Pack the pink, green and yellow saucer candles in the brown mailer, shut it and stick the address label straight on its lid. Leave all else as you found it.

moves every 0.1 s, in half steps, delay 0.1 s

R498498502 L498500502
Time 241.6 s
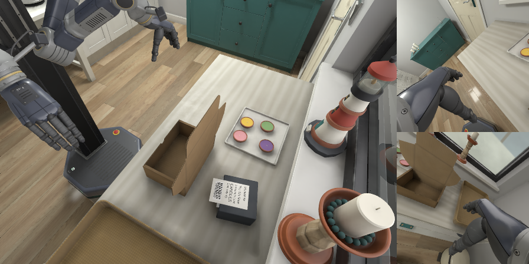C552 R418602333505600502579497438096t515488623i521606624m504606625r487607622l472604602e335594319 L473601421501600495439496421096t515512623i521394624m504394625r487393622l472396602e389589403

Lm500502500
Li498500500m500519499r500511501l500502501
Li496500500m500544485r500542494l502524507
Li495500500m502555462r502563467l506554496
Lm502541456r503551448l507561468
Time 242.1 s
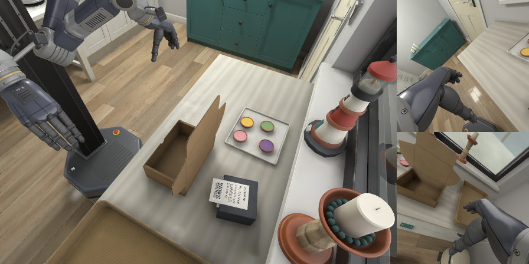C552 R418602332505600502579497438096t515488623i521606624m504606625r487607622l472604602e335594319 L473601421501600495439496421092t515512623i519394624m504416623r487410622l472402605e389589403

Li498500500m502518469l505539455
Ll501511465
Lm500501494l500499484
Lm500500495r500499495l500499494
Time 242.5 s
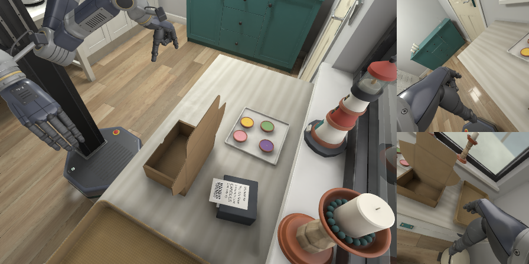C552 R418602332505600502579497438096t515488623i521606624m504606625r487607622l472604602e335594319 L473601421501600495439496421071t515512623i516395624m506457579r490461571l479462566e389589403

Rm500498500 Ll501500497
Ri498500500m500481499r500489501l500498501
Ri496500500m500456485r500458494l502476507
Ri495500500m502445462r502437467l506446496
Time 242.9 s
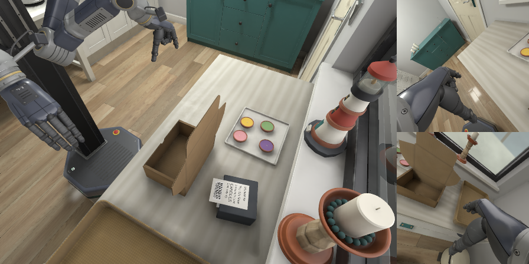C552 R418602332505600502579497438096t515488623i520606624m504594625r487599622l472602603e335594319 L473601421501600495439496421072t515512623i515394624m506457574r490460567l479461560e389589403

Rm502459456r503449447l507439468
Ri498500500m502482469r502477457l505461455
Rl501489465
Rm500499494r500500496l500500486
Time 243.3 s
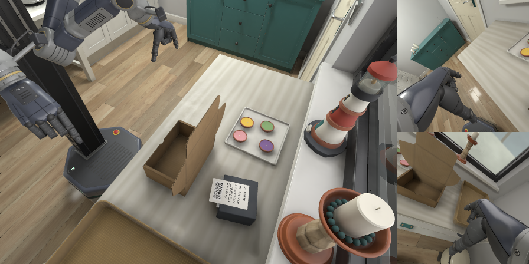C552 R418602332505600502579497438071t515488623i516604624m506544581r490540574l479538577e335594319 L473601421501600495439496421072t515512623i515394624m506457574r490460566l479461560e389589403

Rm500500495r500500498l500502495
Rr500500498l500501497 B504499502
Rr500500498 B514496507
R502500502r500500498l501500498 L502500502 B526493513
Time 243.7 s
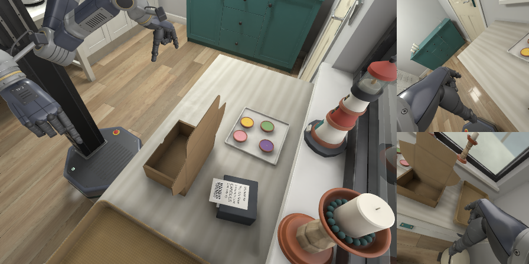C552 R419602332505600502579497439072t515488623i515605624m506544574r490540569l478539561e337594317 L473601421501600495440496420072t515512623i515394624m506457574r490460566l479461560e391589402

Rr500500498 B537490519
B544489522
Rr500501499 B547488523
Rr500501499 B544489522
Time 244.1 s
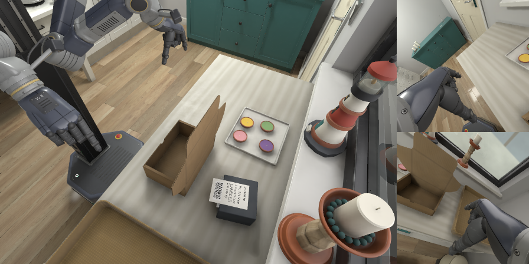C552 R434602325505600502582497443072t515488623i515605624m506544574r490540567l479539560e352594306 L484601416501600495444496418072t515512623i515394624m506457574r490460566l479461560e401589394

B537490519
B526493513
B513497507
hold
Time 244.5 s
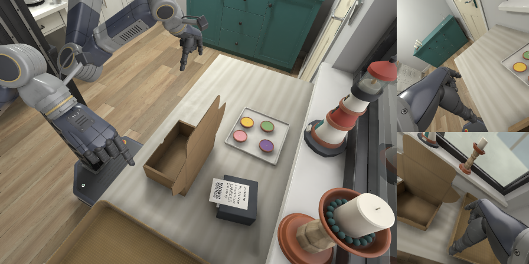C552 R453603316505600503585497448072t515488623i515605624m506544574r490540566l479539560e372594293 L498601410501600495449496414072t515512623i515394624m506457574r490460566l479461560e415589383

hold
hold
hold
hold
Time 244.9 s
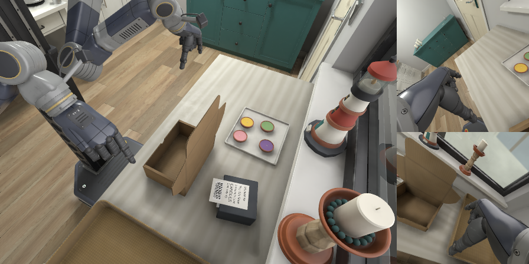C552 R452602318505600502585497448072t515488623i515605624m506544574r490540566l479539560e372594294 L496601412502600495449496414072t515512623i515394624m506457574r490460566l479461560e415589384

hold
hold
hold
hold
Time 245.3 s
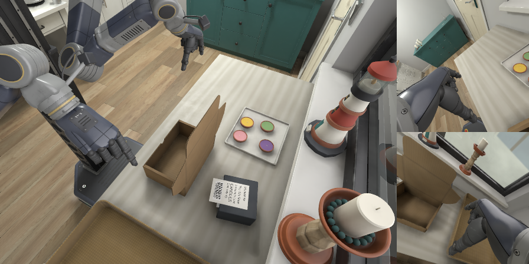C552 R453602317505600502585497448072t515488623i515605624m506544574r490540566l479539560e372594293 L497601411501600495449496414072t515512623i515394624m506457574r490460566l479461560e416589384

hold
R500502502 L500504502
R500512502e502512500 L500512502e502512500
R498524502e502526500 L498524502e502524500
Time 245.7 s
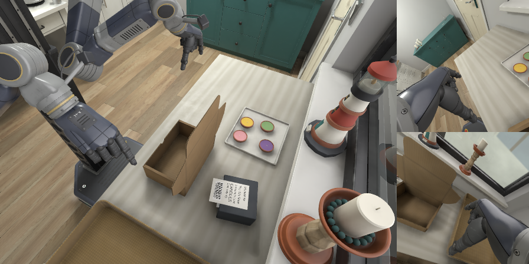C552 R453603317505600502585497448072t515488623i515605624m506544574r490540566l479539560e372595294 L497602411501600495449496414072t515512623i515394624m506457574r490460566l479461560e415591384

R498534502e502536500 L498534502e502536500
R498542502e498542502 L498544502e500542502
R499550504e495546505 L499550504e499546504
R501544504e498542502 L499544504e500542502
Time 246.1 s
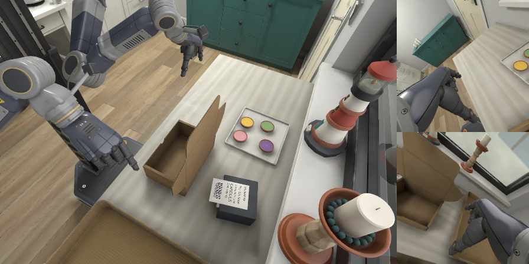C552 R453612317505600502585497448072t515488623i515605624m506544574r490540566l479539560e371604294 L497611411501600495449496414072t515512623i515394624m506457574r490460566l479461560e415600384

R500538502e500540500 L500538502e502538500
R498538502e500540500 L500538502e502538500
R498536502e502538500 L498536502e502538498
R498536502e502538500 L499538504e502538498
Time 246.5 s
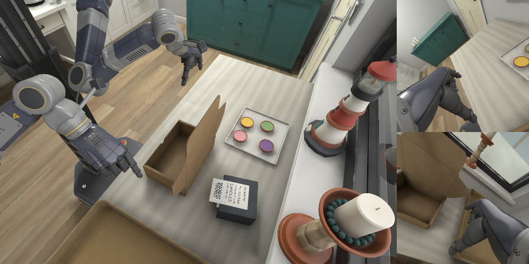C552 R453621317505600502585497448072t515488623i515605624m506544574r490540566l479539560e371613294 L497620411501600495449496414072t515512623i515394624m506457574r490460566l479461560e415609384

R498538502e502540500 L498540502e502538500
R498538502e502540500 L498540502e502540500
R498538502e502540500 L498538502e502540500
R500538502e502540500 L499540504e502540500
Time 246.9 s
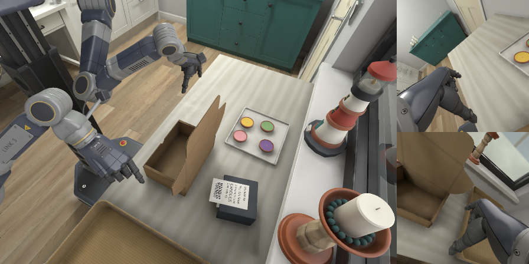C552 R453629317505600502585497448072t515488623i515605624m506544574r490540566l479539560e371620294 L497628411501600495449496414072t515512623i515394624m506457574r490460566l479461560e415615384

R500538502e502540500 L499540504e502540500
R498540502e502540500 L500540502e502540500
R498540502e500540500 L500540502e502540500
R498536502e502538500 L498536502e502538500
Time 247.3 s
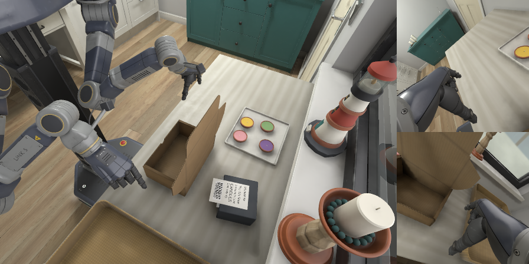C552 R453639317505600502585497448072t515488623i515605624m506544574r490540566l479539560e371631294 L497638411501600495449496414072t515512623i515394624m506457574r490460566l479461560e415627384

R498526502e507532495 L498526502e505532495
R499514504e509518494 L498514502e505520495
hold
hold
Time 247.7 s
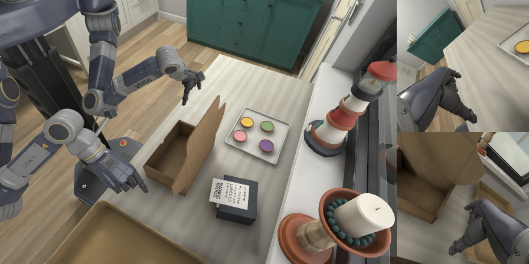C552 R453644317505600502585497448072t515488623i515605624m506544574r490540566l479539560e372635293 L497643411501600495449496414072t515512623i515394624m506457574r490460566l479461560e416631384

R497478496498498498500t500503501i500497501 L520502521495496507500t500497501i500503501
R494456487497496492500t500511501i500489501 L542502541490492514500t500489502i500511502
R493438483494494487500t500511501i500489501 L564500559483490519500t500489501i500511501
R492428481490492479500t500513500i500487500 L577496573479492520500t500488502i500511502m500500499r500500499l500500499
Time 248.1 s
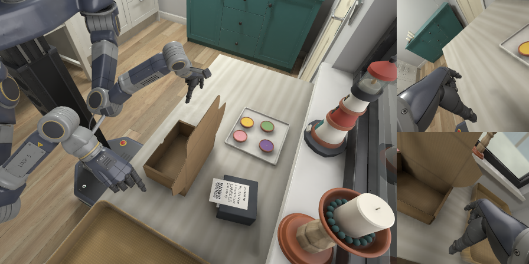C552 R452637315509600501586493450061t515495625i516597625m506544574r490540566l479539560e371633291 L503643416494599490453488413061t515505625i516402626m506457574r490460566l479461560e430624382

R490426479487488476500t500511500i500487500e470486489 L582488579476496513500t500500499i500501500m500500501e630432519
R488428480485486474500t500513500i500487500e462490493 L582480579474500505500t500494501i500507501m501500500e620432533
R486428478485488474500t500514500i500487500e467492496 L579472575477504498500t501479500i501523499m500500498r500500498l500499498e608440545
R488426478487490476500t500512500i500495500e471492495 L577468573480508491500t500496500i500503500m500500499r499500500l500499500e593446552
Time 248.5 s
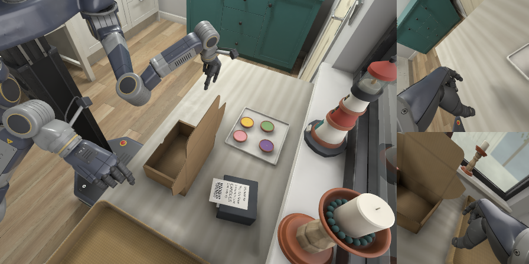C552 R451621310527596493587472459038t515510624i516582625m506544574r490540566l479539560e364630290 L521640432486595472456468416049t515498625i516411626m506457574r490460566l479461559e457610389

R485428476487490476500t500503500i500495500 L576462571483510485500t499507499i499490499m500500501r500500501l500500501e577450553
R484430477485490474500t500502500 L574456570486510480500t499513499i499484499
R482430479485490474500t500498500i499500500 L570450569489510476500m500500501
R484432479487490476500t501511498i501489498m500500499r500500498l500500499 L569446567493510473500
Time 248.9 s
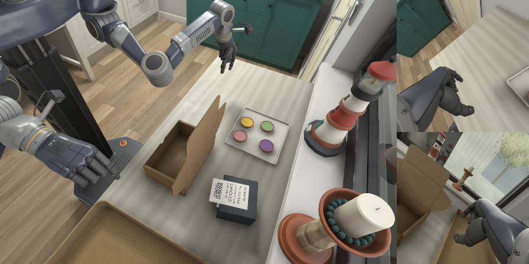C552 R448605304545588485583452470028t515517624i516576625m506543574r490540566l479539560e358630290 L538631448493592461447464424052t515499625i515407626m506457574r490460566l479461559e473599402

R488442480493494483500t500502500i500499500m500500501r500500499l500499500 L566444563497510470500
R491456485497498492500t501512498i501489498m500500499r500500499l500500499 L566442559500510467500e531464545
R495476495t499497501i499504501m500500501r500500501l500500501 L567440555504510467500
R498492498 L564438551508510464500
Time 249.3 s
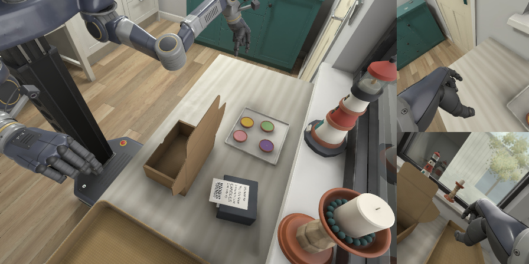C552 R447593300555582483578443476016t516525623i516568624m506543574r490540565l479539559e356627288 L554618461510591459434476429053t515500625i515406625m506457574r490460566l479461560e481591413

L563440543512508463500
L561444534514508463500
L561452521516506463500
L561462509516504465500
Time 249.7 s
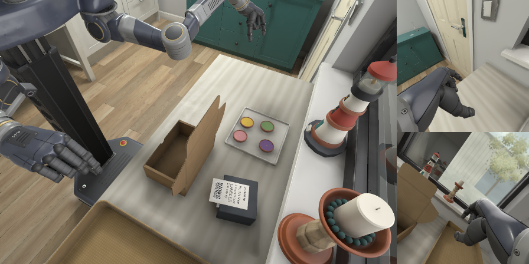C552 R447593300555582483578443476024t515520625i515574625m506543574r490540566l479539560e356627288 L569605471532588466426501433053t515500625i515406625m506457574r490460566l479461560e483590419

L559476491518502464500e496522491
L556490475520502466500e490534477
L551510454522500467500e481554465
L543528435522500467500e474568458
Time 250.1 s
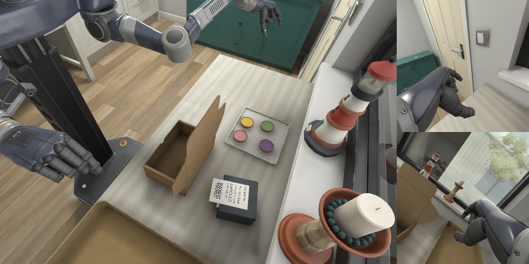C552 R447593300555582483578443476024t515520625i515574625m506543574r490540566l479539560e356627288 L583601468553582477428529437053t515500625i515406625m506457574r490460566l479461560e481597415

L530540419525500469500e460576448
L516550410525500471500
L499548405528504473500
L487542407528506473500
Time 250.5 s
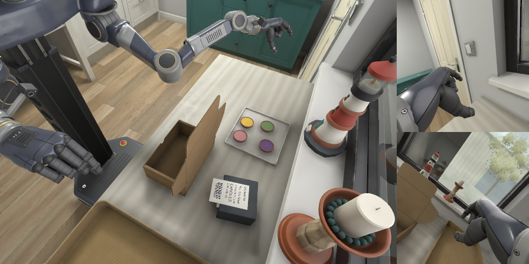C552 R447593300554582483578443476024t515520625i515574625m506543574r490540566l479539560e356627289 L590610450570571491437556446054t515500625i515406625m506457574r490460566l479461560e471615405

L480534412526510473500
L476526423524514475500
L477520439525518479500
L482518455526522485500
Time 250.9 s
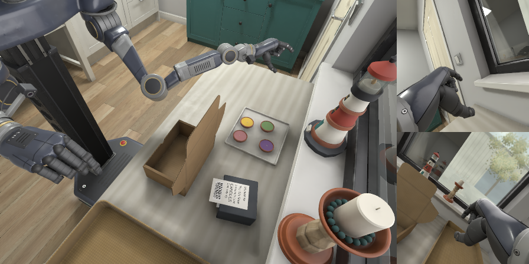C552 R446593300555582483578443476024t515520625i515574625m506543574r490540566l479539560e356627288 L586616432582557498446576464054t515500625i515406625m506457574r490460566l479461560e458635405

L490518469525526491500
L498522476522530498500
L500526478521532504500
L500526478521534506500
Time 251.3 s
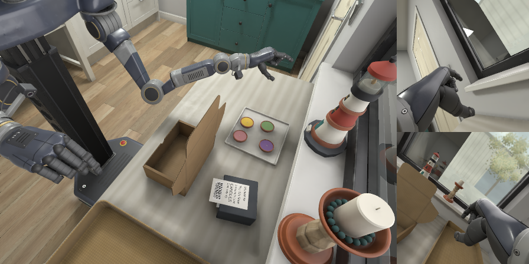C552 R447593300555582483578443476024t515520625i515574625m506543574r490540566l479539560e356627289 L584621424584554491445583490054t515500625i515406625m506457574r490460566l479461560e457649426

L497526474520534509500
L495524472518532511500
L492520469518532511500
L490520465518532511500
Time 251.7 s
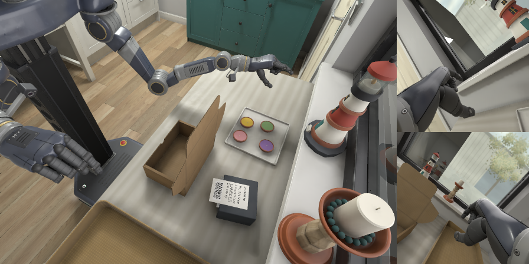C552 R447593300555582483578443476024t515520625i515574625m506543574r490540566l479539560e356627289 L583627417576562481441579517054t515500625i515406625m506457574r490460566l479461560e461650443

L485520462518532511500
L482518459518532511500
L480518457518532511500
L476520456518532511500
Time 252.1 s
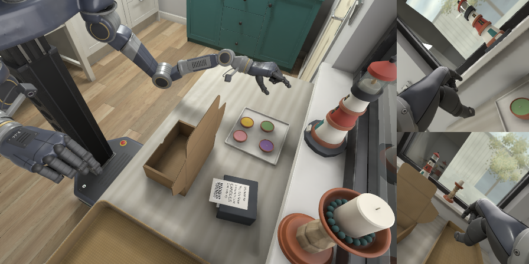C552 R447593300555582483578443476024t515520625i515574625m506543574r490540566l479539560e356627289 L580632407565571473442569542054t515500625i515406625m506457574r490460566l479461560e465646449

L471522454519532513500
L467522455519530513500
L465522456521530512500
L463522456521530512500
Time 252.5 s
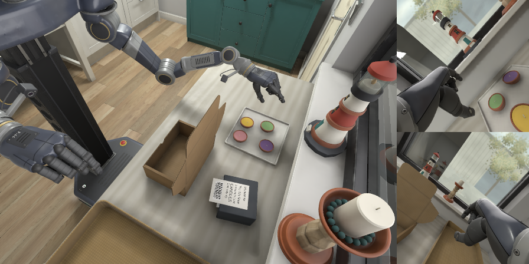C552 R447593300555582483578443476024t515520625i515574625m506543574r490540566l479539560e356627289 L574637398553580471447558562054t515500625i515406625m506457574r490460566l479461560e467644449

L461522456521528514500
L460522457523526514500
L456524459523526514500
L454522462523526514500
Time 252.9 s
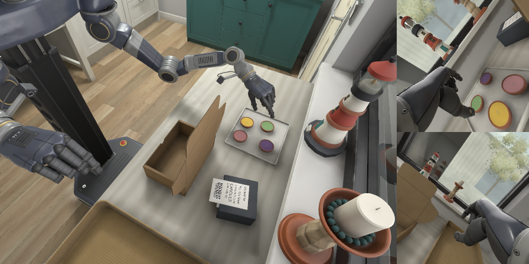C552 R447593300555582483578443476024t515520625i515574625m506543574r490540566l479539560e356627289 L565643389538589475458541581054t515500625i515406625m506457574r490460566l479461560e471639448

L455522464525524516500
L453520466527524515500
L453518468527522513500
L454516472526520511500
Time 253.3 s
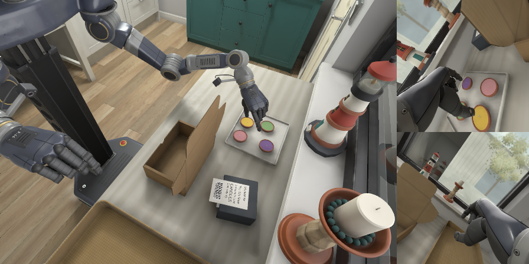C552 R447593300555582483578443476024t515520625i515574625m506543574r490540566l479539560e356627289 L555649381524596487471520594054t515500625i515406625m506457574r490460566l479461560e475634445

L462512479522516510500
L473506485518510507500
L484504493
L494500501502502502500
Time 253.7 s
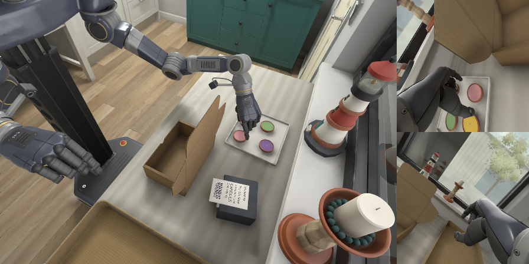C552 R447593300555582483578443476024t515520625i515574625m506543574r490540566l479539560e356627289 L546652376516599503482500598054t515500625i515406625m506457574r490460566l479461560e478630440

hold
hold
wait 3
R496498503
hold
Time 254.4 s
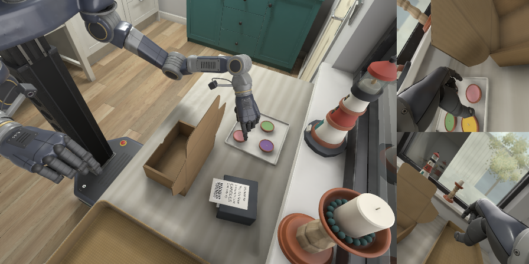C552 R447593300555582483578443476024t515520625i515574625m506543574r490540566l479539560e356627289 L546652376515599503483500599054t515500625i515406625m506457574r490460566l479461560e478629440

hold
hold
L498514500
L498530500
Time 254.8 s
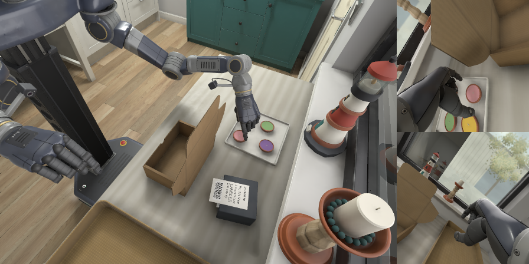C552 R446593300555582483578443476024t515520625i515574625m506543574r490540566l479539560e356627289 L546653376515599503483500599054t515500625i515406625m506457574r490460566l479461560e478630440

L498536500
L498534500500500498500
R498498502 L498530500
L498524500
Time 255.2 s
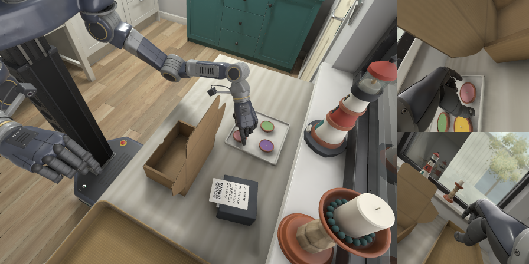C552 R446593300555582483578443476024t515520625i515574625m506543574r490540566l479539560e356627289 L546661375516599503483500599054t515500625i515406625m506457574r490460566l479461560e475633440

L496514501
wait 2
Lt500498500i500504500
Lt500490500i500512500
Li500512500
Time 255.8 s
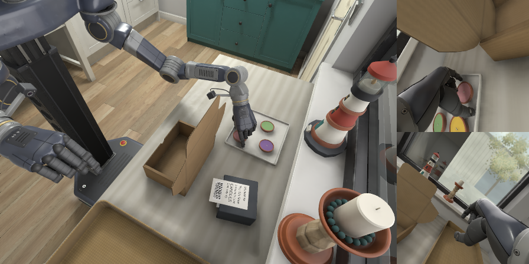C552 R446593300555582483578443476024t515520625i515574625m506543574r490540566l479539560e356627288 L546663375516599503483500599053t515499625i515407625m506457574r490460566l479461560e475634440

Lt500490500i500511500
Lt500491500i500505500
Lt500492500i500505500
Lt501497499i501507499m500500499r500500499l500500499
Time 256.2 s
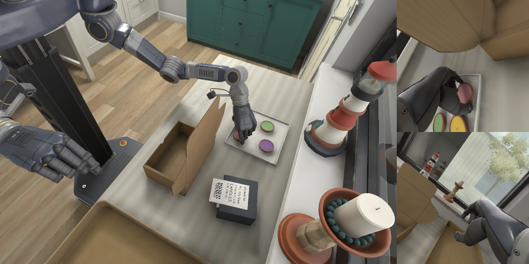C552 R446593300555582483578443476024t515520625i515574625m506543574r490540566l479539560e356627288 L546663375516599503483500599035t515488625i515419626m506457574r490460566l479461560e475634440

Lt501490499i501515498m500500497r500500497l500500497
Lt501483498i502521497l501500497
Lt501481498m500500497r500500497
L498496502t501477497i502520496m500500497r500500497l501499498
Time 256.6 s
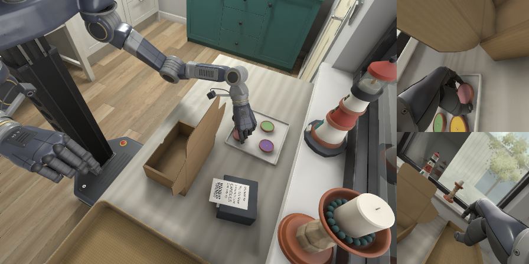C552 R446593300555582483578443476024t515520625i515574625m506543574r490540566l479539560e356627288 L546663375516599503483500599035t515489625i515423625m506456571r490460563l479461557e475634440

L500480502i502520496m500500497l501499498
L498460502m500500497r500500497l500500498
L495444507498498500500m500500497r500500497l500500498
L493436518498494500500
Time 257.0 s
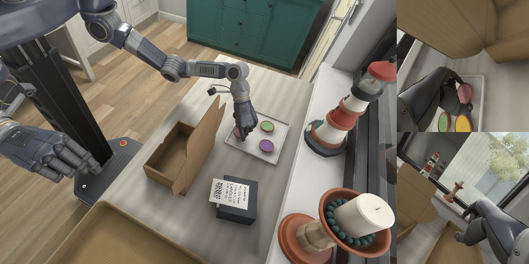C552 R446593300555582483578443476024t515520625i515574625m506543574r490540566l479539560e356627288 L545656376516599502482500598035t515489625i515422625m506456567r491460560l479460554e476632441

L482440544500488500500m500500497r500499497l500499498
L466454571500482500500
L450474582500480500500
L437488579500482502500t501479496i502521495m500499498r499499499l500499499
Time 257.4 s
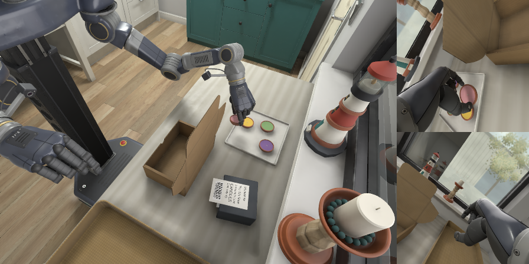C552 R446593300555582483578443476024t515520625i515574625m506543574r490540566l479539560e356627288 L539645389516599504471501596009t516471623i517439622m506456565r491459557l479459552e473637448

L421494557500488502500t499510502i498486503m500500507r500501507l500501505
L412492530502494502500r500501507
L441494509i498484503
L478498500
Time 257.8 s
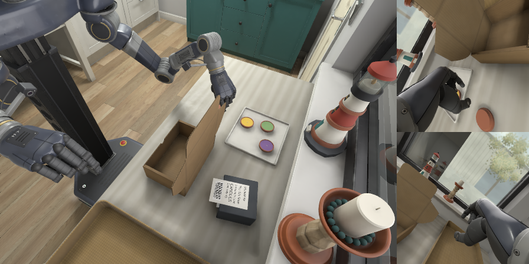C552 R446593300555582483578443476024t515520625i515574625m506543574r490540566l479539560e356627288 L523644397516599505465501594024t515480625i515426625m506457571r490460564l478460557e465646453

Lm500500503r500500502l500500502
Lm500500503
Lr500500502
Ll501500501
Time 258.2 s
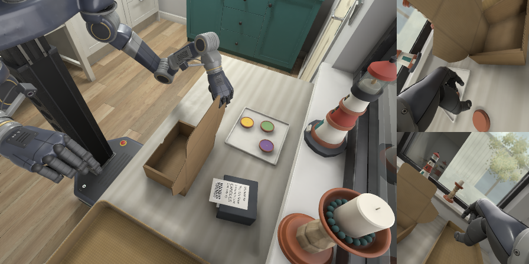C552 R446593300555582483578443476024t515520625i515574625m506543574r490540566l479539560e356627288 L523644397515599506465500594026t515482625i515424625m506457574r490460566l478461559e465645453

Lt500502500i500499500
L502504510498500502500t500510500i500491500
L504510520497498507500t500518500i500482500
L505516530496496511500
L507522537494496513500
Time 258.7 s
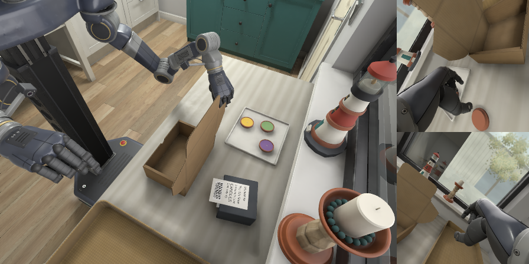C552 R446593300555582483578443476024t515520625i515574625m506543574r490540566l479539560e356627288 L524645399511599504464500593045t514494625i515411626m506456574r490460566l479461559e465646454

L510526543494498513500
L510526543493498516500
L510524541493496516500
L510524541494496513500
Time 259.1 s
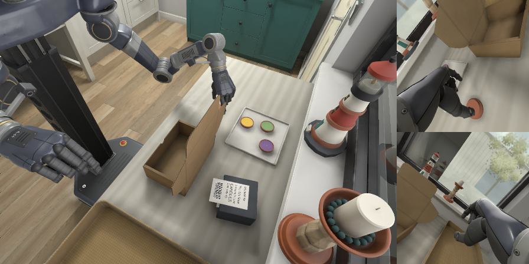C552 R446593300555582483578443476024t515520625i515574625m506543574r490540566l479539560e356627288 L525651408500600499462500592053t515500625i515406625m506456574r490460566l479461559e463647457

L506520535496496511500
L505514526498498509500
L503508514499500506500
L499502506498500502500
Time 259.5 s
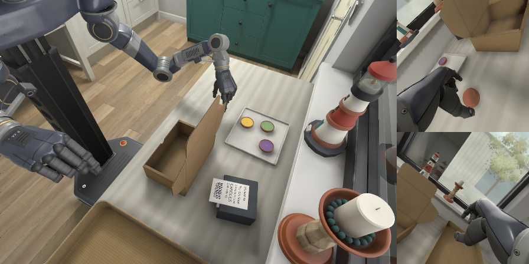C552 R446593300555582483578443476024t515520625i515574625m506543574r490540566l479539560e356627288 L527655414492600496460500592053t515500625i515406625m506456574r490460566l479461559e463647458

hold
L498498500
hold
L500510500
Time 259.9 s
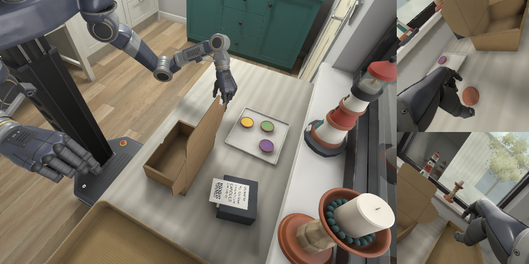C552 R446593300555582483578443476024t515520625i515574625m506543574r490540566l479539560e356627288 L527656415491600496460500592053t515500625i515406625m506456574r490460566l479461559e463647459

L502526500502500500500
L500532500
L498528500
L498524500
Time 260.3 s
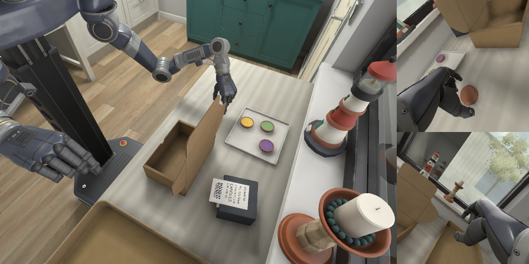C552 R446593300555582483578443476024t515520625i515574625m506543574r490540566l479539560e356627288 L527661414491600497460499592053t515500625i515406625m506456574r490460566l479461559e460649458

L498524500
L498516500
hold
hold
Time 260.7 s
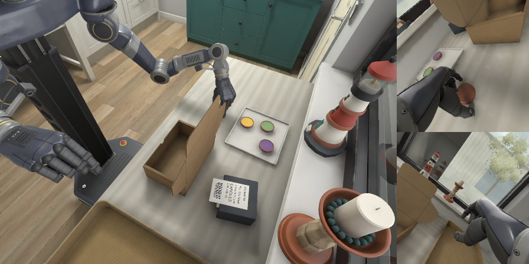C552 R446593300555582483578443476024t515520625i515574625m506543574r490540566l479539560e356627288 L527665414491600497460499592054t515500625i515406625m506456574r490460566l479461559e459650458

Lt500495500i500506500
Lt500489500i500513500
Li500513500
Lt500490500i500512500
Lt500490500i500505500
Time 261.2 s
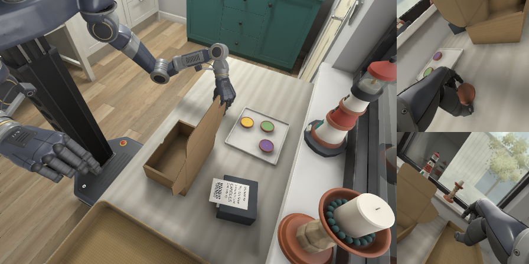C552 R446593300555582483578443476024t515520625i515574625m506543574r490540566l479539560e356627288 L527665414491600497460500592039t514491625i515418625m506456574r490460566l479461559e459650458

Lt500496500i500501500
Lt501494500i501508500m500500499r500500499l500500499
Lt501487499i502516498m500500497r500500497l500500497
Lt501482498i502522497
Li502520496m500500497r500500497
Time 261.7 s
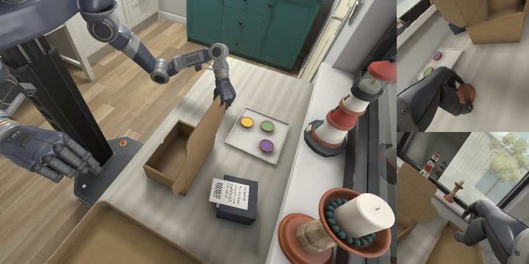C552 R446593300555582483578443476024t515520625i515574625m506543574r490540566l479539560e356627288 L527665414491600497460500592035t515489625i515421625m506456572r491460564l479460557e459650458

L498496502t501479497i502521496m500500497r500500497l500500498
L498482502m500500497l501499498
L500468502m500500497r500500497l501499498
L500464500m500500497r500500497l500499498
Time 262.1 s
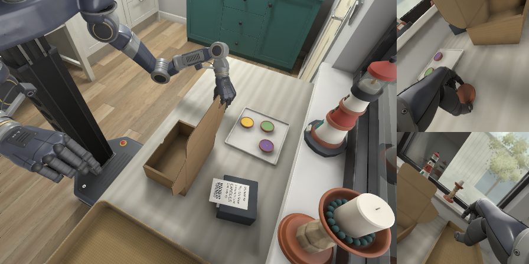C552 R446593300555582483578443476024t515520625i515574625m506543574r490540566l479539560e356627288 L527663414491600497460499592035t515489625i515422625m506456569r491460561l479460555e460650458

L498468500
L498482500m500500497r499499497l500500498
hold
Lm500499497l500499498
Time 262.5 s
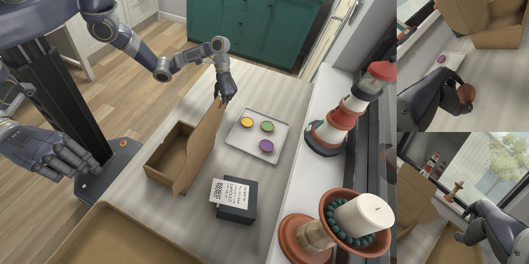C552 R446593300555582483578443476024t515520625i515574625m506543574r490540566l479539560e356627288 L527658414491600497460500592035t515489625i515422625m506456564r490459557l479459552e462648458

hold
R503500506502500500500t500495500i500505500 L498494500498500500500r500498499
R513506518510500500500t500486500i500514500 L498478500494500501500
R523510528518498501500t500481500i500519500 L498466498486500503500
R528512529526498499500 L495464493478502504500
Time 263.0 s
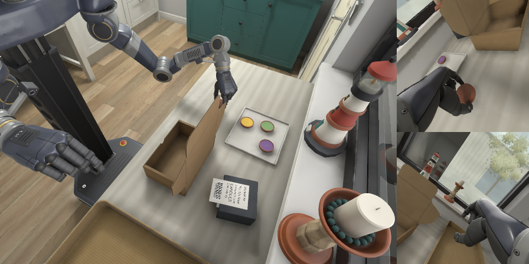C552 R448594302554583486578444474032t515515625i515580626m506543575r490540566l479539560e358627288 L527656414491599495460501592035t515489625i515422625m506455563r490458556l478458551e463647458

R525512528535498500500 L494470489472504505500
R522510522536498499500 L492476487469504506500
R520508519536498499500 L492482487469502506500
R517508517536498499500 L491486485469502506500
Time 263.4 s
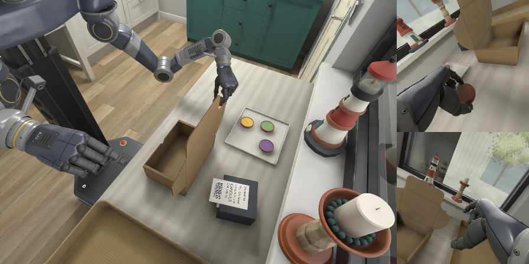C552 R455597309555583510579453461054t515500625i515594625m506543575r490540566l479539560e366630290 L526649411486595473462520590035t515489625i515422625m506455563r490458556l478458551e462648457

R515508516536498499500e512516510 L489488484469504506500
R515508514536498499500 L489490482469504506500
R515510514536498499500 L489492482470504505500
R515510514536498499500 L486490480470504505500
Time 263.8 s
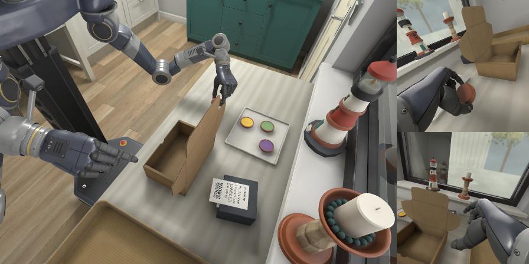C552 R458599313554577534580466451054t515500625i515594625m506543575r490540566l479539560e369634292 L523646406481585451463539584035t515489625i515422625m506455563r490458556l478458551e459651455

R515508514535498500500 L484490479469504506500
R513508514535498500500 L482486477469504508500
R513510514536498499500 L477480472469504508500
R515510516536498499500 L469472465469504506500
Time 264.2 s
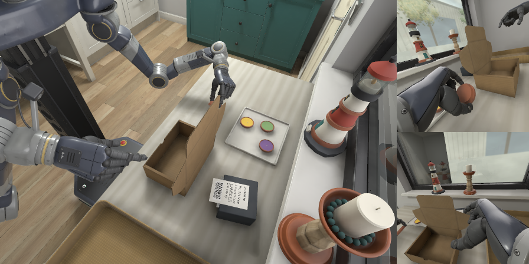C552 R462600317553565554581480444054t515500625i515594625m506543575r490540566l479539560e371640297 L520643400476571434463556574035t515489625i515422625m506455563r490458556l478458551e455654451

R515510516536498499500 L462464458469504508500
R517510517536498499500e504524524 L459456455471504507500
R520514521536498499500e505524526 L459454455471504507500
R523516526536498499500 L464462460469504508500
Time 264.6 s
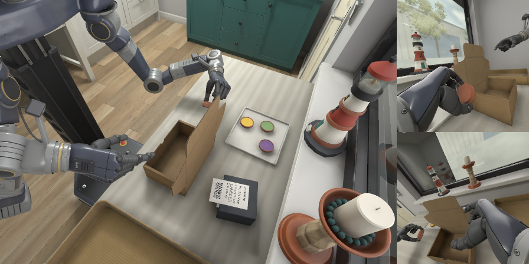C552 R466602321552547571582496442054t515500625i515594625m506543575r490540566l479539560e373645302 L512634390470553420461570560035t515489625i515422625m506455563r490458556l478458551e449657447

R528518533536498499500 L471470465469504508500
R539522544535498500500 L475476466469506506500
R546526551535498500500 L480478467469506506500
R546526551536498499500 L480480469469504508500
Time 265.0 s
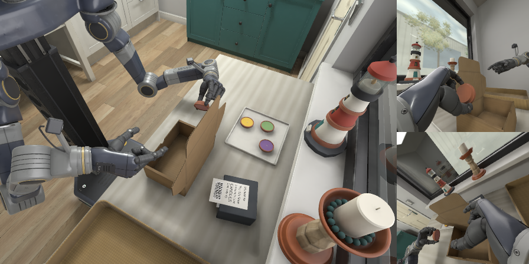C552 R474606329551525582583512445054t515500625i515594625m506543575r490540566l479539560e376652311 L506627381465531412459580544035t515489625i515422625m506455563r490458556l478458551e444660443

R541524545536498499500 L480480467469504508500
R533520537536498499500 L477478466469504506500
R528518531536498499500 L477474462470504505500
R523516528536500499500 L473472454471504507500e486504488
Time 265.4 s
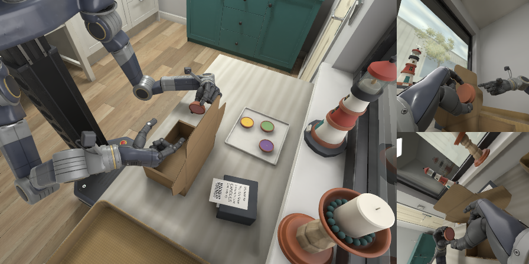C552 R482610338549504587584525451054t515500625i515594625m506543575r490540566l479539560e378656318 L502622374461510408457586528035t515489625i515422625m506455563r490458556l478458551e440661440

R524516530536500499500 L471468452475502507500
R523514534535498500500 L475470462482502503500
R521512537533498500500 L481478475490502502500
R517508538526498499500 L492490487
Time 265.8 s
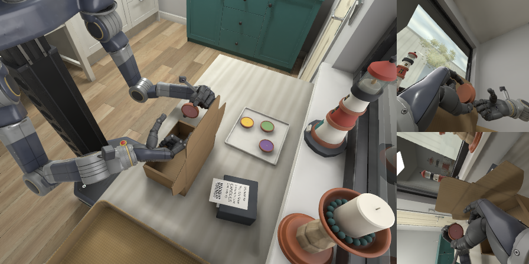C552 R488613346548477585584538463054t515500625i515594625m506543575r490540566l479539560e378660327 L496614364459491409453588513035t515489625i515422625m506455563r490458556l478458551e437662437

R512506532516500501500
R506502519508500501500
L496498503
hold
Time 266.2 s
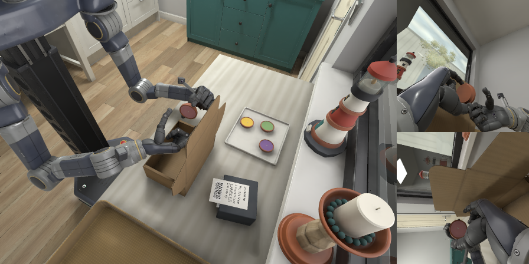C552 R491614351548468582584543468054t515500625i515594625m506543575r490540566l479539560e378661330 L496614363459490409453587512035t515489625i515422625m506455563r490458556l478458551e437662437

hold
R505502515e501498494
R512504530
R512502532500502500500
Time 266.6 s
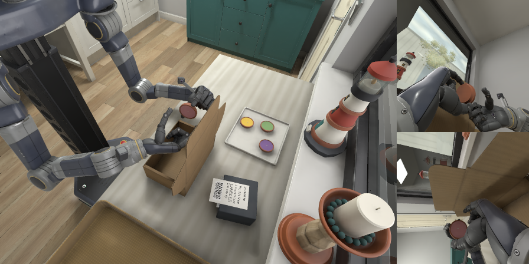C552 R492614353548468582584543468054t515500625i515594625m506543575r490540566l479539560e378661329 L495614363459490409453587512035t515489625i515422625m506455563r490458556l478458551e437662437

R509500529
R507500525
R504500522
R503500514
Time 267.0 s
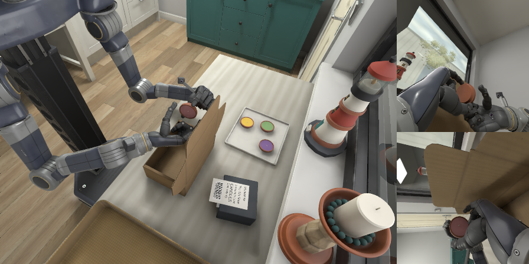C552 R494615359548468581584543467054t515500625i515594625m506543575r490540566l479539560e380661330 L496614363459490409453587512035t515489625i515422625m506455563r490458556l478458551e437662437

hold
hold
hold
Rt500507500i500492500
Rt500511500i500488500
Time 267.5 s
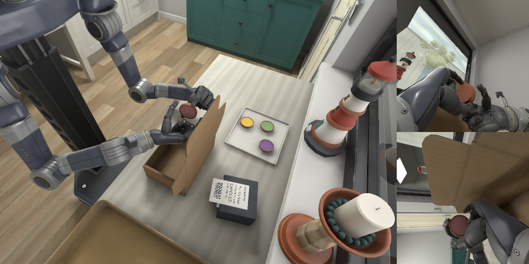C552 R495615360548468581584543467052t515501625i515592626m506543575r490540566l479539560e380661330 L496614363459490409453587512035t515489625i515422625m506455563r490458556l478458551e437662437

Rt500511500i500489500 Lt502479497r500499500
Rt500510500i500489500
Rt500499500i500495500
Rt500497500i500495500
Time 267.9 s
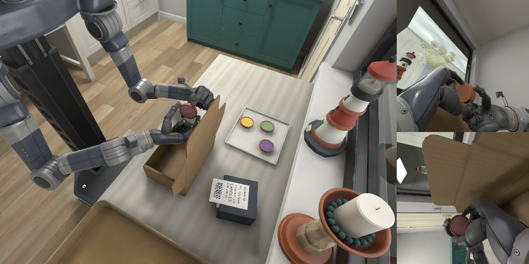C552 R495615360548468581584543467036t515510625i515580626m506543575r490540566l479539560e380661330 L496614363459490409453587512035t515489625i515422625m506455563r490457556l478458551e437662437

Rt500506499i500494499m500500499r500500499l500500499
Rt501515499i501486498m500500497r500500497l500500497
Rt501522497i502481496l501500497
Rt501520498m500500497r500500497
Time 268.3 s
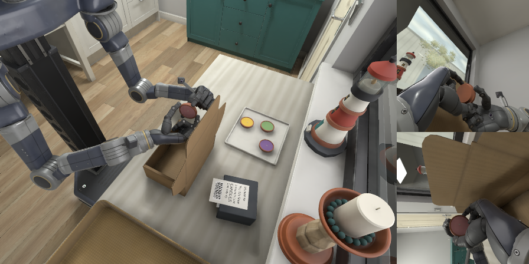C552 R495615360548468581584543467036t515510624i515577625m506543573r490540564l478539558e380661330 L495614363459490409453587512035t515489625i515422625m506455563r490457556l478458551e437662437

Rt501522497i502479496m500500497r500500497l501501498
Rm500500497l501500498
Rm500500497r500500497l500500498
Rm500500497r500500497l500500498
hold
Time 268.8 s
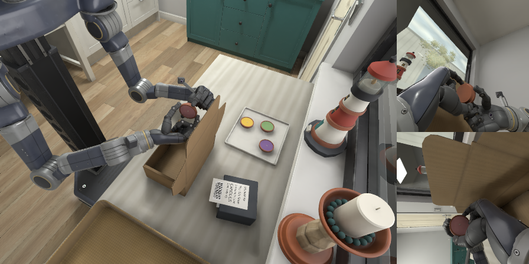C552 R495615360548468581584543467035t515511624i515577625m506544568r490540560l479540555e380661330 L496614363459490409453587512035t515489625i515422625m506455563r490457556l478458551e437662437

Rm500500497r500501497l500501498 Lt500489499i501510499
Lt501500500i500501500
Rm500500497l500501498 Lt500501500i500498500
Lt500502500i500497500
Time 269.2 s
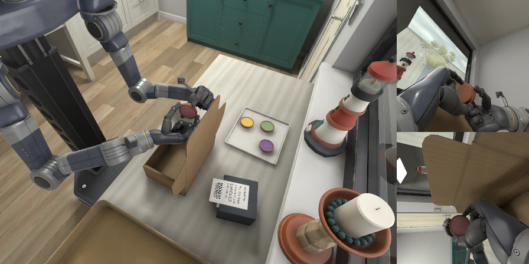C552 R495615360548468581584543467035t515511624i515577625m506544564r490541557l478541552e380661330 L496614363459490409453587512038t515491625i515421625m506455563r490457556l478458551e437662437

Rm500501498r500501499l500501499 Lt500503500i500496500
Lt500507500i500491500m500501503r500501502l500501501
Lm500500506r500500504l501503503
Rr499501499 Lt500502500m500500506r500501504l500502505
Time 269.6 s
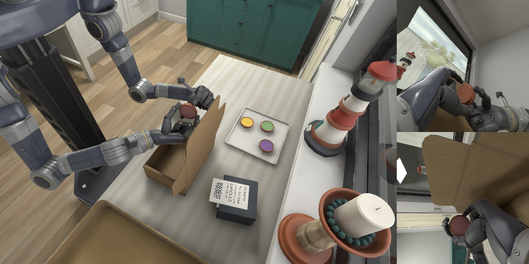C552 R495615360548468581584543467035t515511624i515577625m506544563r490542556l478542551e380661330 L496614363459490409453587512046t515496625i515414625m506456564r490458557l478459552e437662437

Lm500500506l500501503
Lm500501505r500503504l500500502
Lm500501504r500502504l500500502
Lr500501505
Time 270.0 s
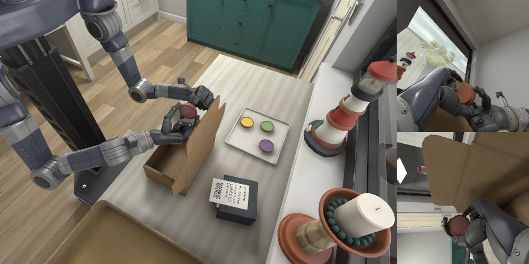C552 R495615360548468581584543467035t515511624i515577625m506545562r490542556l478542551e380661330 L496614363459490409453587512047t515496625i515411625m506457573r490460563l478461556e437662437

L502500512r500500502
L510500533m500500501r500500502l501500502
R495498493496500501500 L524502555502498502500
R490500479489500504500 L539504568507494507500
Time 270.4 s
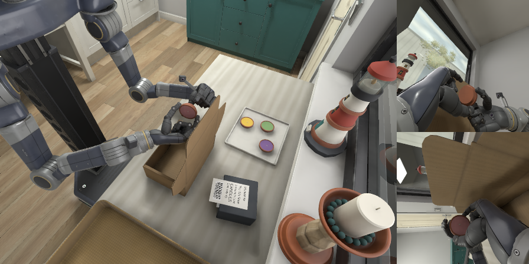C552 R494615360548468582584543467035t515511624i515577625m506545562r490542556l478542551e380661330 L497614368459491409453587512047t515496625i515411625m506457574r490460566l479461558e437662437

R489500476481500508500 L557506565512490512500l500500501
R493502483474500511500 L573510554519486517500
R499506492468500512500 L584514539524484520500
R500508500466500512500 L591516528524484522500
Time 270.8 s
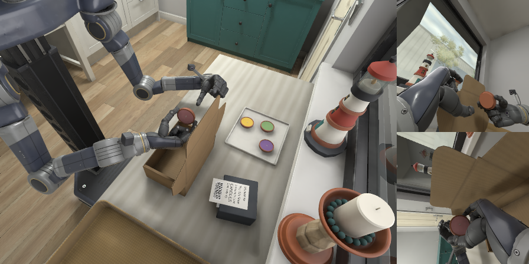C552 R493617356550489586581542458035t515511624i515577625m506545562r490542556l478542551e382658325 L514617381469499405441578519047t515496625i515411625m506457574r490460566l479461559e443660441

R501508504466500512500 L591518520524484522500
R501510508466500512500e526474463 L592520514526482522500
R504510509466500512500 L593524509526484522500
R504512509466500512500 L595526509524484522500
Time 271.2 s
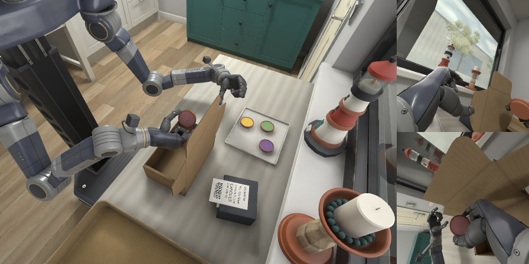C552 R494620357550516585577537448035t515511624i515577625m506545562r490542556l478542551e388653317 L536622385479513403426563524047t515496625i515411625m506457574r490460566l479461559e455654443

R502514510468500512500 L594530511524484522500
R501516508468500512500 L591534510526484522500
R501516508466500512500 L583532509526482522500e548456518
R501516506466500512500 L573530509526480522500
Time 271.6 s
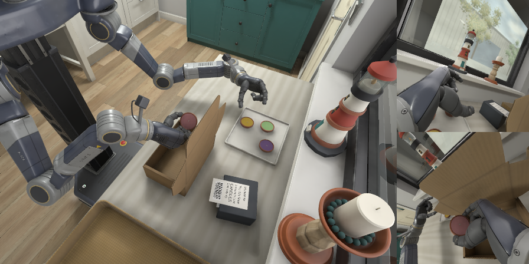C552 R495625358548539579574531440035t515511624i515577625m506545562r490542556l478542551e393649314 L555629387486526405415546525047t515496625i515411625m506457574r490460566l479461559e464647445

R503512506466500512500 L560526507526480520500
R505510505466500512500 L547522504526478518500
R505510505468500512500e542456484 L537518503525478516500
R505510507468500512500 L527514503525478514500
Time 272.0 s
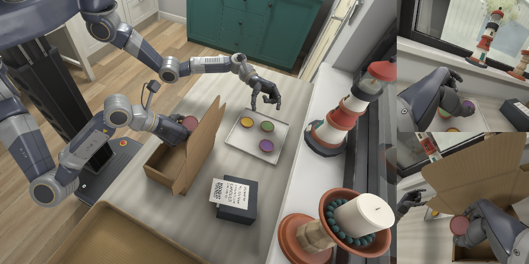C552 R496629359542565564571520433035t515511624i515577625m506545562r490542556l478542551e403639309 L569637389496545411405527518047t515496625i515411625m506457574r490460566l479461559e471639448

R505510507466500512500 L520510500527476513500
R505514507466500512500 L514508499527476513500
R505518507466500512500 L510508498525476514500
R505522507468500512500 L508508499525476514500
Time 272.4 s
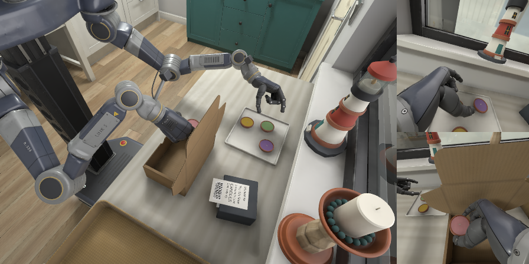C552 R498633360536581547570510429035t515511624i515577625m506545562r490542556l478542551e410632309 L573640390504560420401515506047t515496625i515411625m506457574r490460566l479461559e472638449

R505528505471500509500 L506510499525476512500
R503532504479500506500e515486505 L504512497525474512500
R500524502487500504500 L501518496525474514500
Rt500521497i503478496r500501500 L501524496523474514500
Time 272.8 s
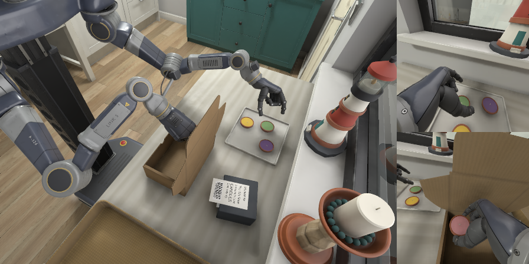C552 R499640360530591529570500428035t515511624i515577625m506545562r490542556l478542551e416627311 L576644390512576436401505487047t515496625i515411625m506457574r490460566l479461559e475635447

L500532498520478511500
L500536500516484507500
L498528498509490504500
hold
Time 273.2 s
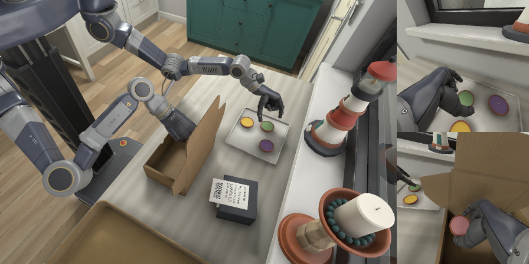C552 R499640360530591529570500428035t514511624i515577625m506545562r490543556l478542551e416627311 L576652390515584447403501474047t515496625i515411625m506457574r490460566l479461559e475634444

L496502501
hold
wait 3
R496500499 L496496499
Rt503521497
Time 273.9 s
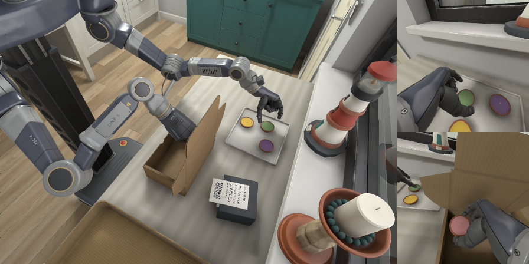C552 R499640360530591529570500428035t514511624i515577625m506545562r490543556l478542551e416627311 L576652390515584447403501474047t515496625i515411625m506457574r490460566l479461559e475634444

L496498499500500502500
R498498500
hold
R498502500 L498500500t500504500i501495500
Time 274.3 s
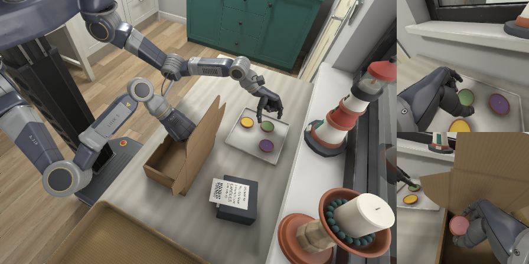C552 R499640360530591529570500428035t515511624i515577625m506545562r490543556l478542551e416627311 L576652390514584448403500474047t515496625i515411625m506457574r490460566l479461559e475634444

R498524500 L498508500
R498550498 L498520500i500496500
R498570498502502500500 L500528498
R498578500e472536505 L500528498
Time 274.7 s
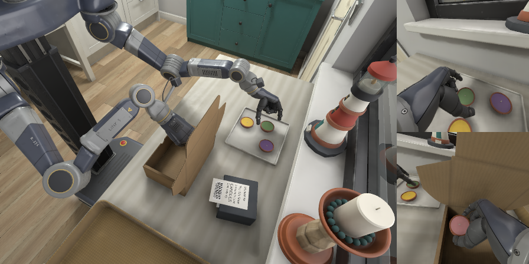C552 R499648360530591529570500428035t515511624i515577625m506545562r490543556l478542551e414630312 L576655390514584448403500474053t515500625i515406625m506457574r490460566l479461559e475635444

R498566500e478526502 L498528500
R498546498e484518503 L496524501
R498532498 L496518501
R498522498 L498514500
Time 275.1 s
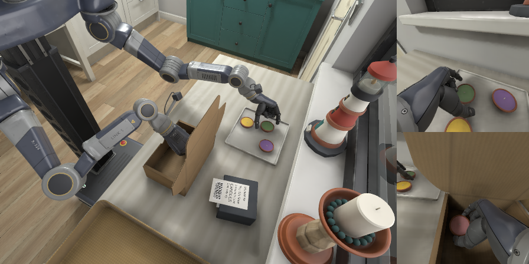C552 R499662360530591530569500428035t515511624i515577625m506545562r490543556l478542551e408637313 L576662390514584447403500474054t515500625i515406625m506457574r490460566l479461559e473637444

R498512500 L498508500
L498502498
hold
hold
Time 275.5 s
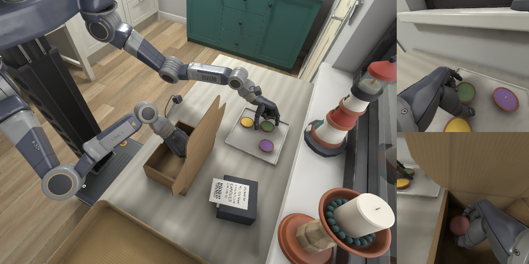C552 R499664360530591529569500428035t515510624i515577625m506545562r490543556l478542551e408638313 L576663389514584448403500474054t515500625i515406625m506457574r490460566l479461559e473637443

Rt501516498i501484497 Lt500497500i500504500
Rt500506500i500495500 Lt500489500i500512500
Rt500499500i500501500 Li500512500
Rt500498500i500502500 Lt500490500i500512500
Rt500497500i500503500 Lt500491500i500505500
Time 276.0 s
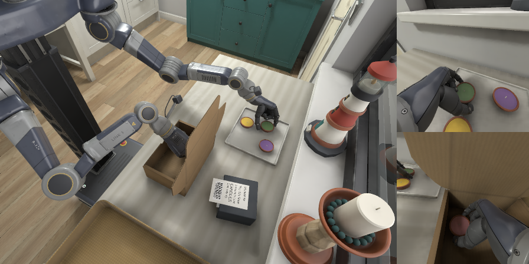C552 R499664360530591529569500428038t515508624i515579626m506545562r490543556l478542551e408638313 L576663390514584448403500474037t515489625i515418625m506457574r490460566l479461559e473637443

Rt500496500i500504500 Lt500497500i500501500
Rt500493500i500510500m500499505r500498503l501498502 Lt500495499i501507499m500500499r500500499
Rt500497500m500498507r500497504l500499503 Lt501488498i502516498m500500497r500500497l500500497
Rm500499509r500498506l501498506 Lt501482498i502521497l501500497
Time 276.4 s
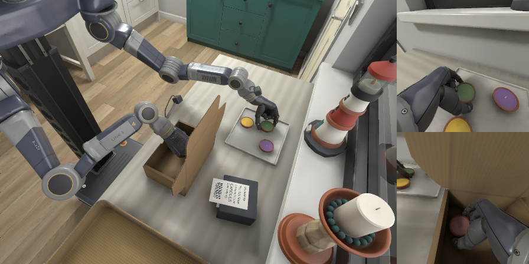C552 R499664360530591530569500428048t515503624i515588626m506543567r490541558l478540553e408638313 L576663390514584448403500474035t515488624i515420625m506457573r490460565l479461559e473637443

Rm500500506l500500504 Lt501481498m500500497r500500497
R496494499t500501500m500501504l500500502 Lt501478497i501521497m500500497r500500497l501499498
R498472498m500501502r500500502l500500502 Lm500500497r500500497l500500498
R498448500r500500502 L496494501i502521496m500500497r500500497l500500498
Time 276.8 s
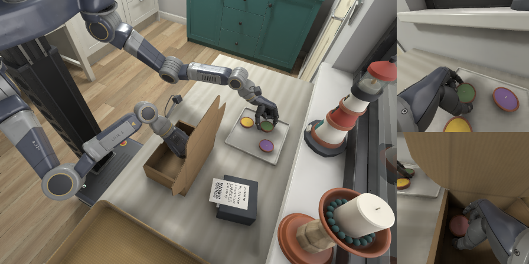C552 R499661360530591530569500428048t515504624i515589626m506544573r490540563l478540557e408637313 L576663389514584448403500474034t515488624i514421625m506457569r490460561l479460555e473637443

R498428502m500500501r500500502e527466493 L496478501m500500497r500500497l500500498
R496416499498500500500r500500502l501500501e531458490 L496458501
R482410491492496499500e523456484 L488442500500502498500m500500497r500499497l500499498
R468410479486492499500e509460474 L474434501500504498500
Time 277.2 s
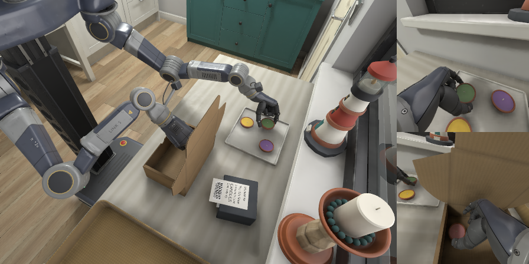C552 R498644359530591527570498429048t515504624i515590626m506544574r490540565l479540559e414629311 L575656390514584447403500475034t515488624i514422625m506457566r491460558l479460553e474636444

R450420462481488497500l500499501e491464463 L441440501500504500500
R436434451478484500500e475468452 L412454498500506500500m500499498r499499499l500499499e474534523
R433440443478482502500e464470448 L396472499e462544523
R436438439478480502500e456470449 L392484497500504502500e456546516
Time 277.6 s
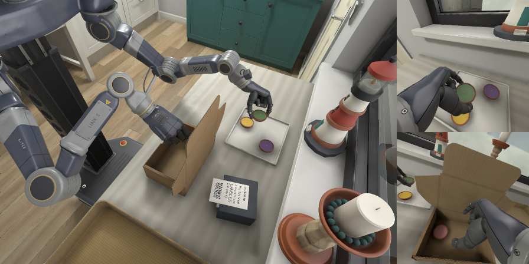C552 R485629349529595516577487438048t515504624i515590626m506544574r490540566l478539560e410622301 L559645390513584447403501478034t515488624i514422625m506456563r490459557l478459551e468643449

R440436438480478500500e450470450 L391492496500504502500m500499499r500498499e453544511
R444436437482478499500e444472451 L391494496
R445438433481480495500e435480455 L391490494
R444442429479482488500e422492461 L392486489
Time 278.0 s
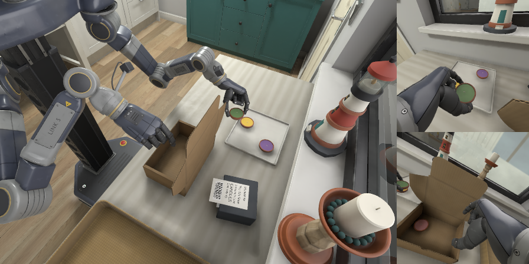C552 R474616336528596507585479452048t515504624i515590626m506544574r490540566l478539560e401617293 L538644389512584447402501479035t515488624i514422625m506455562r490457556l478459551e460650450

R442448427478486482500e406508466 L393482483500504502500
R438454426476490478500e396524478 L397480472
R436460426477492476500e387536492 L405478457500506500500
R438460426479494475500 L414478443500512500500
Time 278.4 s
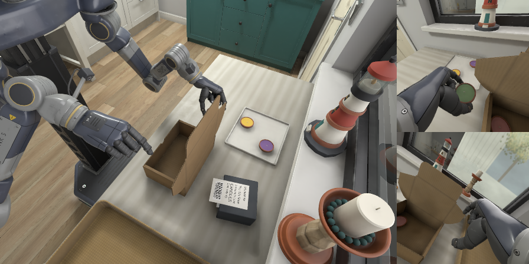C552 R460604317544590492584456467048t515504624i515590626m506544574r490540566l478539560e374620285 L513639382511584446402501481035t515488624i514422625m506455562r490457556l478459551e452656448

R438458428482496481500 L426480428500516502500
R441456434485498484500 L436482418500518502500
R454462447490498490500 L443486413500522500500
R467470465493498495500e462498503 L451488409500524500500e527476460
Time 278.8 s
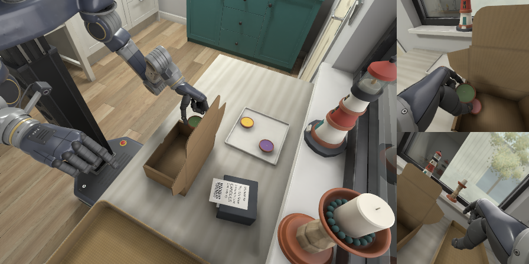C552 R449596303554583484578444474048t515504624i515590626m506544574r490540566l478539560e359626288 L500635367505584446400501493035t515488624i514422625m506455562r490457556l478459551e454654442

R483484483 L456492406500524500500e527474458
L460498404500526500500e518476456
L462506405498526500500e511480459
L467512410498524500500
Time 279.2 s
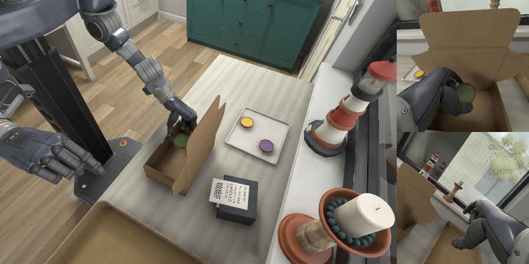C552 R446593299555582483578442476048t515504624i515590626m506544574r490540566l478539560e354626288 L490635346494584446401501512035t515488624i514422625m506455562r490457556l478459551e460649433

L476522435498520500500
R499498504 L485528462498514500500
L493520485
hold
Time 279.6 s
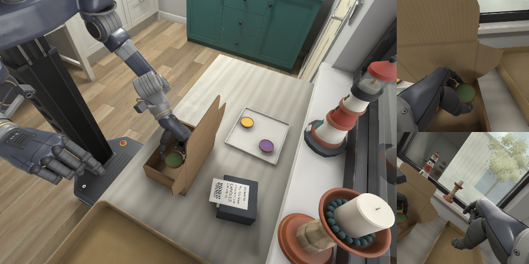C552 R446593299555582483578442476048t515504624i515590626m506544574r490540566l478539560e354626288 L485640332487584447403500525035t515488624i514422625m506455562r490457556l478459551e459647427

hold
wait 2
L501498504
R501498504 L503498506
hold
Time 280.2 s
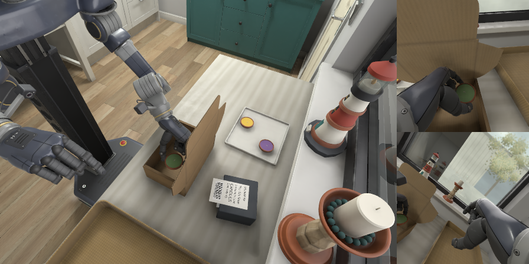C552 R446593299555582483578442476048t515504624i515590626m506544574r490540566l478539560e354626288 L485640333487584447403500525035t515488624i514422625m506455562r490457556l478459551e459648428

L501498504
hold
hold
R499498504 L498524502
L498554502
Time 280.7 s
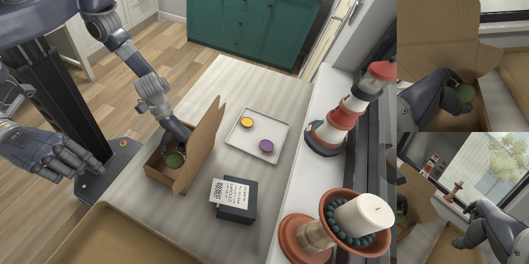C552 R447593299555582483578442476048t515504624i515590626m506544574r490540566l478539560e354626288 L485642333487584447403500524035t515488624i514422625m506455562r490457556l478459551e458649428

L496574503
L497578505
L497566505502500500500e476520525
L498548502
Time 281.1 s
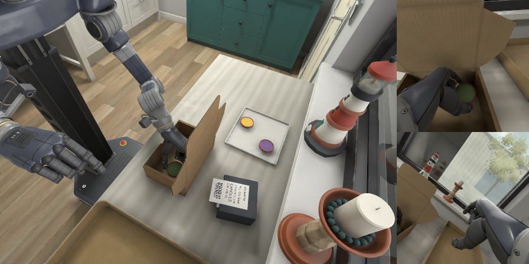C552 R447593300555582483578442476048t515504624i515590626m506544574r490540566l478539560e354626288 L485658333487584447403500525035t515488624i514422625m506455562r490457556l478459551e451655434

L500532502
L498524502
L498512502
hold
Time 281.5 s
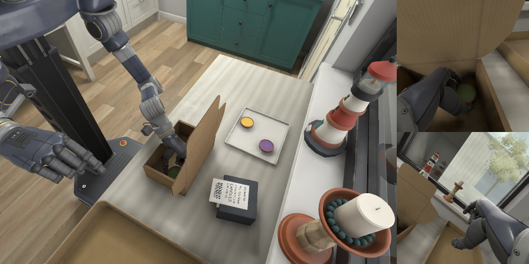C552 R447593299555582483578442476048t515504624i515590626m506544574r490540566l478539560e354626288 L485664333487584448403500525035t515488624i514422625m506455562r490457556l478459551e449656435

hold
Lt501484498i502516498
Lt500494500i500505500
Lt500501500i500499500
Lt500502500i500498500
Lt500503500i500497500
Lt500504500i500496500
Lt500507500i500492500m500501505r500502504l500501502
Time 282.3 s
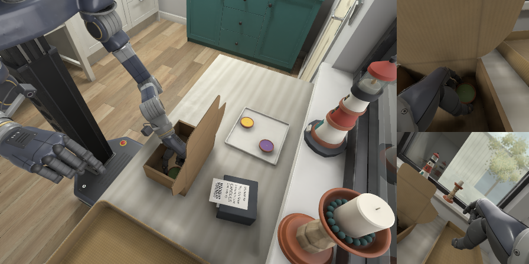C552 R447593299555582483578442476048t515504624i515590626m506544574r490540566l478539560e354626288 L485664333487584448403500525041t515492625i514417626m506455562r490457556l478459551e449656436

Lt500504500m500502507r500501504l500502505
Lm500501508r500502507l500501504
Lm500500506
L498494502m500500505r500500503l501500502
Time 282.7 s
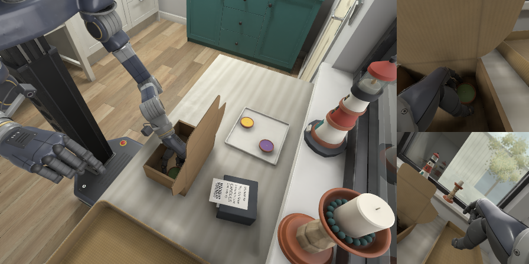C552 R447593299555582483578442476048t515504624i515590626m506544574r490540566l478539560e354626288 L485664333487584448403500525047t515496625i514411626m506456571r490460563l478460556e449656436

L498472502r500500502
L500448502r500500502l500500502
L500428502l500500502
L499418506r500500502
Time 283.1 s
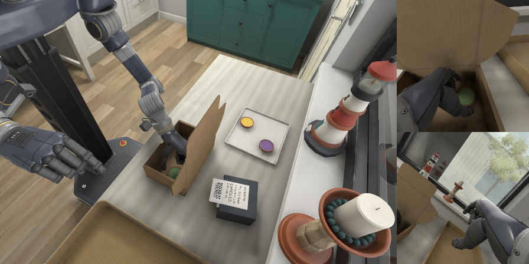C552 R447593299555582483578442476048t515504624i515590626m506544574r490540566l478539560e354626288 L485654333487584448403500524047t515496625i514411626m506457574r490459565l478460558e453653432

L504420532498490500500
L511430561498478500500l500500501e519490503
L517450584496472501500e506502521
L524472599496468501500
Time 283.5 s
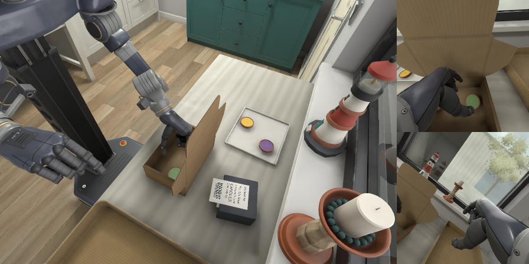C552 R447593299555582483578442476048t515504624i515590626m506544574r490540566l478539560e354626288 L488639344494583445401500511047t515496625i514411626m506457574r490459566l478460559e457651433

L531488604496466503500l501501500
R498500502 L537496603498468502500
L547500599500470502500
L555504592502470502500e494508532
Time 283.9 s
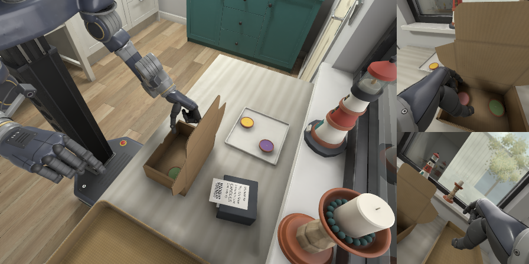C552 R446593299555582483578442476048t515504624i515590626m506544574r490540566l478539560e354626288 L496637366507582443401499487047t515496625i514411626m506457574r490460566l479461559e452656440

L566506581505474503500
L576508571507478503500
L586508559509480502500
L593508550511484502500
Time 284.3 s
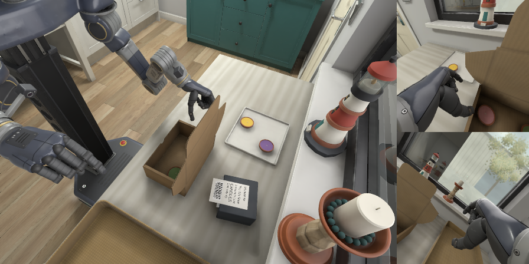C552 R447593300555582483578442476048t515504624i515590626m506544574r490540566l478539560e354626288 L513639382514585449405498469047t515496625i514411626m506457574r490460566l479461559e454655445

L597506539511488502500
L600506533508492501500e542468509
L603506530508494501500
L601510528506494501500
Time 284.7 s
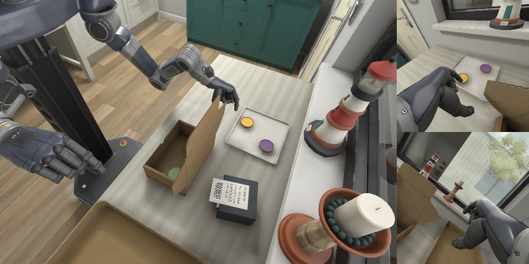C552 R447593300555582483578442476048t515504624i515590626m506544574r490540566l478539560e354626288 L536641390516589457407498463047t515496625i514411626m506457574r490460566l479461559e463648446

L596522523504494499500
L587534521504496497500
L557542514504496497500
L527542505
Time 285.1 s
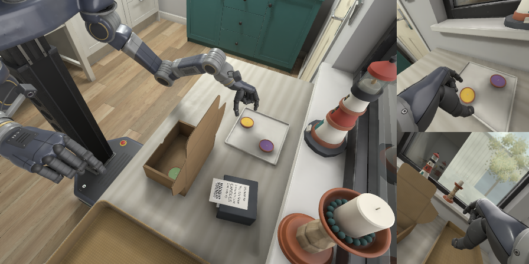C552 R447593300555582483578442476048t515504624i515590626m506544574r490540566l478539560e354626288 L553647394517590460408499460047t515496625i514411626m506457574r490460566l479461559e467644446

L508528501
hold
hold
hold
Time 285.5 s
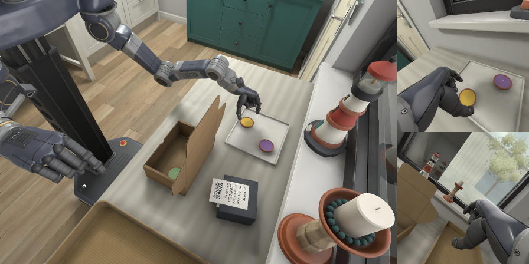C552 R446593300555582483578442476048t515504624i515590626m506544574r490540566l478539560e354626288 L555652395518590460409500459047t515496625i514411626m506457574r490460566l479461559e467645446

hold
hold
L496498499
hold
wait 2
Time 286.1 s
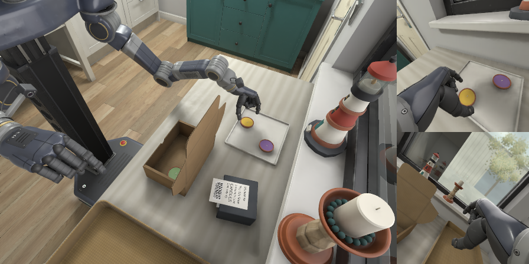C552 R447593300555582483578442476048t515504624i515590626m506544574r490540566l478539560e354626288 L555652394518590460409500459047t515496625i514411626m506457574r490460566l479461559e466645446

L500516500500498500500t500504500i500495500
L500532500
L500538502
L500536502e489510508
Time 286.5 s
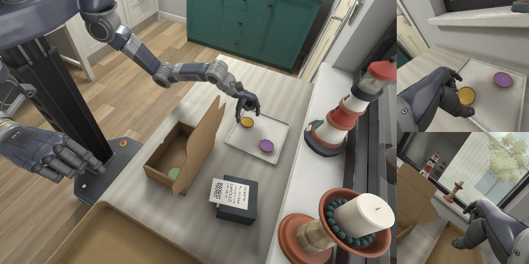C552 R447593300555582483578442476048t515504624i515590626m506544574r490540566l478539560e354626288 L555656394518590460409500459052t515499625i514406626m506457574r490460566l479461559e465646446

L498532502t500501500
L498524502
L498512500
hold
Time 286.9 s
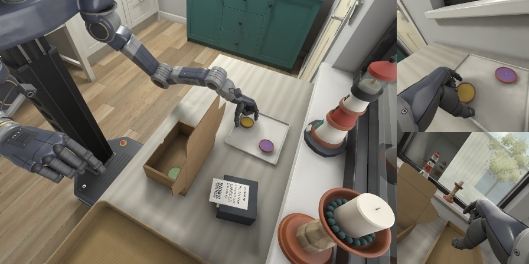C552 R447593300555582483578442476048t515504624i515590626m506544574r490540566l478539560e354626288 L555663394518590460409500459054t515500625i514406626m506457574r490460566l479461559e463648447

L498500500
hold
Lt500497500i501503500
Lt500489500i501511500
hold
Lt500490500i500511500
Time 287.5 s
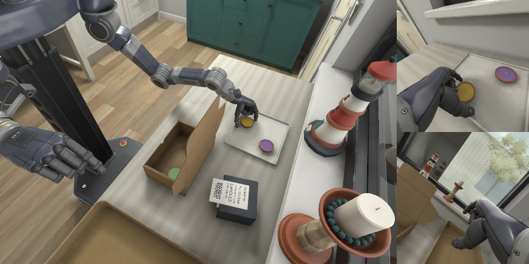C552 R447593300555582483578442476048t515504624i515590626m506544574r490540566l478539560e354626288 L555663394518590460409500459044t515494625i515413626m506457574r490460566l479461559e463648447

Lt500490500i500510500
Lt500499500i500503500r500500499
Lt500492499i500509499m500500498r500500497l500499499
Lt501484498i502516498m500500497l500500497
Lt501481497i502518497m500500497r500500497
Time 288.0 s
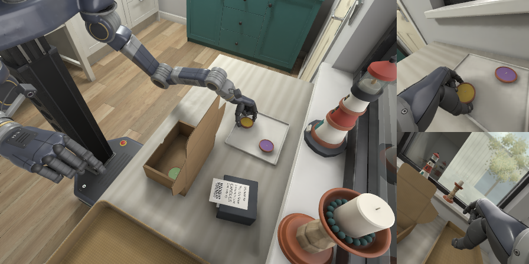C552 R447593300555582483578442476048t515504624i515590626m506544574r490540566l478539560e354626288 L555663394518590460409500459035t515488625i515420626m506457573r490460565l479461559e463648447

Lt501478496i502521496m500500497r500500497l501500497
L498494502t501479497i501522496m500500497r500500497
L498478502m500500497r500500497l501499498
L498458502m500500497r500500497l500500498
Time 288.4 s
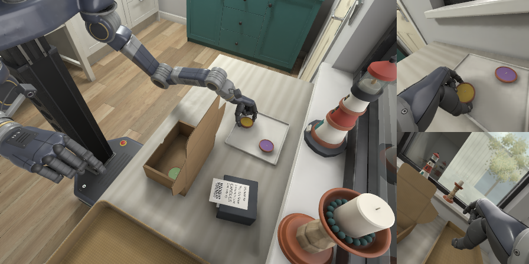C552 R447593300555582483578442476048t515504624i515590626m506544574r490540566l478539560e354626288 L555663394518590460409500459034t515487624i515420625m506457569r490460562l479461555e463648447

L489440498500502500500
L473432497500506500500m500500497r500499497l500500498
L446436492500512500500
L419450489500518500500
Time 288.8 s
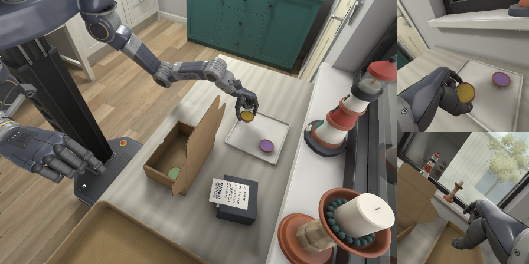C552 R447593300555582483578442476048t515504624i515590626m506544574r490540566l478539560e354626288 L551649393517590460408500461034t515487624i514420625m506457565r491459558l479460553e465646446

L401466484500520500500m500499498r499499499l500499499e476522513
L395478483500522500500e470524514
L393486481500526502500e467526508
L394486479500528502500m500499499r500499499l500499499e470522505
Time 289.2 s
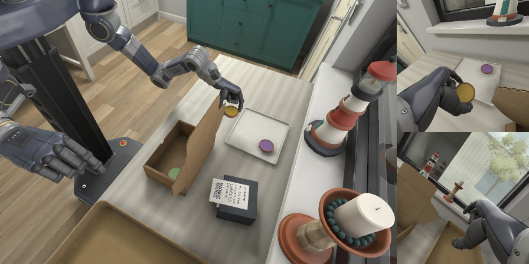C552 R447593300555582483578442476048t515504624i515590626m506544574r490540566l478539560e354626288 L533643390512590458403501474034t515487624i514420625m506456563r490458557l479460552e461650448

L399482468500532502500e482514499
L405478457500534502500e495506493
L417478438500534500500
L431478423500530500500
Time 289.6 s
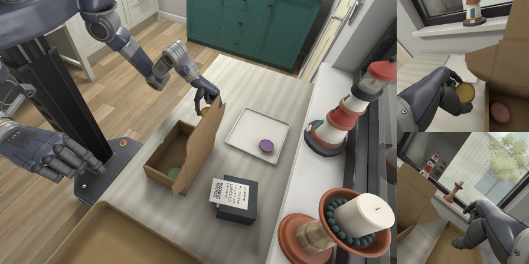C552 R446593300555582483578442476048t515504624i515590626m506544574r490540566l478539560e354626288 L508638381501590457400501500035t515487624i514420625m506455562r490458556l478459551e457653447

L439482414500524502500
L445488408498520502500
L450496405498520500500e516480456
L455506411500518500500e513482461
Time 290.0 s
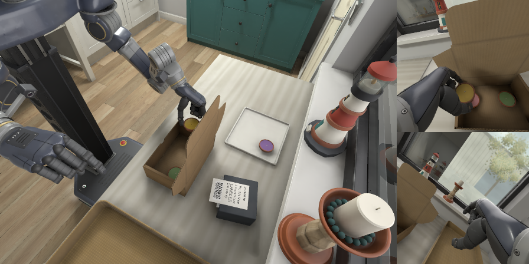C552 R447593299555582483578442476048t515504624i515590626m506544574r490540566l478539560e354626288 L495635361492590457402500518035t515487624i514420625m506455562r490457556l478459551e461648437

L468518437500512500500
L481526465498508500500
L492520487
L498506498
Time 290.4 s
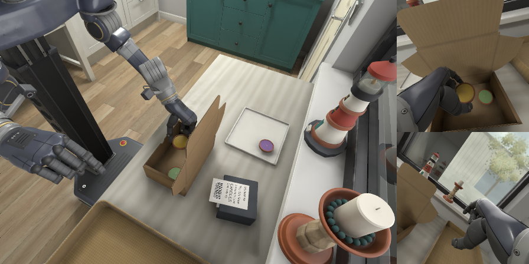C552 R446593299555582483578442476048t515504624i515590626m506544574r490540566l478539560e354626288 L489640348488590458404500527035t515487624i514420625m506455562r490457556l478459551e460648433

hold
hold
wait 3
L501498506
hold
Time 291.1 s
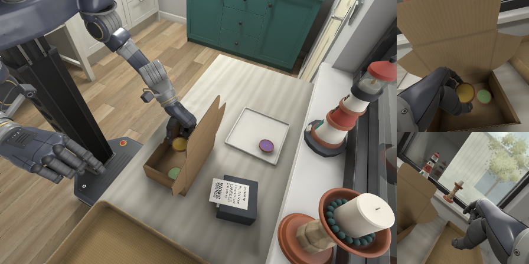C552 R446593299555582483578442476048t515504624i515590626m506544574r490540566l478539560e354626288 L489640348488590458404500526035t515487624i514420625m506455562r490457556l478459551e460648434

hold
L498500502
hold
L498512502
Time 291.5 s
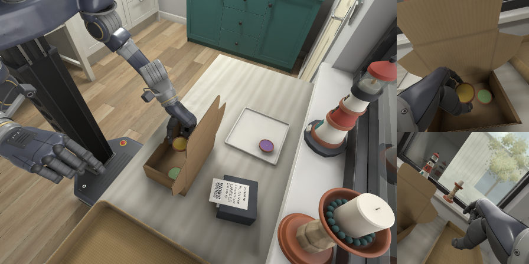C552 R446593299555582483578442476048t515504624i515590626m506544574r490540566l478539560e354626288 L489640349488590458404500526035t515487624i514420625m506455562r490457556l478459551e460649434

L498538502
L498562502t500479497r500499500
L498578502
L498574502
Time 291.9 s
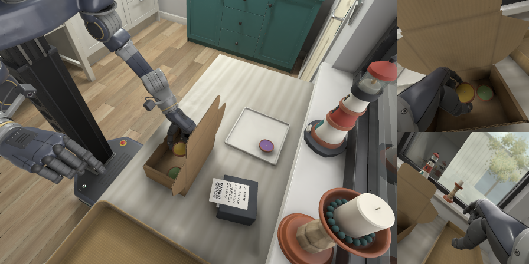C552 R446593299555582483578442476048t515504624i515590626m506544574r490540566l478539560e354626288 L489653348488590458404500527035t514487624i514420625m506455562r490457556l478459551e453655438

L498556502
L498540500
L498528502500502500500
L498516502
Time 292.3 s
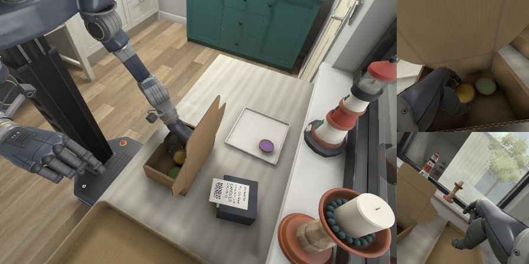C552 R446593299555582483578442476048t515504624i515590626m506544574r490540566l478539560e354626288 L488663348488590458404500527035t514487624i514420625m506455562r490457556l478459551e447658441

L500506502
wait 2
Lt501484498i502516498
Lt500495500i501505500
Lt500501500i500499500
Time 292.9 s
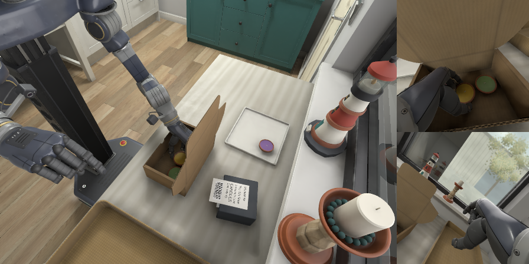C552 R446593299555582483578442476048t515504624i515590626m506544574r490540566l478539560e354626288 L489664348488590458404500527035t514487624i515420625m506455562r490457556l478459551e446659441

Lt500502500i500498500
L498500502t500503500i500497500
Lt500504500i500496500
Lt501507500i500493500m500501505r500502503l500500503
Lt501505500m500502507r500501503l500501503
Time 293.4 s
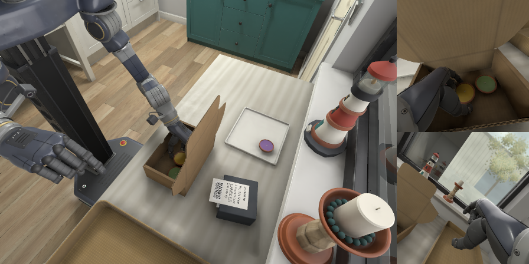C552 R446593299555582483578442476048t515504624i515590626m506544574r490540566l478539560e354626288 L489664348488590458404500527042t514492624i515415625m506455563r490457556l478459551e446659441

Lm500501508r500502507l501502506
Lm500500506r500500504l500501503
L498494502m500500505r500500504
L498474502r500500502l500500502e520490496
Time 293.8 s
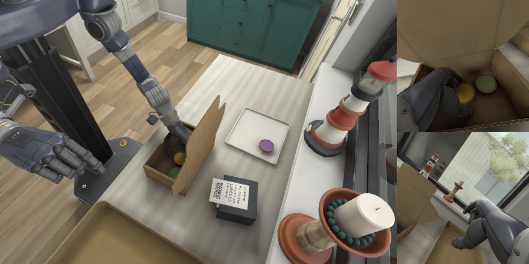C552 R446593299555582483578442476048t515504624i515590626m506544574r490540566l478539560e354626288 L489664348488590458404500527048t515496624i515411625m506456571r490459562l478460556e446659441

L500448502e535482490
L500428502r500500502e543474480
L499418504500500498500r500501501l501500502e546468475
L501410518501502492500r500501501
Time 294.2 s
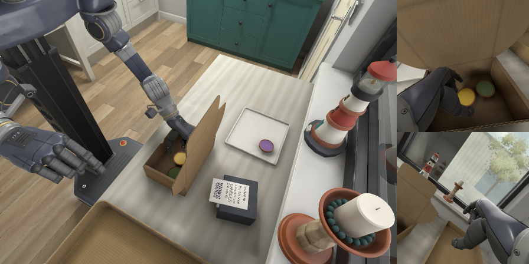C552 R447593299555582483578442476048t515504624i515590626m506544574r490540566l478539560e354626288 L489652348488590458404500527048t515496624i515411625m506457574r490459565l478460558e455653438

L505410536503506485500r500501501
L511422561504510477500
L514434579505512471500
L518440586505512471500
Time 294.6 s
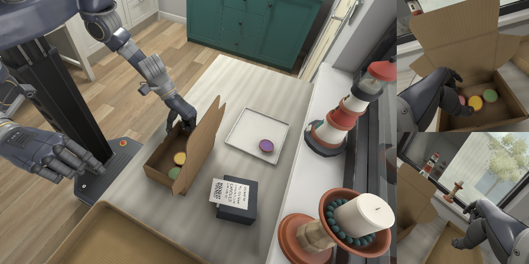C552 R446593299555582483578442476048t515504624i515590626m506544574r490540566l478539560e354626288 L490636356497592460406510531048t515496624i515411625m506457574r490460566l479460559e460650438

L520440586505512473500e517490548
L519438582506512475500
L519434580506510475500
L517434580505510473500
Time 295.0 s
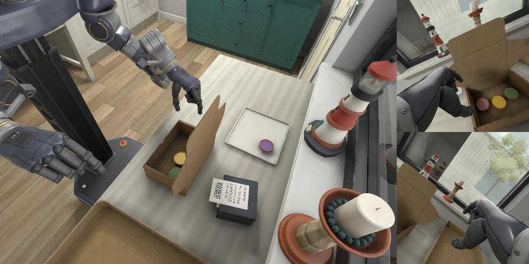C552 R447593300555582483578442476048t515504624i515590626m506544574r490540566l478539560e354626288 L496620377515592463414530541048t515496624i515411625m506457574r490460566l479460559e464647450

L515436583504508469500
L514438585504506467500
L512440585504506469500
L514440585503504473500e502484553
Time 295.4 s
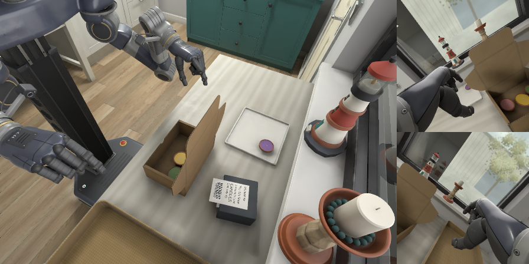C552 R447593300555582483578442476048t515504624i515590626m506544574r490540566l478539560e354626288 L500606395534587465426548547048t515496624i515411625m506457574r490460566l479460559e466644460

L515442581500502480500e505480550
L512454563500502488500e509478537
L508466543501502494500e509480525
L504480524
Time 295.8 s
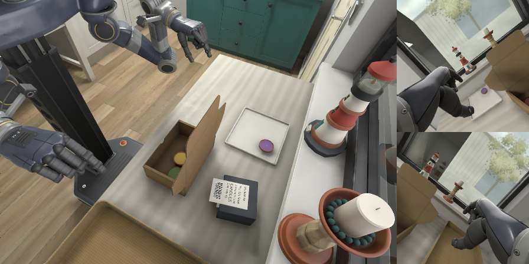C552 R447593300555582483578442476048t515504624i515590626m506544574r490540566l478539560e354626288 L503595410545582465435557549048t515496624i515411625m506457574r490460566l479460559e467639469

hold
hold
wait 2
L498500500
L498502498
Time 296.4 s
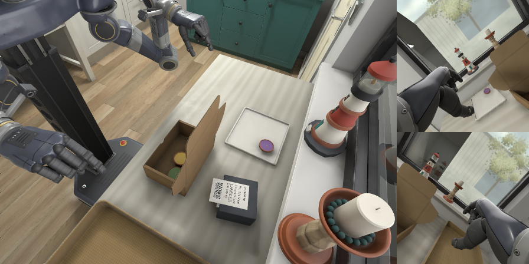C552 R447593300555582483578442476048t515504624i515590626m506544574r490540566l478539560e354626288 L504593412546582465435557550048t515496624i515411625m506457574r490460566l479460559e467639469

hold
hold
hold
B496500500
B483499500
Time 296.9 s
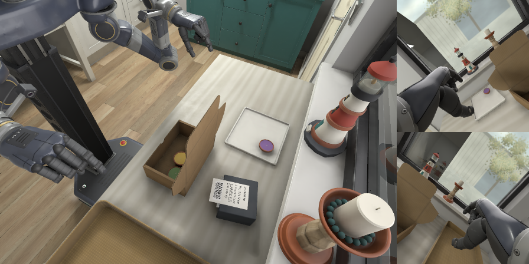C552 R447593300555582483578442476048t515504624i515590626m506544574r490540566l478539560e353626289 L504594412546582465435557550048t515496624i515411625m506457574r490460566l479460559e467639469

B468498500
B456498500
B452498500
B457497500
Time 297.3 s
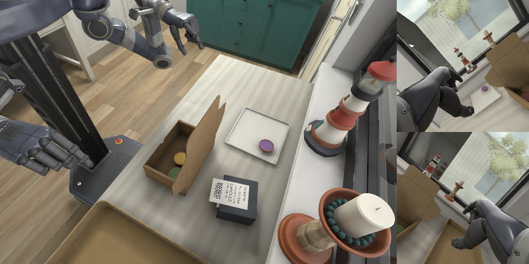C552 R436593305555582483578442476048t515504624i515590626m506544574r490540566l478539560e342626293 L493594417545582465435557550048t515496624i515411625m506457574r490460566l479460559e456639474

B470498500
B487499500
hold
hold
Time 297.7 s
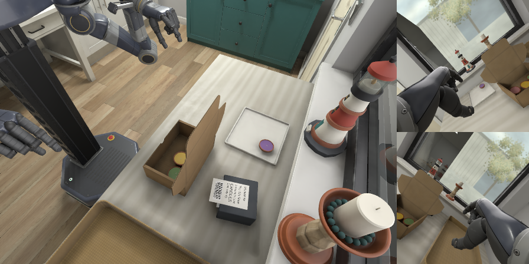C552 R421592311556581483578442476048t515504624i515590626m506544574r490540566l478539560e330626299 L478593423546582465435558550048t515496624i515411625m506457574r490460566l479460559e443639480

hold
hold
hold
hold
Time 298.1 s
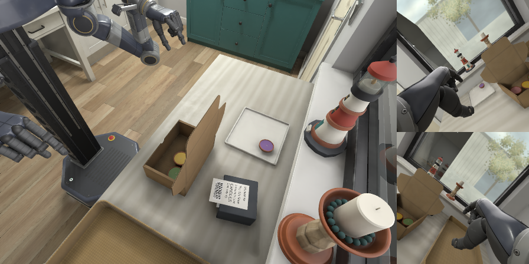C552 R423593310555582483578442476048t515504624i515590626m506544574r490540566l478539560e331626299 L480594422546582465435557550048t515496624i515411625m506457574r490460566l479460559e444639479

hold
hold
hold
R518496509t500504500i500498500 L514504489498500502500t500497500i500503500
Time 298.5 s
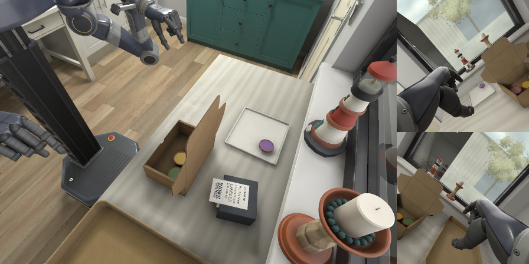C552 R423593310555582483578442476048t515504624i515590626m506544574r490540566l478539560e330626299 L481594422546582465435557550048t515496624i515411625m506457574r490460566l479460559e444639479

R544496516t500512500i500489500 L534508475493498505500t500489500i500512500
R569498524498500498500t500512500i500489500 L552514464486498511500t500489500
R585498529497502496500t500511500i500489500 L563516458481496518500t500489500i500512500
R591498532497502494500t500502500i500498500 L560514459477494520500t500491500i500505500
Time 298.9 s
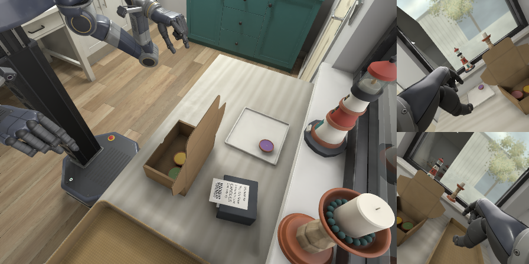C552 R432593313555581483578442476034t515513624i515581626m506544574r490540566l478539560e339623296 L487595417542582461432557546034t515488625i515420625m506457574r490460566l479460559e443641476

R591498532497502492500t501508499i501492499m500500498r500500498l501501498e579482500 L554510464473494521500t500493500i500505500
R589498532497504492500t500502500i500497500m500500501r500500501l501500500e580480506 L558512463473494521500t500498499i501506499
R592496534499506494500t500503499i500494499m501500500r500500501e588478512 L565516457475494521500t500499500i500503500
R594494534500508498500t501510499i501488498m500500498r500500498l500500498 L567520453475494521500t501496499i501505499
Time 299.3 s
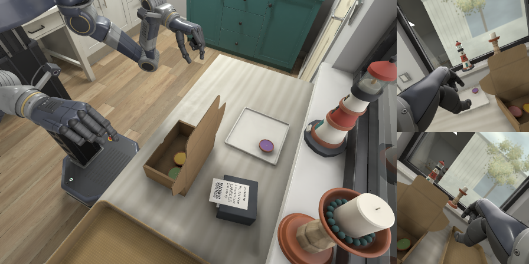C552 R456593321558579479575438475023t515520624i516573625m506543574r490540565l479539559e362616297 L502599406528579446420550532022t515479624i515429625m506457574r490460566l479460559e445642467

R593492532501512504500t500499500i500501500m500500501r500500501l500501500 L565522456473494521500t501488498i501511498m500500497r500500498l500500498
R592488534503512506500i499505501m500500501r500500501l500500501 L558520461473494521500t500498500i500502500m499500500r499500500l500501500
R590482536503512508500t499494501m500500502 L550518464475494519500t499503501i499495501m500500501r500500501
R586478539504512509500e590440549 L552516462477494518500r500500501
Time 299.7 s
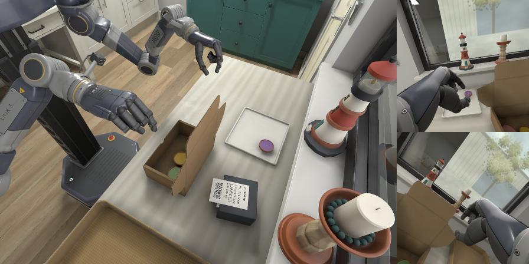C552 R477591328554581476574441468022t515521624i515573625m506543574r490540566l479539560e384607304 L516604396518572432411541519013t515473623i516434625m506457573r490460565l479461559e445642461

R586474539506508509500e581440554 L555518457479494518500
R586476535506506509500e572448560 L548514463484494511500t500501500
R581482532505504507500e560458560 L536510473491496506500
R560498519 L518504487
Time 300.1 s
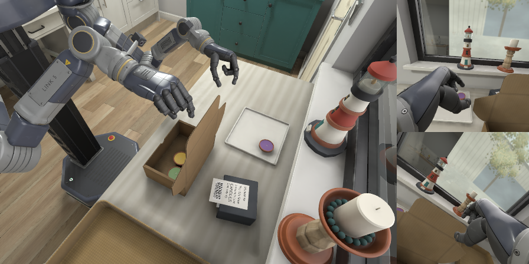C552 R494587335547585476576448462025t515519624i515574626m506543574r490540566l479539560e397597314 L527607388513564424406533511020t515478624i515428625m506457574r490460566l479461559e447640456

R540510505502500502500
R518512497
hold
hold
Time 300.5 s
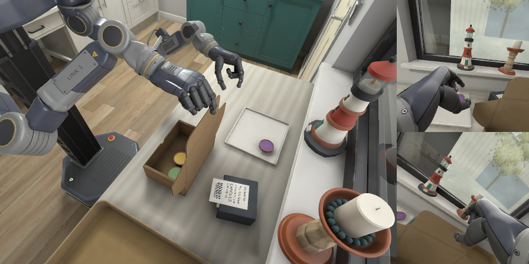C552 R504588338544587477577450460025t515519624i515574626m506543574r490540566l479539560e403594321 L529608386513563423406532510020t515478624i515428625m506457574r490460566l479461559e448639455

hold
hold
hold
R495498497 L496496499
hold
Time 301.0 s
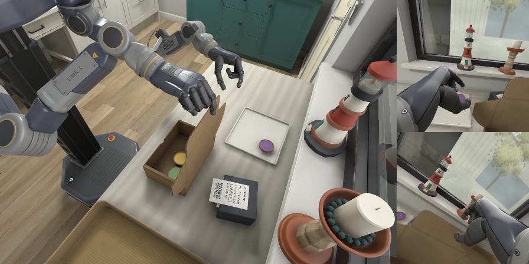C552 R504588337544587477577450460025t515519624i515574626m506543574r490540566l479539560e403594320 L529608386513563423406532510020t515478624i515428625m506457574r490460566l479461559e448639455

hold
hold
hold
R498512500t500506500i500494500
R498528500
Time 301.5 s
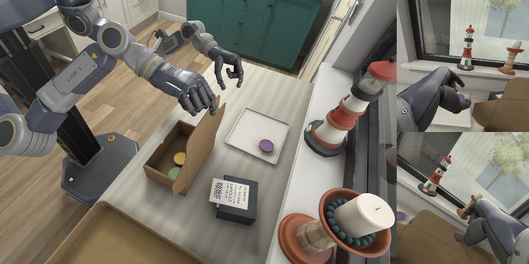C552 R504589337544587477577450460023t515520624i515573626m506543574r490540566l479539560e403595320 L529608386513563423406532510020t515478624i515428625m506457574r490460566l479461559e448639455

R498534498t500506500i500494500
R498530498t500505500i500494500
R496516501t500504500i500494500
R496504501t500504500i500494500
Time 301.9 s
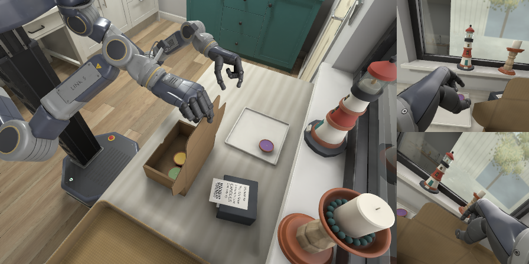C552 R504595337544587477577450460013t515527624i515566626m506543574r490540566l479539560e402599320 L529608386513563423406532510020t515478624i515428625m506457574r490460566l479461559e448639455

Rt500504500i501494500
Rt500504500i501494500
Rt500504500i501494500
Rt500505500i501494500
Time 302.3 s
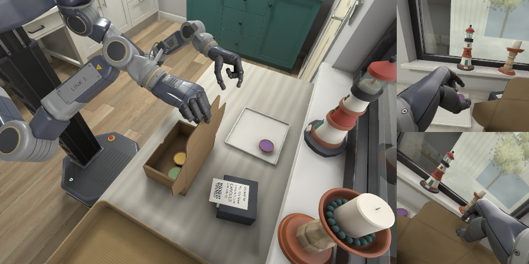C552 R504595337544587477577450460004t515532625i516558626m506543574r490540566l479539560e402599320 L529608386513563423406532510020t515478624i515428625m506457574r490460566l479461559e448639455

Rt500505500i501494500
Rt500505500i501494499
Rt500505500i500496499
Rt500507498i501491497m500500499r500500499l500500499
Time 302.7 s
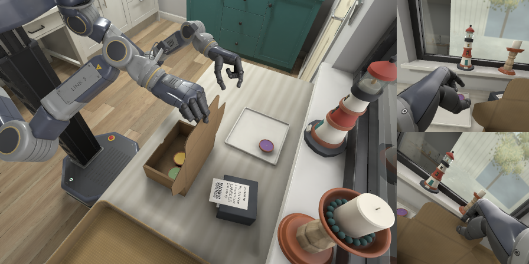C552 R504595337544587477577450460000t515536625i517554626m506543574r490540566l479539560e402599320 L529608386513563423406532510020t515478624i515428625m506457574r490460566l479461559e448639455

Rt501515494i502485494m500500497r500500497l501500497
R498500500500500498500t502520491i504479490
R496500501496500491500i503481491m500500497r500500497l501501497
R494500501491500485500t502521492m500500497r500500497l501500497
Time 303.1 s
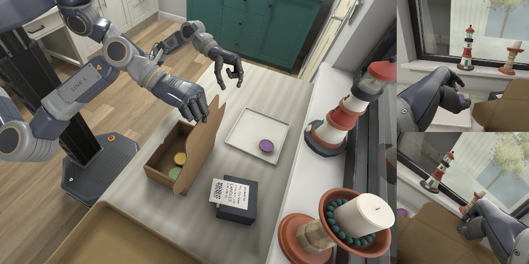C552 R504595337547585476576448461000t515537624i517550625m506543571r490540563l479539557e402600319 L529608386513563423406532510020t515478624i515428625m506457574r490460566l479461559e448639455

R494502499488500478500t502520492i503482492m500500497r500500497
R496508499484500470500m500500497r500500497l500500498e481532485
R498522498484500468500e477542486
R502538498484500468500m500500497r500501497l500500498e476552492
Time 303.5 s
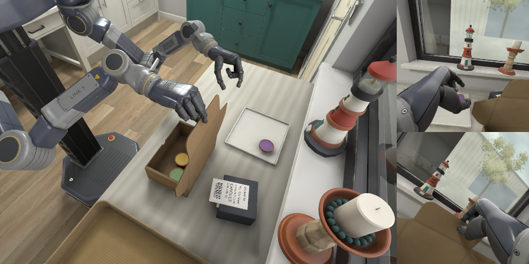C552 R504596337562572468564430467000t515538624i517552625m506544568r490540560l479539554e397607316 L529607386513563423406532510020t515478624i515428625m506457574r490460566l479461559e448639455

R505554495484500470500e475562498
R509568492485500472500t503517494m500500497r500501498l500501498e476562502
R511568492487502474500
R511566492488502478500t502514495i504479491m500501498r500501498
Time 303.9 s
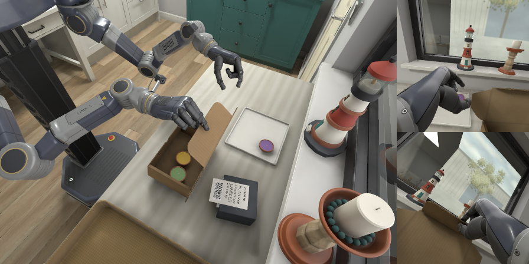C552 R506606336576552461546415476000t516540623i516552626m506544565r490541558l479540552e393619316 L529608386513563423406532510020t515478624i515428625m506457574r490460566l479461559e448639455

R509564492488500480500
R511560492490500481500t502518493m500501499r499501499l500501499
R512556490493500483500
R511548492494500489500
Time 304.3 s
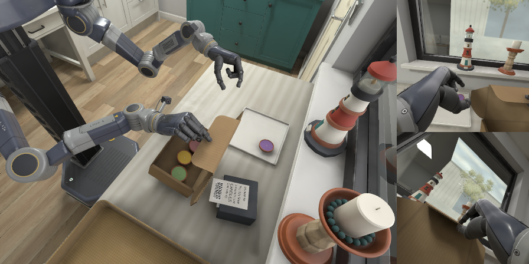C552 R509615335582538458533407482000t516538624i516553626m506545563r490542556l478541551e391626319 L529608386513563423406532510020t515478624i515428625m506457574r490460566l479461559e448639455

R498524498498500500500r500501499l500501500
R481496508504500509500e494496491
R468478514506500513500e491494485
R460472517509502515500e489496486
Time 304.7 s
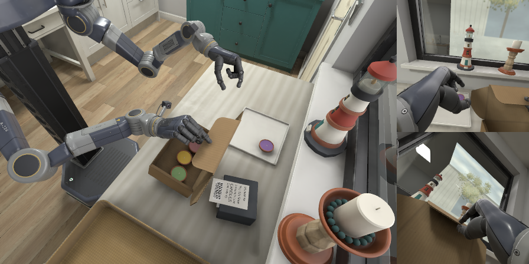C552 R506615337583537458533407483000t515539624i516555626m506545563r490543556l478542551e389627318 L529608386513563423406532510020t515478624i515428625m506457574r490460566l479461559e448639455

R459470518509502515500e492494487
R459472518507500517500t501517493i504476490
R464478517507500515500
R472484513506502511500
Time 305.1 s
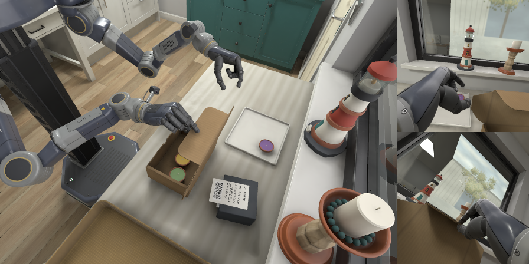C552 R497609341579546460541411479000t516539624i517553626m506545563r490543556l478542551e387626316 L529608386513563423406532510020t515478624i515428625m506457574r490460566l479461559e448639455

R483492507503500508500
hold
hold
hold
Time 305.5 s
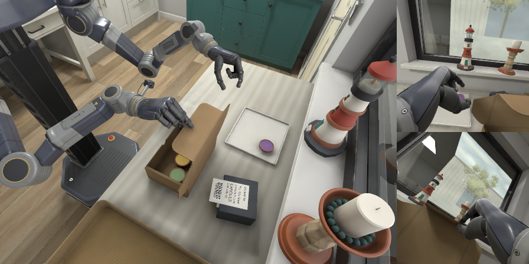C552 R495608342578549461544413478000t516539624i518552626m506545563r490543556l478542551e387626316 L529608386513563423406532510020t515478624i515428625m506457574r490460566l479461559e448639455

Rt500509497i501489496 L497506492
R498502500t500501500i500501500 L496512487500500498500
R498500500t500499500i500501500 L495516483
Rt500497500i500502500 L495516483
R496498501t500496500i500502500 L495516485
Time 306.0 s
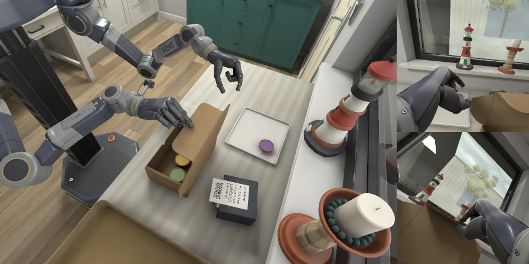C552 R495608342577549461544413477000t516538624i517555627m506545563r490543556l478542551e387626316 L529611383514563423406533510020t515478624i515428625m506457574r490460566l479461559e446641454

R492498501t500492500i499509499m500499503r500499502l500499501 L496514487500500498500
R477490508t500484500i499519498m500499506r500498506l501498505 L497506492
R462480517t500487500i498520497m500500505r500499504l500499503
R456458516504502501500t499493500i498511499m500500502r500499503l501498505e503488493
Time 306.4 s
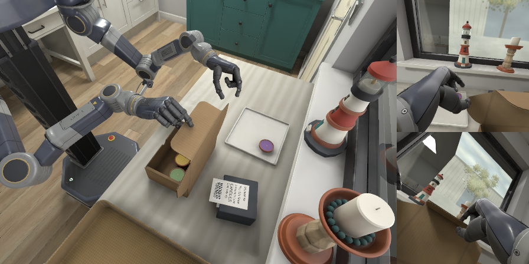C552 R492607343577550461544413477015t516526624i516568625m506544567r490541559l478540554e386627315 L528613380514563423406534510020t515478624i515428625m506457574r490460566l479461559e445642453

R454438506511502504500i499501500m500500505r500499505l501499504e511472492
R458416491518502507500i500496501e514462489 L498498500
R463402478522504508500m500500505r500500504e521452490
R468400467526502509500l500500501e521446490
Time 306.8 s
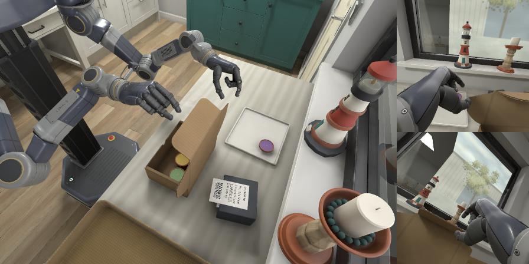C552 R483592343575556465547418468021t515522624i515573625m506544573r490540565l479539558e390619313 L528613380514562423406534510020t515478624i515428625m506457574r490460566l479461559e445642453

R471408454530502509500l500500501e514448489
R477436443532500508500e497468482
R488474433534496508500
R498516425536492506500
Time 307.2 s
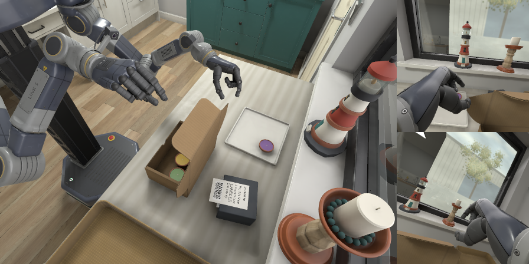C552 R478576333570568479552431450021t515522624i515572625m506544574r490540566l478539559e389612310 L528613380514562423406534510020t515478624i515428625m506457574r490460566l479461559e445642453

R508548423537490503500
R513570424535490502500
R515580426531490500500e449562497
R517582428528490499500e451556501
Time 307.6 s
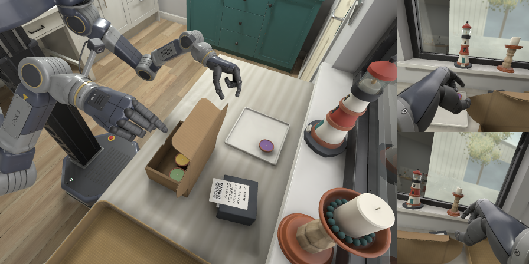C552 R480588317569573504559448438021t515522624i515572625m506544574r490540566l478539559e379624308 L528613380514563423406534510020t515478624i515428625m506457574r490460566l479461559e445642453

R515582428528490497500e456550506
R515578424530490495500e463542507
R515570426531490492500e472530505
R513556451525492493500
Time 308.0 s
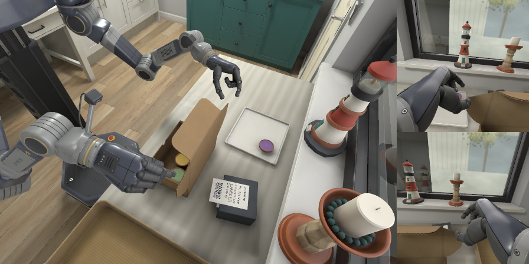C552 R484606301569568525563461433021t515522624i515572625m506544574r490540566l478539559e371633309 L528613380514563423406534510020t515478624i515428625m506457574r490460566l479461559e445642453

R511542480517494495500
R506522499
R501504504502500500500
hold
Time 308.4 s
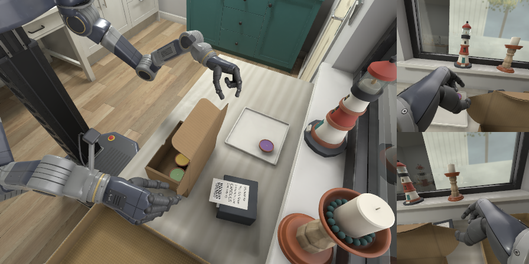C552 R487613297570562535564467431021t515522624i515572625m506544574r490540566l478539559e370635310 L528613380514563423406534510020t515478624i515428625m506457574r490460566l479461559e445642453

hold
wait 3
R498500502
hold
R498498502
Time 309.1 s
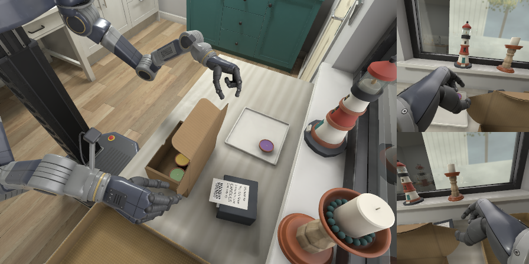C552 R487613297570562535564467431021t515522624i515572625m506544574r490540566l478539559e370635310 L528613380514563423406534510020t515478624i515428625m506457574r490460566l479461559e445642453

R498498502
hold
R503504506500498500500t501504500i500496500 L497504496t500495500i500505500
R510512510500494500500 L496512487500500502500
R513520514t500504500i500496500 L492520481501502504500t500495500i500505500
R511522518498498498500t500504500i500496500 L490522479t500496500i500505500e494504499
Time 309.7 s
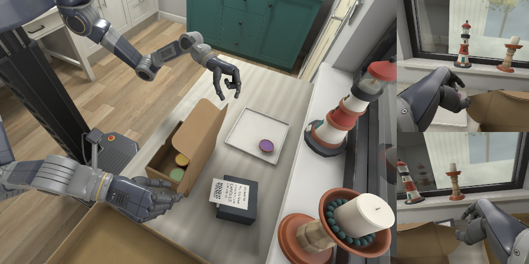C552 R488614298569562536566467432017t515525624i515569625m506544574r490540566l478539559e371635311 L528614379514563423406533510015t515474624i515432625m506457574r490460566l479461559e445642453

R510520521 L488522480t500496500i500505500
R506518523t500504500i500496500 L487518484t500496500i500505500
R503514518t500504500i500496500 L490512488t500496500i500506500
Ri500496500 Lt500496500i501506500
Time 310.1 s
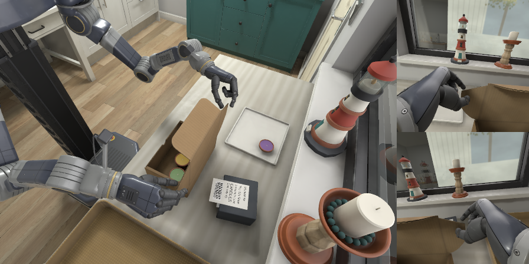C552 R491619302569562536566466433011t515529624i515565625m506544574r490540566l478539559e371638313 L526619374512563423406532511008t515470624i515437626m506457574r490460566l479461559e443644452

Rt500503500i500496500 Lt500496500i501506500
Rt499504500i500496500 Lt500496500i501506500
Ri500496500 Lt500496500i501506500
Rt500504500i501496500 Lt500496500i501506499
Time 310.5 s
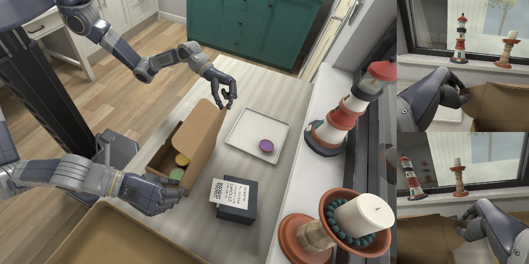C552 R491620303569562536566466433004t515533624i516560625m506544574r490540566l478539559e371638314 L526620374512563423406532511000t515465624i516444626m506457574r490460566l479461559e443644452

Rt500504500i500496500 Li500502499
Rt500505500i500496500 Lt500494498i501508497m500500499
R496498503503504504500t500499500i500495500 L494500501501496504500t501487495i502513495m500500497r500500497l500499498
R491498506503510508500i501495500 L488498502503488508500t502483493i503518492l501500497
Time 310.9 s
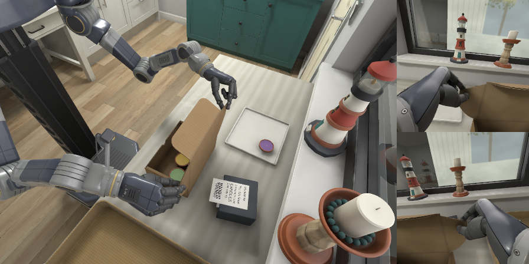C552 R491620303569563536566466433000t515537625i516556626m506544574r490540566l478539559e372638314 L525620374512563423406531511000t515463624i516447626m506457574r490460566l479461559e443644452

R486498511506518511500t501505499i501496499 L484498503504482511500i503517493m500500497r500500497l501499497
R482498515511524516500t501514496i501492496m500500498r500500498l500500498 L478496504505476515500m500500497r500500497l501499497
R481498520513528518500t502520493i502487493m500500497r500500497l501500497 L474494505506474519500m500500497r500500497
R482496522513532516500t503518493i503485493m500500497 L474494501504472522500m500500497r500500497l500500498
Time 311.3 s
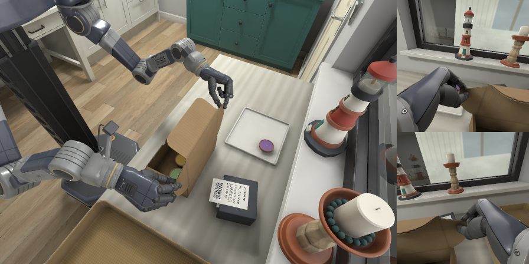C552 R488620305567567530558477422000t514539624i516553625m506544573r490540565l478539558e374639316 L522620375517567428402521497000t515461624i519448625m506456570r490460562l479460555e442644448

R484496523515532516500t504515494m500500497r500500497l501501497 L473496499502470522500m500500497r500500497l500500498
R486496525519530513500t504514495i503484493m500500497r500500497e530484507 L471496497500470520500
R487496531520530511500t504512496i501483493m500500497l500500498 L470498493498472521500t505487495i501517492m500500497r500499498l500499498
R490496532520530509500t505511496m500500497r500500497l500500498 L470498489494472521500
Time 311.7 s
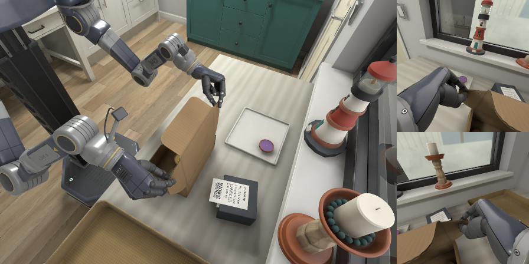C552 R484620308567571523541491409000t513543622i518554625m507544570r490540561l479540555e378637317 L518620376521571432403507478000t513459623i519448626m507456567r490460559l479460553e443643444

R494498536522528508500 L471498485492472522500
R499500539525526506500t509509497m500500497r500501497l500501498 L470498479490472522500t509489497i503517493m500499498r499499499l500499499
R501500540525526502500 L469500477488474521500
R501500536524528500500 L472500479485474519500
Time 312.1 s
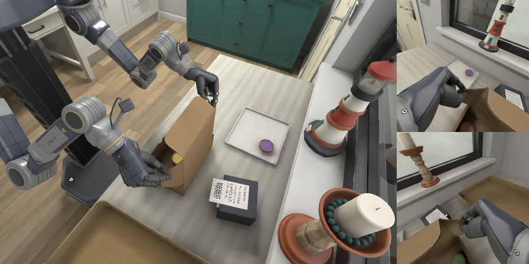C552 R482620312568571520519509402000t512544622i516556626m507544567r490540558l479540553e385635321 L513620374525571433411490456000t512459623i516447626m507456564r490459557l479459552e443640437

R502502534526526497500t507511496i503483493m500501497r500501499l500501499 L474502480483472517500t507486495r500499499
R504502532525526493500 L478502480481472516500e495492472
R502504532521528490500 L478504480480472512500e492498477
R500506535516528489500t506515494r499501499l500500499 L474508480481472506500
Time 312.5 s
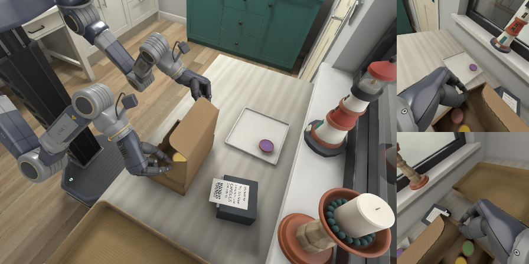C552 R483620319575565516496529404000t514540624i516554625m507545563r490542557l478542551e391635327 L508620370532564430426471439000t514461624i517448625m507455563r490458556l478458551e441639429

R492514534509524482500e494524521 L467514488481474495500
R480524534497518474500 L460524495481480483500
R472534534490512469500 L456534502481490473500
R469542532488506466500 L456540506480496469500
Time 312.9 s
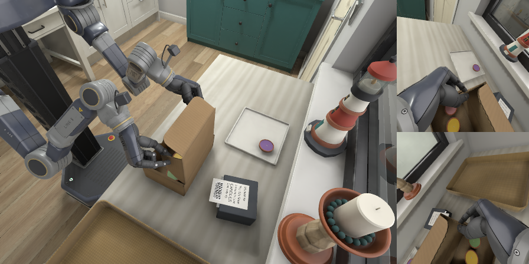C552 R480622324586551503484532407000t515539624i516554625m507545563r490542556l478542551e385644332 L502623369550551430436467431000t515463624i517448625m507455563r490458556l478458551e431649432

R471550528486498466500 L461548509482502469500
R469558522484492468500 L465556510484508468500
R472560515483484475500 L472558513488516470500
R477556508480476481500 L480552514497524472500
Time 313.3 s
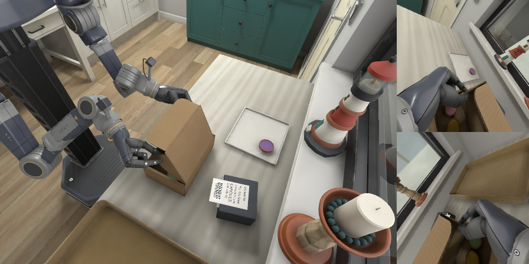C552 R473630327595530498490525404000t515538624i516553625m507545563r490542556l478542551e369656338 L496630373559530425430474434000t515463624i517448625m507455563r490458556l478458551e417660443

R482544503482474489500 L486540513502526479500
R490530502487476496500 L492528510503524485500
R496520499492482499500 L496516503502516491500t507482493i502516493r500499499
L498510500504508497500
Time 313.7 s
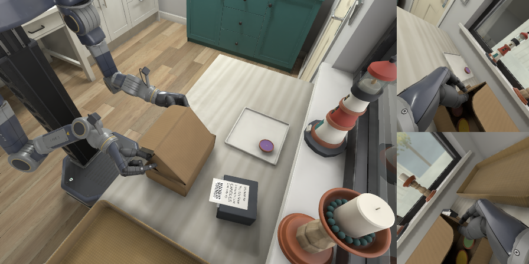C552 R469637328597521509507512401000t514537624i517553625m507545563r490542556l478542551e351664348 L493638376551520417417487446000t514464625i517448625m507455563r490458556l478458551e402665455

Ri503487494r500501500
hold
Li497517493
Rt502517495i500489496 Lt501490497i497511496
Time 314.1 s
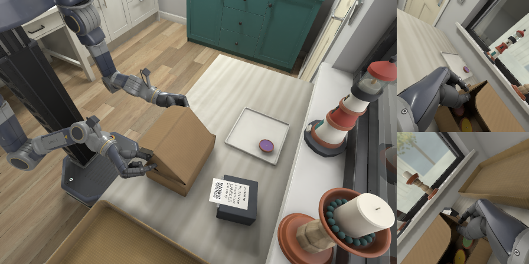C552 R469638328597521512510511401000t518536625i519553625m507545563r490543556l478542551e349665349 L493639376550521416416489448000t518465625i523449625m507455563r490457556l478458551e400666456

Rt501515496i499491497 Lt500501500i501500500
Rt501513496i499492497 Lt501501500i502499500
Ri499493497 L497502496t501502500i501497500
Rt503512496 Lt501502500i502496500
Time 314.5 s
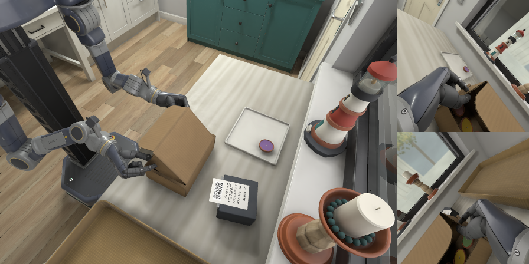C552 R469638328597521512510511401000t516536625i517553625m507545563r490543556l478542551e349665349 L492639376549521415415489448001t518468625i522447626m507455563r490457556l478458551e400666456

Ri500494498 Lt500507499i500489499m500501503r500501502l500501501
Rt503511497i501495499 Lt498514499i498479499m500500506r500503503l500500503
Rt502511497 Lt498519500i495473499m500500506r500502506l500501504
Rm500500501l501500501 Lt498513500i497482500m500500506r500501504l501503504
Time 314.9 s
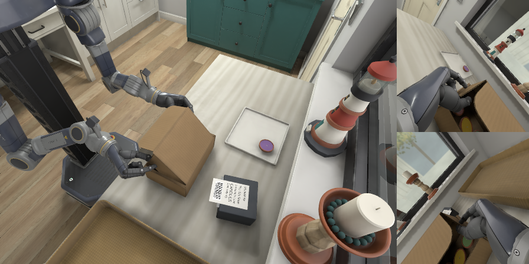C552 R469638328597521512510511401000t517536625i517554625m507545563r490543556l478542551e349665349 L492639376549521415415489449018t517477625i522432625m507456567r490459558l478459553e400666456

Rt501510497 Li496493500m500501505l501502504
Li496500500m500501504r500500502l501501504
Lr500500502
Lr500500502
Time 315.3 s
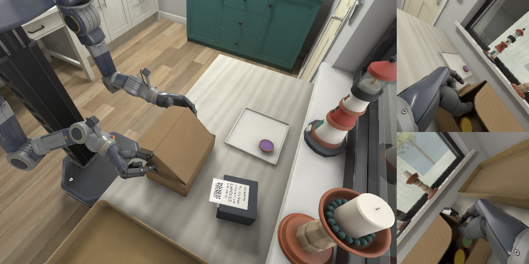C552 R469638328597521512510511401000t517536625i517554625m507545563r490543556l478542551e349665349 L492639376549521415415489449034t516487625i516420625m507457573r490460562l479461558e400666456

Rr500499501 Lr500500502l500500501
Lr500500502
Lm500499501r500500502
L496498503
hold
L487500506
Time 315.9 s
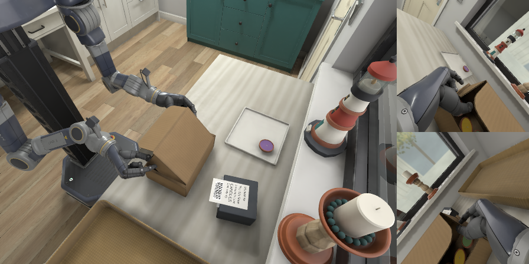C552 R469638328597521512510511401000t517536625i517554625m507545563r490542557l478542552e349665349 L492639376549521415415489449034t516487625i515420625m506456574r490460566l479461560e400666456

L468500516
L467498528504504501500
L483492538510510500500
L503486536516518501500
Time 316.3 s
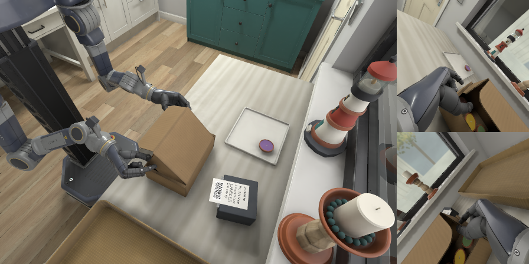C552 R469638328597521512510511401000t517536625i517554625m507545563r490542557l478542552e349665349 L487639381546524414413490451034t516487625i515420625m506456575r490460566l479461560e393666459

L519478527522524500500
L527472515526526499500
Rt500510497m500499501 L530470507528528499500
L529470503526530499500
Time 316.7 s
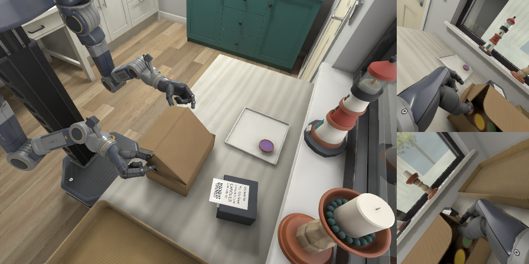C552 R469638328597521512510511401000t517536625i517554625m507545564r490542557l478542552e349665349 L492634385529541413405498468034t516487625i515420625m506456575r490460566l479461560e404665456

L529470501526528497500
L528468499526528497500e592468503
L528466495526528499500
L525464493526528499500
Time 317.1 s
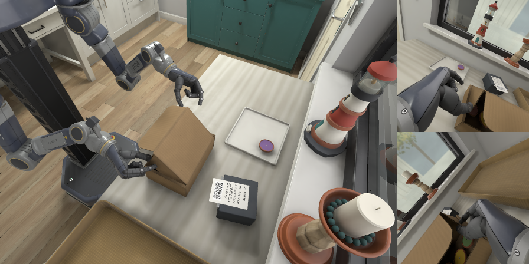C552 R469638328597521512510511401000t516536625i517554625m507544564r490542557l478542552e349664349 L498628385511557419401503489034t516487625i515420625m506456575r490460566l479461560e424658456

L523462490526528497500
L520460486526528497500
L511456480526526499500
L497456472528524499500
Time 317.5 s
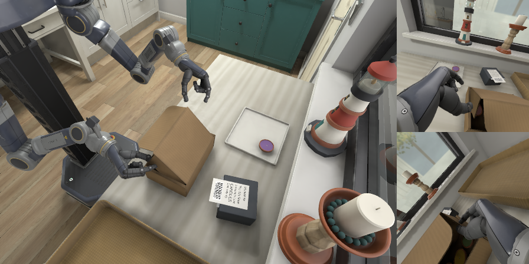C552 R469638328597521512510511401000t516536625i517554625m507544564r490542557l478542552e349664349 L501620382495572431401504511034t516487625i515420625m506456575r490460566l479461560e442645455

L483458462530522499500
L471466454532518496500
L465476452533516494500
L465484454533514492500
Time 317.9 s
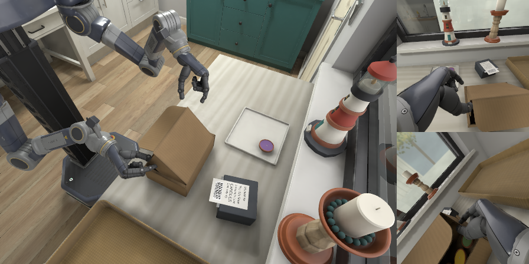C552 R469638328597521512510511401000t516536625i517554625m507544564r490542557l478542552e349664349 L497614375488585449403502525034t516487625i515420625m506456575r490460566l479461560e451634450

L465490454533514492500
L465498454533514492500
L465502456533514492500
L468506457535514492500e509450460
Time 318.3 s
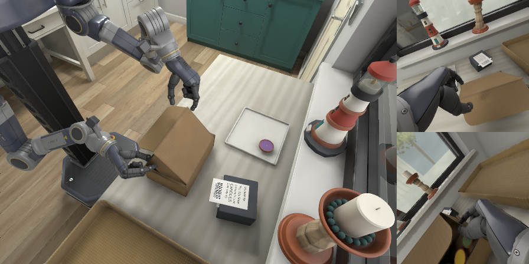C552 R469638328597521512510511401000t516536625i517554625m507544564r490542557l478542552e349664349 L489613365490597477407499537034t516487625i515420625m506456575r490460566l479461560e457620438

L470512461535514494500
L476520468530512495500
L482526477522510496500
Rt499510497 L490522488512506498500
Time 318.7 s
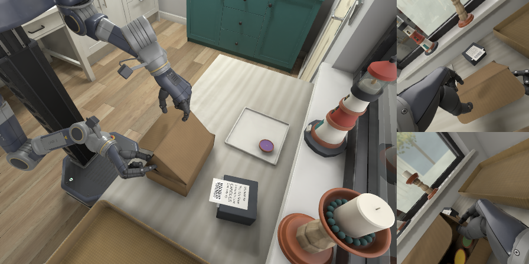C552 R469638328597521512510511401000t516536625i517554625m507544564r490542557l478542552e349664349 L484617358493600501411493545034t516487625i515420625m506456575r490460566l479461560e457613431

L495510497504502499500
hold
hold
Rt500505499i500497499 L496508503500498500500
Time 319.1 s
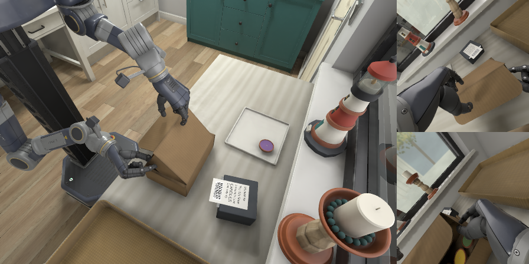C552 R469638328597521512510511401000t516536625i517554625m507544564r490542557l478542552e349664349 L483619358493600503411493545034t516487625i515420625m506456575r490460566l479461560e457613430

R498504502t501500500i500499500 L494516501500496500500
Rt500499500i500502500 L494516501
R499504504t500498500i500503500 L496512501
R497502505t500497500i500504500 L498508502
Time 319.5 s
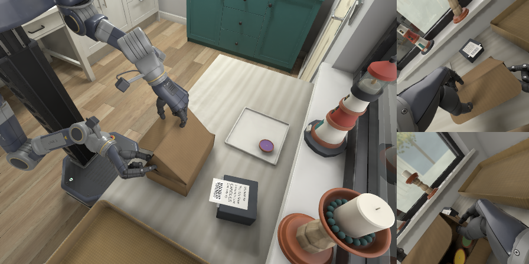C552 R469639328597521513510511401001t516534625i517555626m507544564r490542557l478542552e348664349 L482622358493600503410493544034t516487625i515420625m506456575r490460566l479461560e456615430

R493500505t499493499i499509500m500500502r500500502l500499501
R476500513t499492499i498513499l500498504
R459500518498500500500i498509500m500499507r500497504l500499503
R454496502491498504500r500497504l501498503 Lt499499500
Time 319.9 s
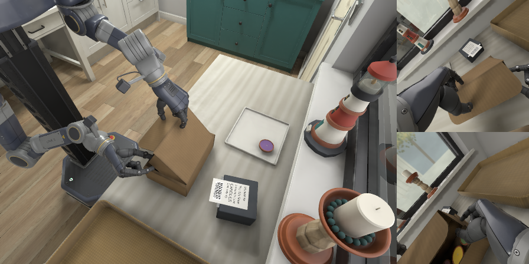C552 R465639330597521513511511401013t515527624i516566625m507544566r490542559l478540554e346665352 L483622358493600503410493544034t516487625i515420625m506456575r490460566l479461560e456616431

R456490484481496508500m500501504r500498504l501498503
R467486474474496511500m500500502 Li500500501
R478484471470496512500m499500502r500500502
R487486476473496509500m499500502r500500502l500500501
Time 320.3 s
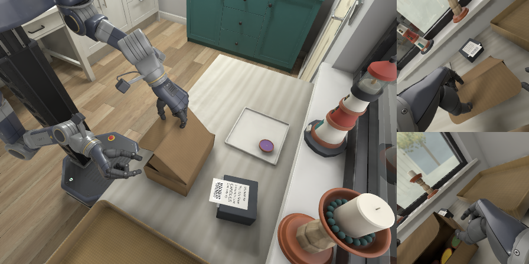C552 R456637325594531511514493401016t515525624i515569626m507543572r490539564l479538557e340666361 L482622358493600503410493544034t515487625i515419626m506456575r490460566l479461560e456616431

R493490483481496508500m500500502
R497494492491498504500r500501501l500501501
Rr500501501 Li499501500
R498498502l501501501
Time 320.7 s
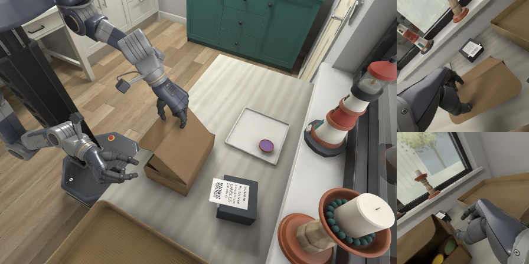C552 R456636323593535509515485402016t515525624i515569626m507543574r490540566l479539559e340666360 L482622358493600503410493544034t515487625i515419626m506456575r490460566l479461560e456616431

hold
R498498500498500500500l500500501 Lt500496500
R497494494491498504500 L498502502497500492500t500495500i501500500
R496490487483496507500 L496504503493500485500
R494484481475496509500 L497508505488500478500t500496500
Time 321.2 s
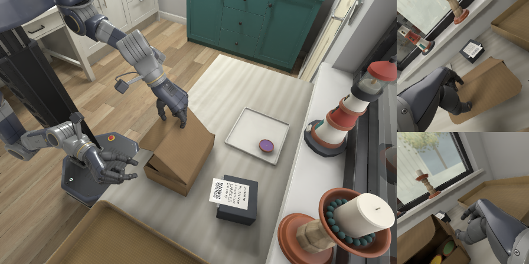C552 R455635321592538508517479404016t515525624i515569626m507543574r490540566l478539560e341666359 L482623358499600501410499544032t515484625i515419626m506456575r490460566l479461560e456618432

R493482475468496512500e505498473 L499510504484500470500t500496500
R493480473464494515500 L498510502484500468500t500495500
R493480471466494514500 L498510502486500468500t500497499i500503499
R494478469466494512500 L498510500484500468500t501490498i501511498m500500498r500500498l500500498e490534534
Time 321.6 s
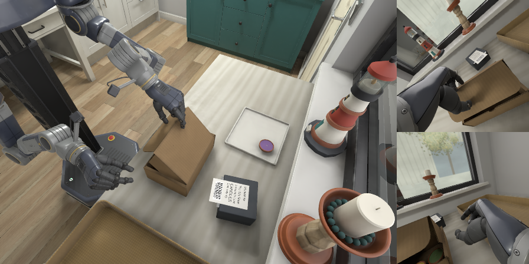C552 R454631315587548501524458413016t515525624i515569626m507543574r490540566l478539560e341666354 L483625358522597489413524543028t515481625i515420626m506456575r490460566l479461560e454626439

R492478465464494513500 L498510500484498468500t501482496i501519497m500500497r500500497l501500497
R490480465464492515500 L500508502484500466500m500500497
R488482466466492514500 L498512502484500466500t501491499i501510499m500500497r500500497l501499497
R489486476466492512500 L489522506484500468500t500499501i500503500m500500497r500500497
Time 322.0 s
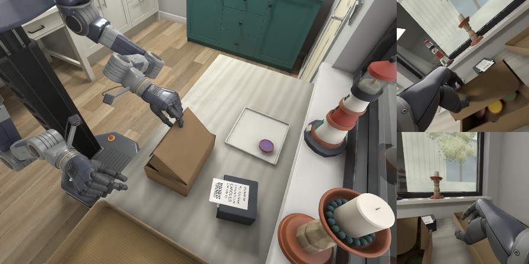C552 R452627306582556491534439428016t515525624i515569626m507543574r490540566l478539560e341664347 L484626357545586478422550538013t515471623i516430625m507456571r490460563l479461556e450635447

R494490489466494512500 L481532510486500470500m500500497r500499498l500499498
R497494496474496511500 L481532510487500476500t500498500i500505499e472538536
R500496498481496508500 L487524508491500483500t500497499m500500498r499499499e478526526
R500498500491498504500 L494514503496500491500t500498500m500500498r499499498l500500499
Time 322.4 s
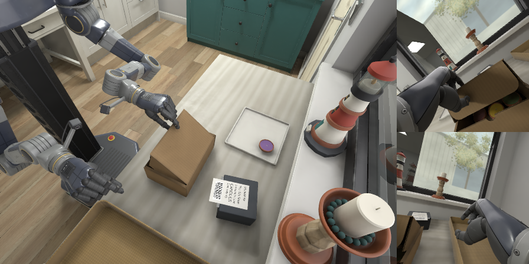C552 R451626304578560482542429444016t515525624i515569626m507543574r490540566l478539560e340663343 L481631359560575470433567533013t515471623i515430625m507456568r490459560l479460555e444643454

Lt500499500i500503500
Lt500501501i500502500m499500500r500499500
R498500500 Lm500500502r500500501l500500501
Lt501502501i501501500m500500503r500501502l500500502
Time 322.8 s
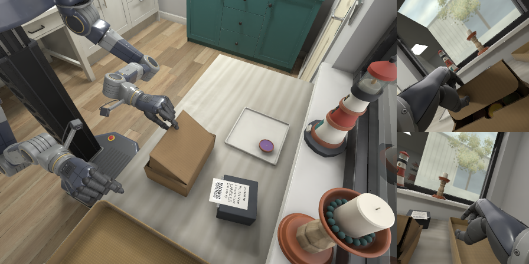C552 R451626304578560482543428445016t515525624i515569626m507543574r490540566l478539560e340663343 L480632359561573470434568532014t515471624i515429625m506456567r490458560l478460554e444644454

R500500500498500500500 L500504502r500501503
R500498500492498503500 L499512504497500494500m500500503l501501502
R500496498487496506500 L495522505494500487500t500502500i499500500r500500502l501501502
R497494496479496508500e492492477 L491532508490498479500r500500502
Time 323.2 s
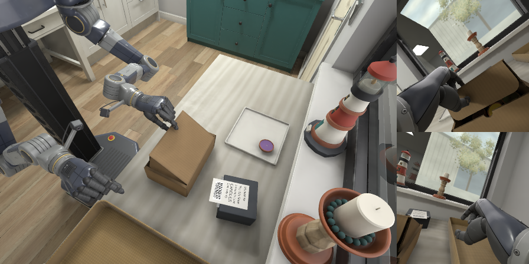C552 R451626304577561480544427448016t515525624i515569626m507543574r490540566l478539560e340663342 L480633359563571469436571531015t515472624i516429625m506456570r490459562l479460556e443645455

R497494494472496511500 L489538508490498477500m500500501
R496492489470496512500 L491526506497500492500i500501500m500500501l500500501
R495490485472494511500 L496510503506500511500
R493488483479496508500 L500502502513500524500m500500501
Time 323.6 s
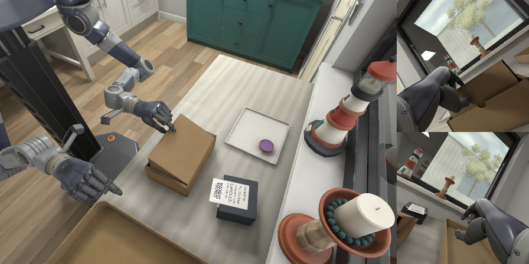C552 R450624301572562469553422468016t515525624i515569626m507543574r490540566l478539560e337660335 L478638360568566467441576529017t515473624i515427626m506456572r490459564l478461558e437650460

R492488481487498506500 L498498502514500530500
R494492489492498503500 L498498502514500530500t500505501i500501500m500500502r500500502l500500502e528476475
R497498496 L498502502516500530500t500505500
L494512503513502526500i500502499
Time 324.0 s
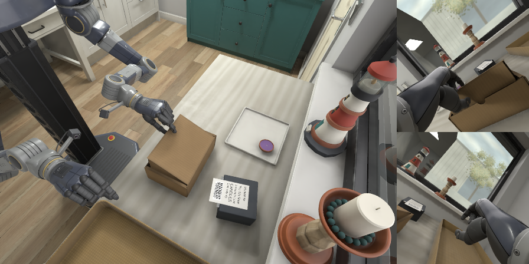C552 R449623297571562466556421474016t515525624i515569626m507543574r490540566l478539560e336658331 L477639360551582475426557536021t515477625i515426626m506456573r490459566l478461560e442645454

L493522505510502521500
L493530505506500513500i501504499
L493534505503498508500i501504500l501500500
L492532503503500504500
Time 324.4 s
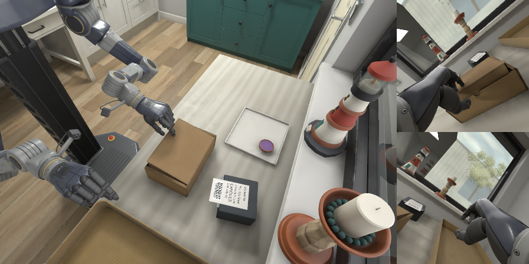C552 R449623297571562466556421473016t515525624i515569626m507543574r490540566l478539560e336658331 L475645361542588479421547539022t515478624i515426625m506456574r490459566l478461560e441646454

L496524503
R498498502 L498514502500500502500i500505500
hold
hold
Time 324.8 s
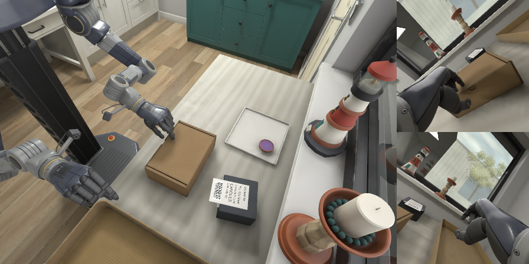C552 R449623297571562466556421473016t515525624i515569626m507543574r490540566l478539560e336658331 L475649361541589480420545539022t515478624i515427626m506456574r490459566l479461560e440648454

Li501505499
R503500504t500498500i500502500 L498496502t501497500i501507499
R522504508 L498478502i501506499l500500499
R543512514500496502500 L503456506498500502500t501491499i501510498m500500498r500500498l500500498e523478492
R567518520501490506500 L525442526492502514500t501484496i501515496m500500497r500500497l500500497
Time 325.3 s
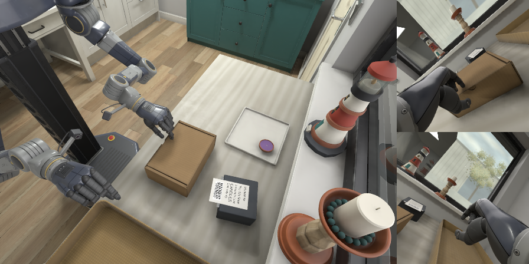C552 R453624298571562466556422473018t515523624i515570626m507543574r490540566l478539560e339658330 L475646362540589480420545539017t515476624i516433625m506456574r490459566l479461559e442646453

R584520523501484508500 L547442548488504525500t501482495i502517495m500500497r500500497
R593518528503480508500 L563450566485506529500t499505501i499493502m500500502r500500502l500500502
R593518528504480509500e558450441 L571460574481506530500m500500502r500500502l500500502e507490558
R592518526501482508500e564452452 L573470578479508528500m500500502r500500502e499494561
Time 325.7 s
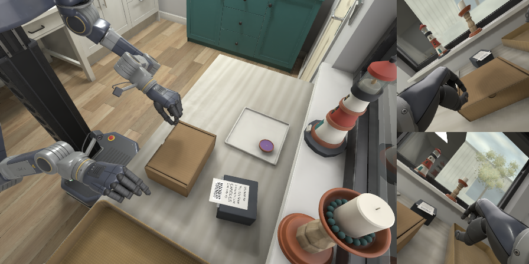C552 R472629304570567477564426479019t515523624i515571626m507543574r490540566l478539560e351649318 L485635372523593470414533538003t515466622i516440624m507456572r490460565l479461558e445643463

R592520526501486506500e570460473 L573476576476510527500m500500501r500500501e496496556
R593522528503492504500e576470494 L570480573476510525500
R591522528502496502500 L568482571476512525500
R587528529 L568482573478512524500
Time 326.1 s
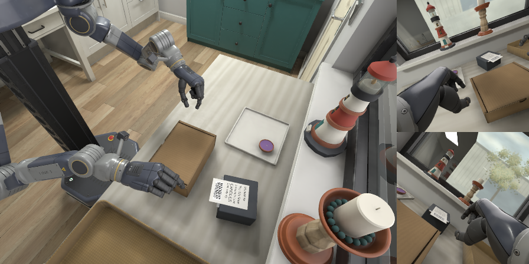C552 R493634310569571484569429484019t515523624i515571626m507543574r490540566l478539560e367642315 L501630388502589454411522540015t515474624i515432625m507456574r490460566l478461559e444641473

R580532528500498500500 L566480571481512520500
R562532519 L551478558486508513500
R540528507 L535482538493504507500
R516516499 L516490519
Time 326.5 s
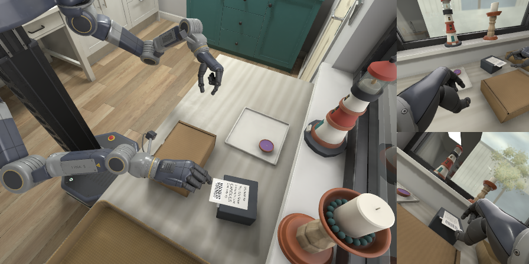C552 R509641315569571485570430485019t515523624i515571626m507543574r490540566l478539560e379640321 L514625402487581443412516544016t515475624i515432625m507456574r490460566l478461559e447636477

L501496506500500500500
hold
hold
L498498498
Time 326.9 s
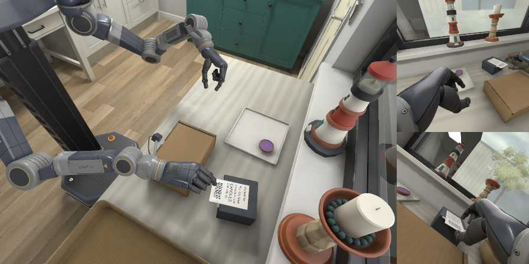C552 R510642315569571485569429485019t515523624i515571626m507543574r490540566l478539560e380640322 L515625403486581443412516544016t515475624i515432625m507456574r490460566l478461559e447636477

hold
R498500498 L497498496
R497500496
R497498496 L498500498
hold
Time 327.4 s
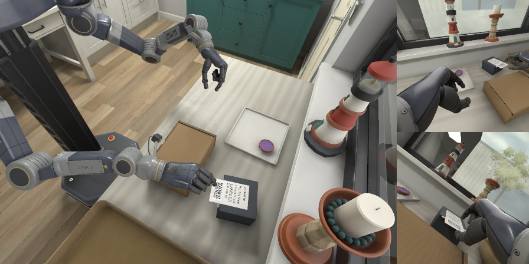C552 R510643314569571485569429485019t515523624i515571626m507543574r490540566l478539560e380640322 L515624403486581443412516544016t515475624i515432625m507456574r490460566l478461559e447636477

R498498500
hold
R504506499
R516518497
R524526496 L498498500
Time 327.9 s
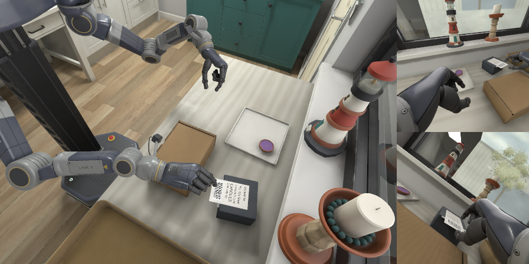C552 R511644314569571485569429485019t515523624i515571626m507543574r490540566l478539560e381640322 L515625403486581443412516544016t515475624i515432625m507456574r490460566l478461559e447636477

R526526497
R518518497
R506506497
hold
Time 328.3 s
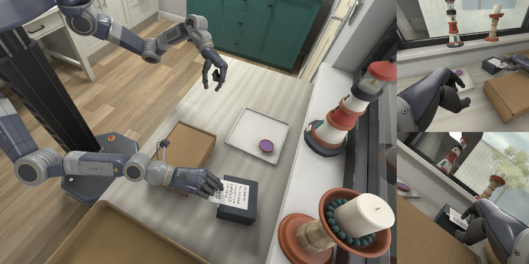C552 R516649313569571485569430485019t515523624i515571626m507543574r490540566l478539560e385639325 L516625403486581443412516544016t515475624i515432625m507456574r490460566l478461559e447636477

hold
hold
R498498500t500505500i500494500
hold
Rt500505500i500494500
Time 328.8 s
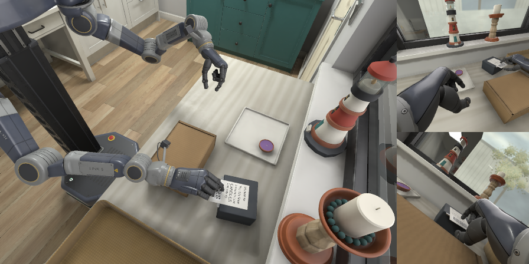C552 R516649313569571485569429485015t515525624i515568626m507543574r490540566l478539560e385639325 L515625403486581443412516544016t515475624i515432625m507456574r490460566l478461559e447636477

Rt500504500i501494500
Rt500504500i501494500
Rt500504500i501494500
Rt500504500i501494500
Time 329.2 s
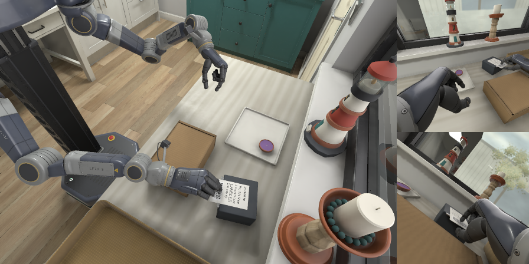C552 R516649313569571485569429485006t515531624i516560626m507543574r490540566l478539560e385639325 L515625403486581443412516544016t515475624i515432625m507456574r490460566l478461559e447636477

Rt500504500i501494500
Rt500504500i500499499
Rt500505500
Rt500504500
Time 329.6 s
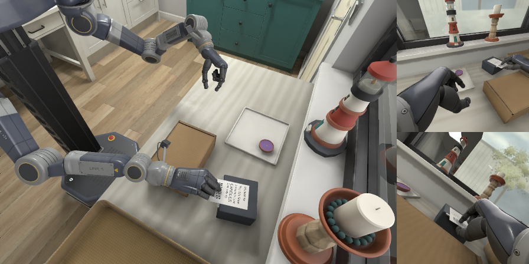C552 R516649313569571485569429485002t515533625i516558626m507543574r490540566l478539560e385639325 L515625403486581443412516544016t515475624i515432625m507456574r490460566l478461559e447636477

Rt500505498i501491498m500500499l501500499
Rt501508497i502487497m500500497r500500497l501501498
Rt501509497i502487497l501500497
Rt500506498i501491497m500500497r500500497
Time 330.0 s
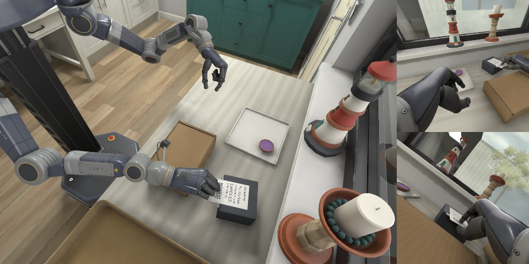C552 R516648313569571485569429485000t515536624i516555626m507543572r490540564l479539558e385639325 L515625403486581443412516544016t515475624i515432625m507456574r490460566l478461559e447636477

R498502500m500500497r500500497l500500498
Rr500501498
R498502498t500506498i501491497m500500498r500501498l500501498
R498500498t501507498i502490497m500501498r500501498
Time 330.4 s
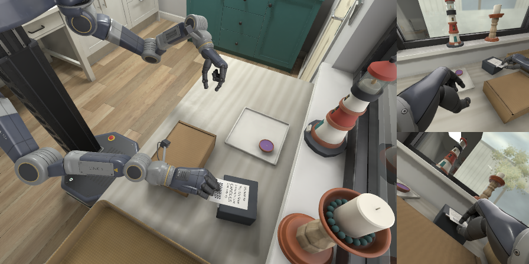C552 R516648313569570485569429485000t515537624i516555625m507543569r490540561l479539556e385639325 L515625403486581443412516544016t515475624i515432625m507456574r490460566l478461559e447636477

R498498500t501508498i502489496m500500498r500501498l500501498
R500498500t500509497i502488495m500500497r500501498l500501498
R500498500t500509497i502486495m500500497r500501498
R500496500t501510497r500501498l500501498
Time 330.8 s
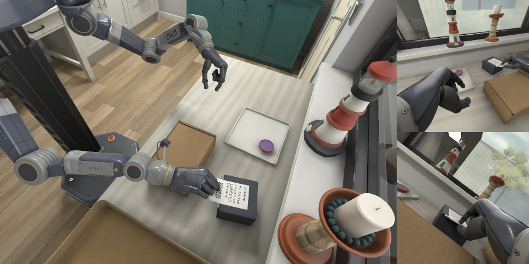C552 R517647313569570485569429485000t515539623i516553625m507544566r490542559l478541553e385638325 L515625403486581443412516544016t515475624i515432625m507456574r490460566l478461559e447636477

R498496498i502486495m500501498r499501498
R498498500m500501498r499501498
R498498500l500500499
R496488501
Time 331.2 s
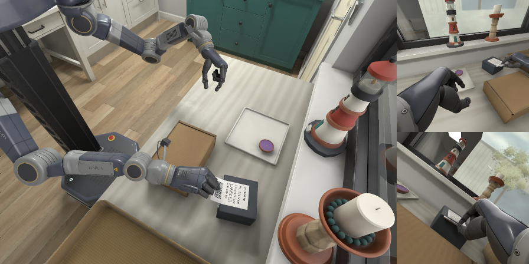C552 R517646313569571485569429485000t515539623i516552625m507545564r490543557l478542552e385638324 L515625403486581443412516544016t515475624i515432625m507456574r490460566l478461559e447636477

R494472501
R492454501t501510496i503486494
R490446502
R492446501i502489495
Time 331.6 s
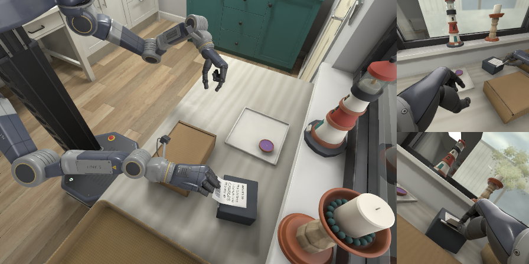C552 R516640313569571485569429485000t516540623i518550625m507545563r490543556l478542551e385635321 L515625403486581443412516544016t515475624i515432625m507456574r490460566l478461559e447636477

R496442501e506468477
R498436500e508462476
R496428499e510462478
R487434517500506500500e511482494
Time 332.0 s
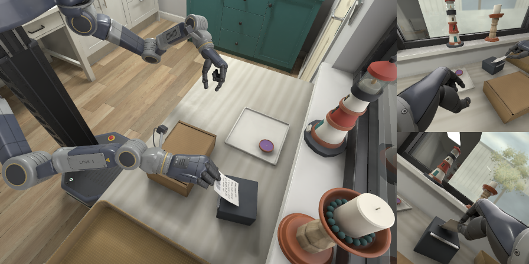C552 R516629313569571485569429485000t515540623i517550625m507545563r490543556l478541551e386630317 L515625403486581443412516544016t515475624i515432625m507456574r490460566l478461559e447636477

R469448542500516500500
R454466561498522498500
R446486569498524498500
R442500572497524494500 L497502486
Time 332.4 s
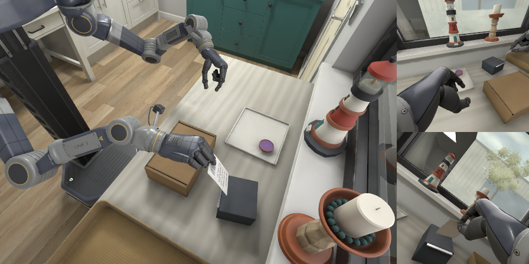C552 R508617323567570476567429477000t515540623i517550625m507545563r490543556l478541551e387634322 L515625403486581443412516544016t515475624i515432625m507456574r490460566l478461559e448636477

R440506570498520488500 L495508460
R439510568499516482500e475550543 L492516432e507498474
R439512568498514476500e467552543 L492520410e510498464
R441518566497510470500e459554544 L489522398e512498453
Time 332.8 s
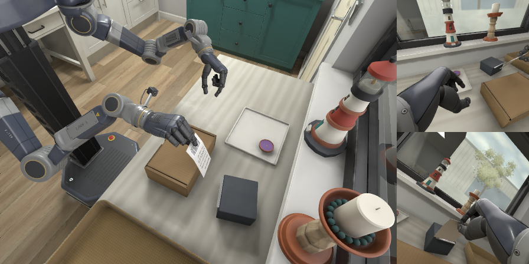C552 R497618336569564467557424470000t515540623i517550625m507545563r490543556l478541551e384643330 L515627395486581443412515544016t515475624i515432625m507456574r490460566l478461559e448636474

R446522559496508468500e453552541 L489524396e511498449
R456524547497506472500e457540534 L492520410
R469528532498504478500t503510497 L493514430
R483522519499502486500 L494508456
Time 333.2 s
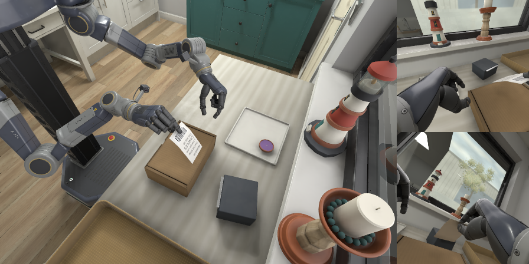C552 R485622349580546460535412468000t515540623i517550625m507545563r490543556l478541551e373655340 L513632371485581443412515544016t515475624i515432625m507456574r490460566l478461559e451634461

L497504482
R498502502 L498500498498498500500
hold
hold
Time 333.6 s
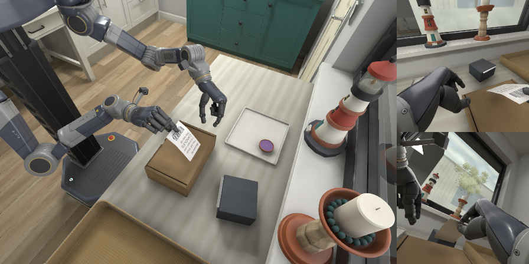C552 R484624350581542460531410468000t516540623i517550625m507545563r490543556l478541551e372656340 L513633367486581443411515544016t515475624i515432625m507456574r490460566l478461559e451634460

R504512497502502500500
R507524495504502497500
R505526495
R500524498 L497500496
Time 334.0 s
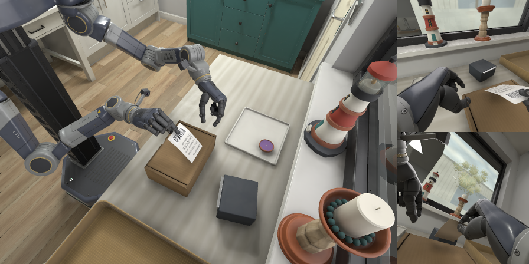C552 R486627350581542460530411467000t516540623i517550625m507545563r490543556l478541551e371656341 L513633367486581442411516544016t515475624i515432625m507456574r490460566l478461559e451635460

R490522502503500504500 L487504476
R483522507503500508500 L479512453
R481526508503502508500 L472518434
R483530507503500508500 L468520425
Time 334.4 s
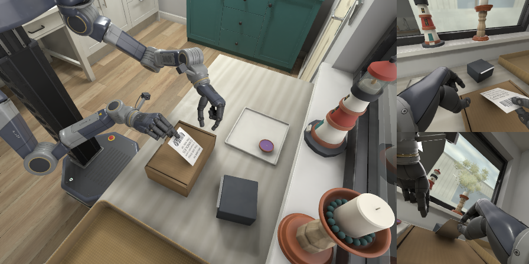C552 R484633350580546460533412465000t516540623i517550625m507545563r490543556l478541551e368658343 L510635361486580442411515544016t515475624i515432625m507456574r490460566l478461559e451635455

R487532506504500509500 L469520428
R491528504503500508500 L471522440e499498470
R494516503503500504500 L475520454
R496506501 L481518465
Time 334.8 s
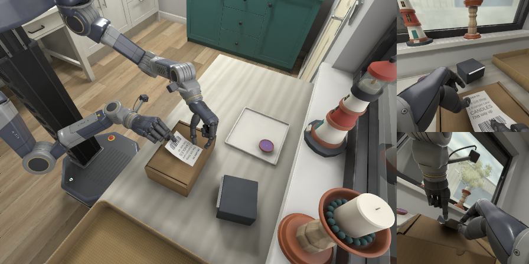C552 R482640351577551462538415463000t516540623i517550625m507545563r490543556l478541551e366660344 L504640346486581443411515544016t515475624i515432625m507456574r490460566l478461559e450635448

R498500500 L488520480
L495520495
L498512500
hold
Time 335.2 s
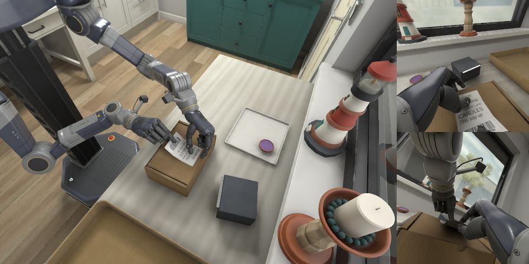C552 R481640352577551462538415462000t516540623i517550625m507545563r490543556l478541551e366660344 L503644342486580442411516543015t516474624i515432625m507456574r490460566l478461559e449636447

Lt499501501
Lt498501501
Rt502508497i501492497
R498496500t501503499i501497499 Lt497502501
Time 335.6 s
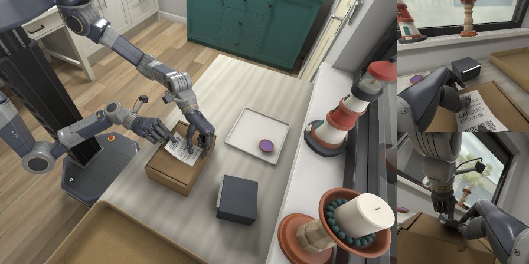C552 R481640352577551462538415462000t516540623i517550625m507545563r490543556l478541551e366660344 L503644342486580442411516543014t517473624i515432625m507456574r490460566l478461559e449636447

R500492500t500499500i500501500
R500490500t500498500i500502500 Lt497503500
R500490500t500496500i499503500 Lt497503500
R498490500t500496500i499504500 Lt496503500
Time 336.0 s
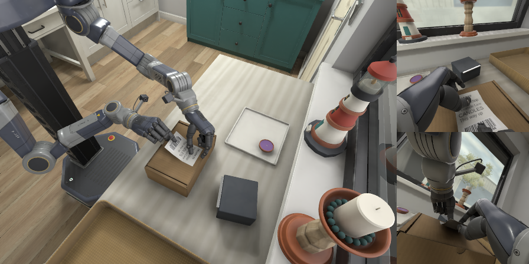C552 R482639351577551462538415462000t515538623i517552625m507545563r490543556l478541551e367659344 L503644342486580442411516543014t517474624i515432625m507456574r490460566l478461559e449636447

R498492500t500486500i498514500m500498503r500499502l501499504
R498492500t501485500i499514500m500497505r500498506l500499503
R498492500t501486500m500500506r500499505l501498506 Lt496503500
R496494503t502491500m500500504l500500503 Lt495503500
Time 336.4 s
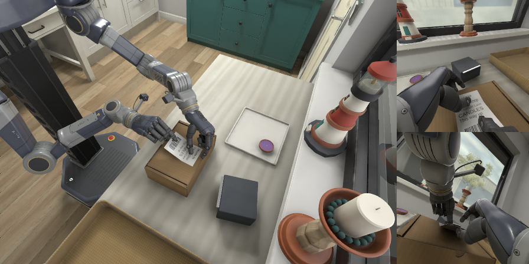C552 R482637351577551461538415462016t514523624i515565625m507542567r490541560l478540554e367659343 L503644342486580442411516543015t516474624i515432625m507456574r490460566l478461559e449636447

Rr500500502l500500503
R494498503i500501501m500500502r500500502l500500502 L496508503t495503500
R495498505t502500501m500500502
R493498505t502502501r500500502
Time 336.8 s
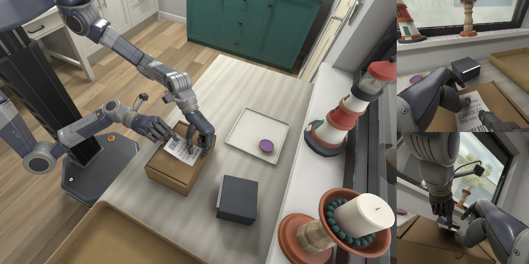C552 R482637351577551461538415463024t515517624i515569625m507543570r490541563l478540558e367659344 L502644342486580442411516543015t516474624i515432625m507456574r490460566l478461559e449636447

Rt502503501m499500502l501500501
R494498503t502504500m499500502 Lt495503501
R492498503t501503500m500500502r500499501
R491498506t501503500m500501502l500499501
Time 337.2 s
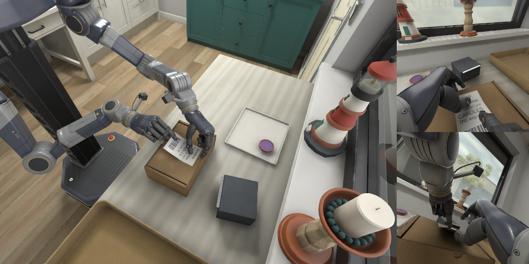C552 R481637351577551461538415463020t516521625i516569626m506543573r490541565l479540559e366659344 L502644342486580442411516543015t516475624i515432625m507456574r490460566l478461559e449636447

R487498508r500499501
R481498510t499503500
R479500508 Lt494503500
R476500511
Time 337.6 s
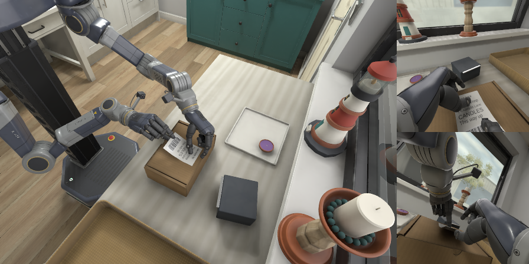C552 R478636353577551462538415462018t516524625i516569626m506544574r490540566l478539560e364660345 L502644342486580442411516543015t516474625i515432625m507456574r490460566l478461559e449636447

R474498513
R474498511e484504503
R477498510 Lt494504500
R487498504
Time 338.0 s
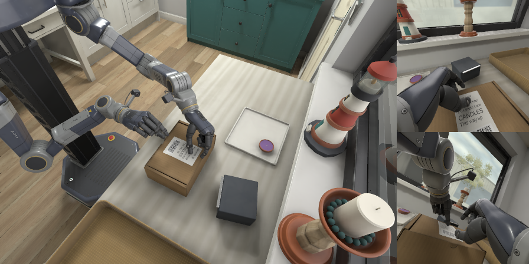C552 R473636356577551462538415462017t515525625i516569626m506544574r490540566l478539560e360662346 L502644342486580442411516543015t515474625i515432625m507456574r490460566l478461559e449636447

hold
hold
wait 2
R498500502
R500502502 Lt494504499
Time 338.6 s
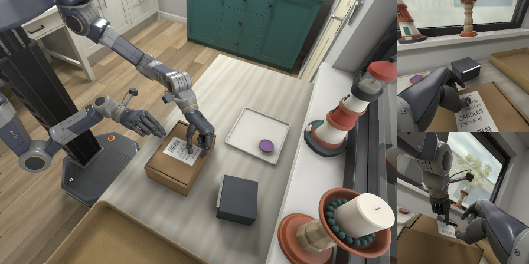C552 R472636356577551462538415462017t515525625i516569626m506544574r490540566l478539560e360662347 L502644342486580442411516543016t515475625i515432625m507456574r490460566l478461559e449636447

R500502502
hold
Lt494503500
hold
R494496501t500497500i500503500 L498506502t494503501
R477486506500500502500t500489500i500510500 L501496506
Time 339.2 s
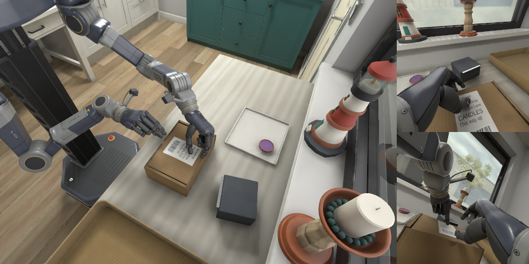C552 R472636356577551462538415462017t515525625i516569626m506544574r490540566l478539560e360662347 L502644342486580442411516543016t515475624i515432625m507456574r490460566l478461559e449636447

R457478508501498504500 L498486511
R439472489499496508500 L481482518
R431468466498494513500 L463484521t502499500
R432470451497494515500 L463500519t505497500
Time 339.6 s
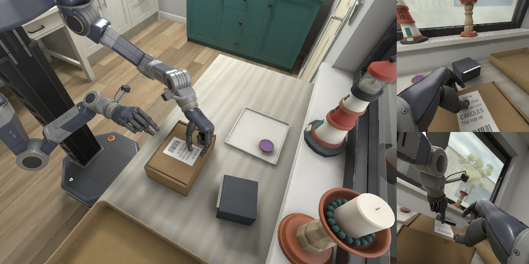C552 R464633356575554463541417463031t515515625i516578626m506544574r490540566l478539560e353664350 L501642344486580442411515543019t510478625i515432625m507456574r490460566l478461559e449637448

R437472443497494517500 L474514511
R438474438497492517500 L489520506t503498500
R440474440497492515500 L496520501
R448478451496494513500 L498512500
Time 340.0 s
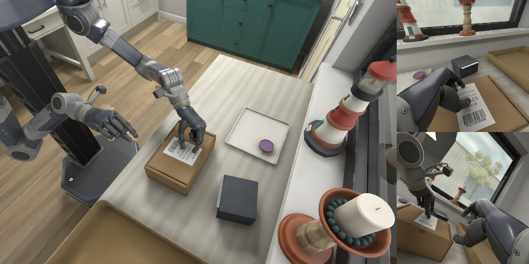C552 R447626342570563466554423467032t515514625i515579626m506544574r490540566l478539560e338666363 L496644347486580442411516543016t515475625i515432625m507456574r490460566l478461559e446641451

R461484462498496511500 L496506501
R478492480499498506500 L492494501
L487480504t498502500e507494505
L472474513e502500512
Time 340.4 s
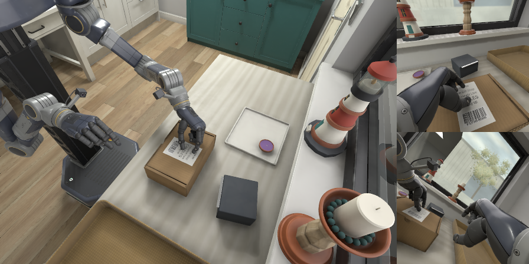C552 R441623335567567467560426470032t515514625i515579626m506544574r490540566l478539560e338666364 L495644347486581443411515544015t515474624i515432625m507456574r490460566l478461559e446641451

L461484521
L465500519
L474514511
L487522504
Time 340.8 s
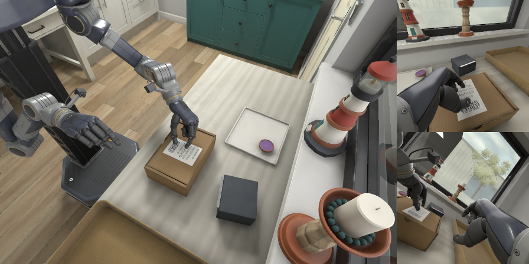C552 R440623336567567467560426470032t515514625i515579626m506544574r490540566l478539560e338666363 L488642350486580442411516543016t515475624i515432625m507456574r490460566l478461559e443645454

L496524501
L498516502
L498508502
Lt498501500
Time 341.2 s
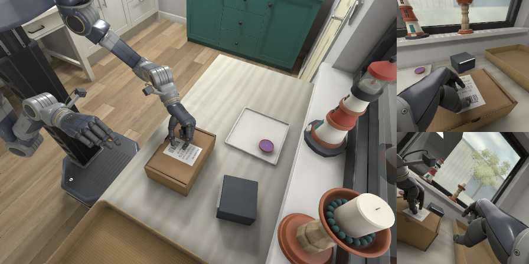C552 R441623336567567467560426470032t515514625i515579626m506544574r490540566l478539560e338666363 L487645351486580442411516543015t517474624i515432625m507456574r490460566l478461559e441646455

Lt497501500
Lt497506500i500495500
L498496498t496514500i500489500
L498484498t496516500
L498464502t496515500
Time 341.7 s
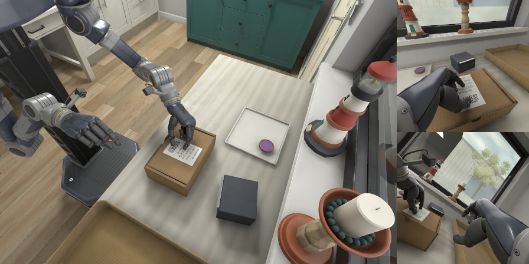C552 R441623336566567467560426470032t515514625i515579626m506544574r490540566l478539560e338666363 L487644351486581443411515544026t515481624i515425625m507456574r490460566l478461559e442645455

L498448509500500498500t500504500
L496440533499500494500t501498500
L495440562497500492500t502495500e505496536
L493450583494500491500e491508552
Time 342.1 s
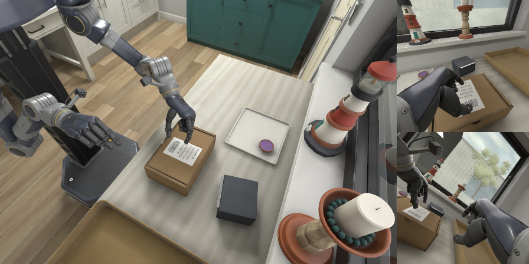C552 R441623336566567467560426470032t515514625i515579626m506544574r490540566l478539560e338666363 L487633356488581442412518543035t514488624i515421625m507456574r490460566l478461559e444643458

L491462593494500489500
L491466595494500489500
L491468595496502489500
L491468593496502489500
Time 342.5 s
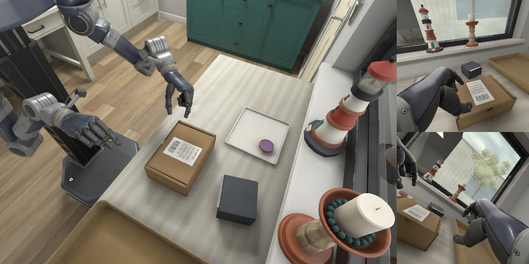C552 R441623336566567467560426470032t515514625i515579626m506544574r490540566l478539560e338666363 L485625376495578438413527542032t515486624i515421625m507456574r490460566l478461559e438648469

L492468589494500489500
L495474572497500492500
L495482552497502494500
L497490527
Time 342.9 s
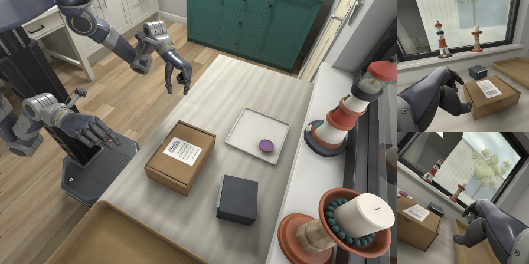C552 R441623336566567467560426470032t515514625i515579626m506544574r490540566l478539560e338666363 L484619393501576436416535541032t515486624i515421625m507456574r490460566l478461559e432651476

Le500496510
hold
hold
hold
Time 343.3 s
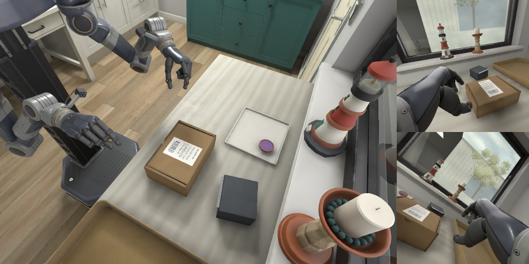C552 R441623336566567467560426470032t515514625i515579626m506544574r490540566l478539560e338666364 L484618395501576435416536541032t515486624i515421625m507456574r490460566l478461559e432650477

hold
L498500500
L498500502
hold
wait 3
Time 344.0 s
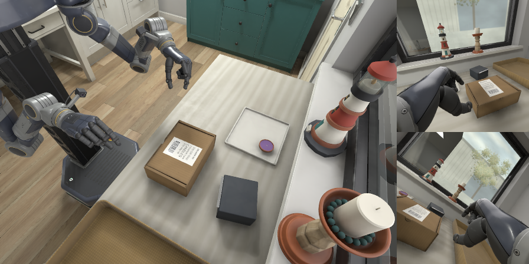C552 R441623336566567467560426470032t515514625i515579626m506544574r490540566l478539560e338666364 L484618396501576435416536541032t515486624i515421625m507456574r490460566l478461559e432651477

hold
hold
hold
hold
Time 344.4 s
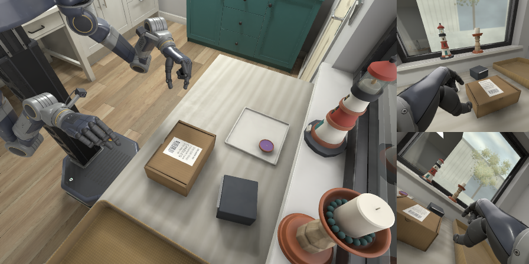C552 R441623336566567467560426470032t515514625i515579626m506544574r490540566l478539560e338666364 L484618396501576435416536541032t515486624i515421625m507456574r490460566l478461559e432651477

hold
hold
hold
hold
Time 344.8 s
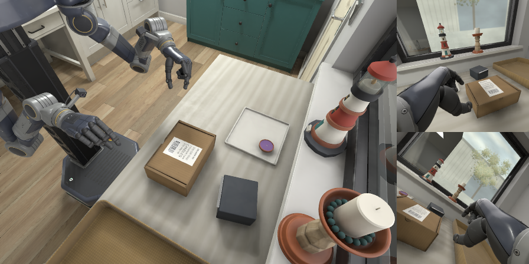C552 R441623336566567467560426470032t515514625i515579626m506544574r490540566l478539560e338666364 L484618396501576435416536541032t515486624i515421625m507456574r490460566l478461559e432651477

done
